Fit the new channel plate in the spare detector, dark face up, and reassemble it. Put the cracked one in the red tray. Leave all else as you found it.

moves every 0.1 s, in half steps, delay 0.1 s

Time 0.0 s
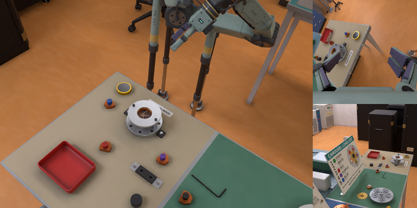C550 R518645442434571477516544589120e614664491

hold
B505500500
B518500500
B532500500
B537500500
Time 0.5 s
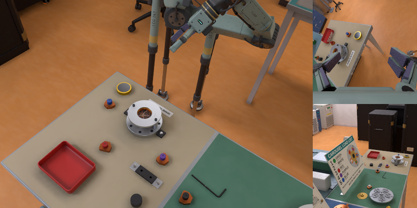C550 R516645436434571476516544588120e612664484

B529500500
B514500501
hold
hold
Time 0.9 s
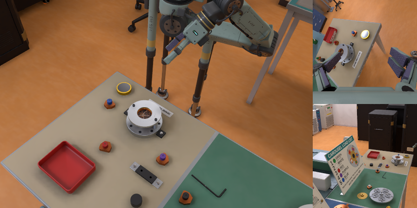C550 R513645428434572477516543589120e609664476

hold
hold
hold
hold
Re497508491
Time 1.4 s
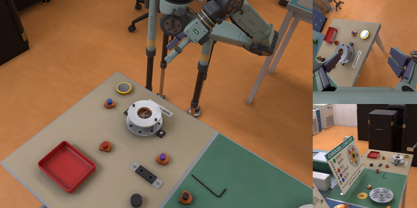C550 R513645428434571477516544589120e610664477

Re490520476
Re485528464
R499500499e484526463
R496494493504494499500e493496479
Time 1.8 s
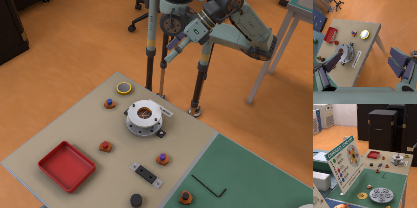C550 R513645428434571477516544589120e607669470

R493490484511484497500e499466487
R488490470520470495500
R481494457526458495500
R478498452530444493500
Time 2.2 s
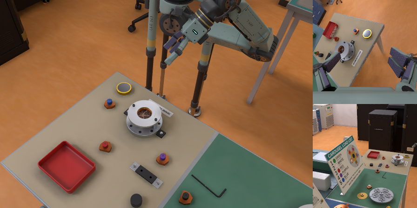C550 R511643423440576475502533594120e607657467

R479500450533434493500
R481502452531428495500
R481504452527426496500e472398491
R482504453523426497500e465406487
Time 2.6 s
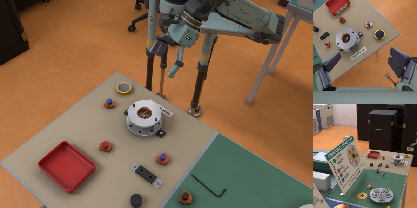C550 R507644412458585469456511589120e602633466

R481502454518426499500e459414484
R479502453511426500500e454440464
R481504452508430500500e450472440
R481504454504440501500e453492434
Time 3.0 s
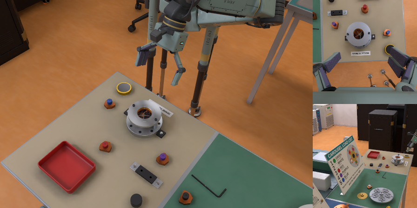C550 R502644402478590462415502553120e592620457

R482502459501454501500e458504440
R488502470501470501500e468506456
R492502480500482500500e481506471
R496502490497490500500
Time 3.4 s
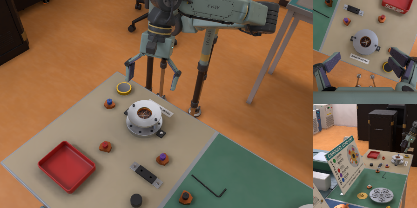C550 R499645394490591460403500524120e585621447

hold
R501500501500500500500
hold
R499500501500502500460
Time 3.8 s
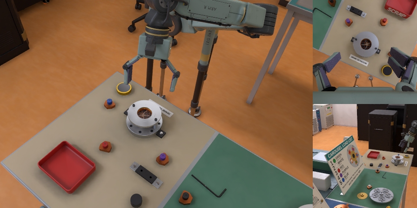C550 R499645393491591459402500521120e585621447

R496502499501510496460
R494504497502522490460
R492508497503544480460
R487510496505566470460
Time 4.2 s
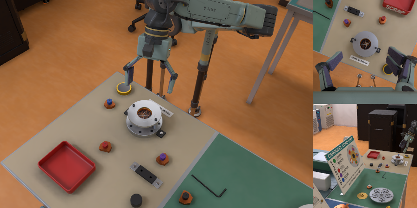C550 R498646393491592461406505534104e583622444

R485510496506582466460
R486512497509594463460
R487512496510600465460
R487510496509600469460
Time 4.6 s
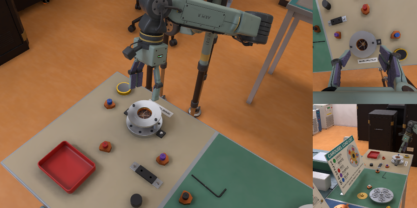C550 R495648392493596472450521584068e577625437

R487508498510600473460e473498481
R489510497512602475461e475496483
R489508497512606478500e475490486
R487510496513606482500e473496484
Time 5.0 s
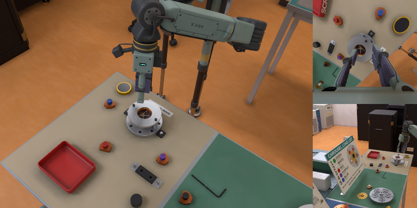C550 R492650391496599485527516595032e571625432

R489508497514606486500e475492488
R489510497514608489500e475502483
R489508497511608492500e476496487
R489512497507604496500e485496493
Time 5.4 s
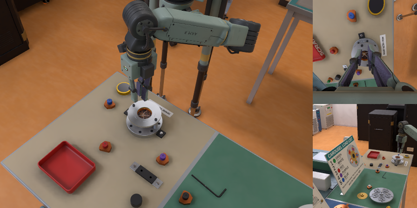C550 R490652391499600498589502546015e565624429

R489510497504606499500e489498494
R489512494500606500500e490510490
R489514494499600501500e493504496
R489516497500590500500e494506494
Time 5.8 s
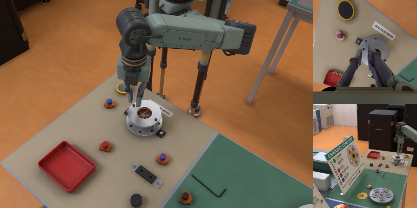C550 R487655390500600500595500469015e563625428

R493516498500568500500e497516491
R496518499500546500500e500520492
R499516499500522500500
R500512500500506500500
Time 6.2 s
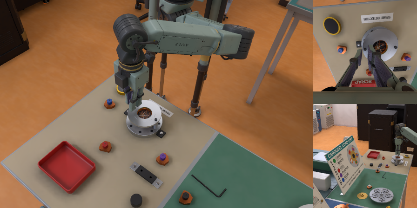C550 R486659389500600501571501430015e563628426

R500510500
R500506500
R500504500
hold
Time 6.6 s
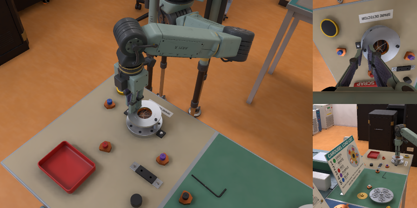C550 R486660389500600500571500429015e563628426

hold
R500502500500500500500
R500500500500500500485
hold
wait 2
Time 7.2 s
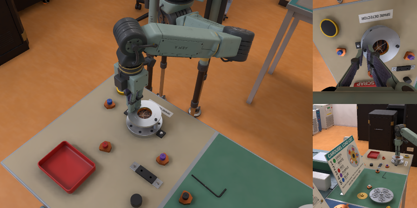C550 R486660389500600500571500429008e563628426

hold
hold
R500500500500492500500
R503500500500454500500
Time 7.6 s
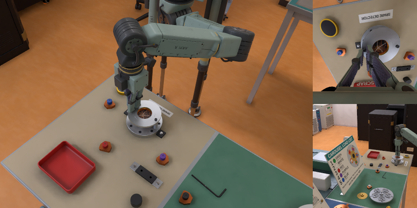C550 R486660389500600500573500431007e563628426

R504500499500414500500
R506500497500394500500
R507500499500390500500
R506500500500390500500e507460524
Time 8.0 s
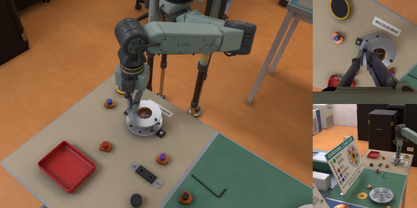C550 R487660389499600500600501497007e565623429

R507500502500390500500
R506500503501390499500e504486510
R506500503501392499500e503498503
R504500504500392500500e504502501
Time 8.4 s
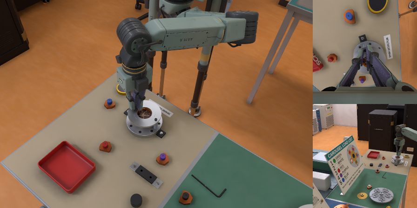C550 R488660389500600500569500572007e565618432

R503500506500392500500e504498504
R503500506500390500500e503500503
R501500507500390500500e501504499
R500500506500390500500e503500500
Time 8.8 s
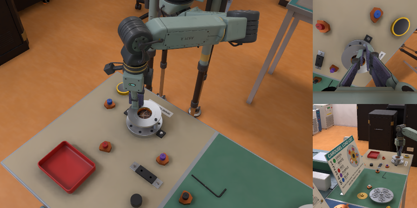C550 R489660390500600499493501600007e566618433

R498500507500392500500e500498500
R497500506501392501500e499496501
R497500506501392501500e499506496
R496500504500388500500e497504497
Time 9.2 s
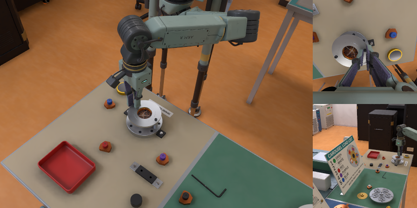C550 R488660392500600499422500562007e566618433

R494500503500392500500e496502496
R494500503501392501500e496496499
R494500500501390501500e496498499
R494500500500392500500e494506494
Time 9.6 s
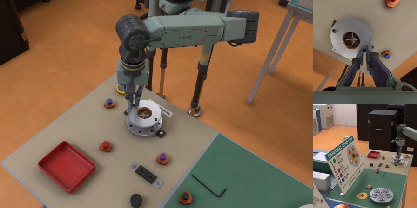C550 R487660392500600500401500484007e566618432

R496500499500392500500e494500497
R494500497500390500500e494500497
R496500496500392500500e496498499
R497500494500392500500e496498499
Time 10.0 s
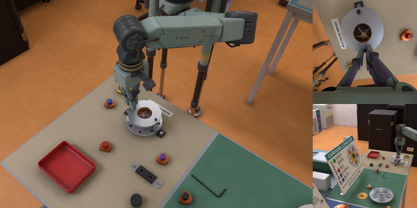C550 R486660391500600500445500416007e564618432

R499500496500400500510e499500499
R500500497500438500508
hold
R500500500499496501500
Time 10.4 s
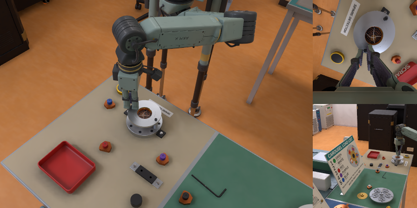C550 R486660390500600500490500400015e564617432

R500500500499508501500
R500500503500550500500
R500500506501594499500
R503500506500614500500
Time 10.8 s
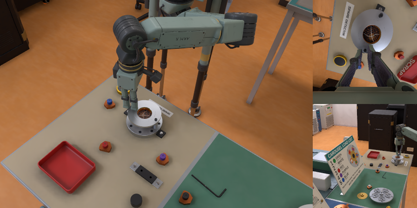C550 R486660391500600500455500411015e564620430

R504500504500618500500e503546480
R507500504500618500500e503524492
R506500503500620500500e503510497
R507498502499618499500e503498503
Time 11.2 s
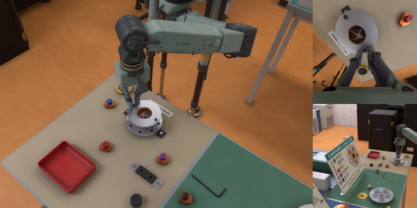C550 R487660392499600500402499479015e565626428

R507500499499620499500e503504500
R506500497501616499500e504502501
R506500497501618499500e503502500
R504500496500616500500e504494504
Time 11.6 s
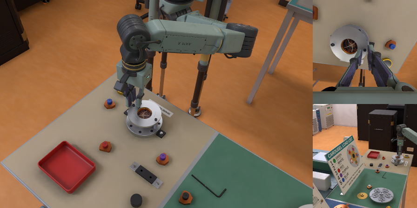C550 R488660392500600500423500564015e566627428

R503500494500616500500e501500501
R503500494500618500500e499496501
R500500494500618500500e499502499
R500500494500620500500e499500499
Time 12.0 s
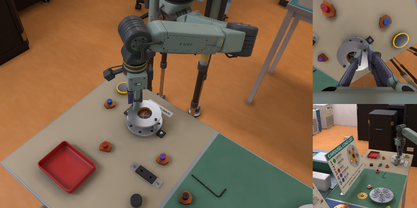C550 R489660390500600500502500600015e566626428

R499500493500620500500e496506496
R497500494500618500500e496498499
R494500494500618500500e493500496
R496500496500618500500e494492500
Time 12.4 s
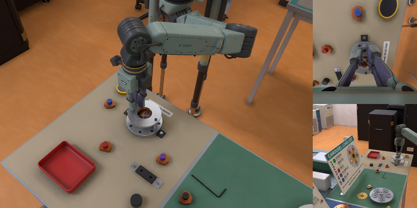C550 R488660389500600500579500561015e565627428

R494502497500620500500
R494500500500618500500e496498499
R493502501500616500500e496498499
R494500503500616500500e496504496
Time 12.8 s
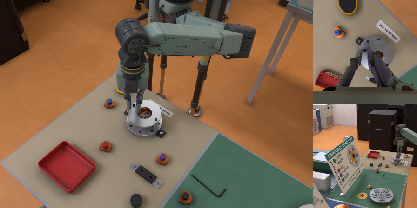C550 R487660389500600500597500475015e564626427

R494500503500610500500e497502497
R496500501499568501500
hold
hold
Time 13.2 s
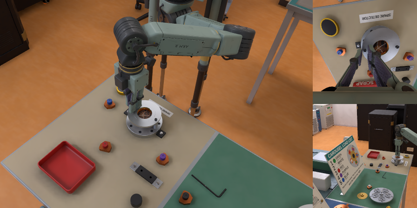C550 R486660389499600500571500430015e564627426

R500500500500500500500
hold
R500500500500500500485
hold
R501500499501492499500
R503500497501450499500
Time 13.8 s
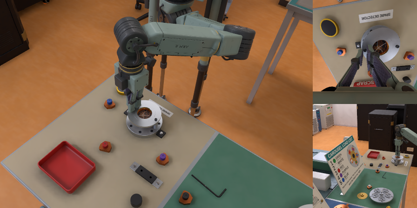C550 R486660389500600500573500431007e563627426

R506500497499406499500e504466518
R506500497499388499500
R507500499500382500500
R507500502500382500500
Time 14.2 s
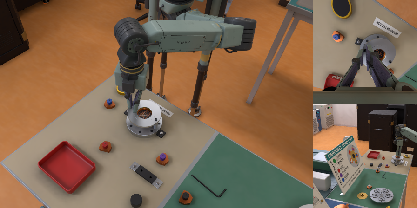C550 R487660389500600500600500503007e564620431

R507500502500380500500e506482511
R506500503499382499500e506504500
R507500504500380500500e504498504
R506500506500380500500e504498504
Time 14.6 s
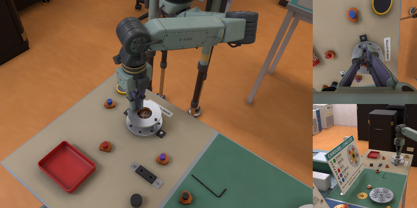C550 R488660389500600500559500581007e566618433

R503500506500382500500e503494506
R501500507500384500500e501500501
R501500507500382500500e501498501
R498500507500384500500e501498501
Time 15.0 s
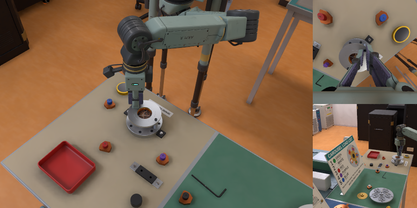C550 R488660391500600500474500597007e566617433

R498500507500380500500e499500499
R497500506500382500500e499496501
R496500504501382501500e497500497
R494500503501382501500e497506494
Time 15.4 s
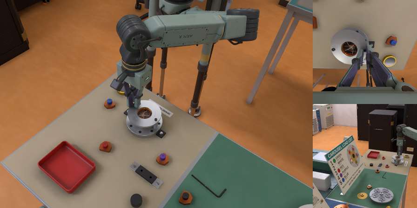C550 R488660392500600500408500539007e566617433

R494500503500382500500e496504496
R494500500500384500500e493506493
R494500500500384500500e493502496
R494500497500382500500e494500497
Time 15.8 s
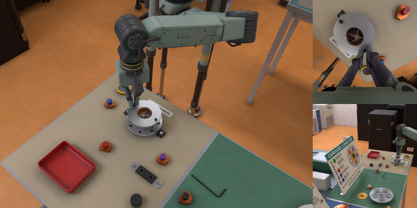C550 R486660392500600500411500454007e565617432

R496500496500380500500e494504494
R496500496500382500500e496498499
R499500496500388500510
R500500497500430500508
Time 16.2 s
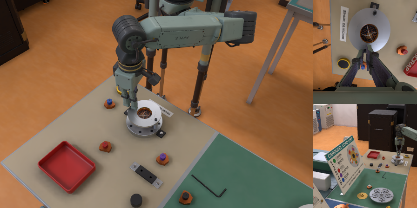C550 R485660391500600500480500402007e564616432

R500500500500476500500
hold
R500500500500508500500
R500500503500550500500
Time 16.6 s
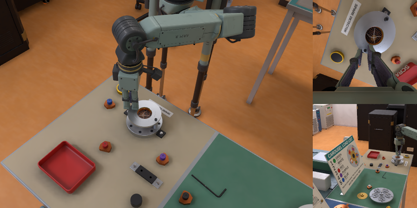C550 R486660391500600500489500401015e563615433

R501500504500596500500e506540480
R504500504500616500500
R504500504500618500500
R504500504500620500500
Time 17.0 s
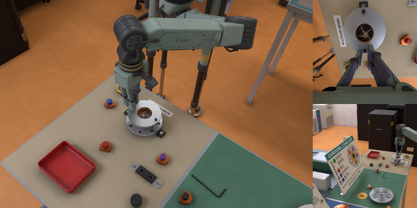C550 R486660392500600500421500439015e565623429

R506500503500620500500e504518493
R507502502500620500500
R508500500500618500500e504496504
R506500497501618499500
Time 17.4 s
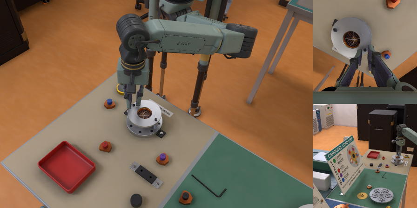C550 R487660392500600500403500524015e566626428

R506498497500618500500e501498501
R504502496500620500500e503498503
R506502494500616500500e501494504
R502500493500618500500e499502499
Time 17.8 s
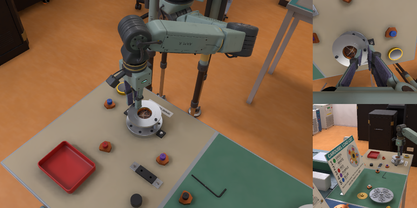C550 R489660391500600500459500591015e566626429

R500498494500618500500e499498499
R499500496500620500500e496502496
R497500494500618500500e496498499
R496500493500616500500e494502497
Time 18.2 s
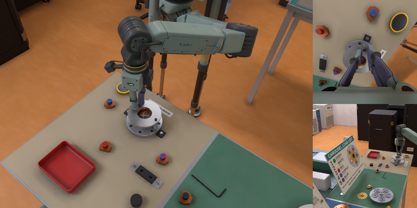C550 R488660390500600500545500589015e565626428

R497500494500618500500e496498499
R496500496500618500500
R494500497500620500500e494498497
R493502498500618500500e494498497
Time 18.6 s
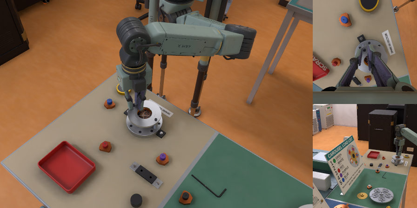C550 R487660389500600500598500519015e564627427

R493500501500616500500e496492501
R493500501500620500500
R494500503500608500485e493516490
R497500503500568500500
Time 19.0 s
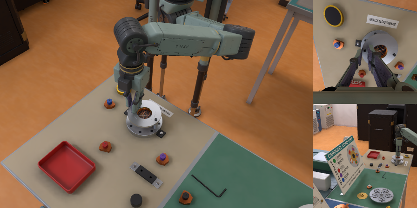C550 R486660389500600500579500438015e563628426

hold
hold
R500500500500500500500
hold
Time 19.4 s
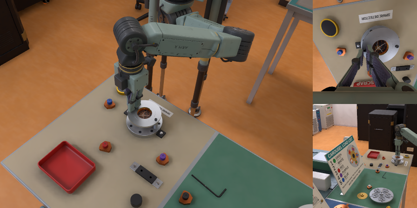C550 R486660389500600500571500430007e563629426

R500500500500492500500
R501500499500450500500
R506500497500404500500
R506500497500384500500
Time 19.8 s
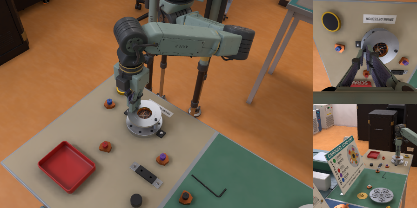C550 R486660389500600500592500460007e564626427

R507500499500382500500
R507500502500382500500
R507500502500382500500
R506500503500384497500e501480513
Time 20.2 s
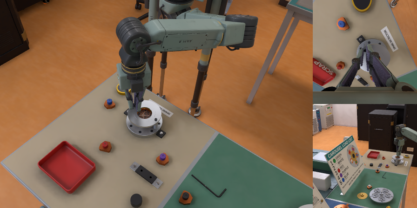C550 R488660389499600500589501546007e565618432

R507500504501380499500e503498503
R506500506500382500500e504498504
R503500506500382500500e504496504
R501500507500382500500e503492506
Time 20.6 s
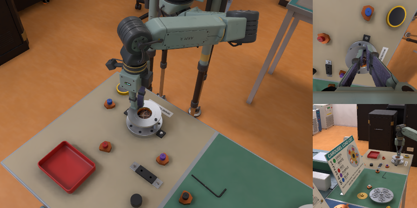C550 R488660390500600500518500598007e566617433

R501500507500382500500e501500501
R498500507500382500500e500496503
R498500507501384499500e499500499
R497500506500384500500e499508493
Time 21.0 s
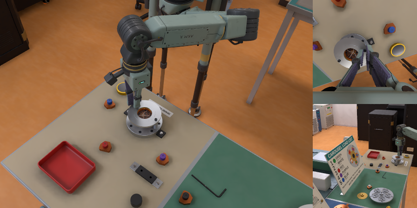C550 R488660391500600500434500575007e566617433

R496500504500384500500e499500499
R496500504500382500500e496500499
R494500503500380500500e496508493
R494500500501384501500e496502496
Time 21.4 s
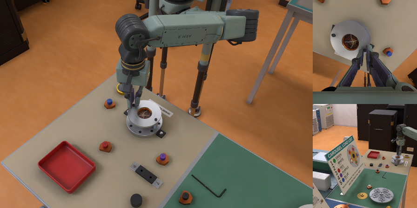C550 R487660392501600499400501495007e565617432

R494500500501382501500e496504496
R494500497500380500500e494500497
R496500496500380500500e493500496
R496500496500384500500e496494501
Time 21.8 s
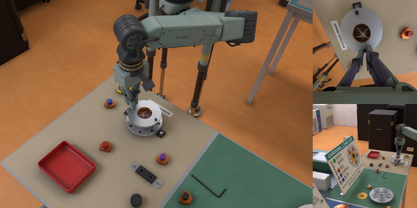C550 R486660391500600500442500419007e564617432

R499500496500392500500e497502497
R500500497500430500500
R500500500500476500500
hold
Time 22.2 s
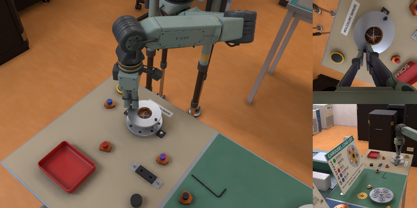C550 R485660390500600500491500400007e564617432

hold
R500500500500500500510
R500500500500500500508
hold
hold
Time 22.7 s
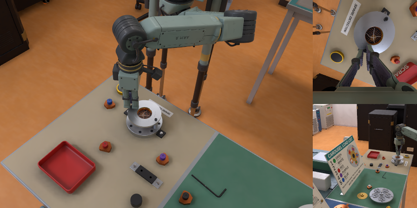C550 R486660390500600500491500400014e564617432

R500500503500528500500
R501500504500576500500
R501502504500608500500e502542479
R504502504500616500500
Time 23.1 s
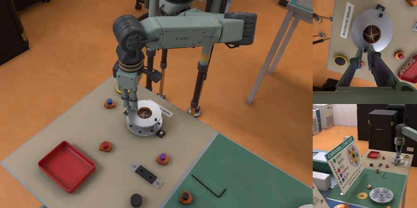C550 R486660391500600500455500411015e564622429

R504500504500618500500
R507500504500618497500e501512496
R506500503500620497500e503504500
R506500500500618500500e504496504
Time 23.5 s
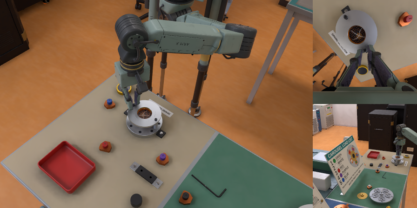C550 R487660392501600500402501480015e565627428

R507500499501618501500e507494507
R509500497500618500500e506500503
R504500496500616500500e501498501
R503500494500618500500e500500500
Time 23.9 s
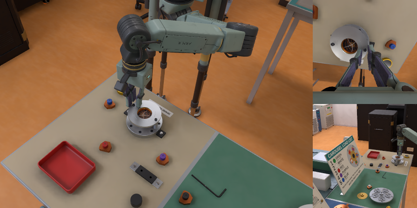C550 R488660392500600500423500563015e566626428

R503500494500620500500e499502499
R503500494500620500500e497504497
R500500494500618500500e499494501
R499500493500616500500e496498499
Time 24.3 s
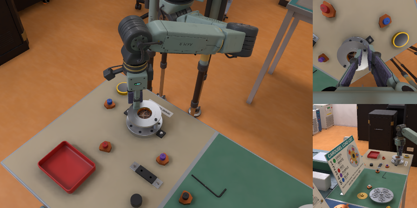C550 R489660390500600500502500600015e566626428

R497500494500618500500e496496499
R496500496500618500500e493500496
R496500496500618500500e493502496
R496502496500616500500e493502496
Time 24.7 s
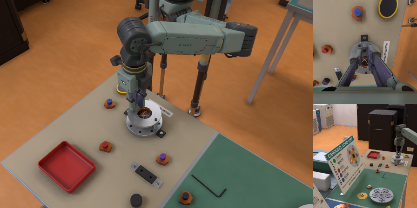C550 R488660389500600500580500560015e565626428

R494500497500616500500e494498497
R493500501500620500500e494500497
R493500501500620500500e494506494
R494500503500618500500e496498499
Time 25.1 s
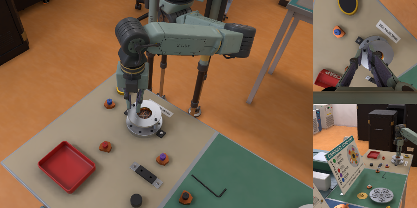C550 R487660389500600500597500476015e563627427

R494500503500592500485
R499500501500542500500
hold
hold
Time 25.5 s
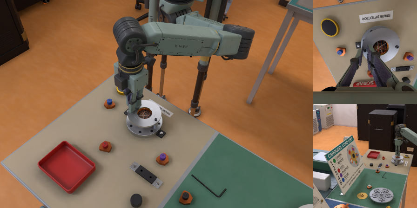C550 R486660389500600500571500430008e563627426

hold
hold
R501500499500472500500
R503500497499426499500
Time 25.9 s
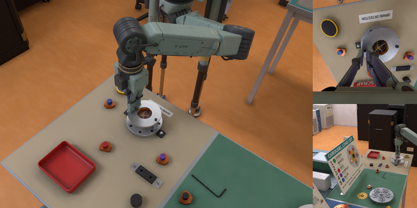C550 R486660389500600500573500432007e563627427

R506500497499394499500
R507500499500384500500e507458524
R507500499500384500500
R507500502499380499500e505480514
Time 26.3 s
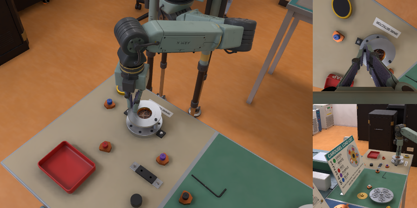C550 R487660389500600500600500504007e564619431

R507500502499382499500e506494506
R506500503500384500500e506500503
R506500506500382500500e506496506
R506500506500380500500e504498504
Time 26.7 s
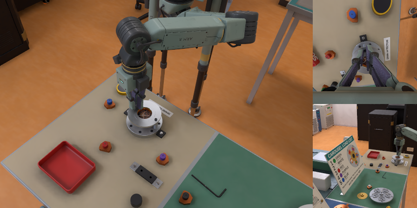C550 R488660389500600500559500581007e566618432

R503500506500382500500e504492507
R501500507500382500500e501494504
R501500507500382500500e501498501
R498500507500384500500e500500500
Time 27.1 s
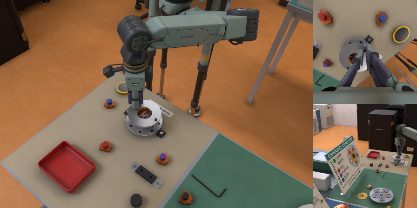C550 R488660391500600499474501596007e566617433

R497500506500382500500e499506496
R497500506500382500500e497502497
R496500504501380501500e497498500
R494500503501384501500e494504494
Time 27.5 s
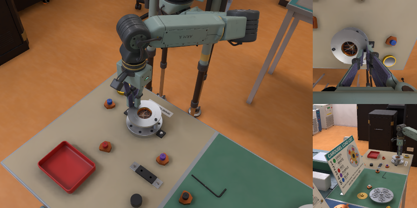C550 R488660392500600499408500539007e566617433

R493500501500384500500e493500496
R494500500500380500500e493500496
R494500497500382500500e494510491
R494500497500382500500e494502494
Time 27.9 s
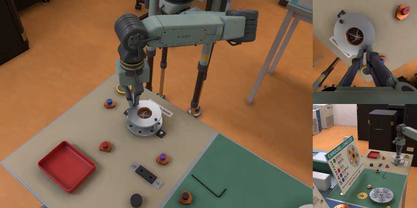C550 R486660392500600500412500452007e565618432

R496500496500382500500e494502494
R497500494500382500500
R499500496500408500510e496482510
R499500499500458500508
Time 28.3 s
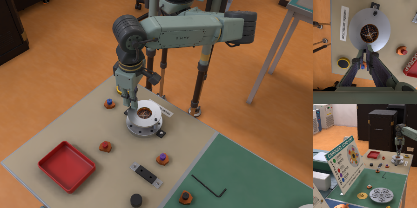C550 R486660391501600500480500402007e563615433

hold
hold
hold
hold
R500492500500504500500
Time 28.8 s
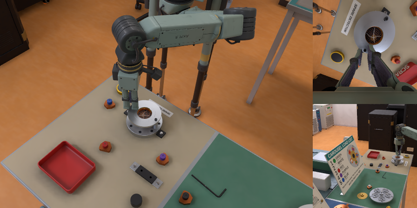C550 R485660391500600500490500400015e563615433

R501484499500514500500
R506482494500540500500
R510488493500570500500
R513492490500592500500
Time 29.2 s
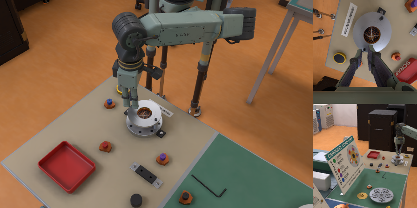C550 R486657390500600500468500405015e563617431

R513494487500602500500
R514496486500608500500
R514498489500608500500
R514498489500608500500e506512497
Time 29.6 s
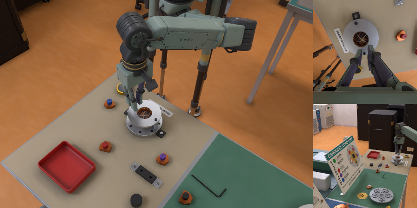C550 R489655387500600500411500455015e564625428

R513498490500608500500e504500501
R513500490499610499500e506494506
R513502490500610500500e503504500
R511500492500610500500e504502501
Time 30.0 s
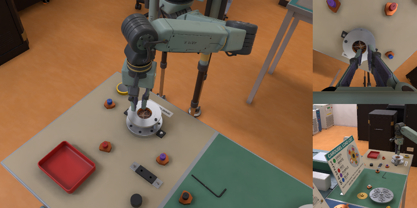C550 R492655385500600500406500535015e565625429

R510500490500610500500e503502500
R510498490499610499500e504496504
R510500490500610500500e503498503
R511500492500608500500e506502503
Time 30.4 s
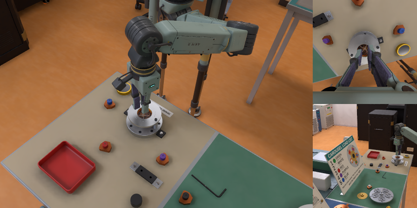C550 R495655383500600500463500593015e566625429

R513500490500610500500e506502503
R513500490500608500500e506496506
R513500490500610500500e504496504
R513500490500608500500e503504500
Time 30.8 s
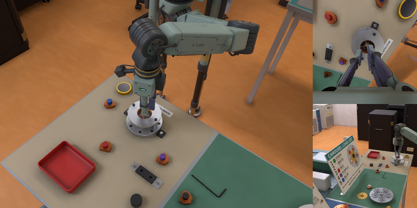C550 R497655381500600500544500590015e567624430

R513502490500608500500e504500501
R511504489500610500500e506508500
R511502489499608499500e504498504
R514504489499606499500e503498503
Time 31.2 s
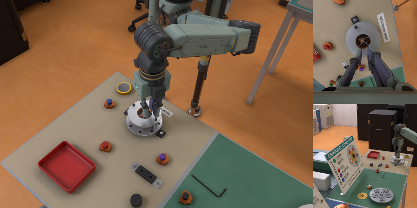C550 R500656379500600500596500529015e568625430

R516504487500602500500
R513510490500584500500
R509514492500566500500e507500504
R504516496499538499500e507486510
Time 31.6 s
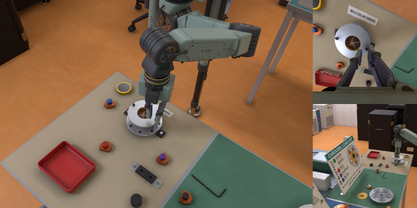C550 R503657376500600500592500460015e569627430

R501516499e506496506
R500512500
R500506500
hold
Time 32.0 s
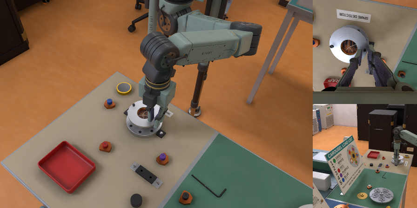C550 R503660376500600499587499451015e570627431

hold
R500500500501500501485
R500500500503492500500
R503500500501450499500
R504500499500406500500
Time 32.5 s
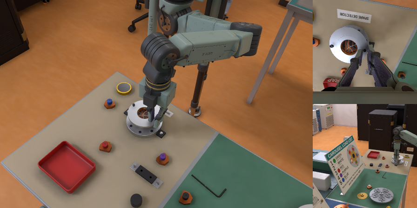C550 R504660376500600500591500458008e570626431

R507500499500388500500
R507500502500382500500
R507500502500384500500e503462523
R506500503500382500500e501468518
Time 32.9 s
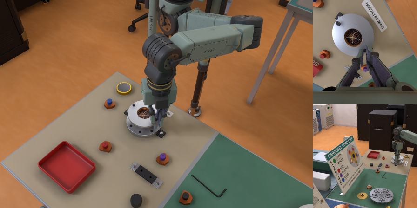C550 R505660376499600500591500541007e571619435

R504500504501384499500e503490509
R504500504501384499500e504504501
R503500506500382500500e506502503
R501500507500382500500e506502503
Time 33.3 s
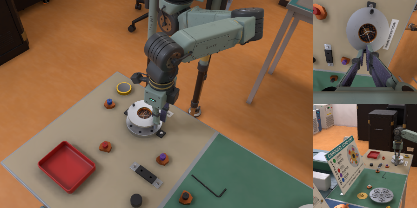C550 R506660377500600500525500597007e572618436

R501500507501384499500e503498503
R498500507501382499500e501498501
R497500506500384500500e500496503
R497500506500384500500e500500500
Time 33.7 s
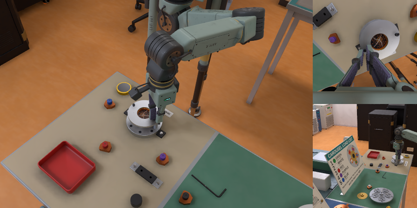C550 R505660378500600500441500581007e572618437

R496500504501380499500e497496500
R494500503501382499500e497504494
R494500503500382500500e497502497
R494500500500382500500e497504497
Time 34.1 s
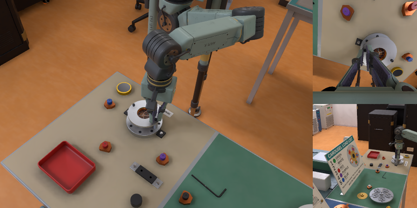C550 R504660379500600500400500504007e571618436

R494500500500382500500e496498499
R494500497500384500500e496502496
R496500496500384500500e494496497
R496500496500382500500e496502496
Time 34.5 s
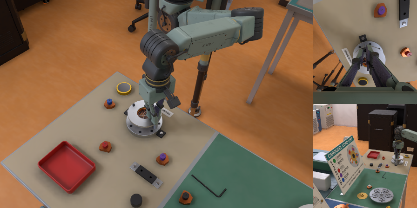C550 R503660378500600500434500425007e570617436

R497500494500382500500
R500500494500390500510
R500500497500430500508
hold
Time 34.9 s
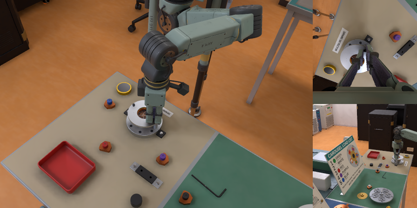C550 R503660377500600500510500401010e569614437

R501500499500496500500
R500500500500508500500
R500500503500550500500
R500500506500596500500e510536485
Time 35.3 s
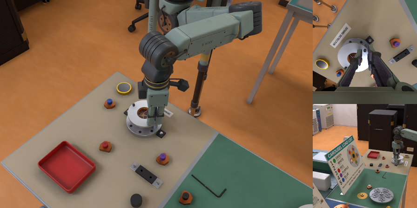C550 R503660377500600500507500400015e569615436

R500500506500614500500
R503500506500616500500
R504498504500618500500
R506500503500616500500
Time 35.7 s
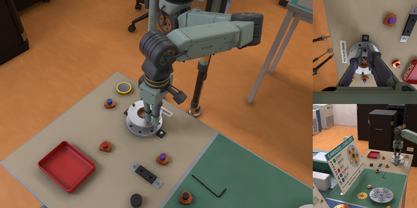C550 R503660379500600500429500430015e571623433

R506500503500616500500
R507500502500620500500e504510499
R506500500500618500500
R507500499500616500500e503496503
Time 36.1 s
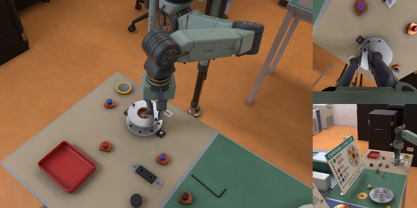C550 R505660379500600500401500512015e572627432

R507500496500618500500
R504500496500616500500e501498501
R503502494500618500500e499496501
R503500494500618500500e499502499
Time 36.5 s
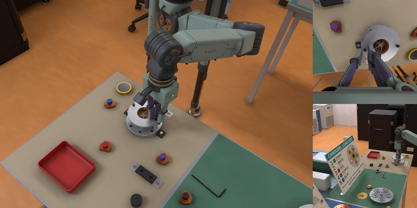C550 R506660378500600500447500585015e572627432

R500500494500616500500e497498500
R499500493500618500500
R499498493500616500500e496496499
R497500494500616500500
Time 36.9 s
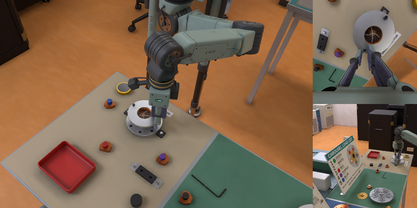C550 R506660377500600500534500594015e571627432

R496500496500616500500e494498497
R493502496501618501500e494494500
R494500497500618500500e496502496
R494500500500618500500e496496499
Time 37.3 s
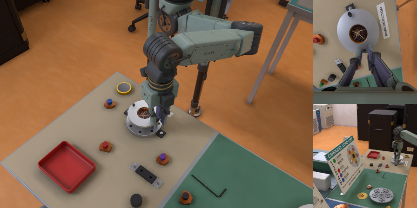C550 R505660376500600501594500533015e570627431

R493502501500620500500
R494500500499608501485
R497500500500568500500
R499500501500526500500
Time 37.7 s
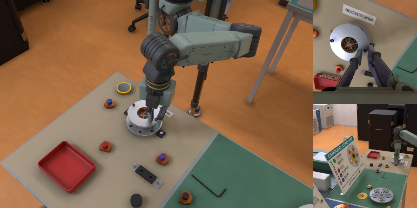C550 R503660376500600500588500453013e570629429

R499500501500504500500
hold
hold
R500500500500490500500
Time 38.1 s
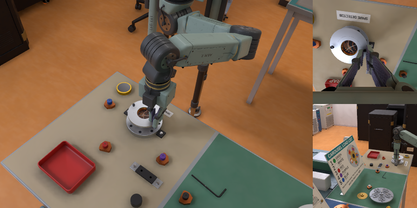C550 R503660376500600500586500449007e570629429

R503500500500450500500
R504500499500406500500e504472516
R507500499500388500500
R507500502500384500500
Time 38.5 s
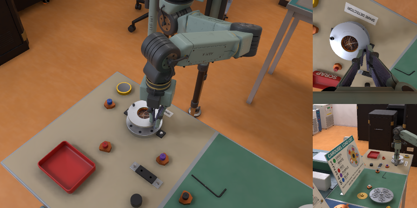C550 R504660376500600500600500495007e570625432

R507500502501380499500
R506500503501384499500
R504500504500384500500
R506500506500382500500e504486510
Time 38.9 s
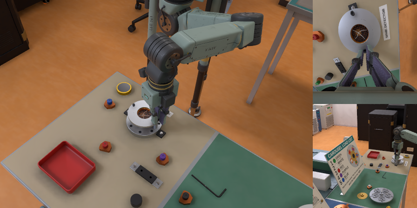C550 R505660376500600500566500575007e571618436

R503500506501384499500e503492506
R501500507501384499500e503498503
R501500507500382500500e501494504
R498500507500382500500e501500501
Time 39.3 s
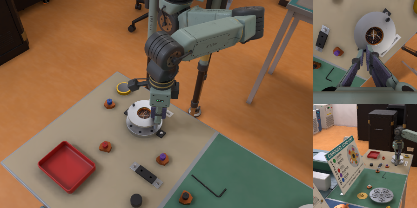C550 R506660378500600500483500599007e572617437

R497500506501382499500e500504497
R497500506501382499500e499502499
R496500504500380500500e499506496
R494500503500380500500e499500499
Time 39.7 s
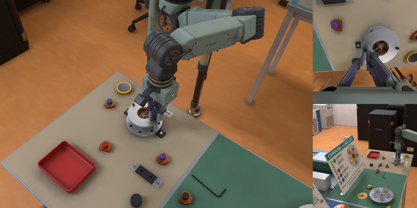C550 R505660379500600500412500548007e572618437

R494500503500382500500e497504494
R494500500500384500500e496498499
R494500500501382501500e496502496
R494500497501378501500e494502494
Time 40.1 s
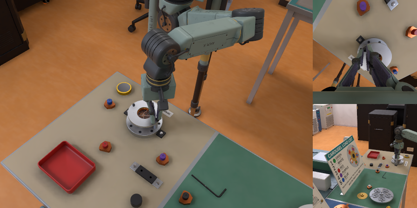C550 R504660379500600500407500462007e571618436

R496500496501380499500e494504494
R496500496501380499500e494500497
R497500494500382500500e497502497
R500500494500392500500
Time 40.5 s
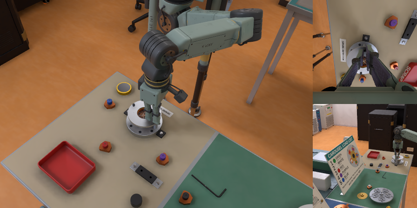C550 R503660378500600500474500403007e570618435

R500500497500434500500
R500500500500476500500
hold
hold
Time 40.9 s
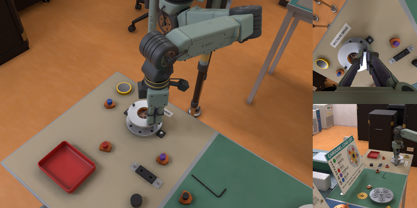C550 R503660377500600500515500401007e569616436

R500500500500500500510
R500500500500500500508
hold
hold
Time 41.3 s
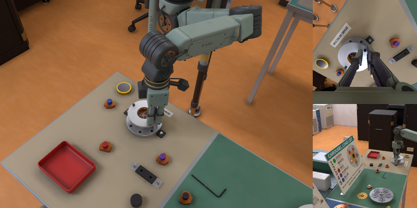C550 R503660377500600500515500401015e569616436

R500500500500508500500
R500500503500550500500
R500500506500596500500e507534485
R501500507500616500500
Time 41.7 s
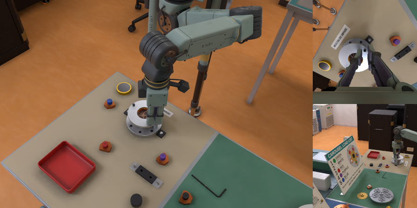C550 R503660378500600500488500401015e570620434

R503500506500616500500
R504500504500616500500
R506502503500616500500
R507500502500616500500e506510500
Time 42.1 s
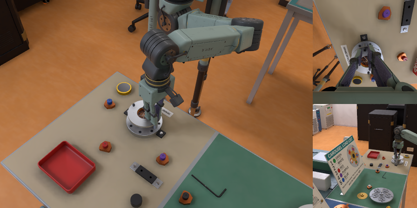C550 R503660379500600500416500447015e571626432

R507500502500620500500
R506500500500618500500e504498504
R506502497500616500500e504496504
R506500497499616501500e503490506
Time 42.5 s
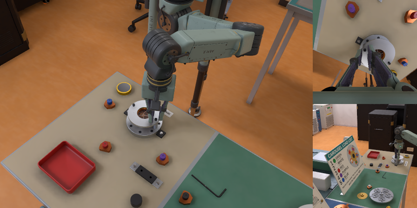C550 R505660379500600500406500534015e572627432

R504500496500616500500
R504498496500618500500e499502499
R502500493500618500500e499496501
R502500493500620500500e497502497
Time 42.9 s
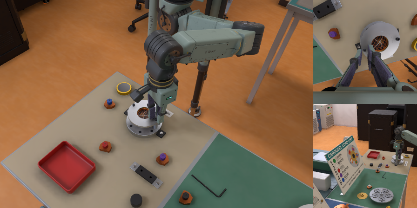C550 R506660378500600500467500594015e572626432

R500500494500618500500e497496500
R499500493500618500500
R497500494500618500500e496502496
R494502494500620500500e496496499
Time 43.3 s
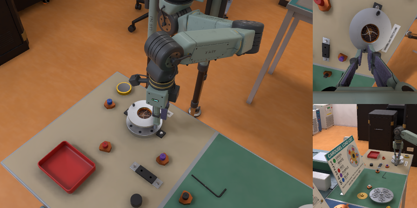C550 R506660377500600500553500585015e571627431

R494500497500618500500e494504494
R494500497500620500500e494498497
R493500498500616500500
R493500501500618500500
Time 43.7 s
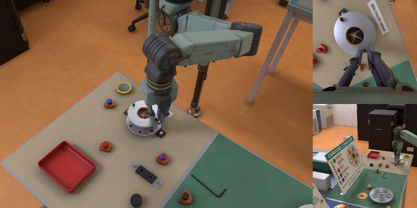C550 R504660376500600500599500511015e570627431

R494500503501610501485e499500499
R497500500500570500500e500480508
R500498500
R500500500500504500500
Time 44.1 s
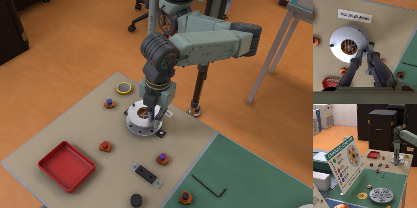C550 R503660376500600500586500449008e570626431

hold
hold
R500500500500490500500
R503500500500450500500
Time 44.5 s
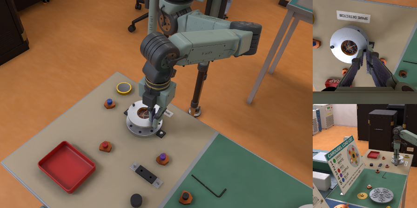C550 R503660376500600500586500450007e570626431

R504500499500406500500
R507500499500384500500
R507500502500382500500
R507500502501382499500e501462521
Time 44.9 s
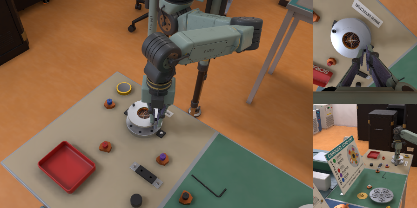C550 R504660376500600500598500518007e571621434

R506500503501384499500e500476514
R506500506501382499500e503490509
R504500507500384500500e507506502
R503500506500384500500e504498504
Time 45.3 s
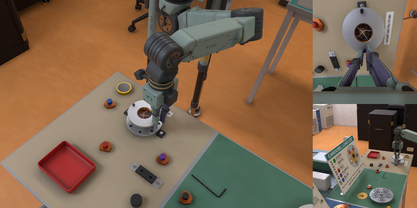C550 R506660377500600500548500588007e571618436

R501500507501382499500e501496504
R501500507501380499500e501496504
R498500507500380500500e503504500
R497500506500380500500e501498501
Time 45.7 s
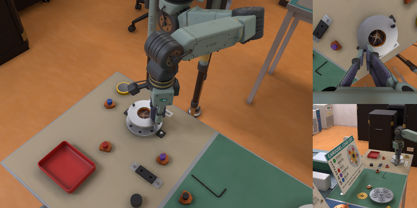C550 R506660378500600500461500592007e572618437

R497500506501384499500e499500499
R496500504501384499500e499500499
R494500503500380500500e499504496
R494500503500382500500e499504496
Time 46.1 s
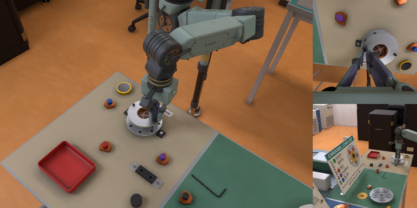C550 R505660379500600500404500527007e571617437

R494500500500382500500e496502496
R494500500500384500500e496506493
R494500497500382500500e494500497
R496500496501384501500e494500497
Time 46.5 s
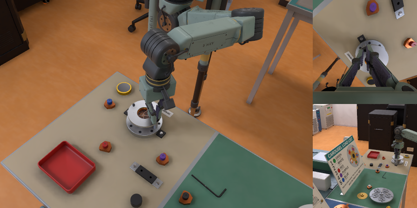C550 R503660379500600500419500442007e570618436

R497500494500382500500e496498499
R497500494500382500500e494494500
R500500494500388500510e496498499
R500500497500432500508
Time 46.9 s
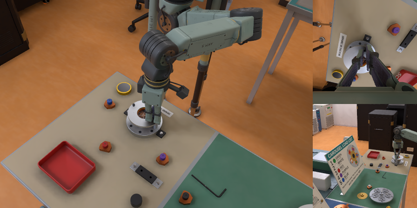C550 R503660377500600500495500400007e569617435

R499500499500476500500
R500500500
R500500500500508500500
R500500503500550500500
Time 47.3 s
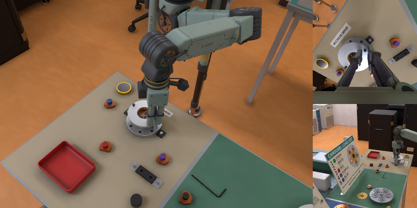C550 R503660377500600500514500401015e569617435

R500500506500596500500
R501502507500616500500
R504500504500616500500e507538485
R504500504500616500500
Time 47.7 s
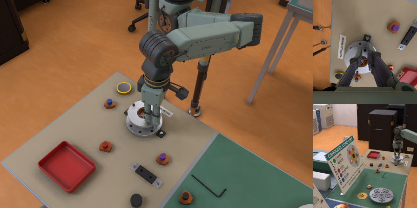C550 R503660378500600500447500415015e571624433

R504502504500618500500e504516496
R506502503500618500500e506504503
R507498502500620500500e504504501
R508500500500616500500e504496504
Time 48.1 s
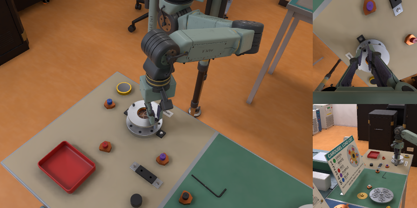C550 R504660379500600500401500489015e572627432

R507500499500618500500
R506500497500618500500e501498501
R503500494500618500500
R503500494500618500500e501498501
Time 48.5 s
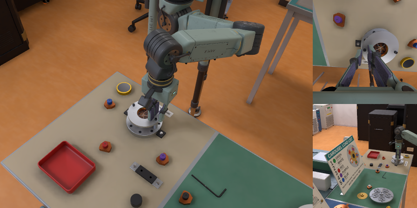C550 R506660378500600500429500571015e572627432

R503500494500618500500e500500500
R502500493500618500500e499496501
R499502493501616501500e497498500
R499500493500618500500e496504496
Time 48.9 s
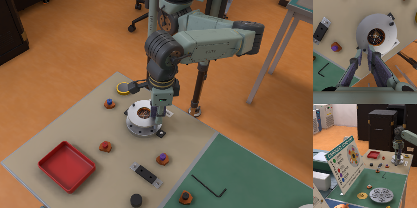C550 R506660377500600500512500599015e572626432

R497500494500616500500e496498499
R496500496500618500500
R494500497500618500500e497502497
R494500497499620501500e496496499
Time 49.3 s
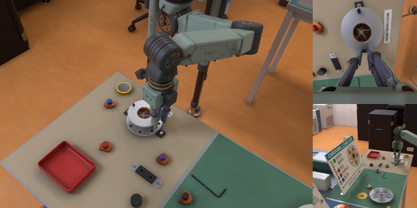C550 R505660376500600500584500554015e571627431

R493500498500620500500
R493500501500616500500e496496499
R493500501500610500500
R499498501500568500500
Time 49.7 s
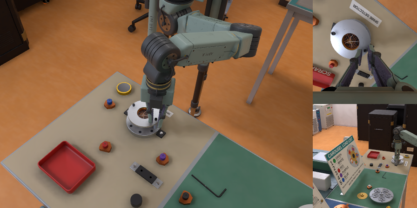C550 R504660376500600500595500468015e570627430

R500502500500524500500
R500502500500504500500
hold
hold
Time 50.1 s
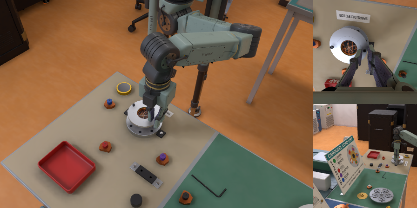C550 R503660376500600500586500449015e570628430

hold
R500498500500500500485
hold
hold
hold
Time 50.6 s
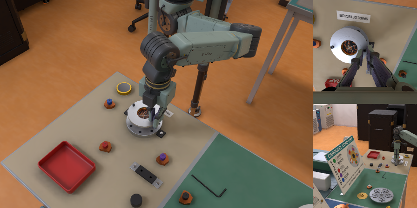C550 R503660376500600500586500449007e570628430

hold
hold
R501500499500474500500e501488507
R503500497500426500500
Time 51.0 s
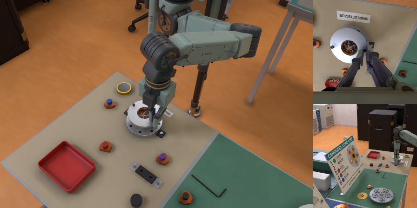C550 R504660376500600500590500456007e570627430

R506500497500392500500
R507500499500384500500
R506500500500382500500
R507500502500380500500e501462521
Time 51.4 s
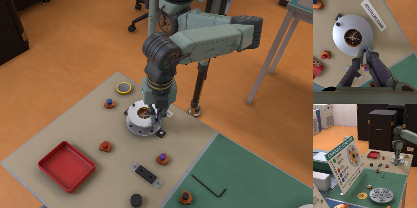C550 R505660376499600500592500538007e571621434

R506500503501382499500e501474516
R504500504501382499500e503488509
R504500504501382499500e504502501
R503500506499382499500e504500504
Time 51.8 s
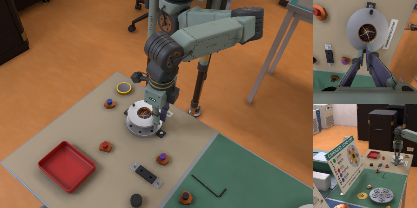C550 R506660377499600500528500596007e571618436

R501500507499382499500e504502501
R500500506500384500500
R498500507503380500500e501500501
R497500506501382499500e500500500
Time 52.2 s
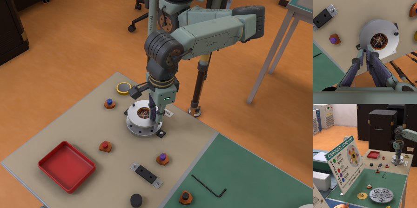C550 R505660378500600500441500581007e572617437

R496500504501384499500e499502499
R496502504500382500500e499498501
R494500503500382500500e499504496
R493500501500382500500e497504494
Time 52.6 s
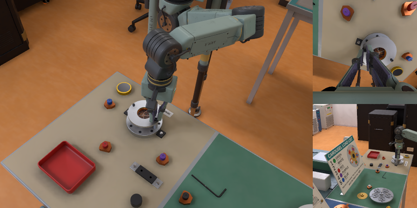C550 R504659379500600500400500505007e571617437

R494502500500382500500e496502496
R494500497500382500500e496508493
R494500497500382500500e494502494
R496500496500384500500e493500496
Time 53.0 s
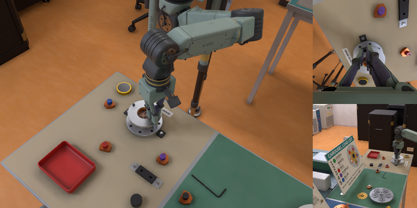C550 R503659378500600500434500425007e570618436

R497500494500384500500e494498497
R497502494501382501500
R499500496500408500510
R500500497500456500508
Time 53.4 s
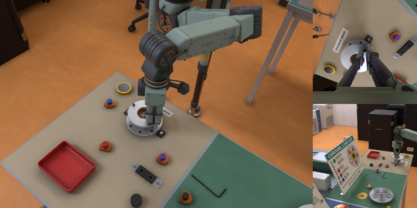C550 R503659377500600500510500401007e569615436

R499500499500490500500
hold
R500500500
hold
hold
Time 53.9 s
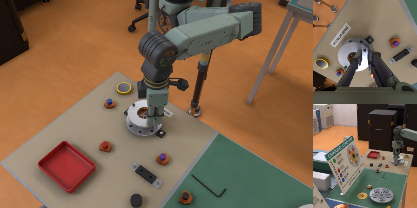C550 R503660377500600500515500401015e569614437

R500490500
R500480500500502500540
R499478501500512500540
R499482501500524500540
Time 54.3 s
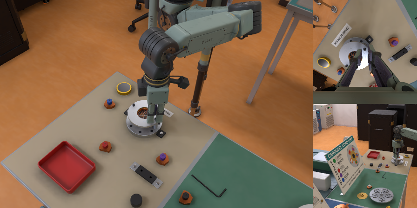C550 R502656377500600500511500401022e568613437

R497484503500538500540
R494484506500552500540
R490484510494562497540
R489488511486568494540
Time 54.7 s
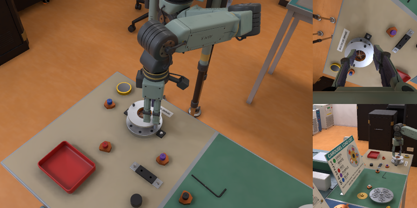C550 R501653378501600498474499404057e568614436

R487492513482574490540
R484496513478574486540e511508503
R484500513478572483540
R487504513478568480535
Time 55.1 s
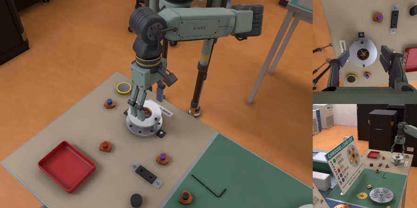C550 R498652381505598481425491434092e570615437

R490508510482560479500
R491512506486550480500
R494514503489538486500
R497514503492526489500
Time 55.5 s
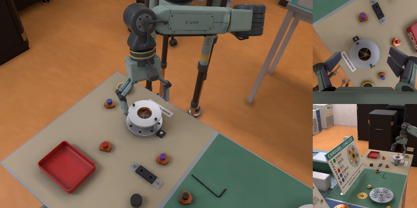C550 R496654383509594466405498469118e572616438

R499516501496512493500
R500516500499504499500
R500510500
hold
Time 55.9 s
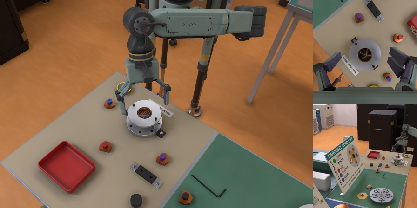C550 R496657383509593464403500474118e573617438

hold
R499510499
R499520499
R500526500
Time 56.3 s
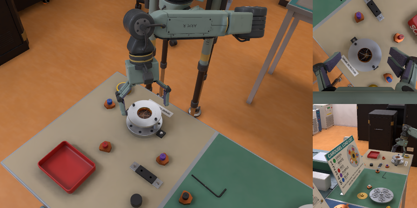C550 R496659383509593464403500474118e573618438

R500524500
R500516500
R500508500
hold
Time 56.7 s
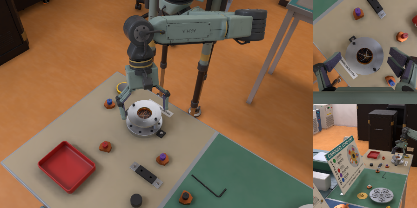C550 R496663383509593464403500474118e573619437

hold
R500500500500500500471
hold
hold
hold
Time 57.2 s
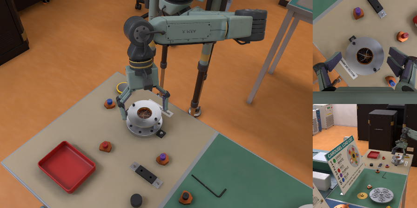C550 R496663383509593464403500474110e574619437

hold
hold
hold
R500498500
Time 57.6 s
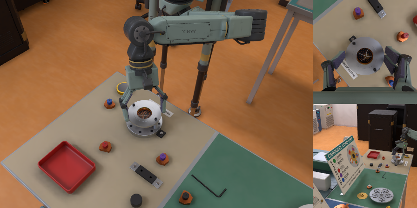C550 R496663383509593464403500474101e574619437

R500496500
R500492500
R500488500
R500486500
R500484500
R500486500
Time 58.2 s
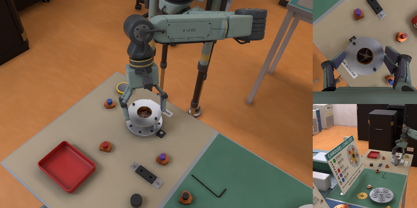C550 R496661383509593464403500474101e573618438

hold
hold
hold
R493490501
R484480501501504499500
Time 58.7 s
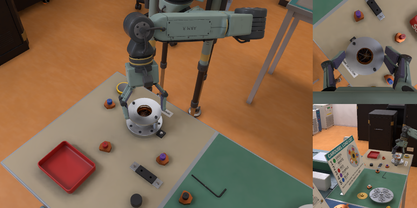C550 R496660383509593464403500474101e573617437

R459476498501510499500
R435480493500516500500e452514460
R414488492500522500500e439530445
R400494492501528501500e430520451
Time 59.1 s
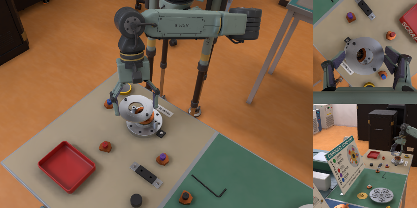C550 R485656382506593464401500483101e562620430

R397498492500530500500e427508462
R400504492499530501500
R411514492499528501500
R425522492499524501500
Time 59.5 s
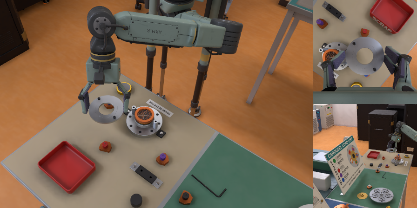C550 R463656379499593464400500505101e547622422

R442534495499520501500
R462546498497514503500
R480554500499510501500
R493552498500506500500
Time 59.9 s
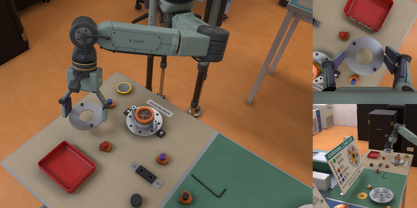C550 R451666378493593464402500519101e542627419

R497538500
R501526501
R501514501
R501508501
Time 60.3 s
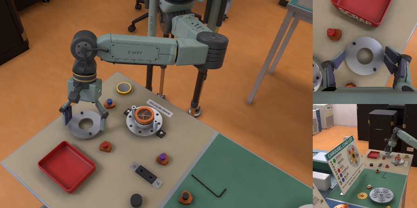C550 R451674378493593464402500520101e543630418

hold
hold
R500502500499502499515
hold
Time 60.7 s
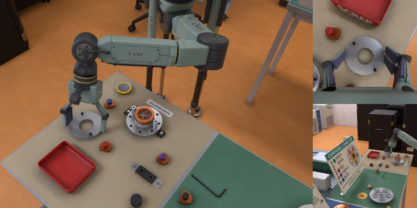C550 R451674378492593464402500520102e543630418

R500500500500500500500
hold
hold
hold
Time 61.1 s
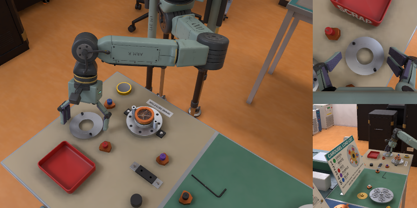C550 R451674378492593464402500521117e543630418

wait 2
R500490500
R501478501500500500460
R506462500500496500500
R513448502500492500500
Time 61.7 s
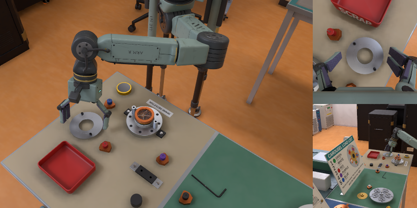C550 R451671378492593464402500520113e543628418

R525448503501488499500
R540456503501486499500
R556466506501480501500
R573476509503476500500
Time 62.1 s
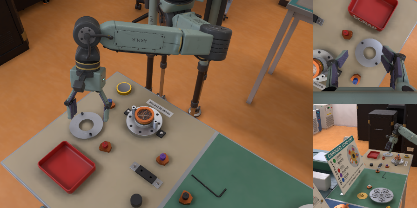C550 R458661379496593463401500511080e548622422

R588486510501472499500
R597494511501470499500e566496528
R597496511500470500500e566500531
R595498511499472499500e563500533
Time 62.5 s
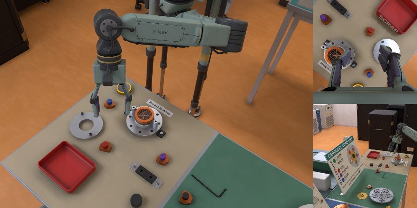C550 R477658382503593464401500489077e562621429

R579500510500480497500
R562500506501486499500
R542500503500492500500
R525500503500496500500
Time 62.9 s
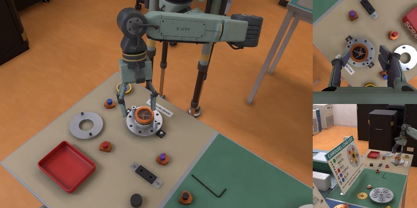C550 R494657383509593464403500475077e572621435

hold
R503502500501498499500
hold
R500500500
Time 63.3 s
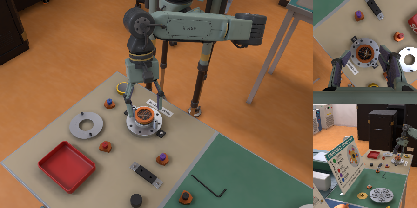C550 R496658384510593465403500474077e573621435

R500500500
R499508499
R499516499
R500520500
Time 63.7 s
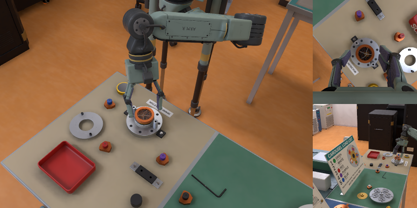C550 R496659384510593465404500474077e573622435

R500518500
R500514500
R500508500
hold
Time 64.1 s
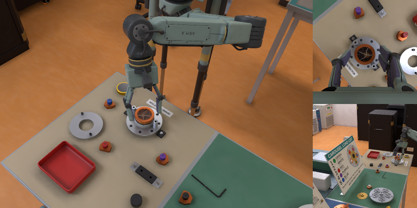C550 R496662384510593465403500474077e573623435

hold
R501500499500500500471
hold
R500500500
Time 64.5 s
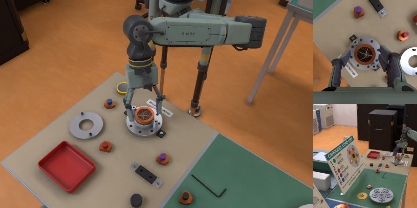C550 R496663384510593465403500474073e573623435

hold
hold
hold
hold
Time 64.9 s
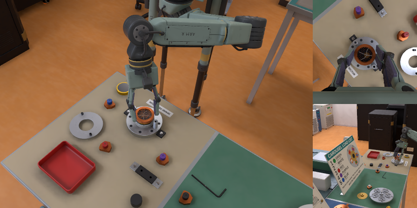C550 R496663384510593465403500474058e573623435

R500496500
R500492500
R500486500
R500482500
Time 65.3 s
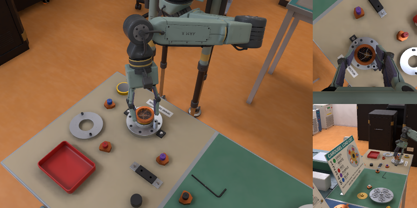C550 R496661384510593465403500474058e573623435

R500478500
R499478501
R499488501
R500496500
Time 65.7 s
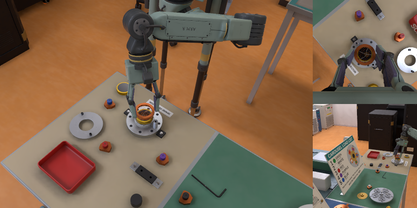C550 R495657384510593465403500474058e572621435

hold
hold
R506492497
R514484495
R534482486
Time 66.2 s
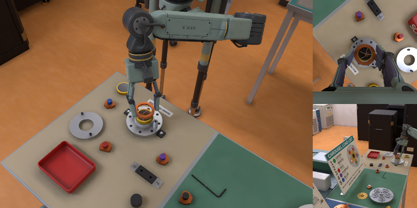C550 R496656383510593465403500474058e573621436

R554486478
R575490471
R585496467
R582502467499500499500
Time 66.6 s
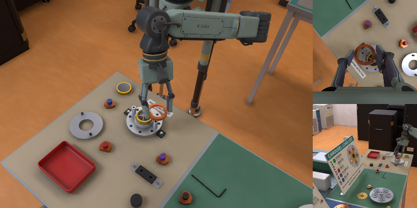C550 R510653378509593465403500474058e581623442

R577508470
R567520474e534530520
R553530479
R537540484
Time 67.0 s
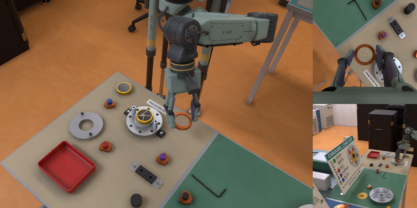C550 R526656372510593464403500474058e589629446

R526548489
R513552496
R504548499
R500534500
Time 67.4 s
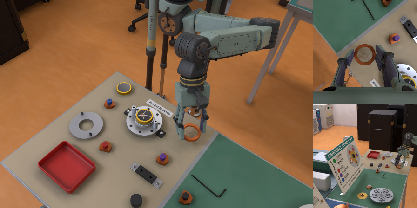C550 R531667370510593464403501474058e592635448

R500522500
R500514500
R500510500
hold
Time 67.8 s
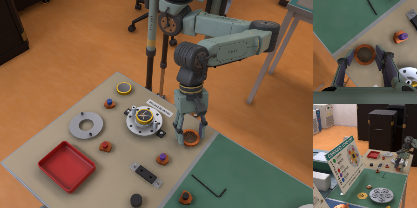C550 R531672370510593464403500474058e592637448

hold
R500500500500500500516
hold
hold
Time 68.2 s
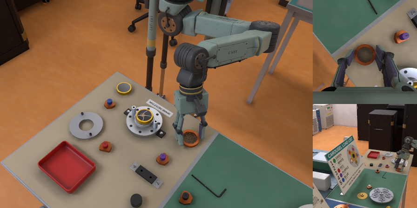C550 R531672370510593464403500474062e593637448

hold
hold
hold
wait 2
R500490500
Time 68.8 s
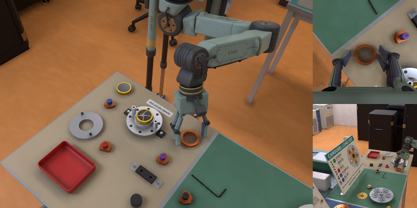C550 R531672370510593464403500474074e592637448

R499478501500500500493
R497462503
R494450503
R486448505
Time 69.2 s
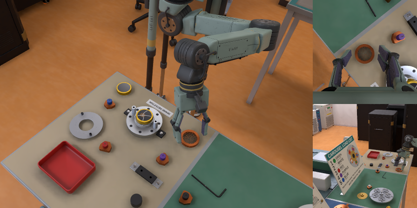C550 R530666370510593464403500474068e591633448

R472454511
R457462516499500501500
R446470522
R433482529499500499500
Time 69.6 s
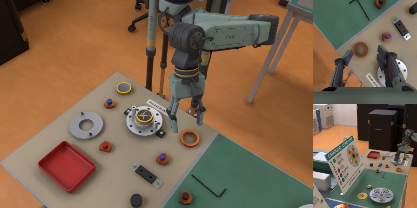C550 R523657373509593463403499474067e587627445

R422492531
R418500533e457484467
R418504533
R430508529499502501500
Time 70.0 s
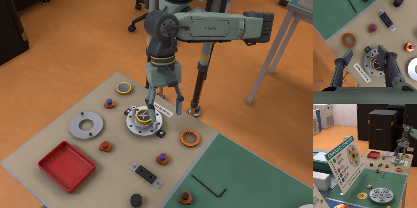C550 R506655380510592463403500474067e577622439

R449512522
R470514512
R486514505
R493508501
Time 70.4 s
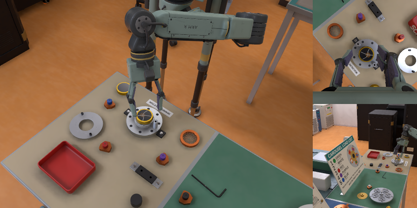C550 R496658384510592462403500474067e573622436

R497502500
hold
hold
R500510500500498500500
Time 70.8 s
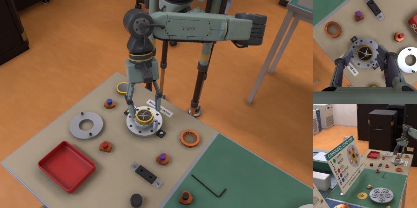C550 R496658384509592462403500475067e573622436

R500518500
R499520499
R500518500
R500514500
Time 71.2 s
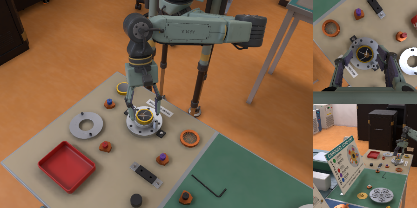C550 R496662384510592462404500474067e574623435

R500508500
R500504500
hold
hold
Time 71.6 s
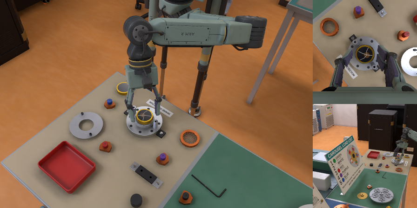C550 R496664384510592462404500474067e574624435

R500500500500500500472
hold
hold
hold
hold
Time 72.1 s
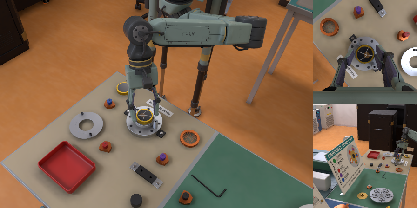C550 R496664384510592462404500474051e574624435

hold
hold
R500496500
R500492500
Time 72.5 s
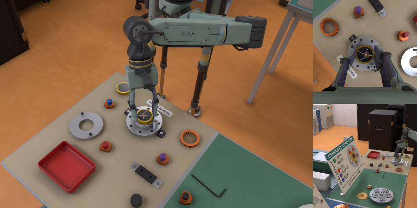C550 R496664384510592462404500474050e574624435

R500486500
R500482500
R500478500
R500478500
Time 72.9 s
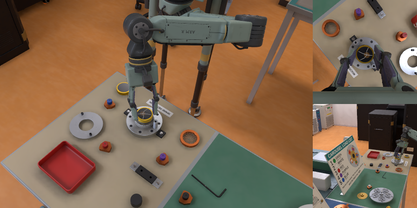C550 R496660384510592462403500474050e573622435

R500488500
R500496500
hold
hold
R497490497500502500500
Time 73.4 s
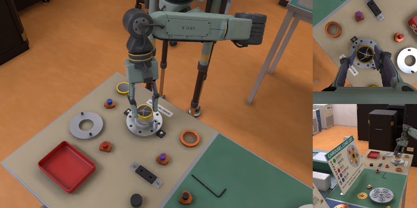C550 R496658384510592462404500474050e573621436

R493482493500504500500
R475480480501508499500
R457480464501512499500
R437486450503520500500
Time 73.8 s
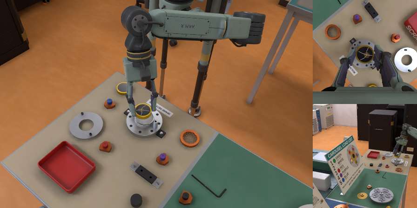C550 R492654381509592463402500478050e567619433

R426492441501526501500
R423496438500530503500
R424500437499534501500
R427500440499534501500
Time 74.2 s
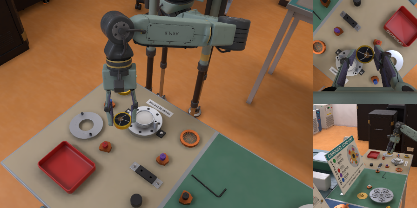C550 R476653368501593464400500498050e553621424

R429500441499534501500
R427500442496534501500
R424502440496534501500
R426508438496530501500
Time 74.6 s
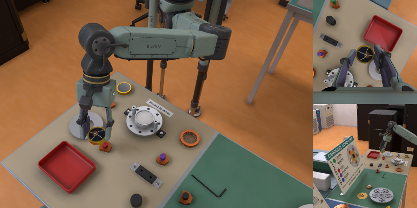C550 R460653355491593465403500524050e537624418

R429516441496526501500
R444528454496520501500
R459536467496516501500
R479532481496510501500
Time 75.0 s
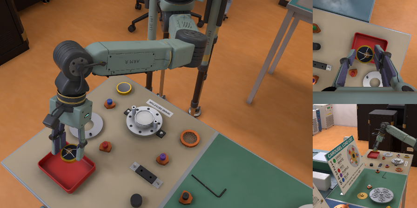C550 R446657343485593466409500541050e524629415

R493524493
R499510499499502501500
hold
hold
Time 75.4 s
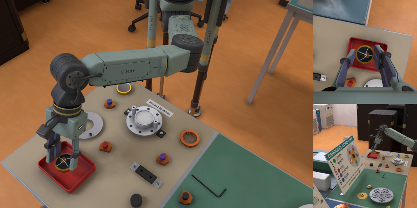C550 R444661341483592465410500544050e524631415

R500508506
R500516511
R500526508501502499500
R499532504
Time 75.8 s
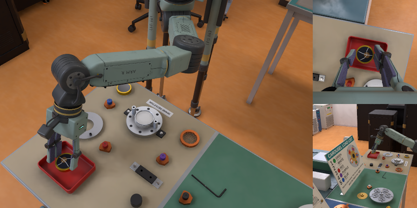C550 R444664343483592465410500544050e526632415

R499528501
R500518500e506514497
R501512501e506514497
R500510500
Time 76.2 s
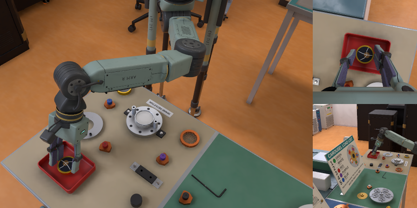C550 R444669343483592466411500545050e527635414

hold
hold
R500502500500500500510
R500500500
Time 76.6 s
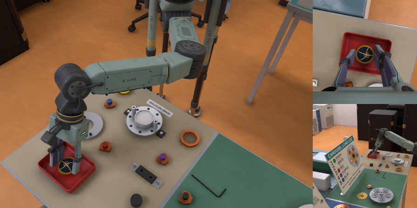C550 R444670343483592466411500545050e527636414

hold
hold
hold
hold
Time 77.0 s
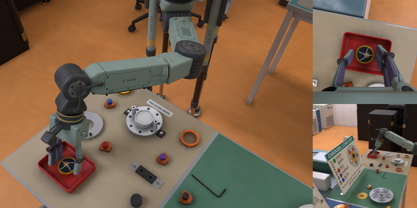C550 R444670343483592466411500545060e527636414

R500488500
R501474501500500500507
R501456504
R504446513
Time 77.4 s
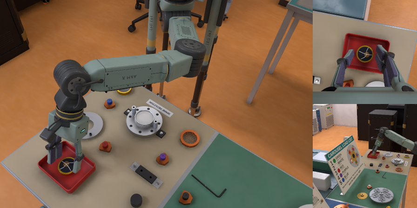C550 R444664344483592466411500545064e526633414

R514448534
R525454554
R533472574
R538486591503502500500
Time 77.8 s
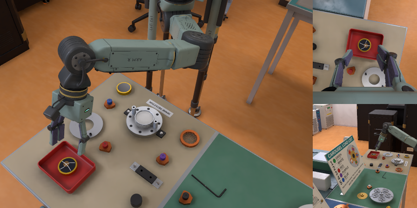C550 R449655355483592465411500545067e535627417

R543496595
R544500597
R541502597504502499500
R541502600504504499500e559502521
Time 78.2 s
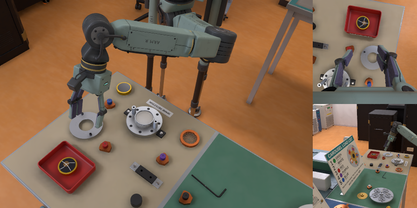C550 R458654376482592466411500546067e551626422

R542502601e555502522
R541502597504502499500e551500523
R541502597e548500523
R543504595503502497500
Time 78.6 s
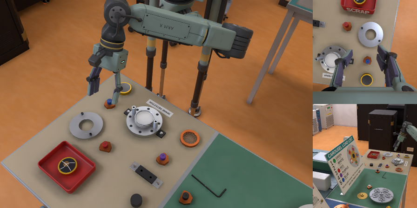C550 R467654398482593467412500548067e564626427

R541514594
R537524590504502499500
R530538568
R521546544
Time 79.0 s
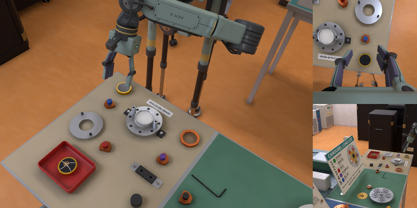C550 R475659416482593468413500549067e573627432

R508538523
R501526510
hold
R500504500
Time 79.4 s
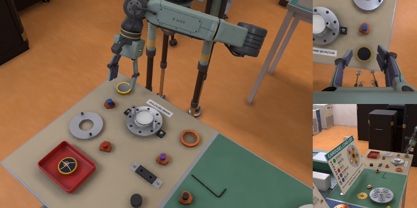C550 R476665419482593469413500549067e574630433

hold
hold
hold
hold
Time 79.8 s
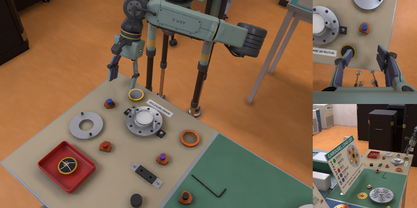C550 R476665419483593469413500549067e574630433

R506494497
R513488493500498500500
R526488483500492500500
R537492475500488500500
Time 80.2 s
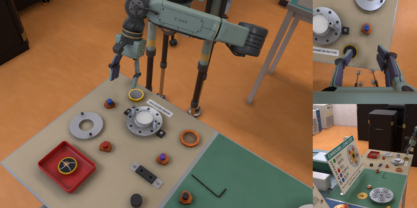C550 R479663417483593468411500547067e577630434

R539500474500488500500
R536508476500488500500
R526518483500490500500
R516526490500492500500
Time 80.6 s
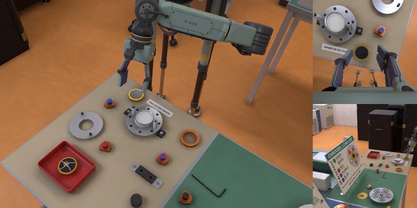C550 R487665412486593467408499539067e582632438

R509530494e506518500
R503528497e503518497
R500520500e501510499
R500510500e499504499
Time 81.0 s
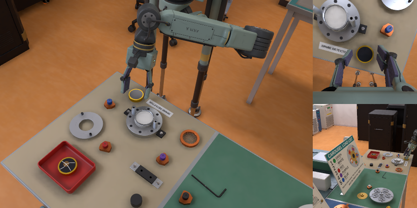C550 R488671412486593467407500537067e583635438

hold
hold
hold
R500500500500498500472
hold
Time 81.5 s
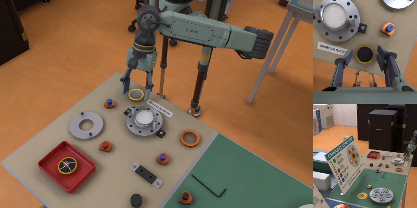C550 R488671412487593467407500536067e583636438

hold
hold
hold
hold
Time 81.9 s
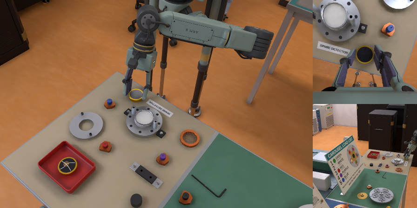C550 R488671412487593467407500536050e583636438

hold
hold
R500498500
R500494500
R500486500
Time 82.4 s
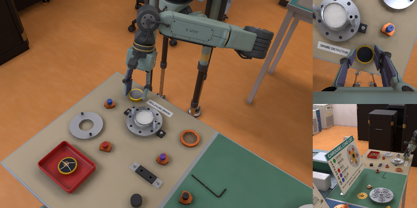C550 R488671412487593467407500536050e583635438

R500478500
R499474501
R499480501
R500486500
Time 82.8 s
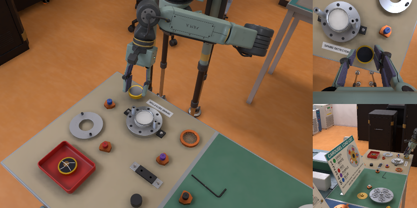C550 R488666412487593467407500536050e582633438

hold
hold
hold
R501492499500498500500
R501480499500494500500
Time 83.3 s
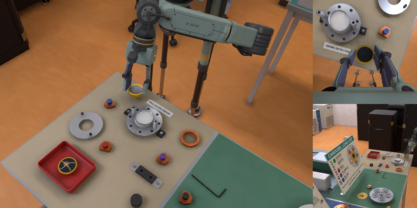C550 R488665412487593467407500536050e582632438

R502466493501488499500
R504460485501482499500
R507462473501478499500
R510468465500474500500
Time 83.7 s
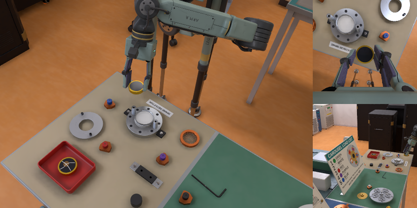C550 R488658409491594467403500526050e580626439

R510476456500472500500
R512486452500470500500
R515492449500468500500
R515498449499468499500
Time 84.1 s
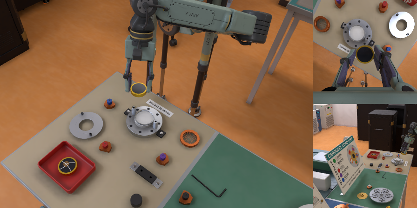C550 R491653399498594467400500504050e576620439

R513502448497470500500
R513506448497472500500
R513514454497478500500
R510520462497482500500
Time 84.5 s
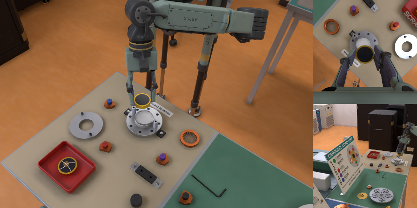C550 R494654388507594466402500482050e573618437

R506526477497488500500e497512491
R503528492e502516493
R501524499
R500514500
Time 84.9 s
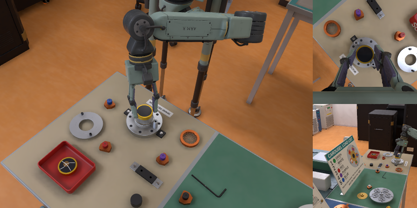C550 R496660384509593466403500475050e573621436

hold
hold
hold
R500504500
R500506500
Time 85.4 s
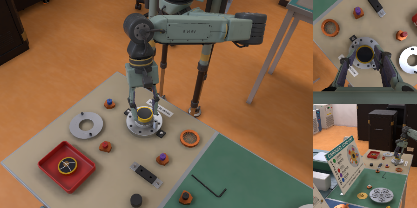C550 R496661384509593466403500475050e573621436

R500508500
R500506500
R500506500
R500506500
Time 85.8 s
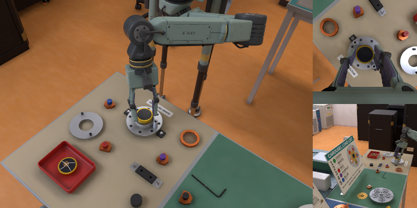C550 R496663384509593466403500475050e573622436

R500506500
hold
hold
R500502500500498500515
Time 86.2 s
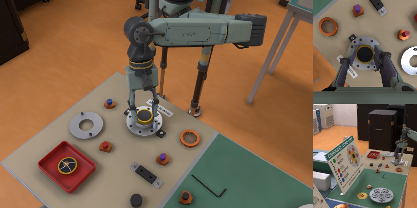C550 R496664384509593466403500475050e574622436

hold
R500500500
hold
hold
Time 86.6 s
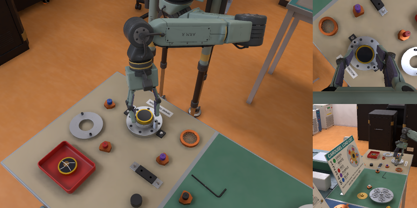C550 R496664384509593466403500474065e574622436

hold
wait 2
R500490500
R500480500500500500511
R504470499
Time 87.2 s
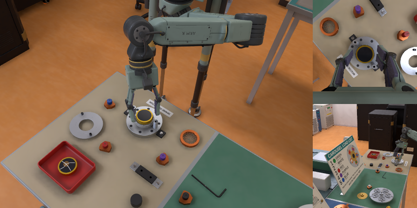C550 R496662384509593466403500474065e573621436

R513466496
R534470486
R557478478
R577488470499500499500
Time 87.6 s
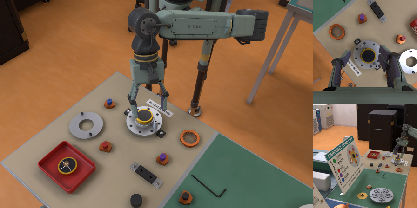C550 R503655381509593466403500474076e577620439

R585494464
R585502464
R580510467
R567520474
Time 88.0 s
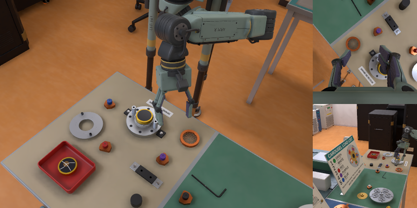C550 R521656374509593465403500474076e586624446

R553528479e528530515
R536536485499500499500
R526542489
R513534496
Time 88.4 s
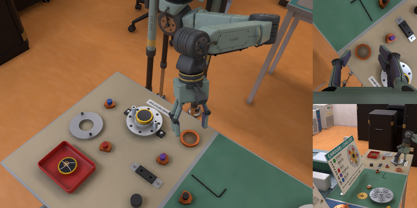C550 R530663370510593465403500474076e591630448

R504522499
R500512500
hold
hold
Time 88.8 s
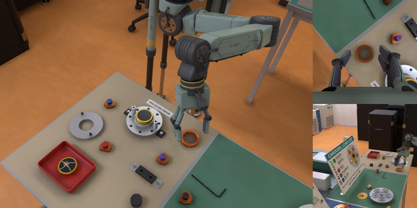C550 R531666370510593465403500474076e591632448

hold
R500510500499500501500
R500520500
R500524500
R500522500
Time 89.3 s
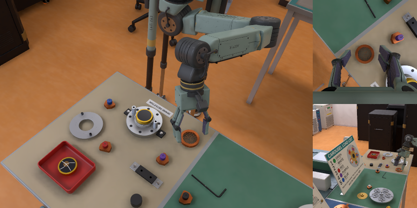C550 R531669370509593464403500474076e592634449

R500516500
R500508500
R500504500
hold
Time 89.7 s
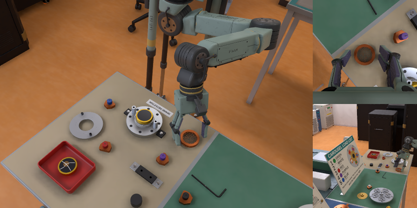C550 R531672370509593464403500474076e593635449

hold
R500498500500500500471
hold
hold
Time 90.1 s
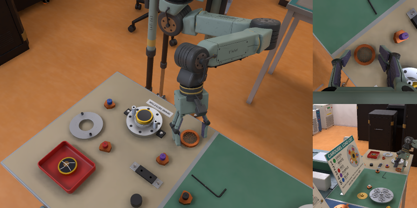C550 R531672370509593464403500474072e593635449

hold
hold
hold
hold
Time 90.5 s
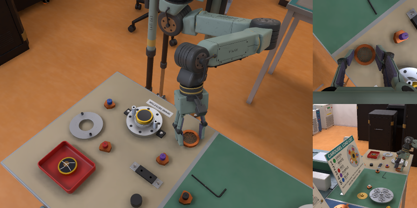C550 R531672370509593464403500474058e593635449

R500496500
R500490500
R500482500
R500476500
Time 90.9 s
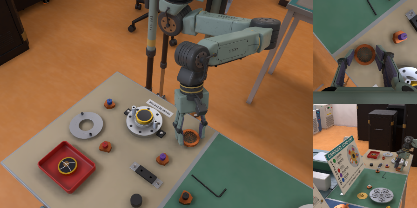C550 R531670370509593464403500474058e592634449

R500476500
R500482500
R500490500
hold
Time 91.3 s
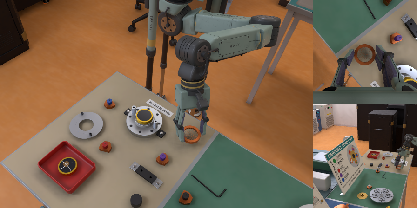C550 R531666370509593464403500474058e592632449

hold
hold
R499490501
R497478503
R490464504
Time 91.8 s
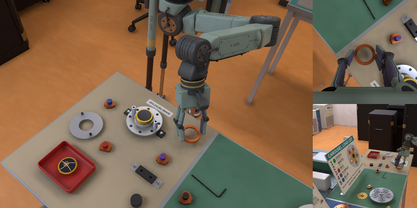C550 R531665370509593464403500474058e591630449

R480454508
R466456514
R453466518
R439476523
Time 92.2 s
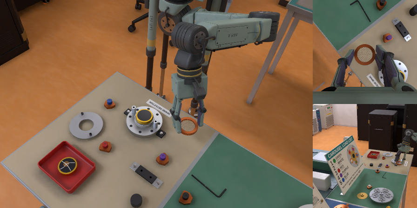C550 R525656372509593464403500474058e587625447

R426486530
R416494534
R415502533e457486467
R422510531
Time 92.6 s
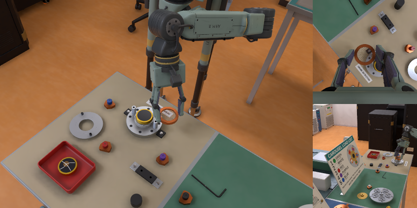C550 R508653379510593464403500474058e578620441

R436516526
R460522516
R480526508
R491522503
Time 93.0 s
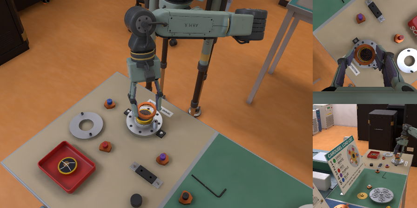C550 R496657383510593464403500474058e573619437

R497516500
hold
hold
hold
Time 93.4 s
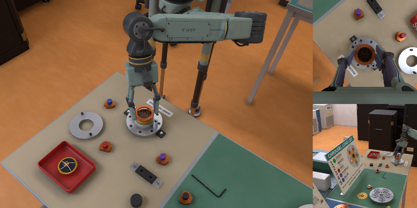C550 R495660383509593464403500474058e573620436

R501502501
R501504501
R500506500
R500506500
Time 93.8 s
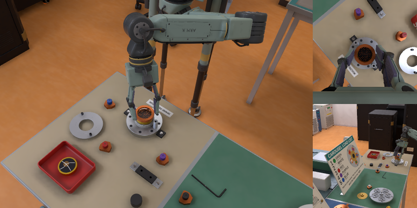C550 R496661384509593464403500474058e573621436

R500506500
R500506500
R500504500
R500504500
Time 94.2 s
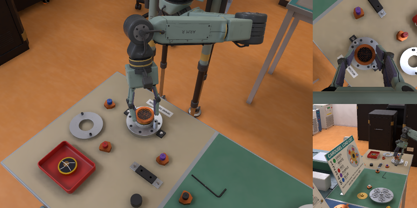C550 R496662384509593464403500474058e574621436

hold
hold
R500502500500500500516
hold
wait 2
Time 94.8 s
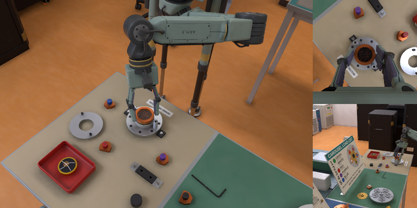C550 R496663384509593464403500474066e574621436

hold
hold
hold
hold
R500488500
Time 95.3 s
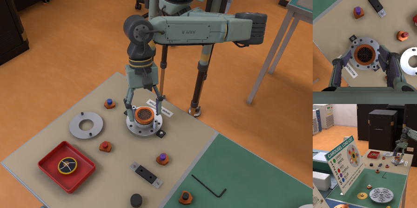C550 R496663384509593464403500474074e574621436

R497478500500500500540
R486472500501504499540
R469472497501508499540
R442478492500514500539
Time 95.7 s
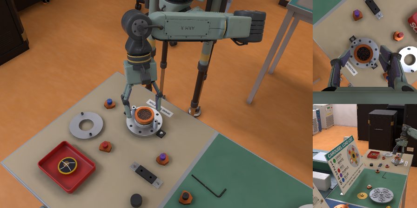C550 R492657383509593464403500477087e570618435

R418486490501520501500
R404492490501526501500
R400498489500530500500
R400504489500530500500
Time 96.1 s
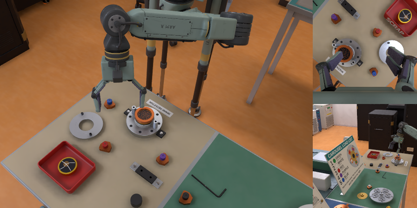C550 R473655381502593464400500495118e556617427

R403512489499530501500e434516467
R418522490497526503500e448522472
R438534494497520500500e462524478
R455544494497516500500e478526483
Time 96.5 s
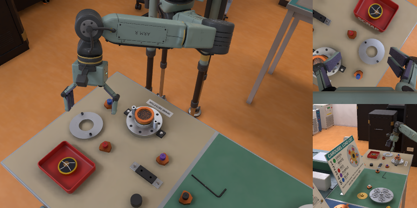C550 R454659379495593464401501515118e543621421

R472550497499512501500
R487540498499508501500
R497528500
R500512500
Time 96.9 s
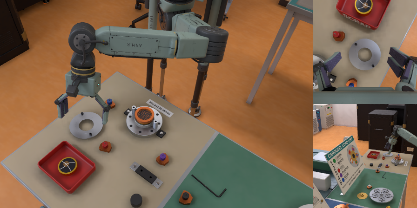C550 R450668378493593464402501521118e542625419

hold
hold
R500510500
R500522500500500503500
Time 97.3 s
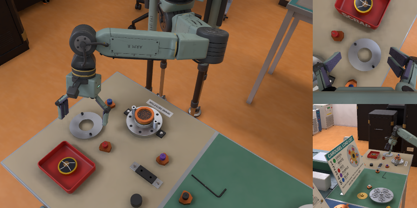C550 R450669378493593464402500521118e542626419

R501526499
R501522499
R500516500
R500510500
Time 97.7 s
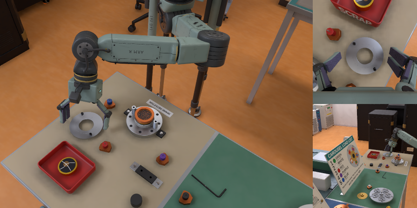C550 R451674378492593464402499521118e544628418

hold
hold
R499500501500500500471
hold
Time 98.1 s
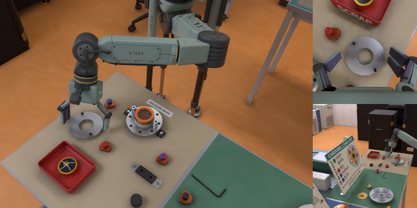C550 R450675378492593464402499521117e544629418

hold
hold
hold
hold
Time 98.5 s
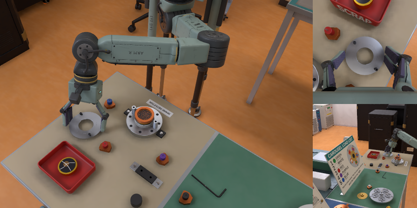C550 R450674378492593464402499521102e544629418

R501500499
R501496499
R501490499
R500480500
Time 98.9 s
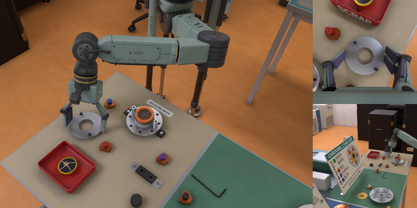C550 R451674378492593464402499521101e544628418

R499472501
R499474501
R500478500
R500486500
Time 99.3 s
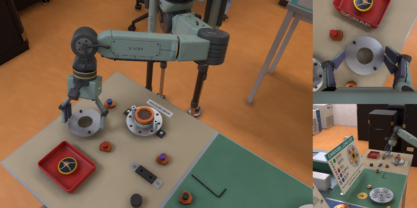C550 R450669378492593464402499521101e543626419

hold
hold
R501486501
R504474501500498500500
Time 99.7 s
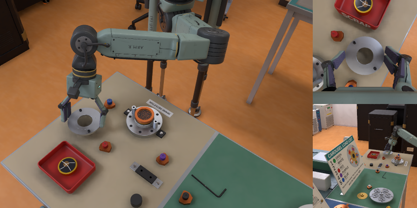C550 R450668378492593464402499521101e543625419

R513460502501492499500
R524452502501488499500
R541452505500486500500
R559462506500482500500
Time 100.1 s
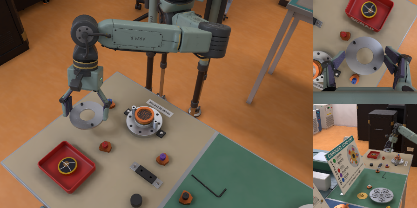C550 R456659379495593464401500513101e545621422

R576474507501476499500
R589484508501472499500
R596492510500470500500
R599498513500470500500
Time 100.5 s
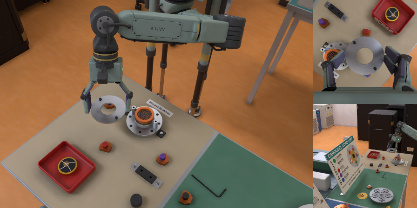C550 R474655381502593463400499493101e558618428

R596504510501472499500e563504533
R586508508500476497500e556510529
R566516508500484497500e545510523
R545520506500490500500
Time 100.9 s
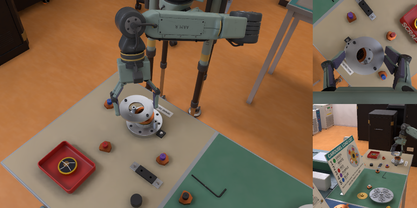C550 R493657383509593464403500476101e571619435

R523518503500494500500
R508512500
R500506500
hold
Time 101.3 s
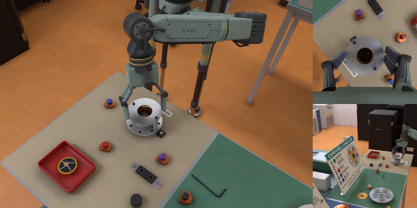C550 R496661383510593464404500473101e573621436

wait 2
R500498503
R500500503500502500500
R500502503
R499504501
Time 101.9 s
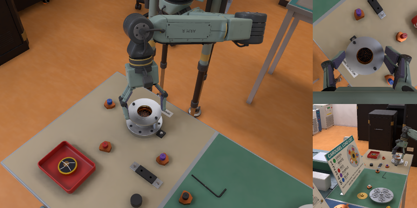C550 R496661383509593464403500474101e573621436

R500502500
R501500499
R501502499
R500504500
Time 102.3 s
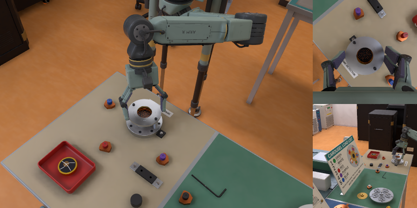C550 R496662383509593464403500474101e574621436

hold
R500500500
hold
hold
R500500500500500500515
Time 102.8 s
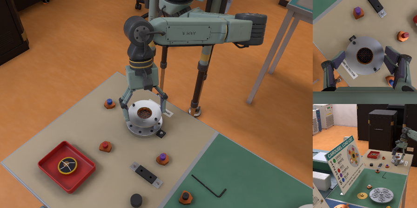C550 R496663383509593464403500474101e574622436

hold
hold
hold
hold
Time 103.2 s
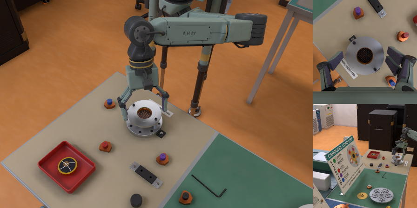C550 R496663383509593464403500474116e574622436

hold
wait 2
R500490500
R499478501500500500460
R499472501501494501460
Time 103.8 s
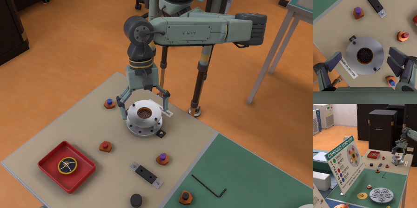C550 R496661383509593464403500474117e573621436

R497470503506486506460
R491476506510474513460
R487486510514460517460
R484492513520450517460
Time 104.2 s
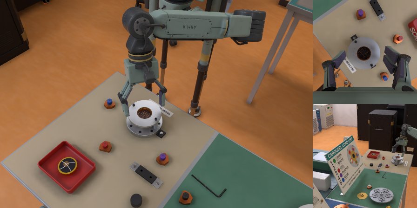C550 R494656384508595470408495460091e571618435

R481496512524442519460
R481498512524438519460
R481500515524438516460
R481502515521436510460
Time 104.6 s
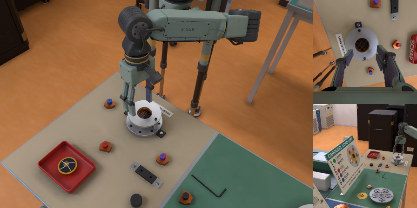C550 R491655387503599490436494424054e566617433

R481504512515438507465
R483506511507446504500
R486506511501452501500e493490501
R490508507500466500500e496494501
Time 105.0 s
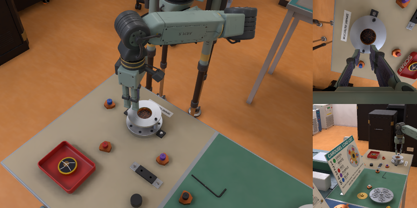C550 R487656390500600500475500403018e563614433

R494512503500478500500
R499514501500488500500
R499516501
R500510500
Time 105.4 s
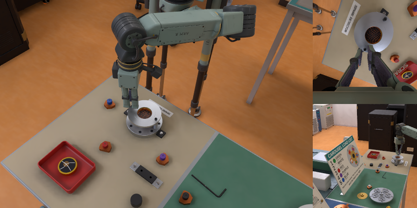C550 R485659391501600500491500400015e563614433

hold
R500500500
hold
R500500500500500500485
hold
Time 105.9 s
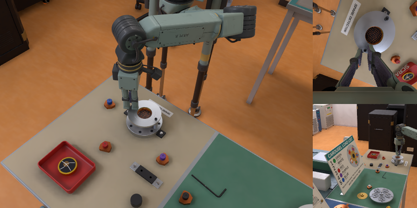C550 R485660391500600500490500400015e563614433

R500500500501508501500
R501500501501550501500
R503502506500594500500
R503502506500614500500
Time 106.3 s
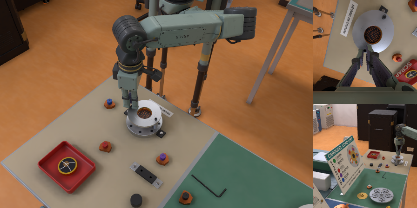C550 R486660391500600500464500407007e564618431

R504502504500614500500e505546479
R504502504500614500500
R506502503500616500500e503524492
R507502502500618500500e506514497
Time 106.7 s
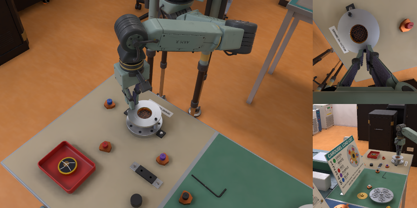C550 R486660392500600500406500467007e565626428

R506502500500616500500e504502501
R507502499501616499500e504502501
R506502497501616499500e504494504
R504502496500618500500
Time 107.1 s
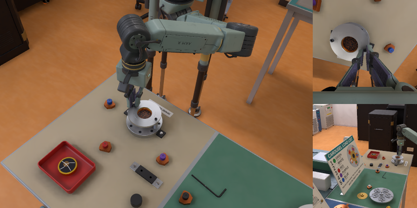C550 R488660392500600500415500552007e566626428

R504502496500618500500e501498501
R503502494500616500500
R502502493500616500500e499496501
R500502494500616500500
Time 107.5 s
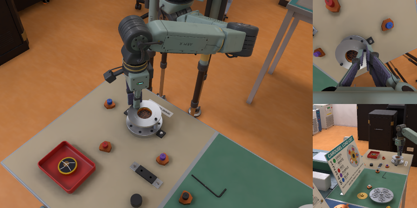C550 R489660390499600500487500599007e566626428

R499502493500616500500e497496500
R497502494500616500500e496498499
R496502496499618499500e494494500
R496502496499616499500e494502497
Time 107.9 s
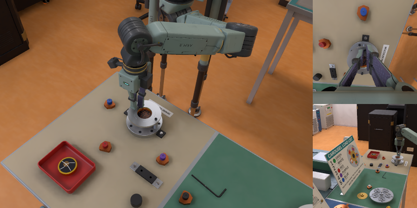C550 R488660389500600500569500573007e565626428

R494502497500616500500e496504496
R493500498500616500500e496502496
R494498500500618500500e496496499
R494498503500616500500e496498499
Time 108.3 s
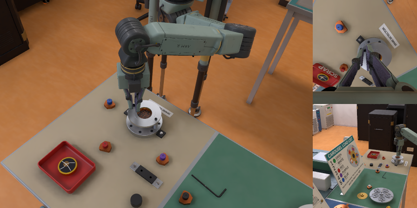C550 R487660389500600500600500493007e564626427

R494496503500608500500
R497496503500566500500
R499496501500524503500
R500496500
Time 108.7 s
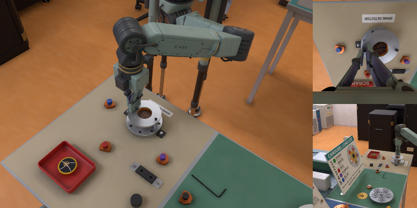C550 R486660389500600500576500435007e563629426

R500496500500500500500
R500496500500500500510
R500496500500500500508
hold
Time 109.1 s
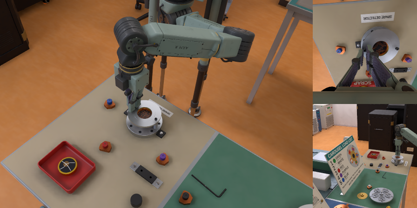C550 R486659389499600500576501435009e563629426

hold
R500502500500490500500
R503500500500450500500
R506500497501406499500e505468517
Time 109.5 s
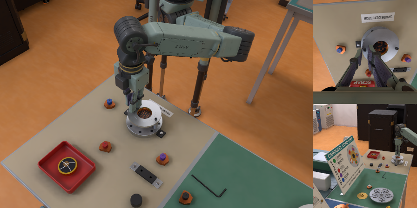C550 R486659389499600500580501441015e563627426

R506500497501384499500
R507500499500380500500
R507500502500382500500
R507500502500384500500e505480514
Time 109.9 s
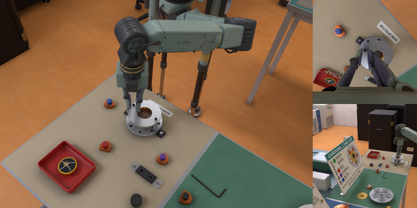C550 R487659389500600500597500522015e565619431

R506500503500382500500e506486511
R504500504500384500500e506496506
R503500506500384500500e506496506
R501502507500382500500e504502501
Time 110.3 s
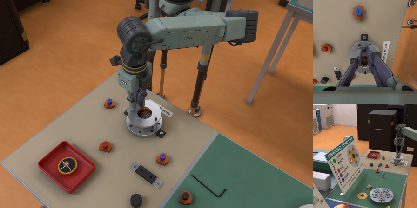C550 R489659390500600500543500590015e566617433

R501500507500384500500e504502501
R498500507500380500500e503498503
R497500506500384500500e500500500
R497502506500384500500e499496501
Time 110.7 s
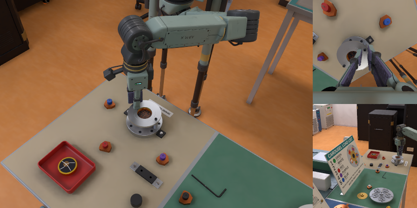C550 R488659391500600500456500590015e566617433

R496502504500384500500e499500499
R494500503500384500500e496498499
R493500501500382500500e496498499
R493500501500384500500e496508493
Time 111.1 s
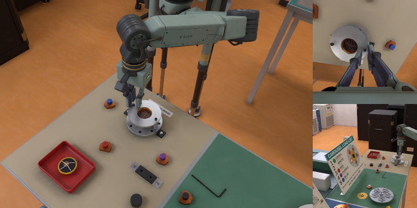C550 R487660392500600500403500523015e566617433

R494500500500382500500e497512491
R494500497500380500500e494504494
R494500494500382500500e494504494
R496500496500384500500e494494500
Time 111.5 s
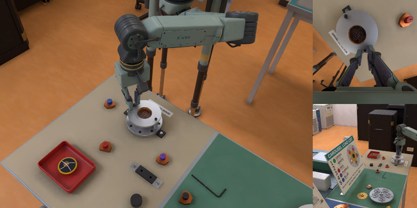C550 R486660391500600500421500438015e565618432

R497502494500382500500e496498499
R497500494500390500485e497496500
R499500496501434501500
R500500500500478500500
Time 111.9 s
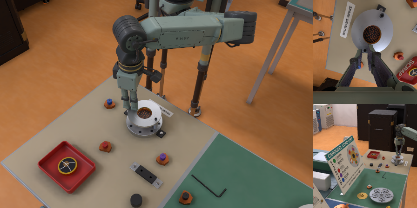C550 R485660390500600500492500400013e564617432

R500500500500496500500
R500500500
hold
R500500500500510500500
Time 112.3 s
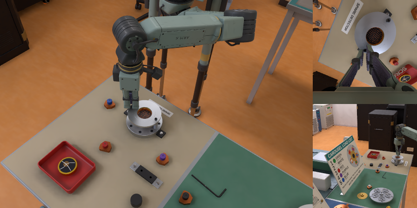C550 R485660390500600500497500400007e564616432

R500500503500550500500
R501500504500594500500
R503500506500616500500
R504500504500616500500e503546480
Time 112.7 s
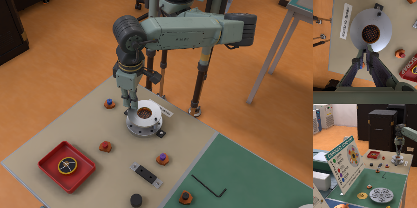C550 R486660391500600500450500413007e564622429

R504500504500616500500e504534487
R506500503500618500500e506514497
R507500502500616500500e506502503
R507500502500616500500e506500503
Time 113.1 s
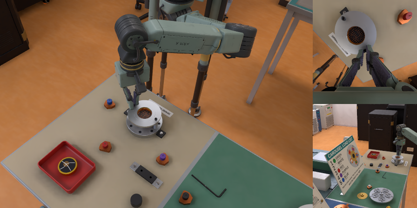C550 R487660392500600500401500485007e565626428

R507500499500618500500e506492506
R506500497500618500500e503498503
R506500497501618499500e501500501
R504500496500618500500e499502499
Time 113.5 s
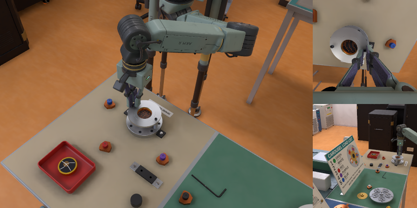C550 R488660391500600500426500567007e566626428

R503500494500618500500e500498500
R503500494500618500500e497504497
R500500494500616500500e497498500
R500500494500620500500e497504497
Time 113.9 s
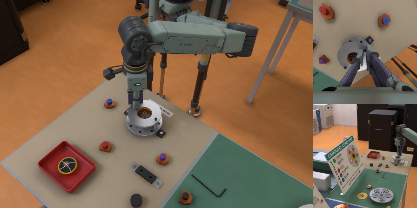C550 R489660390500600500506500600007e566626428

R497500494500620500500e496498499
R496500496500618500500e493500496
R496500496499620501500e496496499
R494500497499616501500e497502497
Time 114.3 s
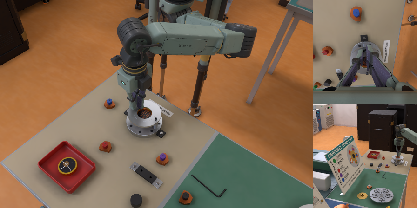C550 R488660389500600501582500558007e565626428

R493500498500620500500e497498500
R494500500500620500500e494500497
R493500501499620501500e496512493
R494500503499610501510e499500499
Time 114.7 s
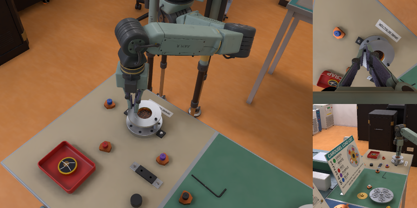C550 R487660389500600500596500471007e563627426

R497500503500568500508
hold
hold
R501500499500492500500
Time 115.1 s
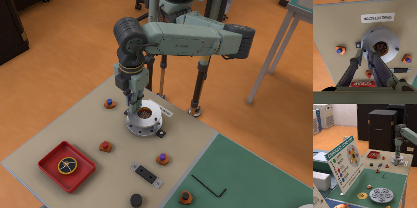C550 R486660389500600500576500435015e563627427

R503500497500450500500
R503500497500406500500e505466520
R506500500500386500500
R508498500500382500500
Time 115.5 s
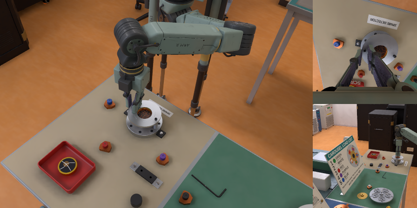C550 R487660389500600500597500477015e564621430

R508498500500380500500e505478514
R506500503500382500500e506490509
R506500503500380500500e506500503
R504500504500380500500e506494506
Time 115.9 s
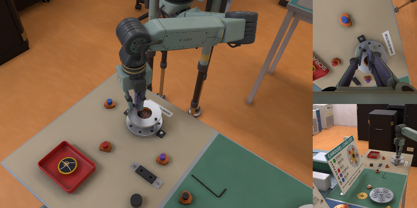C550 R488660389500600500578500562015e565618432

R503500506500382500500e506500503
R501500507500384500500e503498503
R500500506500382500500e503500503
R500500506500384500500e501500501
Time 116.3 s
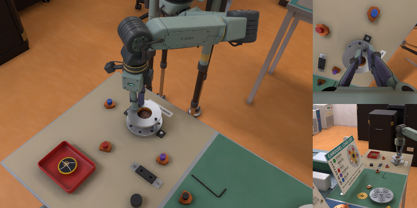C550 R489660390500600500501500600015e566617433

R497500506500380500500e500496503
R497500506500382500500e499500499
R496500504500382500500e499506496
R494500503500384500500e497500497
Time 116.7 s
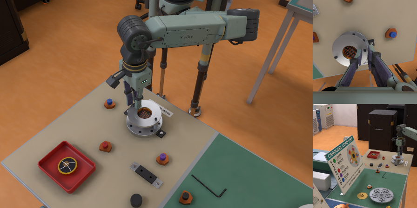C550 R488660392500600500422500562015e566617433

R494500503500382500500e496502496
R493500501500384500500e496504496
R493500498500382500500e494504494
R494500497500382500500e494504494
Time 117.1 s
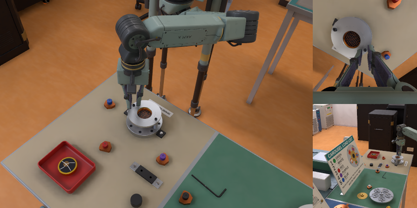C550 R487660392500600500402500479015e565618432

R494500497500380500500e496498499
R496500496500382500500e496502496
R497500494500382500500e496494501
R497502494500388500500
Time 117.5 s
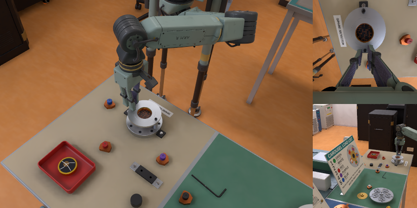C550 R486660391500600500456500410015e564617432

R499500496500432500500
R500498497500478500500
R500500500
hold
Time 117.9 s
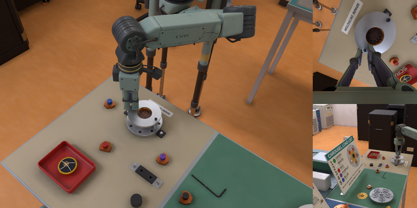C550 R485660390500600500497500400015e563614433

R500500500500500500485
hold
R500500500500510500500
R500500503499552501500
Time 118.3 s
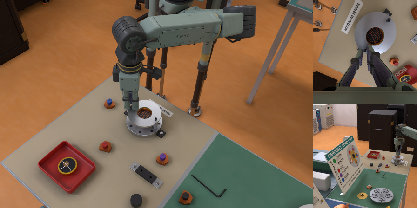C550 R485660390500600500496500400007e563614433

R503500506499594501500
R503500506500612500500
R503500506501616499500e503546477
R504500504500620500500
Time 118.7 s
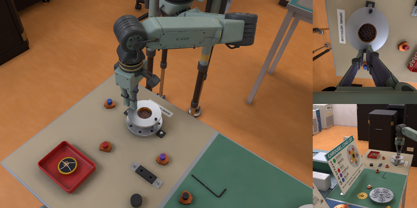C550 R486660391500600500433500426007e565623429

R506500503500618500500e504526490
R507500502500616500500e504510499
R507500502500618500500e506502503
R507500499500618500500e504504501
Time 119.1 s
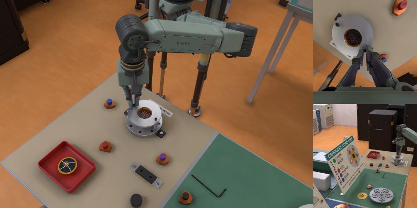C550 R487660392500600500400500506007e566626428

R506500497500620500500e501498501
R506500497500618500500e501504499
R504500496499618499500e500494503
R503500494499618499500e499500499
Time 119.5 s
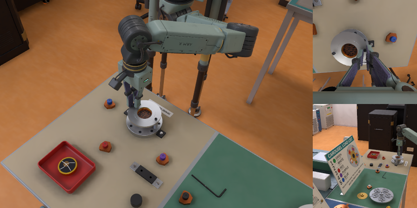C550 R488660391499600500444500583007e566626429

R503500494500616500500e497496500
R500500494500620500500e497502497
R499500493500620500500e496498499
R497500494499620499500e493502496
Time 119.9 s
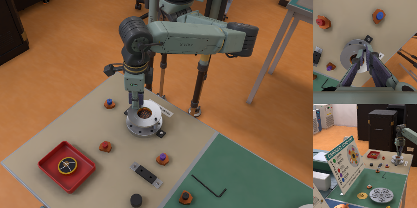C550 R489660390499600500529500596007e566626428

R496500496499616499500e496498499
R496500496500616500500e496502496
R494500497500618500500e494500497
R493500498500620500500e494502497
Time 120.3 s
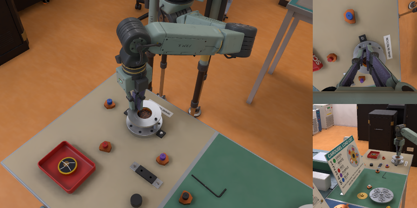C550 R488660389500600500593500537007e564627427

R494500500500616500500e496498499
R493500501500620500500e497502497
R494500503500610500510
R497500503500568500508
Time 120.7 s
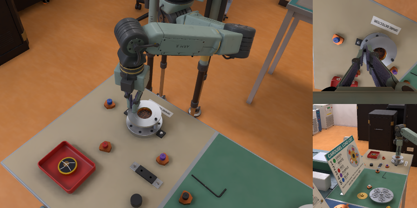C550 R486660389500600500587500451007e563628426

hold
hold
R500500500500492500500
R503500497500450500500
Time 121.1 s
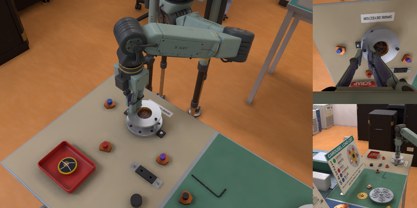C550 R486660389500600500576500435015e563629426

R506500497500406500500e505466517
R507500499500388500500
R506498500500380500500
R506498500499384501500
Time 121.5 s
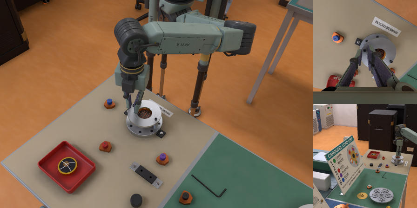C550 R487660389500600500600500499015e564621430

R507498502499380501500e507474518
R506500503501384501500e506486511
R504500504501382501500e506500503
R503500506500384500500e506496506
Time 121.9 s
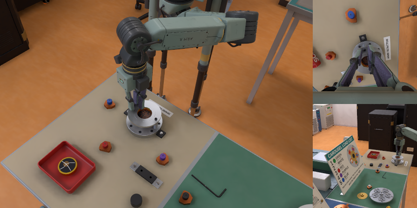C550 R488660389500600500563500577015e566618432

R501500507500380500500e504498504
R501500507500380500500e503494506
R500500506500380500500e501500501
R497500506500382500500e500500500
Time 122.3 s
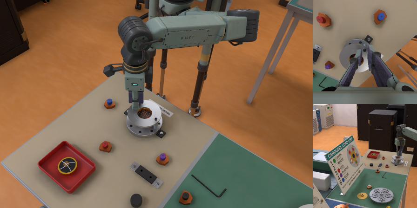C550 R489660391500600500478500598015e566617434

R496500507501382501500e500498500
R496500504500382500500e499506496
R494500503500380500500e497502497
R493500501500382500500e496498499
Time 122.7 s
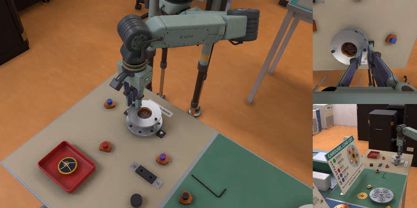C550 R488660392500600500410500543015e566617433

R494500500500384500500e496508493
R494500500501382501500e496502496
R493500498501384501500e496502496
R494500497500382500500e493500496
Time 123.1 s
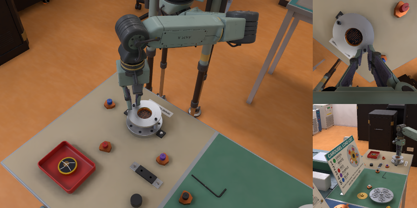C550 R486660392499600500410499457015e565617432

R496502496500382500500e494498497
R497502494500382500500e494496500
R497500494500390500485e496498499
R499500496500430500500
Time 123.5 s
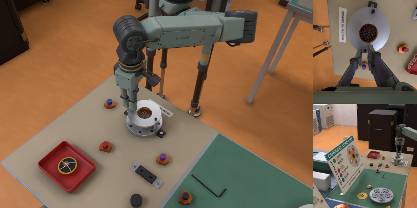C550 R485660391500600500476500403015e564617432

hold
hold
R500500500500500500500
hold
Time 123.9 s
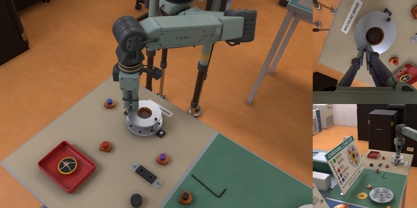C550 R485660390500600500496500400007e564617432

R501500501500508500500
R501500504500550500500
R503500506500594500500
R503500506501616499500e502546479
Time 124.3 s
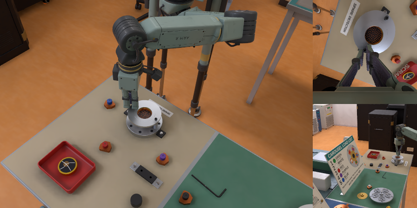C550 R485660391500600499471499404007e564620430

R506500506501620499500
R507500504500620500500e503528489
R506500503500618500500e506512497
R507500502500618500500e506506500
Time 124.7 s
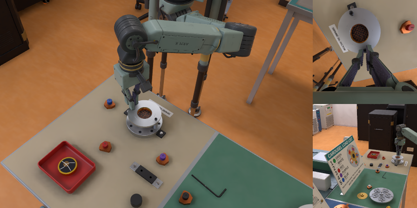C550 R486660392500600500407500464007e565626428

R507500499500616500500e506502503
R507500499500618500500e506494506
R506500497500618500500e503498503
R504500496500618500500e501496501
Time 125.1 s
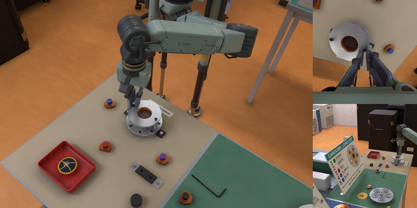C550 R488660392499600500413499550007e566627428

R503500494499616499500e500506497
R503500494499620499500e500500500
R502500493500620500500e499502499
R500500494500620500500e499496501
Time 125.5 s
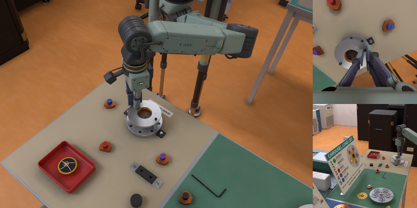C550 R489660391500600500485500599007e566627428

R497500494500616500500e497502497
R497500494500618500500e496498499
R496500496500618500500e494500497
R494500497500618500500e496498499
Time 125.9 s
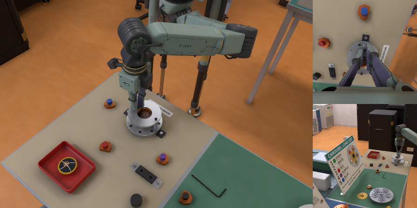C550 R488660389500600500568500574007e565627428

R493500498500618500500e496504496
R494500500500616500500e497496500
R493500501500618500500e496500499
R494500503500620500500e496512493
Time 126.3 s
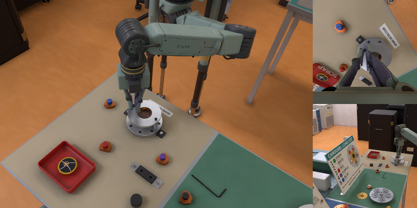C550 R487660389500600500600500493007e564626427

R494500503500608500510e499500499
R497500503500568500508
hold
hold
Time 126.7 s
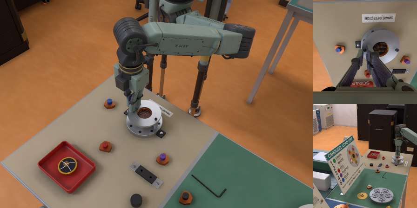C550 R486660389500600500576500435014e563627427

hold
hold
R500492500
R500482500500492500500
R503480497500462500500
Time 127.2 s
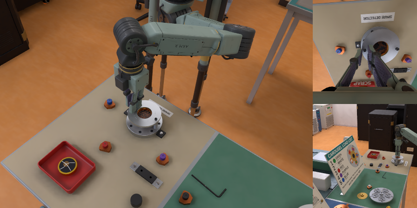C550 R486659389500600500577500436015e563626427

R509486494500432500500e504468518
R511490492501410501500
R513492490500396500500
R513494490500390500500
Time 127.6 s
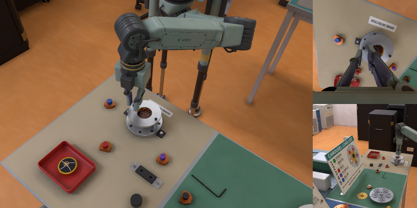C550 R488656388500600500599500485015e564619431

R511498492500390500500e506486511
R511498492500390500500e506492509
R511498492500392500500e506500503
R511498492500394500500e506498503
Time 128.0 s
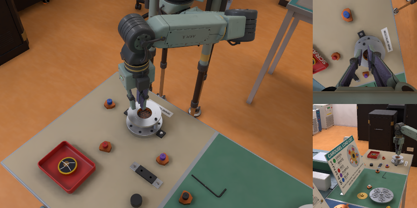C550 R490655386500600500577500563015e565616433

R511500492500390500500e506504500
R510500493500390500500e504498504
R507500493500394500500e504504501
R510498493500392500500e503498503
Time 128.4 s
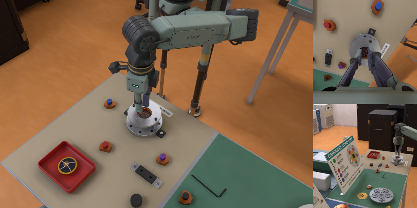C550 R493655384500600500505500600015e566616433

R510500493500392500500e504502501
R510500493500392500500e503498503
R509500492500390500500e506506500
R510500493500390500500e503498503
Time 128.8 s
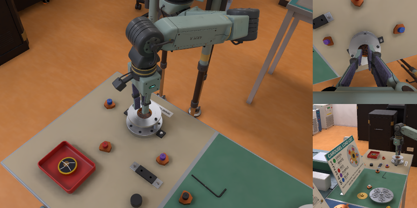C550 R495655383500600500431500572015e566617434

R510502493500390500500e503498503
R510500493500390500500e503496503
R510500493500392500500e503502500
R511502492500392500500e501500501
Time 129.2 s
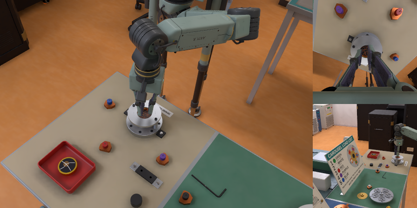C550 R497655381499600500400499497015e567616434

R511502492500390500500e503504500
R511502492500390500500e503502500
R511502492500394500500e501494504
R513504490500392500500e504502501
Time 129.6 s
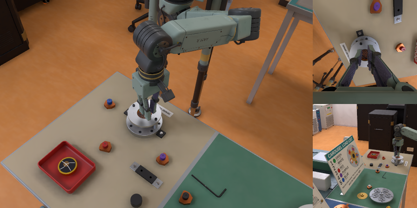C550 R500656379500600500434500425015e568616435

R513504490501394501500e504498504
R511508492501412501500e501486510
R509510494500430500500e500482511
R503514497500458500500e501494504
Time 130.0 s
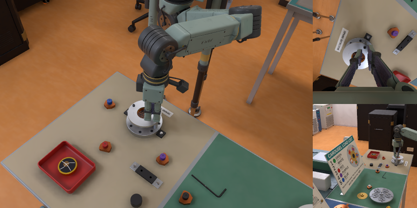C550 R502657377499600500501500400015e568614437

R501516499500484500500
R500512500
hold
hold
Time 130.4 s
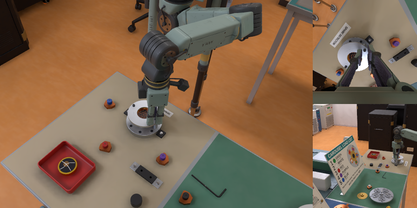C550 R502660377499600500514500401015e569615437

hold
R500500500501500499485
R500498500501508499500
R500500503500550500500
R500500506500594500500
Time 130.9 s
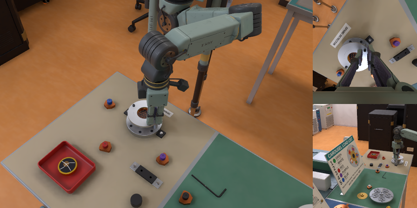C550 R502660377500600501507501400007e569616436

R503502506500614500500
R503502506500614500500
R504502504500614500500
R506502503500618500500
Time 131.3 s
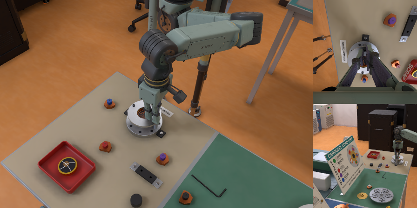C550 R503660379500600500430500429007e571623433

R507502502501616501500
R507502502501614501500e506512497
R507502499500616500500
R506502497500616500500e503498503
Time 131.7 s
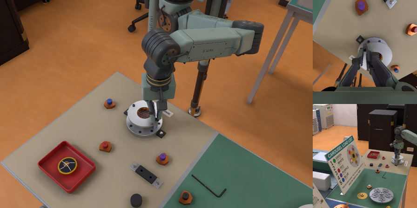C550 R504660379500600500400500510007e572627432

R506502497500616500500
R504502496500616500500e500496503
R503502494500616500500e500494503
R502502493500616500500e499502499
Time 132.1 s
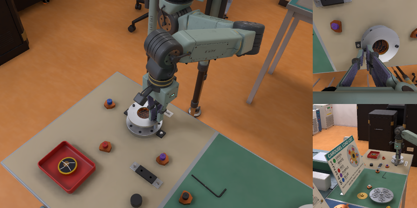C550 R506660378500600500445500583007e572626432

R502502493500616500500e497496500
R499502493500618500500
R497502494500614500500e496502496
R497502494500618500500e497502497
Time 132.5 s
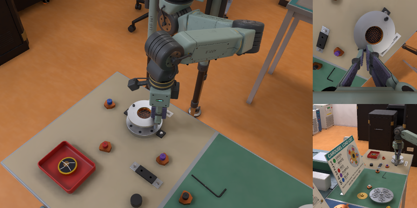C550 R506660377500600500529500596007e571626432

R496502496500618500500e496510493
R494502497500616500500e496498499
R493500498500616500500
R493498498500616500500e496498499
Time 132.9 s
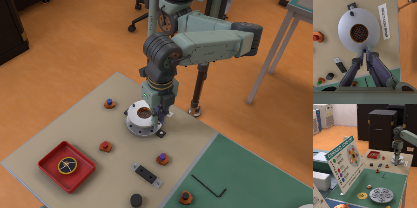C550 R505660376500600500593500538007e570627431

R493498501500618500500e497494500
R494496503500610500500
R496496501501570501500
R499496501501524501500
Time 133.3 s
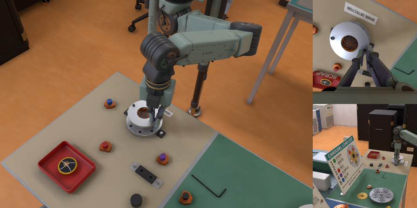C550 R503660376500600500591499458007e570628430

hold
hold
R500496500500500500510
R500496500500500500508
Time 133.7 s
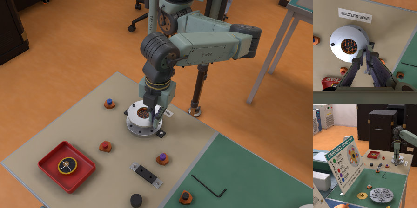C550 R503660376500600500589500454007e570628430

hold
hold
R503500500500474500500
R504500499500426500500
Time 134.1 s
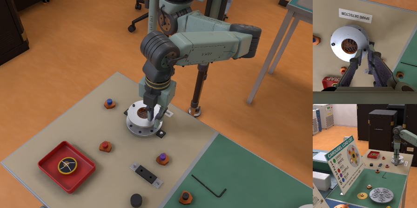C550 R504659376500600500592500461015e570628430

R506500500500392500500
R506502500500382500500e504466518
R507500502500382500500
R506500503500382500500
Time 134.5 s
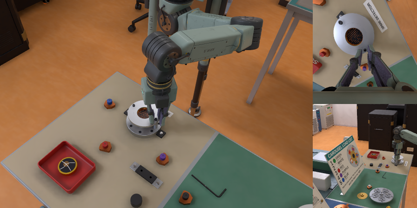C550 R505659376500600500590500544015e570621434

R506500503500382500500
R504500504500384500500e504490510
R504500507500382500500e506498506
R501502507500384500500e506504503
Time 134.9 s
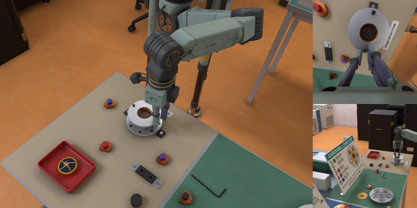C550 R506659377500600500522500598015e571618436

R498500507500384500500e504498504
R498500507500382500500e503500503
R497500506500382500500e501496504
R496502504500384500500e500500500
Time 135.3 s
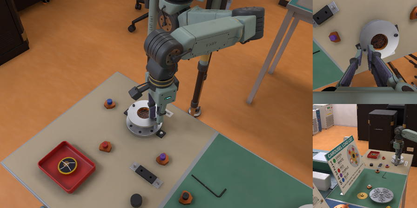C550 R505659378500600500437500578015e572617437

R496500504500384500500e500504497
R494500503500382500500e499502499
R493500501500380500500e497506494
R493500498500384500500e496498499
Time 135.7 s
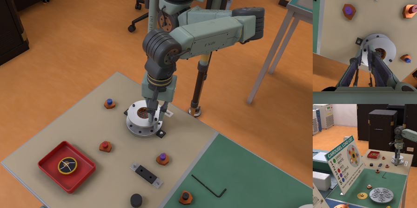C550 R504659379500600500400500500015e571618436

R493502498500382500500e496502496
R494500497500384500500e496496499
R496500496500382500500e496500496
R496500496500380500500e494496497
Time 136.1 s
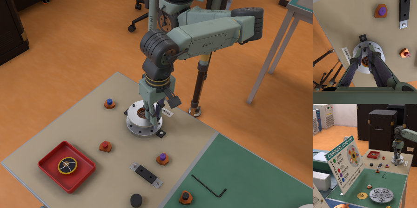C550 R503659378500600500438500422015e570617436

R497502494500382500500e496504496
R499500493500382500500e496498499
R500500494500408500485
R500500497500458500500
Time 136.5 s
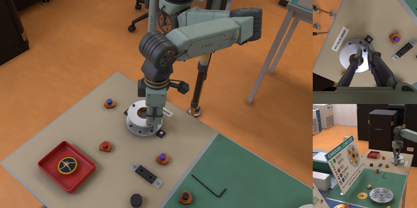C550 R503660377500600500514500401014e569616436

R500500500500488500500
hold
hold
hold
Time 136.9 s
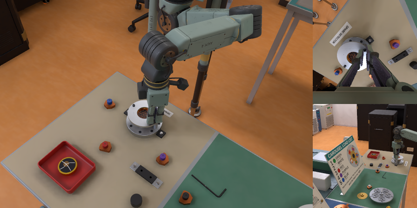C550 R503660377500600500519500402007e569616436

R501500501500528500500
R501500504500576500500
R501500507500608500500
R503500506500614500500
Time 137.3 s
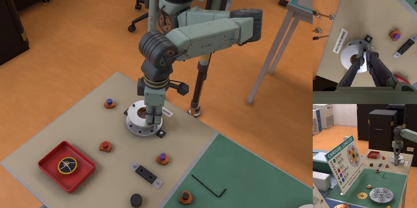C550 R503660378500600500471500404007e570620434

R503500506500616500500e506536486
R504500504500618500500
R506500503500618500500
R507500502500618500500e506508500
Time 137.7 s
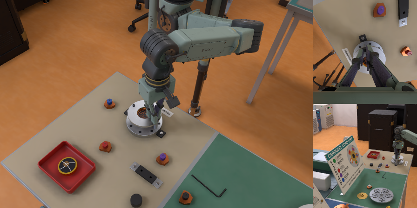C550 R504660379500600500407500463007e571627432

R506500500500616500500
R507500499500616500500e503496503
R506500497500618500500
R506500497500620500500e501492504
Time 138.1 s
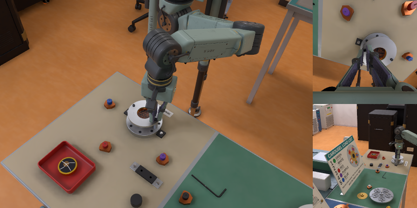C550 R505660379500600500413500549007e572627432

R504500496500618500500
R503500494500620500500e499494501
R502500493500618500500e497494500
R502500493500616500500
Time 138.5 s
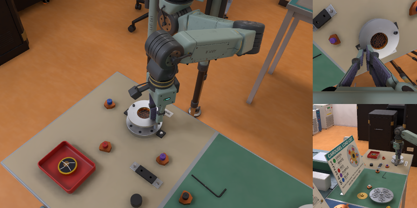C550 R506660378500600500484500599007e572626432

R499500493500618500500e496498499
R497500494500618500500
R497500494499616501500e496492501
R496500496500618500500
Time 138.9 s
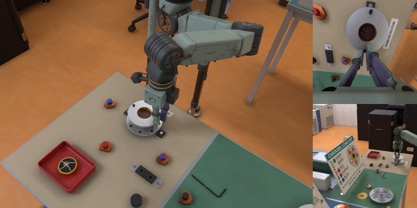C550 R505660376500600501567500574007e571626432

R494500497499618499500e494506494
R493500498500618500500e496494499
R493500498500618500500
R493500501500616500500
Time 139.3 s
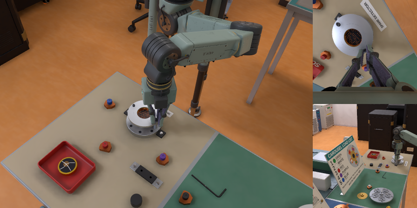C550 R504660376501600500600499494007e570627430

R496500501501590501510
R499500501501542501508
hold
hold
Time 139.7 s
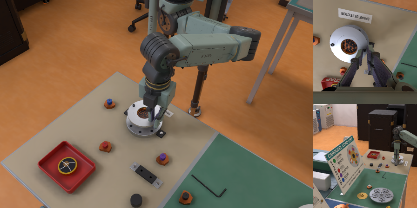C550 R504660376500600500589500454015e569630429

R501500499500474500500
R504500499500426500500
R506500500500392500500e505470517
R506500500500382500500
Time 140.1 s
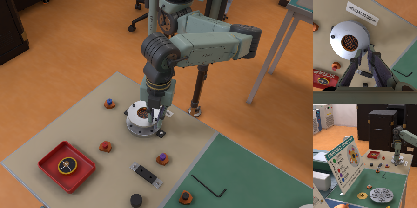C550 R504660376500600500600500500015e570627431

R507500502500380500500
R506500503500382500500
R506498503499384499500
R504500504500384500500
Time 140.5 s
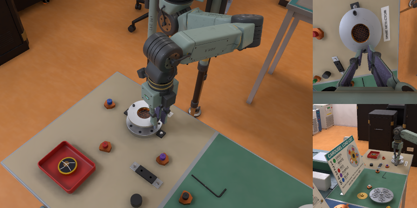C550 R505660376500600500563500578015e571620435

R501500507499380501500e506486511
R501500507500380500500
R500500506500384500500e504502501
R500498506500382500500
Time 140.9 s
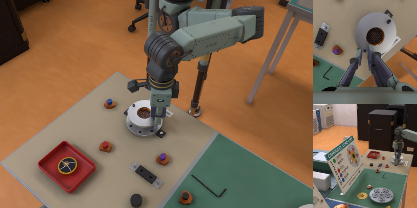C550 R506660378500600500477500597015e572618437

R497500506500384500500e501502501
R496500507500382500500e501506499
R493500504500382500500e500506497
R494500503500380500500e499498499
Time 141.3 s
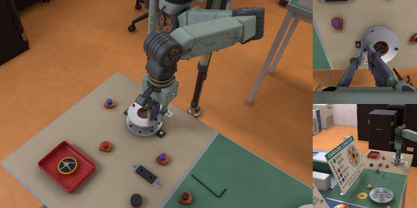C550 R505660379500600500410500544015e572618437

R493500501500380500500e496498499
R494500500500382500500e496502496
R494500497500382500500e496500496
R494500497500382500500e496502496
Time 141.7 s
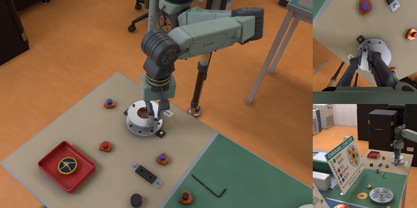C550 R504660379500600500410500457015e571617436

R494500497500380500500e494498497
R494500494500382500500e496506493
R497500494500384500500e494498497
R499502493500382500500
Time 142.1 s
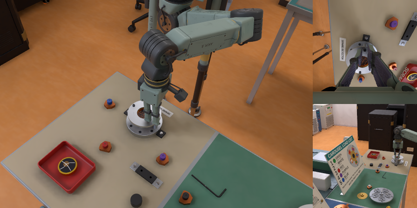C550 R503660378500600500478500402015e570618435

R500500494500410500500
R503500497500454500500
R501500499
R500500500
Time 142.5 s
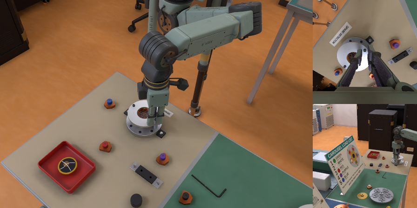C550 R503660377500600500520500402015e569614437

hold
hold
R500500500500502500485
R500500500500510500500
R500500503500550500500
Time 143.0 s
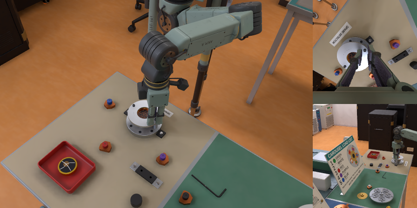C550 R503660377500600500518500402011e569614437

R500500506500594500500
R501500507500614500500
R503500506500616500500e509540483
R504500504500618500500
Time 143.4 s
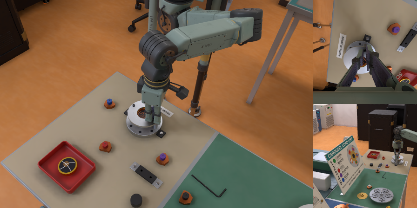C550 R503660378500600500451500413007e571621434

R504500504500618500500
R506500503500620500500
R507500502501616501500e504510499
R506500500500618500500
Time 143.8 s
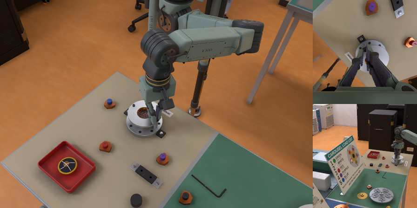C550 R504660379500600500401500483007e572627432

R507500499500620500500e503498503
R506500497500620500500e503496503
R504500496500616500500e501504499
R504500496500616500500e500500500
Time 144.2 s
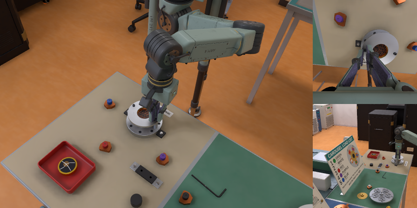C550 R505660378500600500426500568007e572627432

R503500494500618500500
R502500493499618499500e497494500
R500500494499618499500
R499500493500618500500e496492501
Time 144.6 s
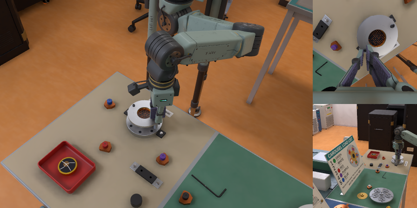C550 R506660377500600500506500600007e572627432

R497500494500618500500e494494500
R497500494500618500500
R496500496500620500500e494498497
R494500497500616500500
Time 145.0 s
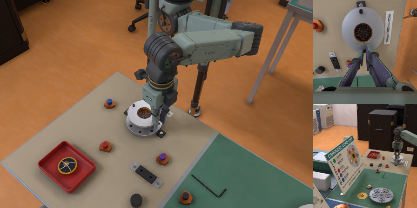C550 R505660376500600500582500557007e571627431

R493500498500616500500e496498499
R494500500500618500500e497494500
R494500500499610501510
R497500500500568500508
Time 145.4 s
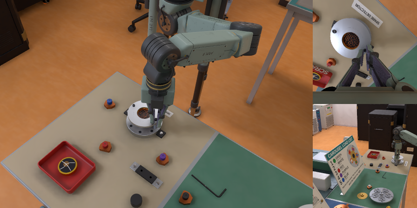C550 R504660376500600500596500472007e570628430

R500500500500522500500
hold
R500500500500492500500
R501500499500450500500
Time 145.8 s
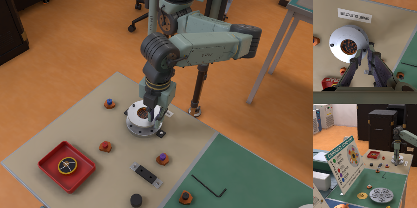C550 R504660376500600500589500455015e570628430

R504500499500406500500
R506500500500386500500
R507498502500380500500e504464521
R506498503500382500500
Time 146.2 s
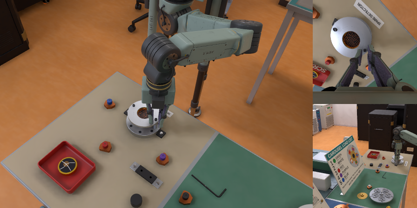C550 R504660376500600500598500522015e570622433

R506498503500382500500
R504500504499382501500e504478516
R503500506499380501500e507490510
R503500506500384500500e506506500
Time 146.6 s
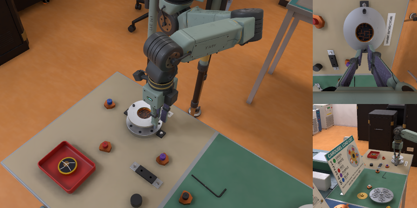C550 R506660377500600500542500591015e571617436

R501500507500384500500e504500501
R498500507500382500500e504502501
R498500507500384500500e501496504
R496502504500380500500e500502500
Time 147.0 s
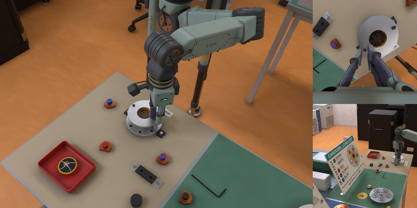C550 R506660378500600500457500590015e572618437

R496500504500382500500e499498501
R494500503500384500500e500504497
R494498503500384500500e499504496
R493500501500384500500e497502497
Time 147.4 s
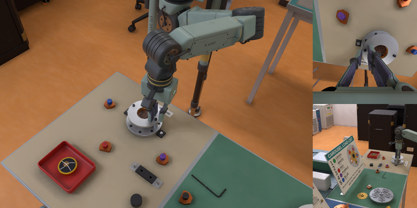C550 R505660379500600500403500523015e571618436

R493500498500380500500e496498499
R494500497500382500500e496502496
R496500496500382500500e496498499
R496502496500382500500e496500499
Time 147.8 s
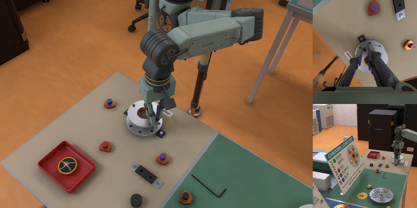C550 R503660379500600500422500437015e570618436

R496500496500386500500e496498499
R497500494500382500500e497502497
R499500493500388500485
R499500496500430500500
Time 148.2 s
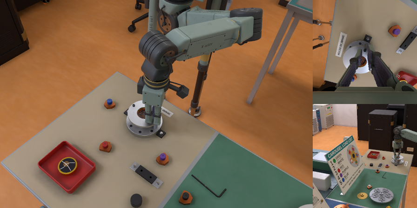C550 R503660377500600500498500400015e569617435

hold
hold
hold
hold
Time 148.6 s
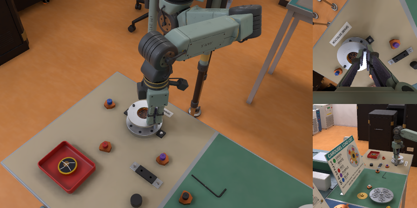C550 R502660377500600500519500402007e569616436

R501500501500508500500
R500500503500550500500
R501500504500594500500
R503500506500614500500e510540485
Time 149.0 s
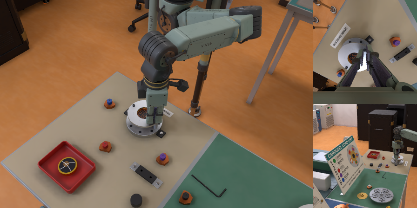C550 R502660377500600500493500400007e570618435

R503500506500618500500
R504500504500618500500
R506500503500616500500
R507500502500616500500e506514497
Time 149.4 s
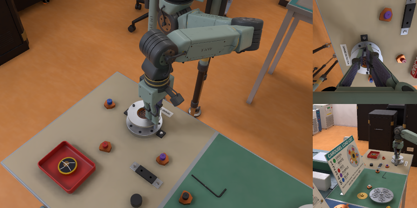C550 R503660379500600500418500443007e571626432

R507500502500618500500e506506500
R507500499500618500500e504496504
R506500497500618500500e504498504
R507500496500616500500e501500501
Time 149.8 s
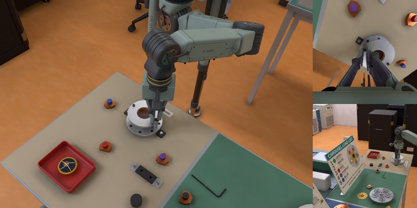C550 R505660379500600500404500528007e572627432

R506500494500618500500e500494503
R503500494500618500500e499502499
R502500493499618499500e497496500
R502500493499618499500
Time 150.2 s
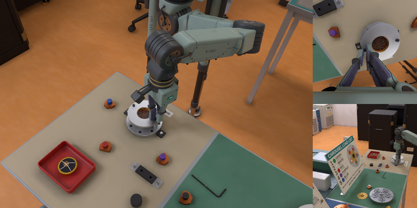C550 R506660378500600500462500593007e572626432

R499500493500618500500e497502497
R499500493500618500500e496496499
R497500494500618500500e496502496
R494500494500620500500e496498499
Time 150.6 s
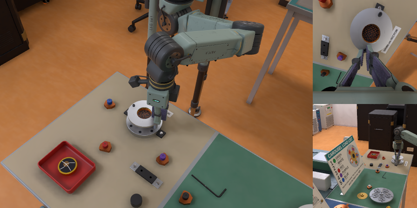C550 R506660376500600500549500587007e571627431

R494500497500618500500e496504496
R493500498500618500500e496498499
R493500501500618500500e496498499
R493502504500620500500
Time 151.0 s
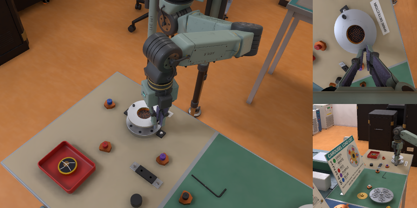C550 R505660375500600499599500516008e570627431

R493502507503608500510
R497502508504570499508
hold
hold
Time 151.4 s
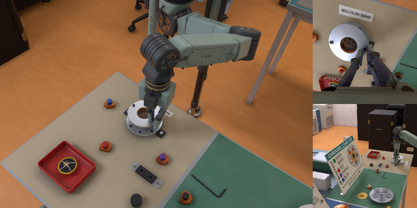C550 R503660376500600500589500454015e570630429

R500500500500500500500
hold
hold
R500490500500500500540
R500480500500498500540
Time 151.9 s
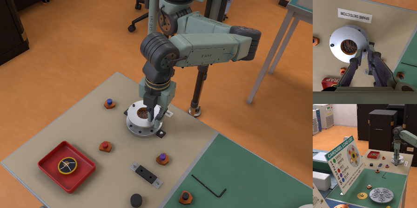C550 R504660376500600500589500454015e569630429

R500468503500492500540
R498460507499486501540
R496456513491480503540
R494458520483476505540
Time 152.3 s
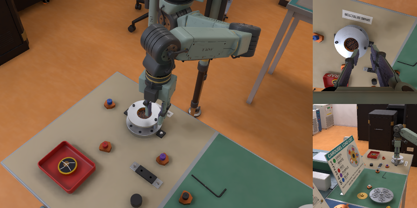C550 R503652377499600498592500461041e569625431

R493464527479474507540
R494472531477474508540
R492480532477474511537
R492484535479476512500e538486539
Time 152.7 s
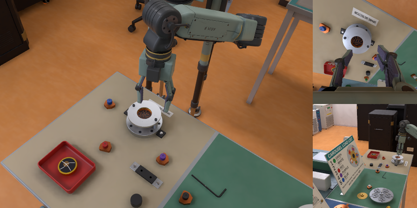C550 R502645383496598481598500480076e576621438

R491486539479476512500
R490486541480478514500
R490488538483482511500
R494490531487486510500
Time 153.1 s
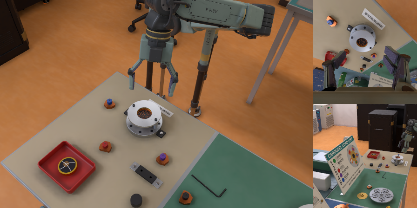C550 R499642392492593464600508497100e582618446

R494492523493492507500
R497494514497496503500
hold
R499500501
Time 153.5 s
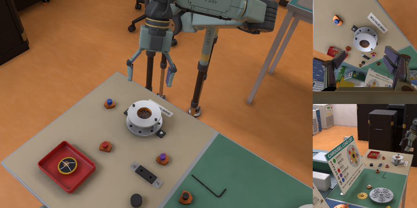C550 R498640396491591459599511502100e584618448

hold
hold
hold
hold
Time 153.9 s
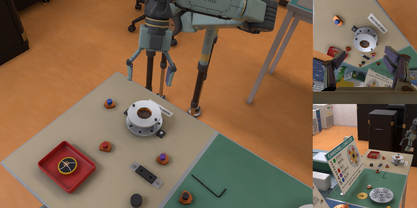C550 R498640396491591459599511502100e584617448

hold
hold
hold
hold
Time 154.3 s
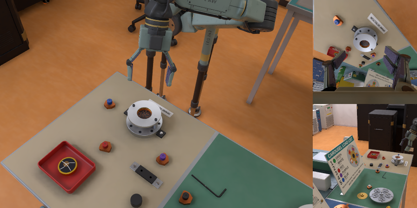C550 R498640396491591459599511502100e584618448

hold
hold
hold
hold
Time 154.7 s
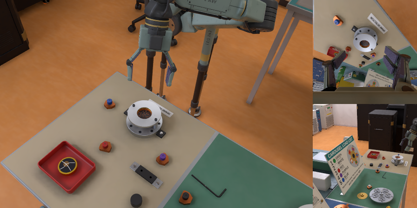C550 R498640396491591459599511502100e584618448

done
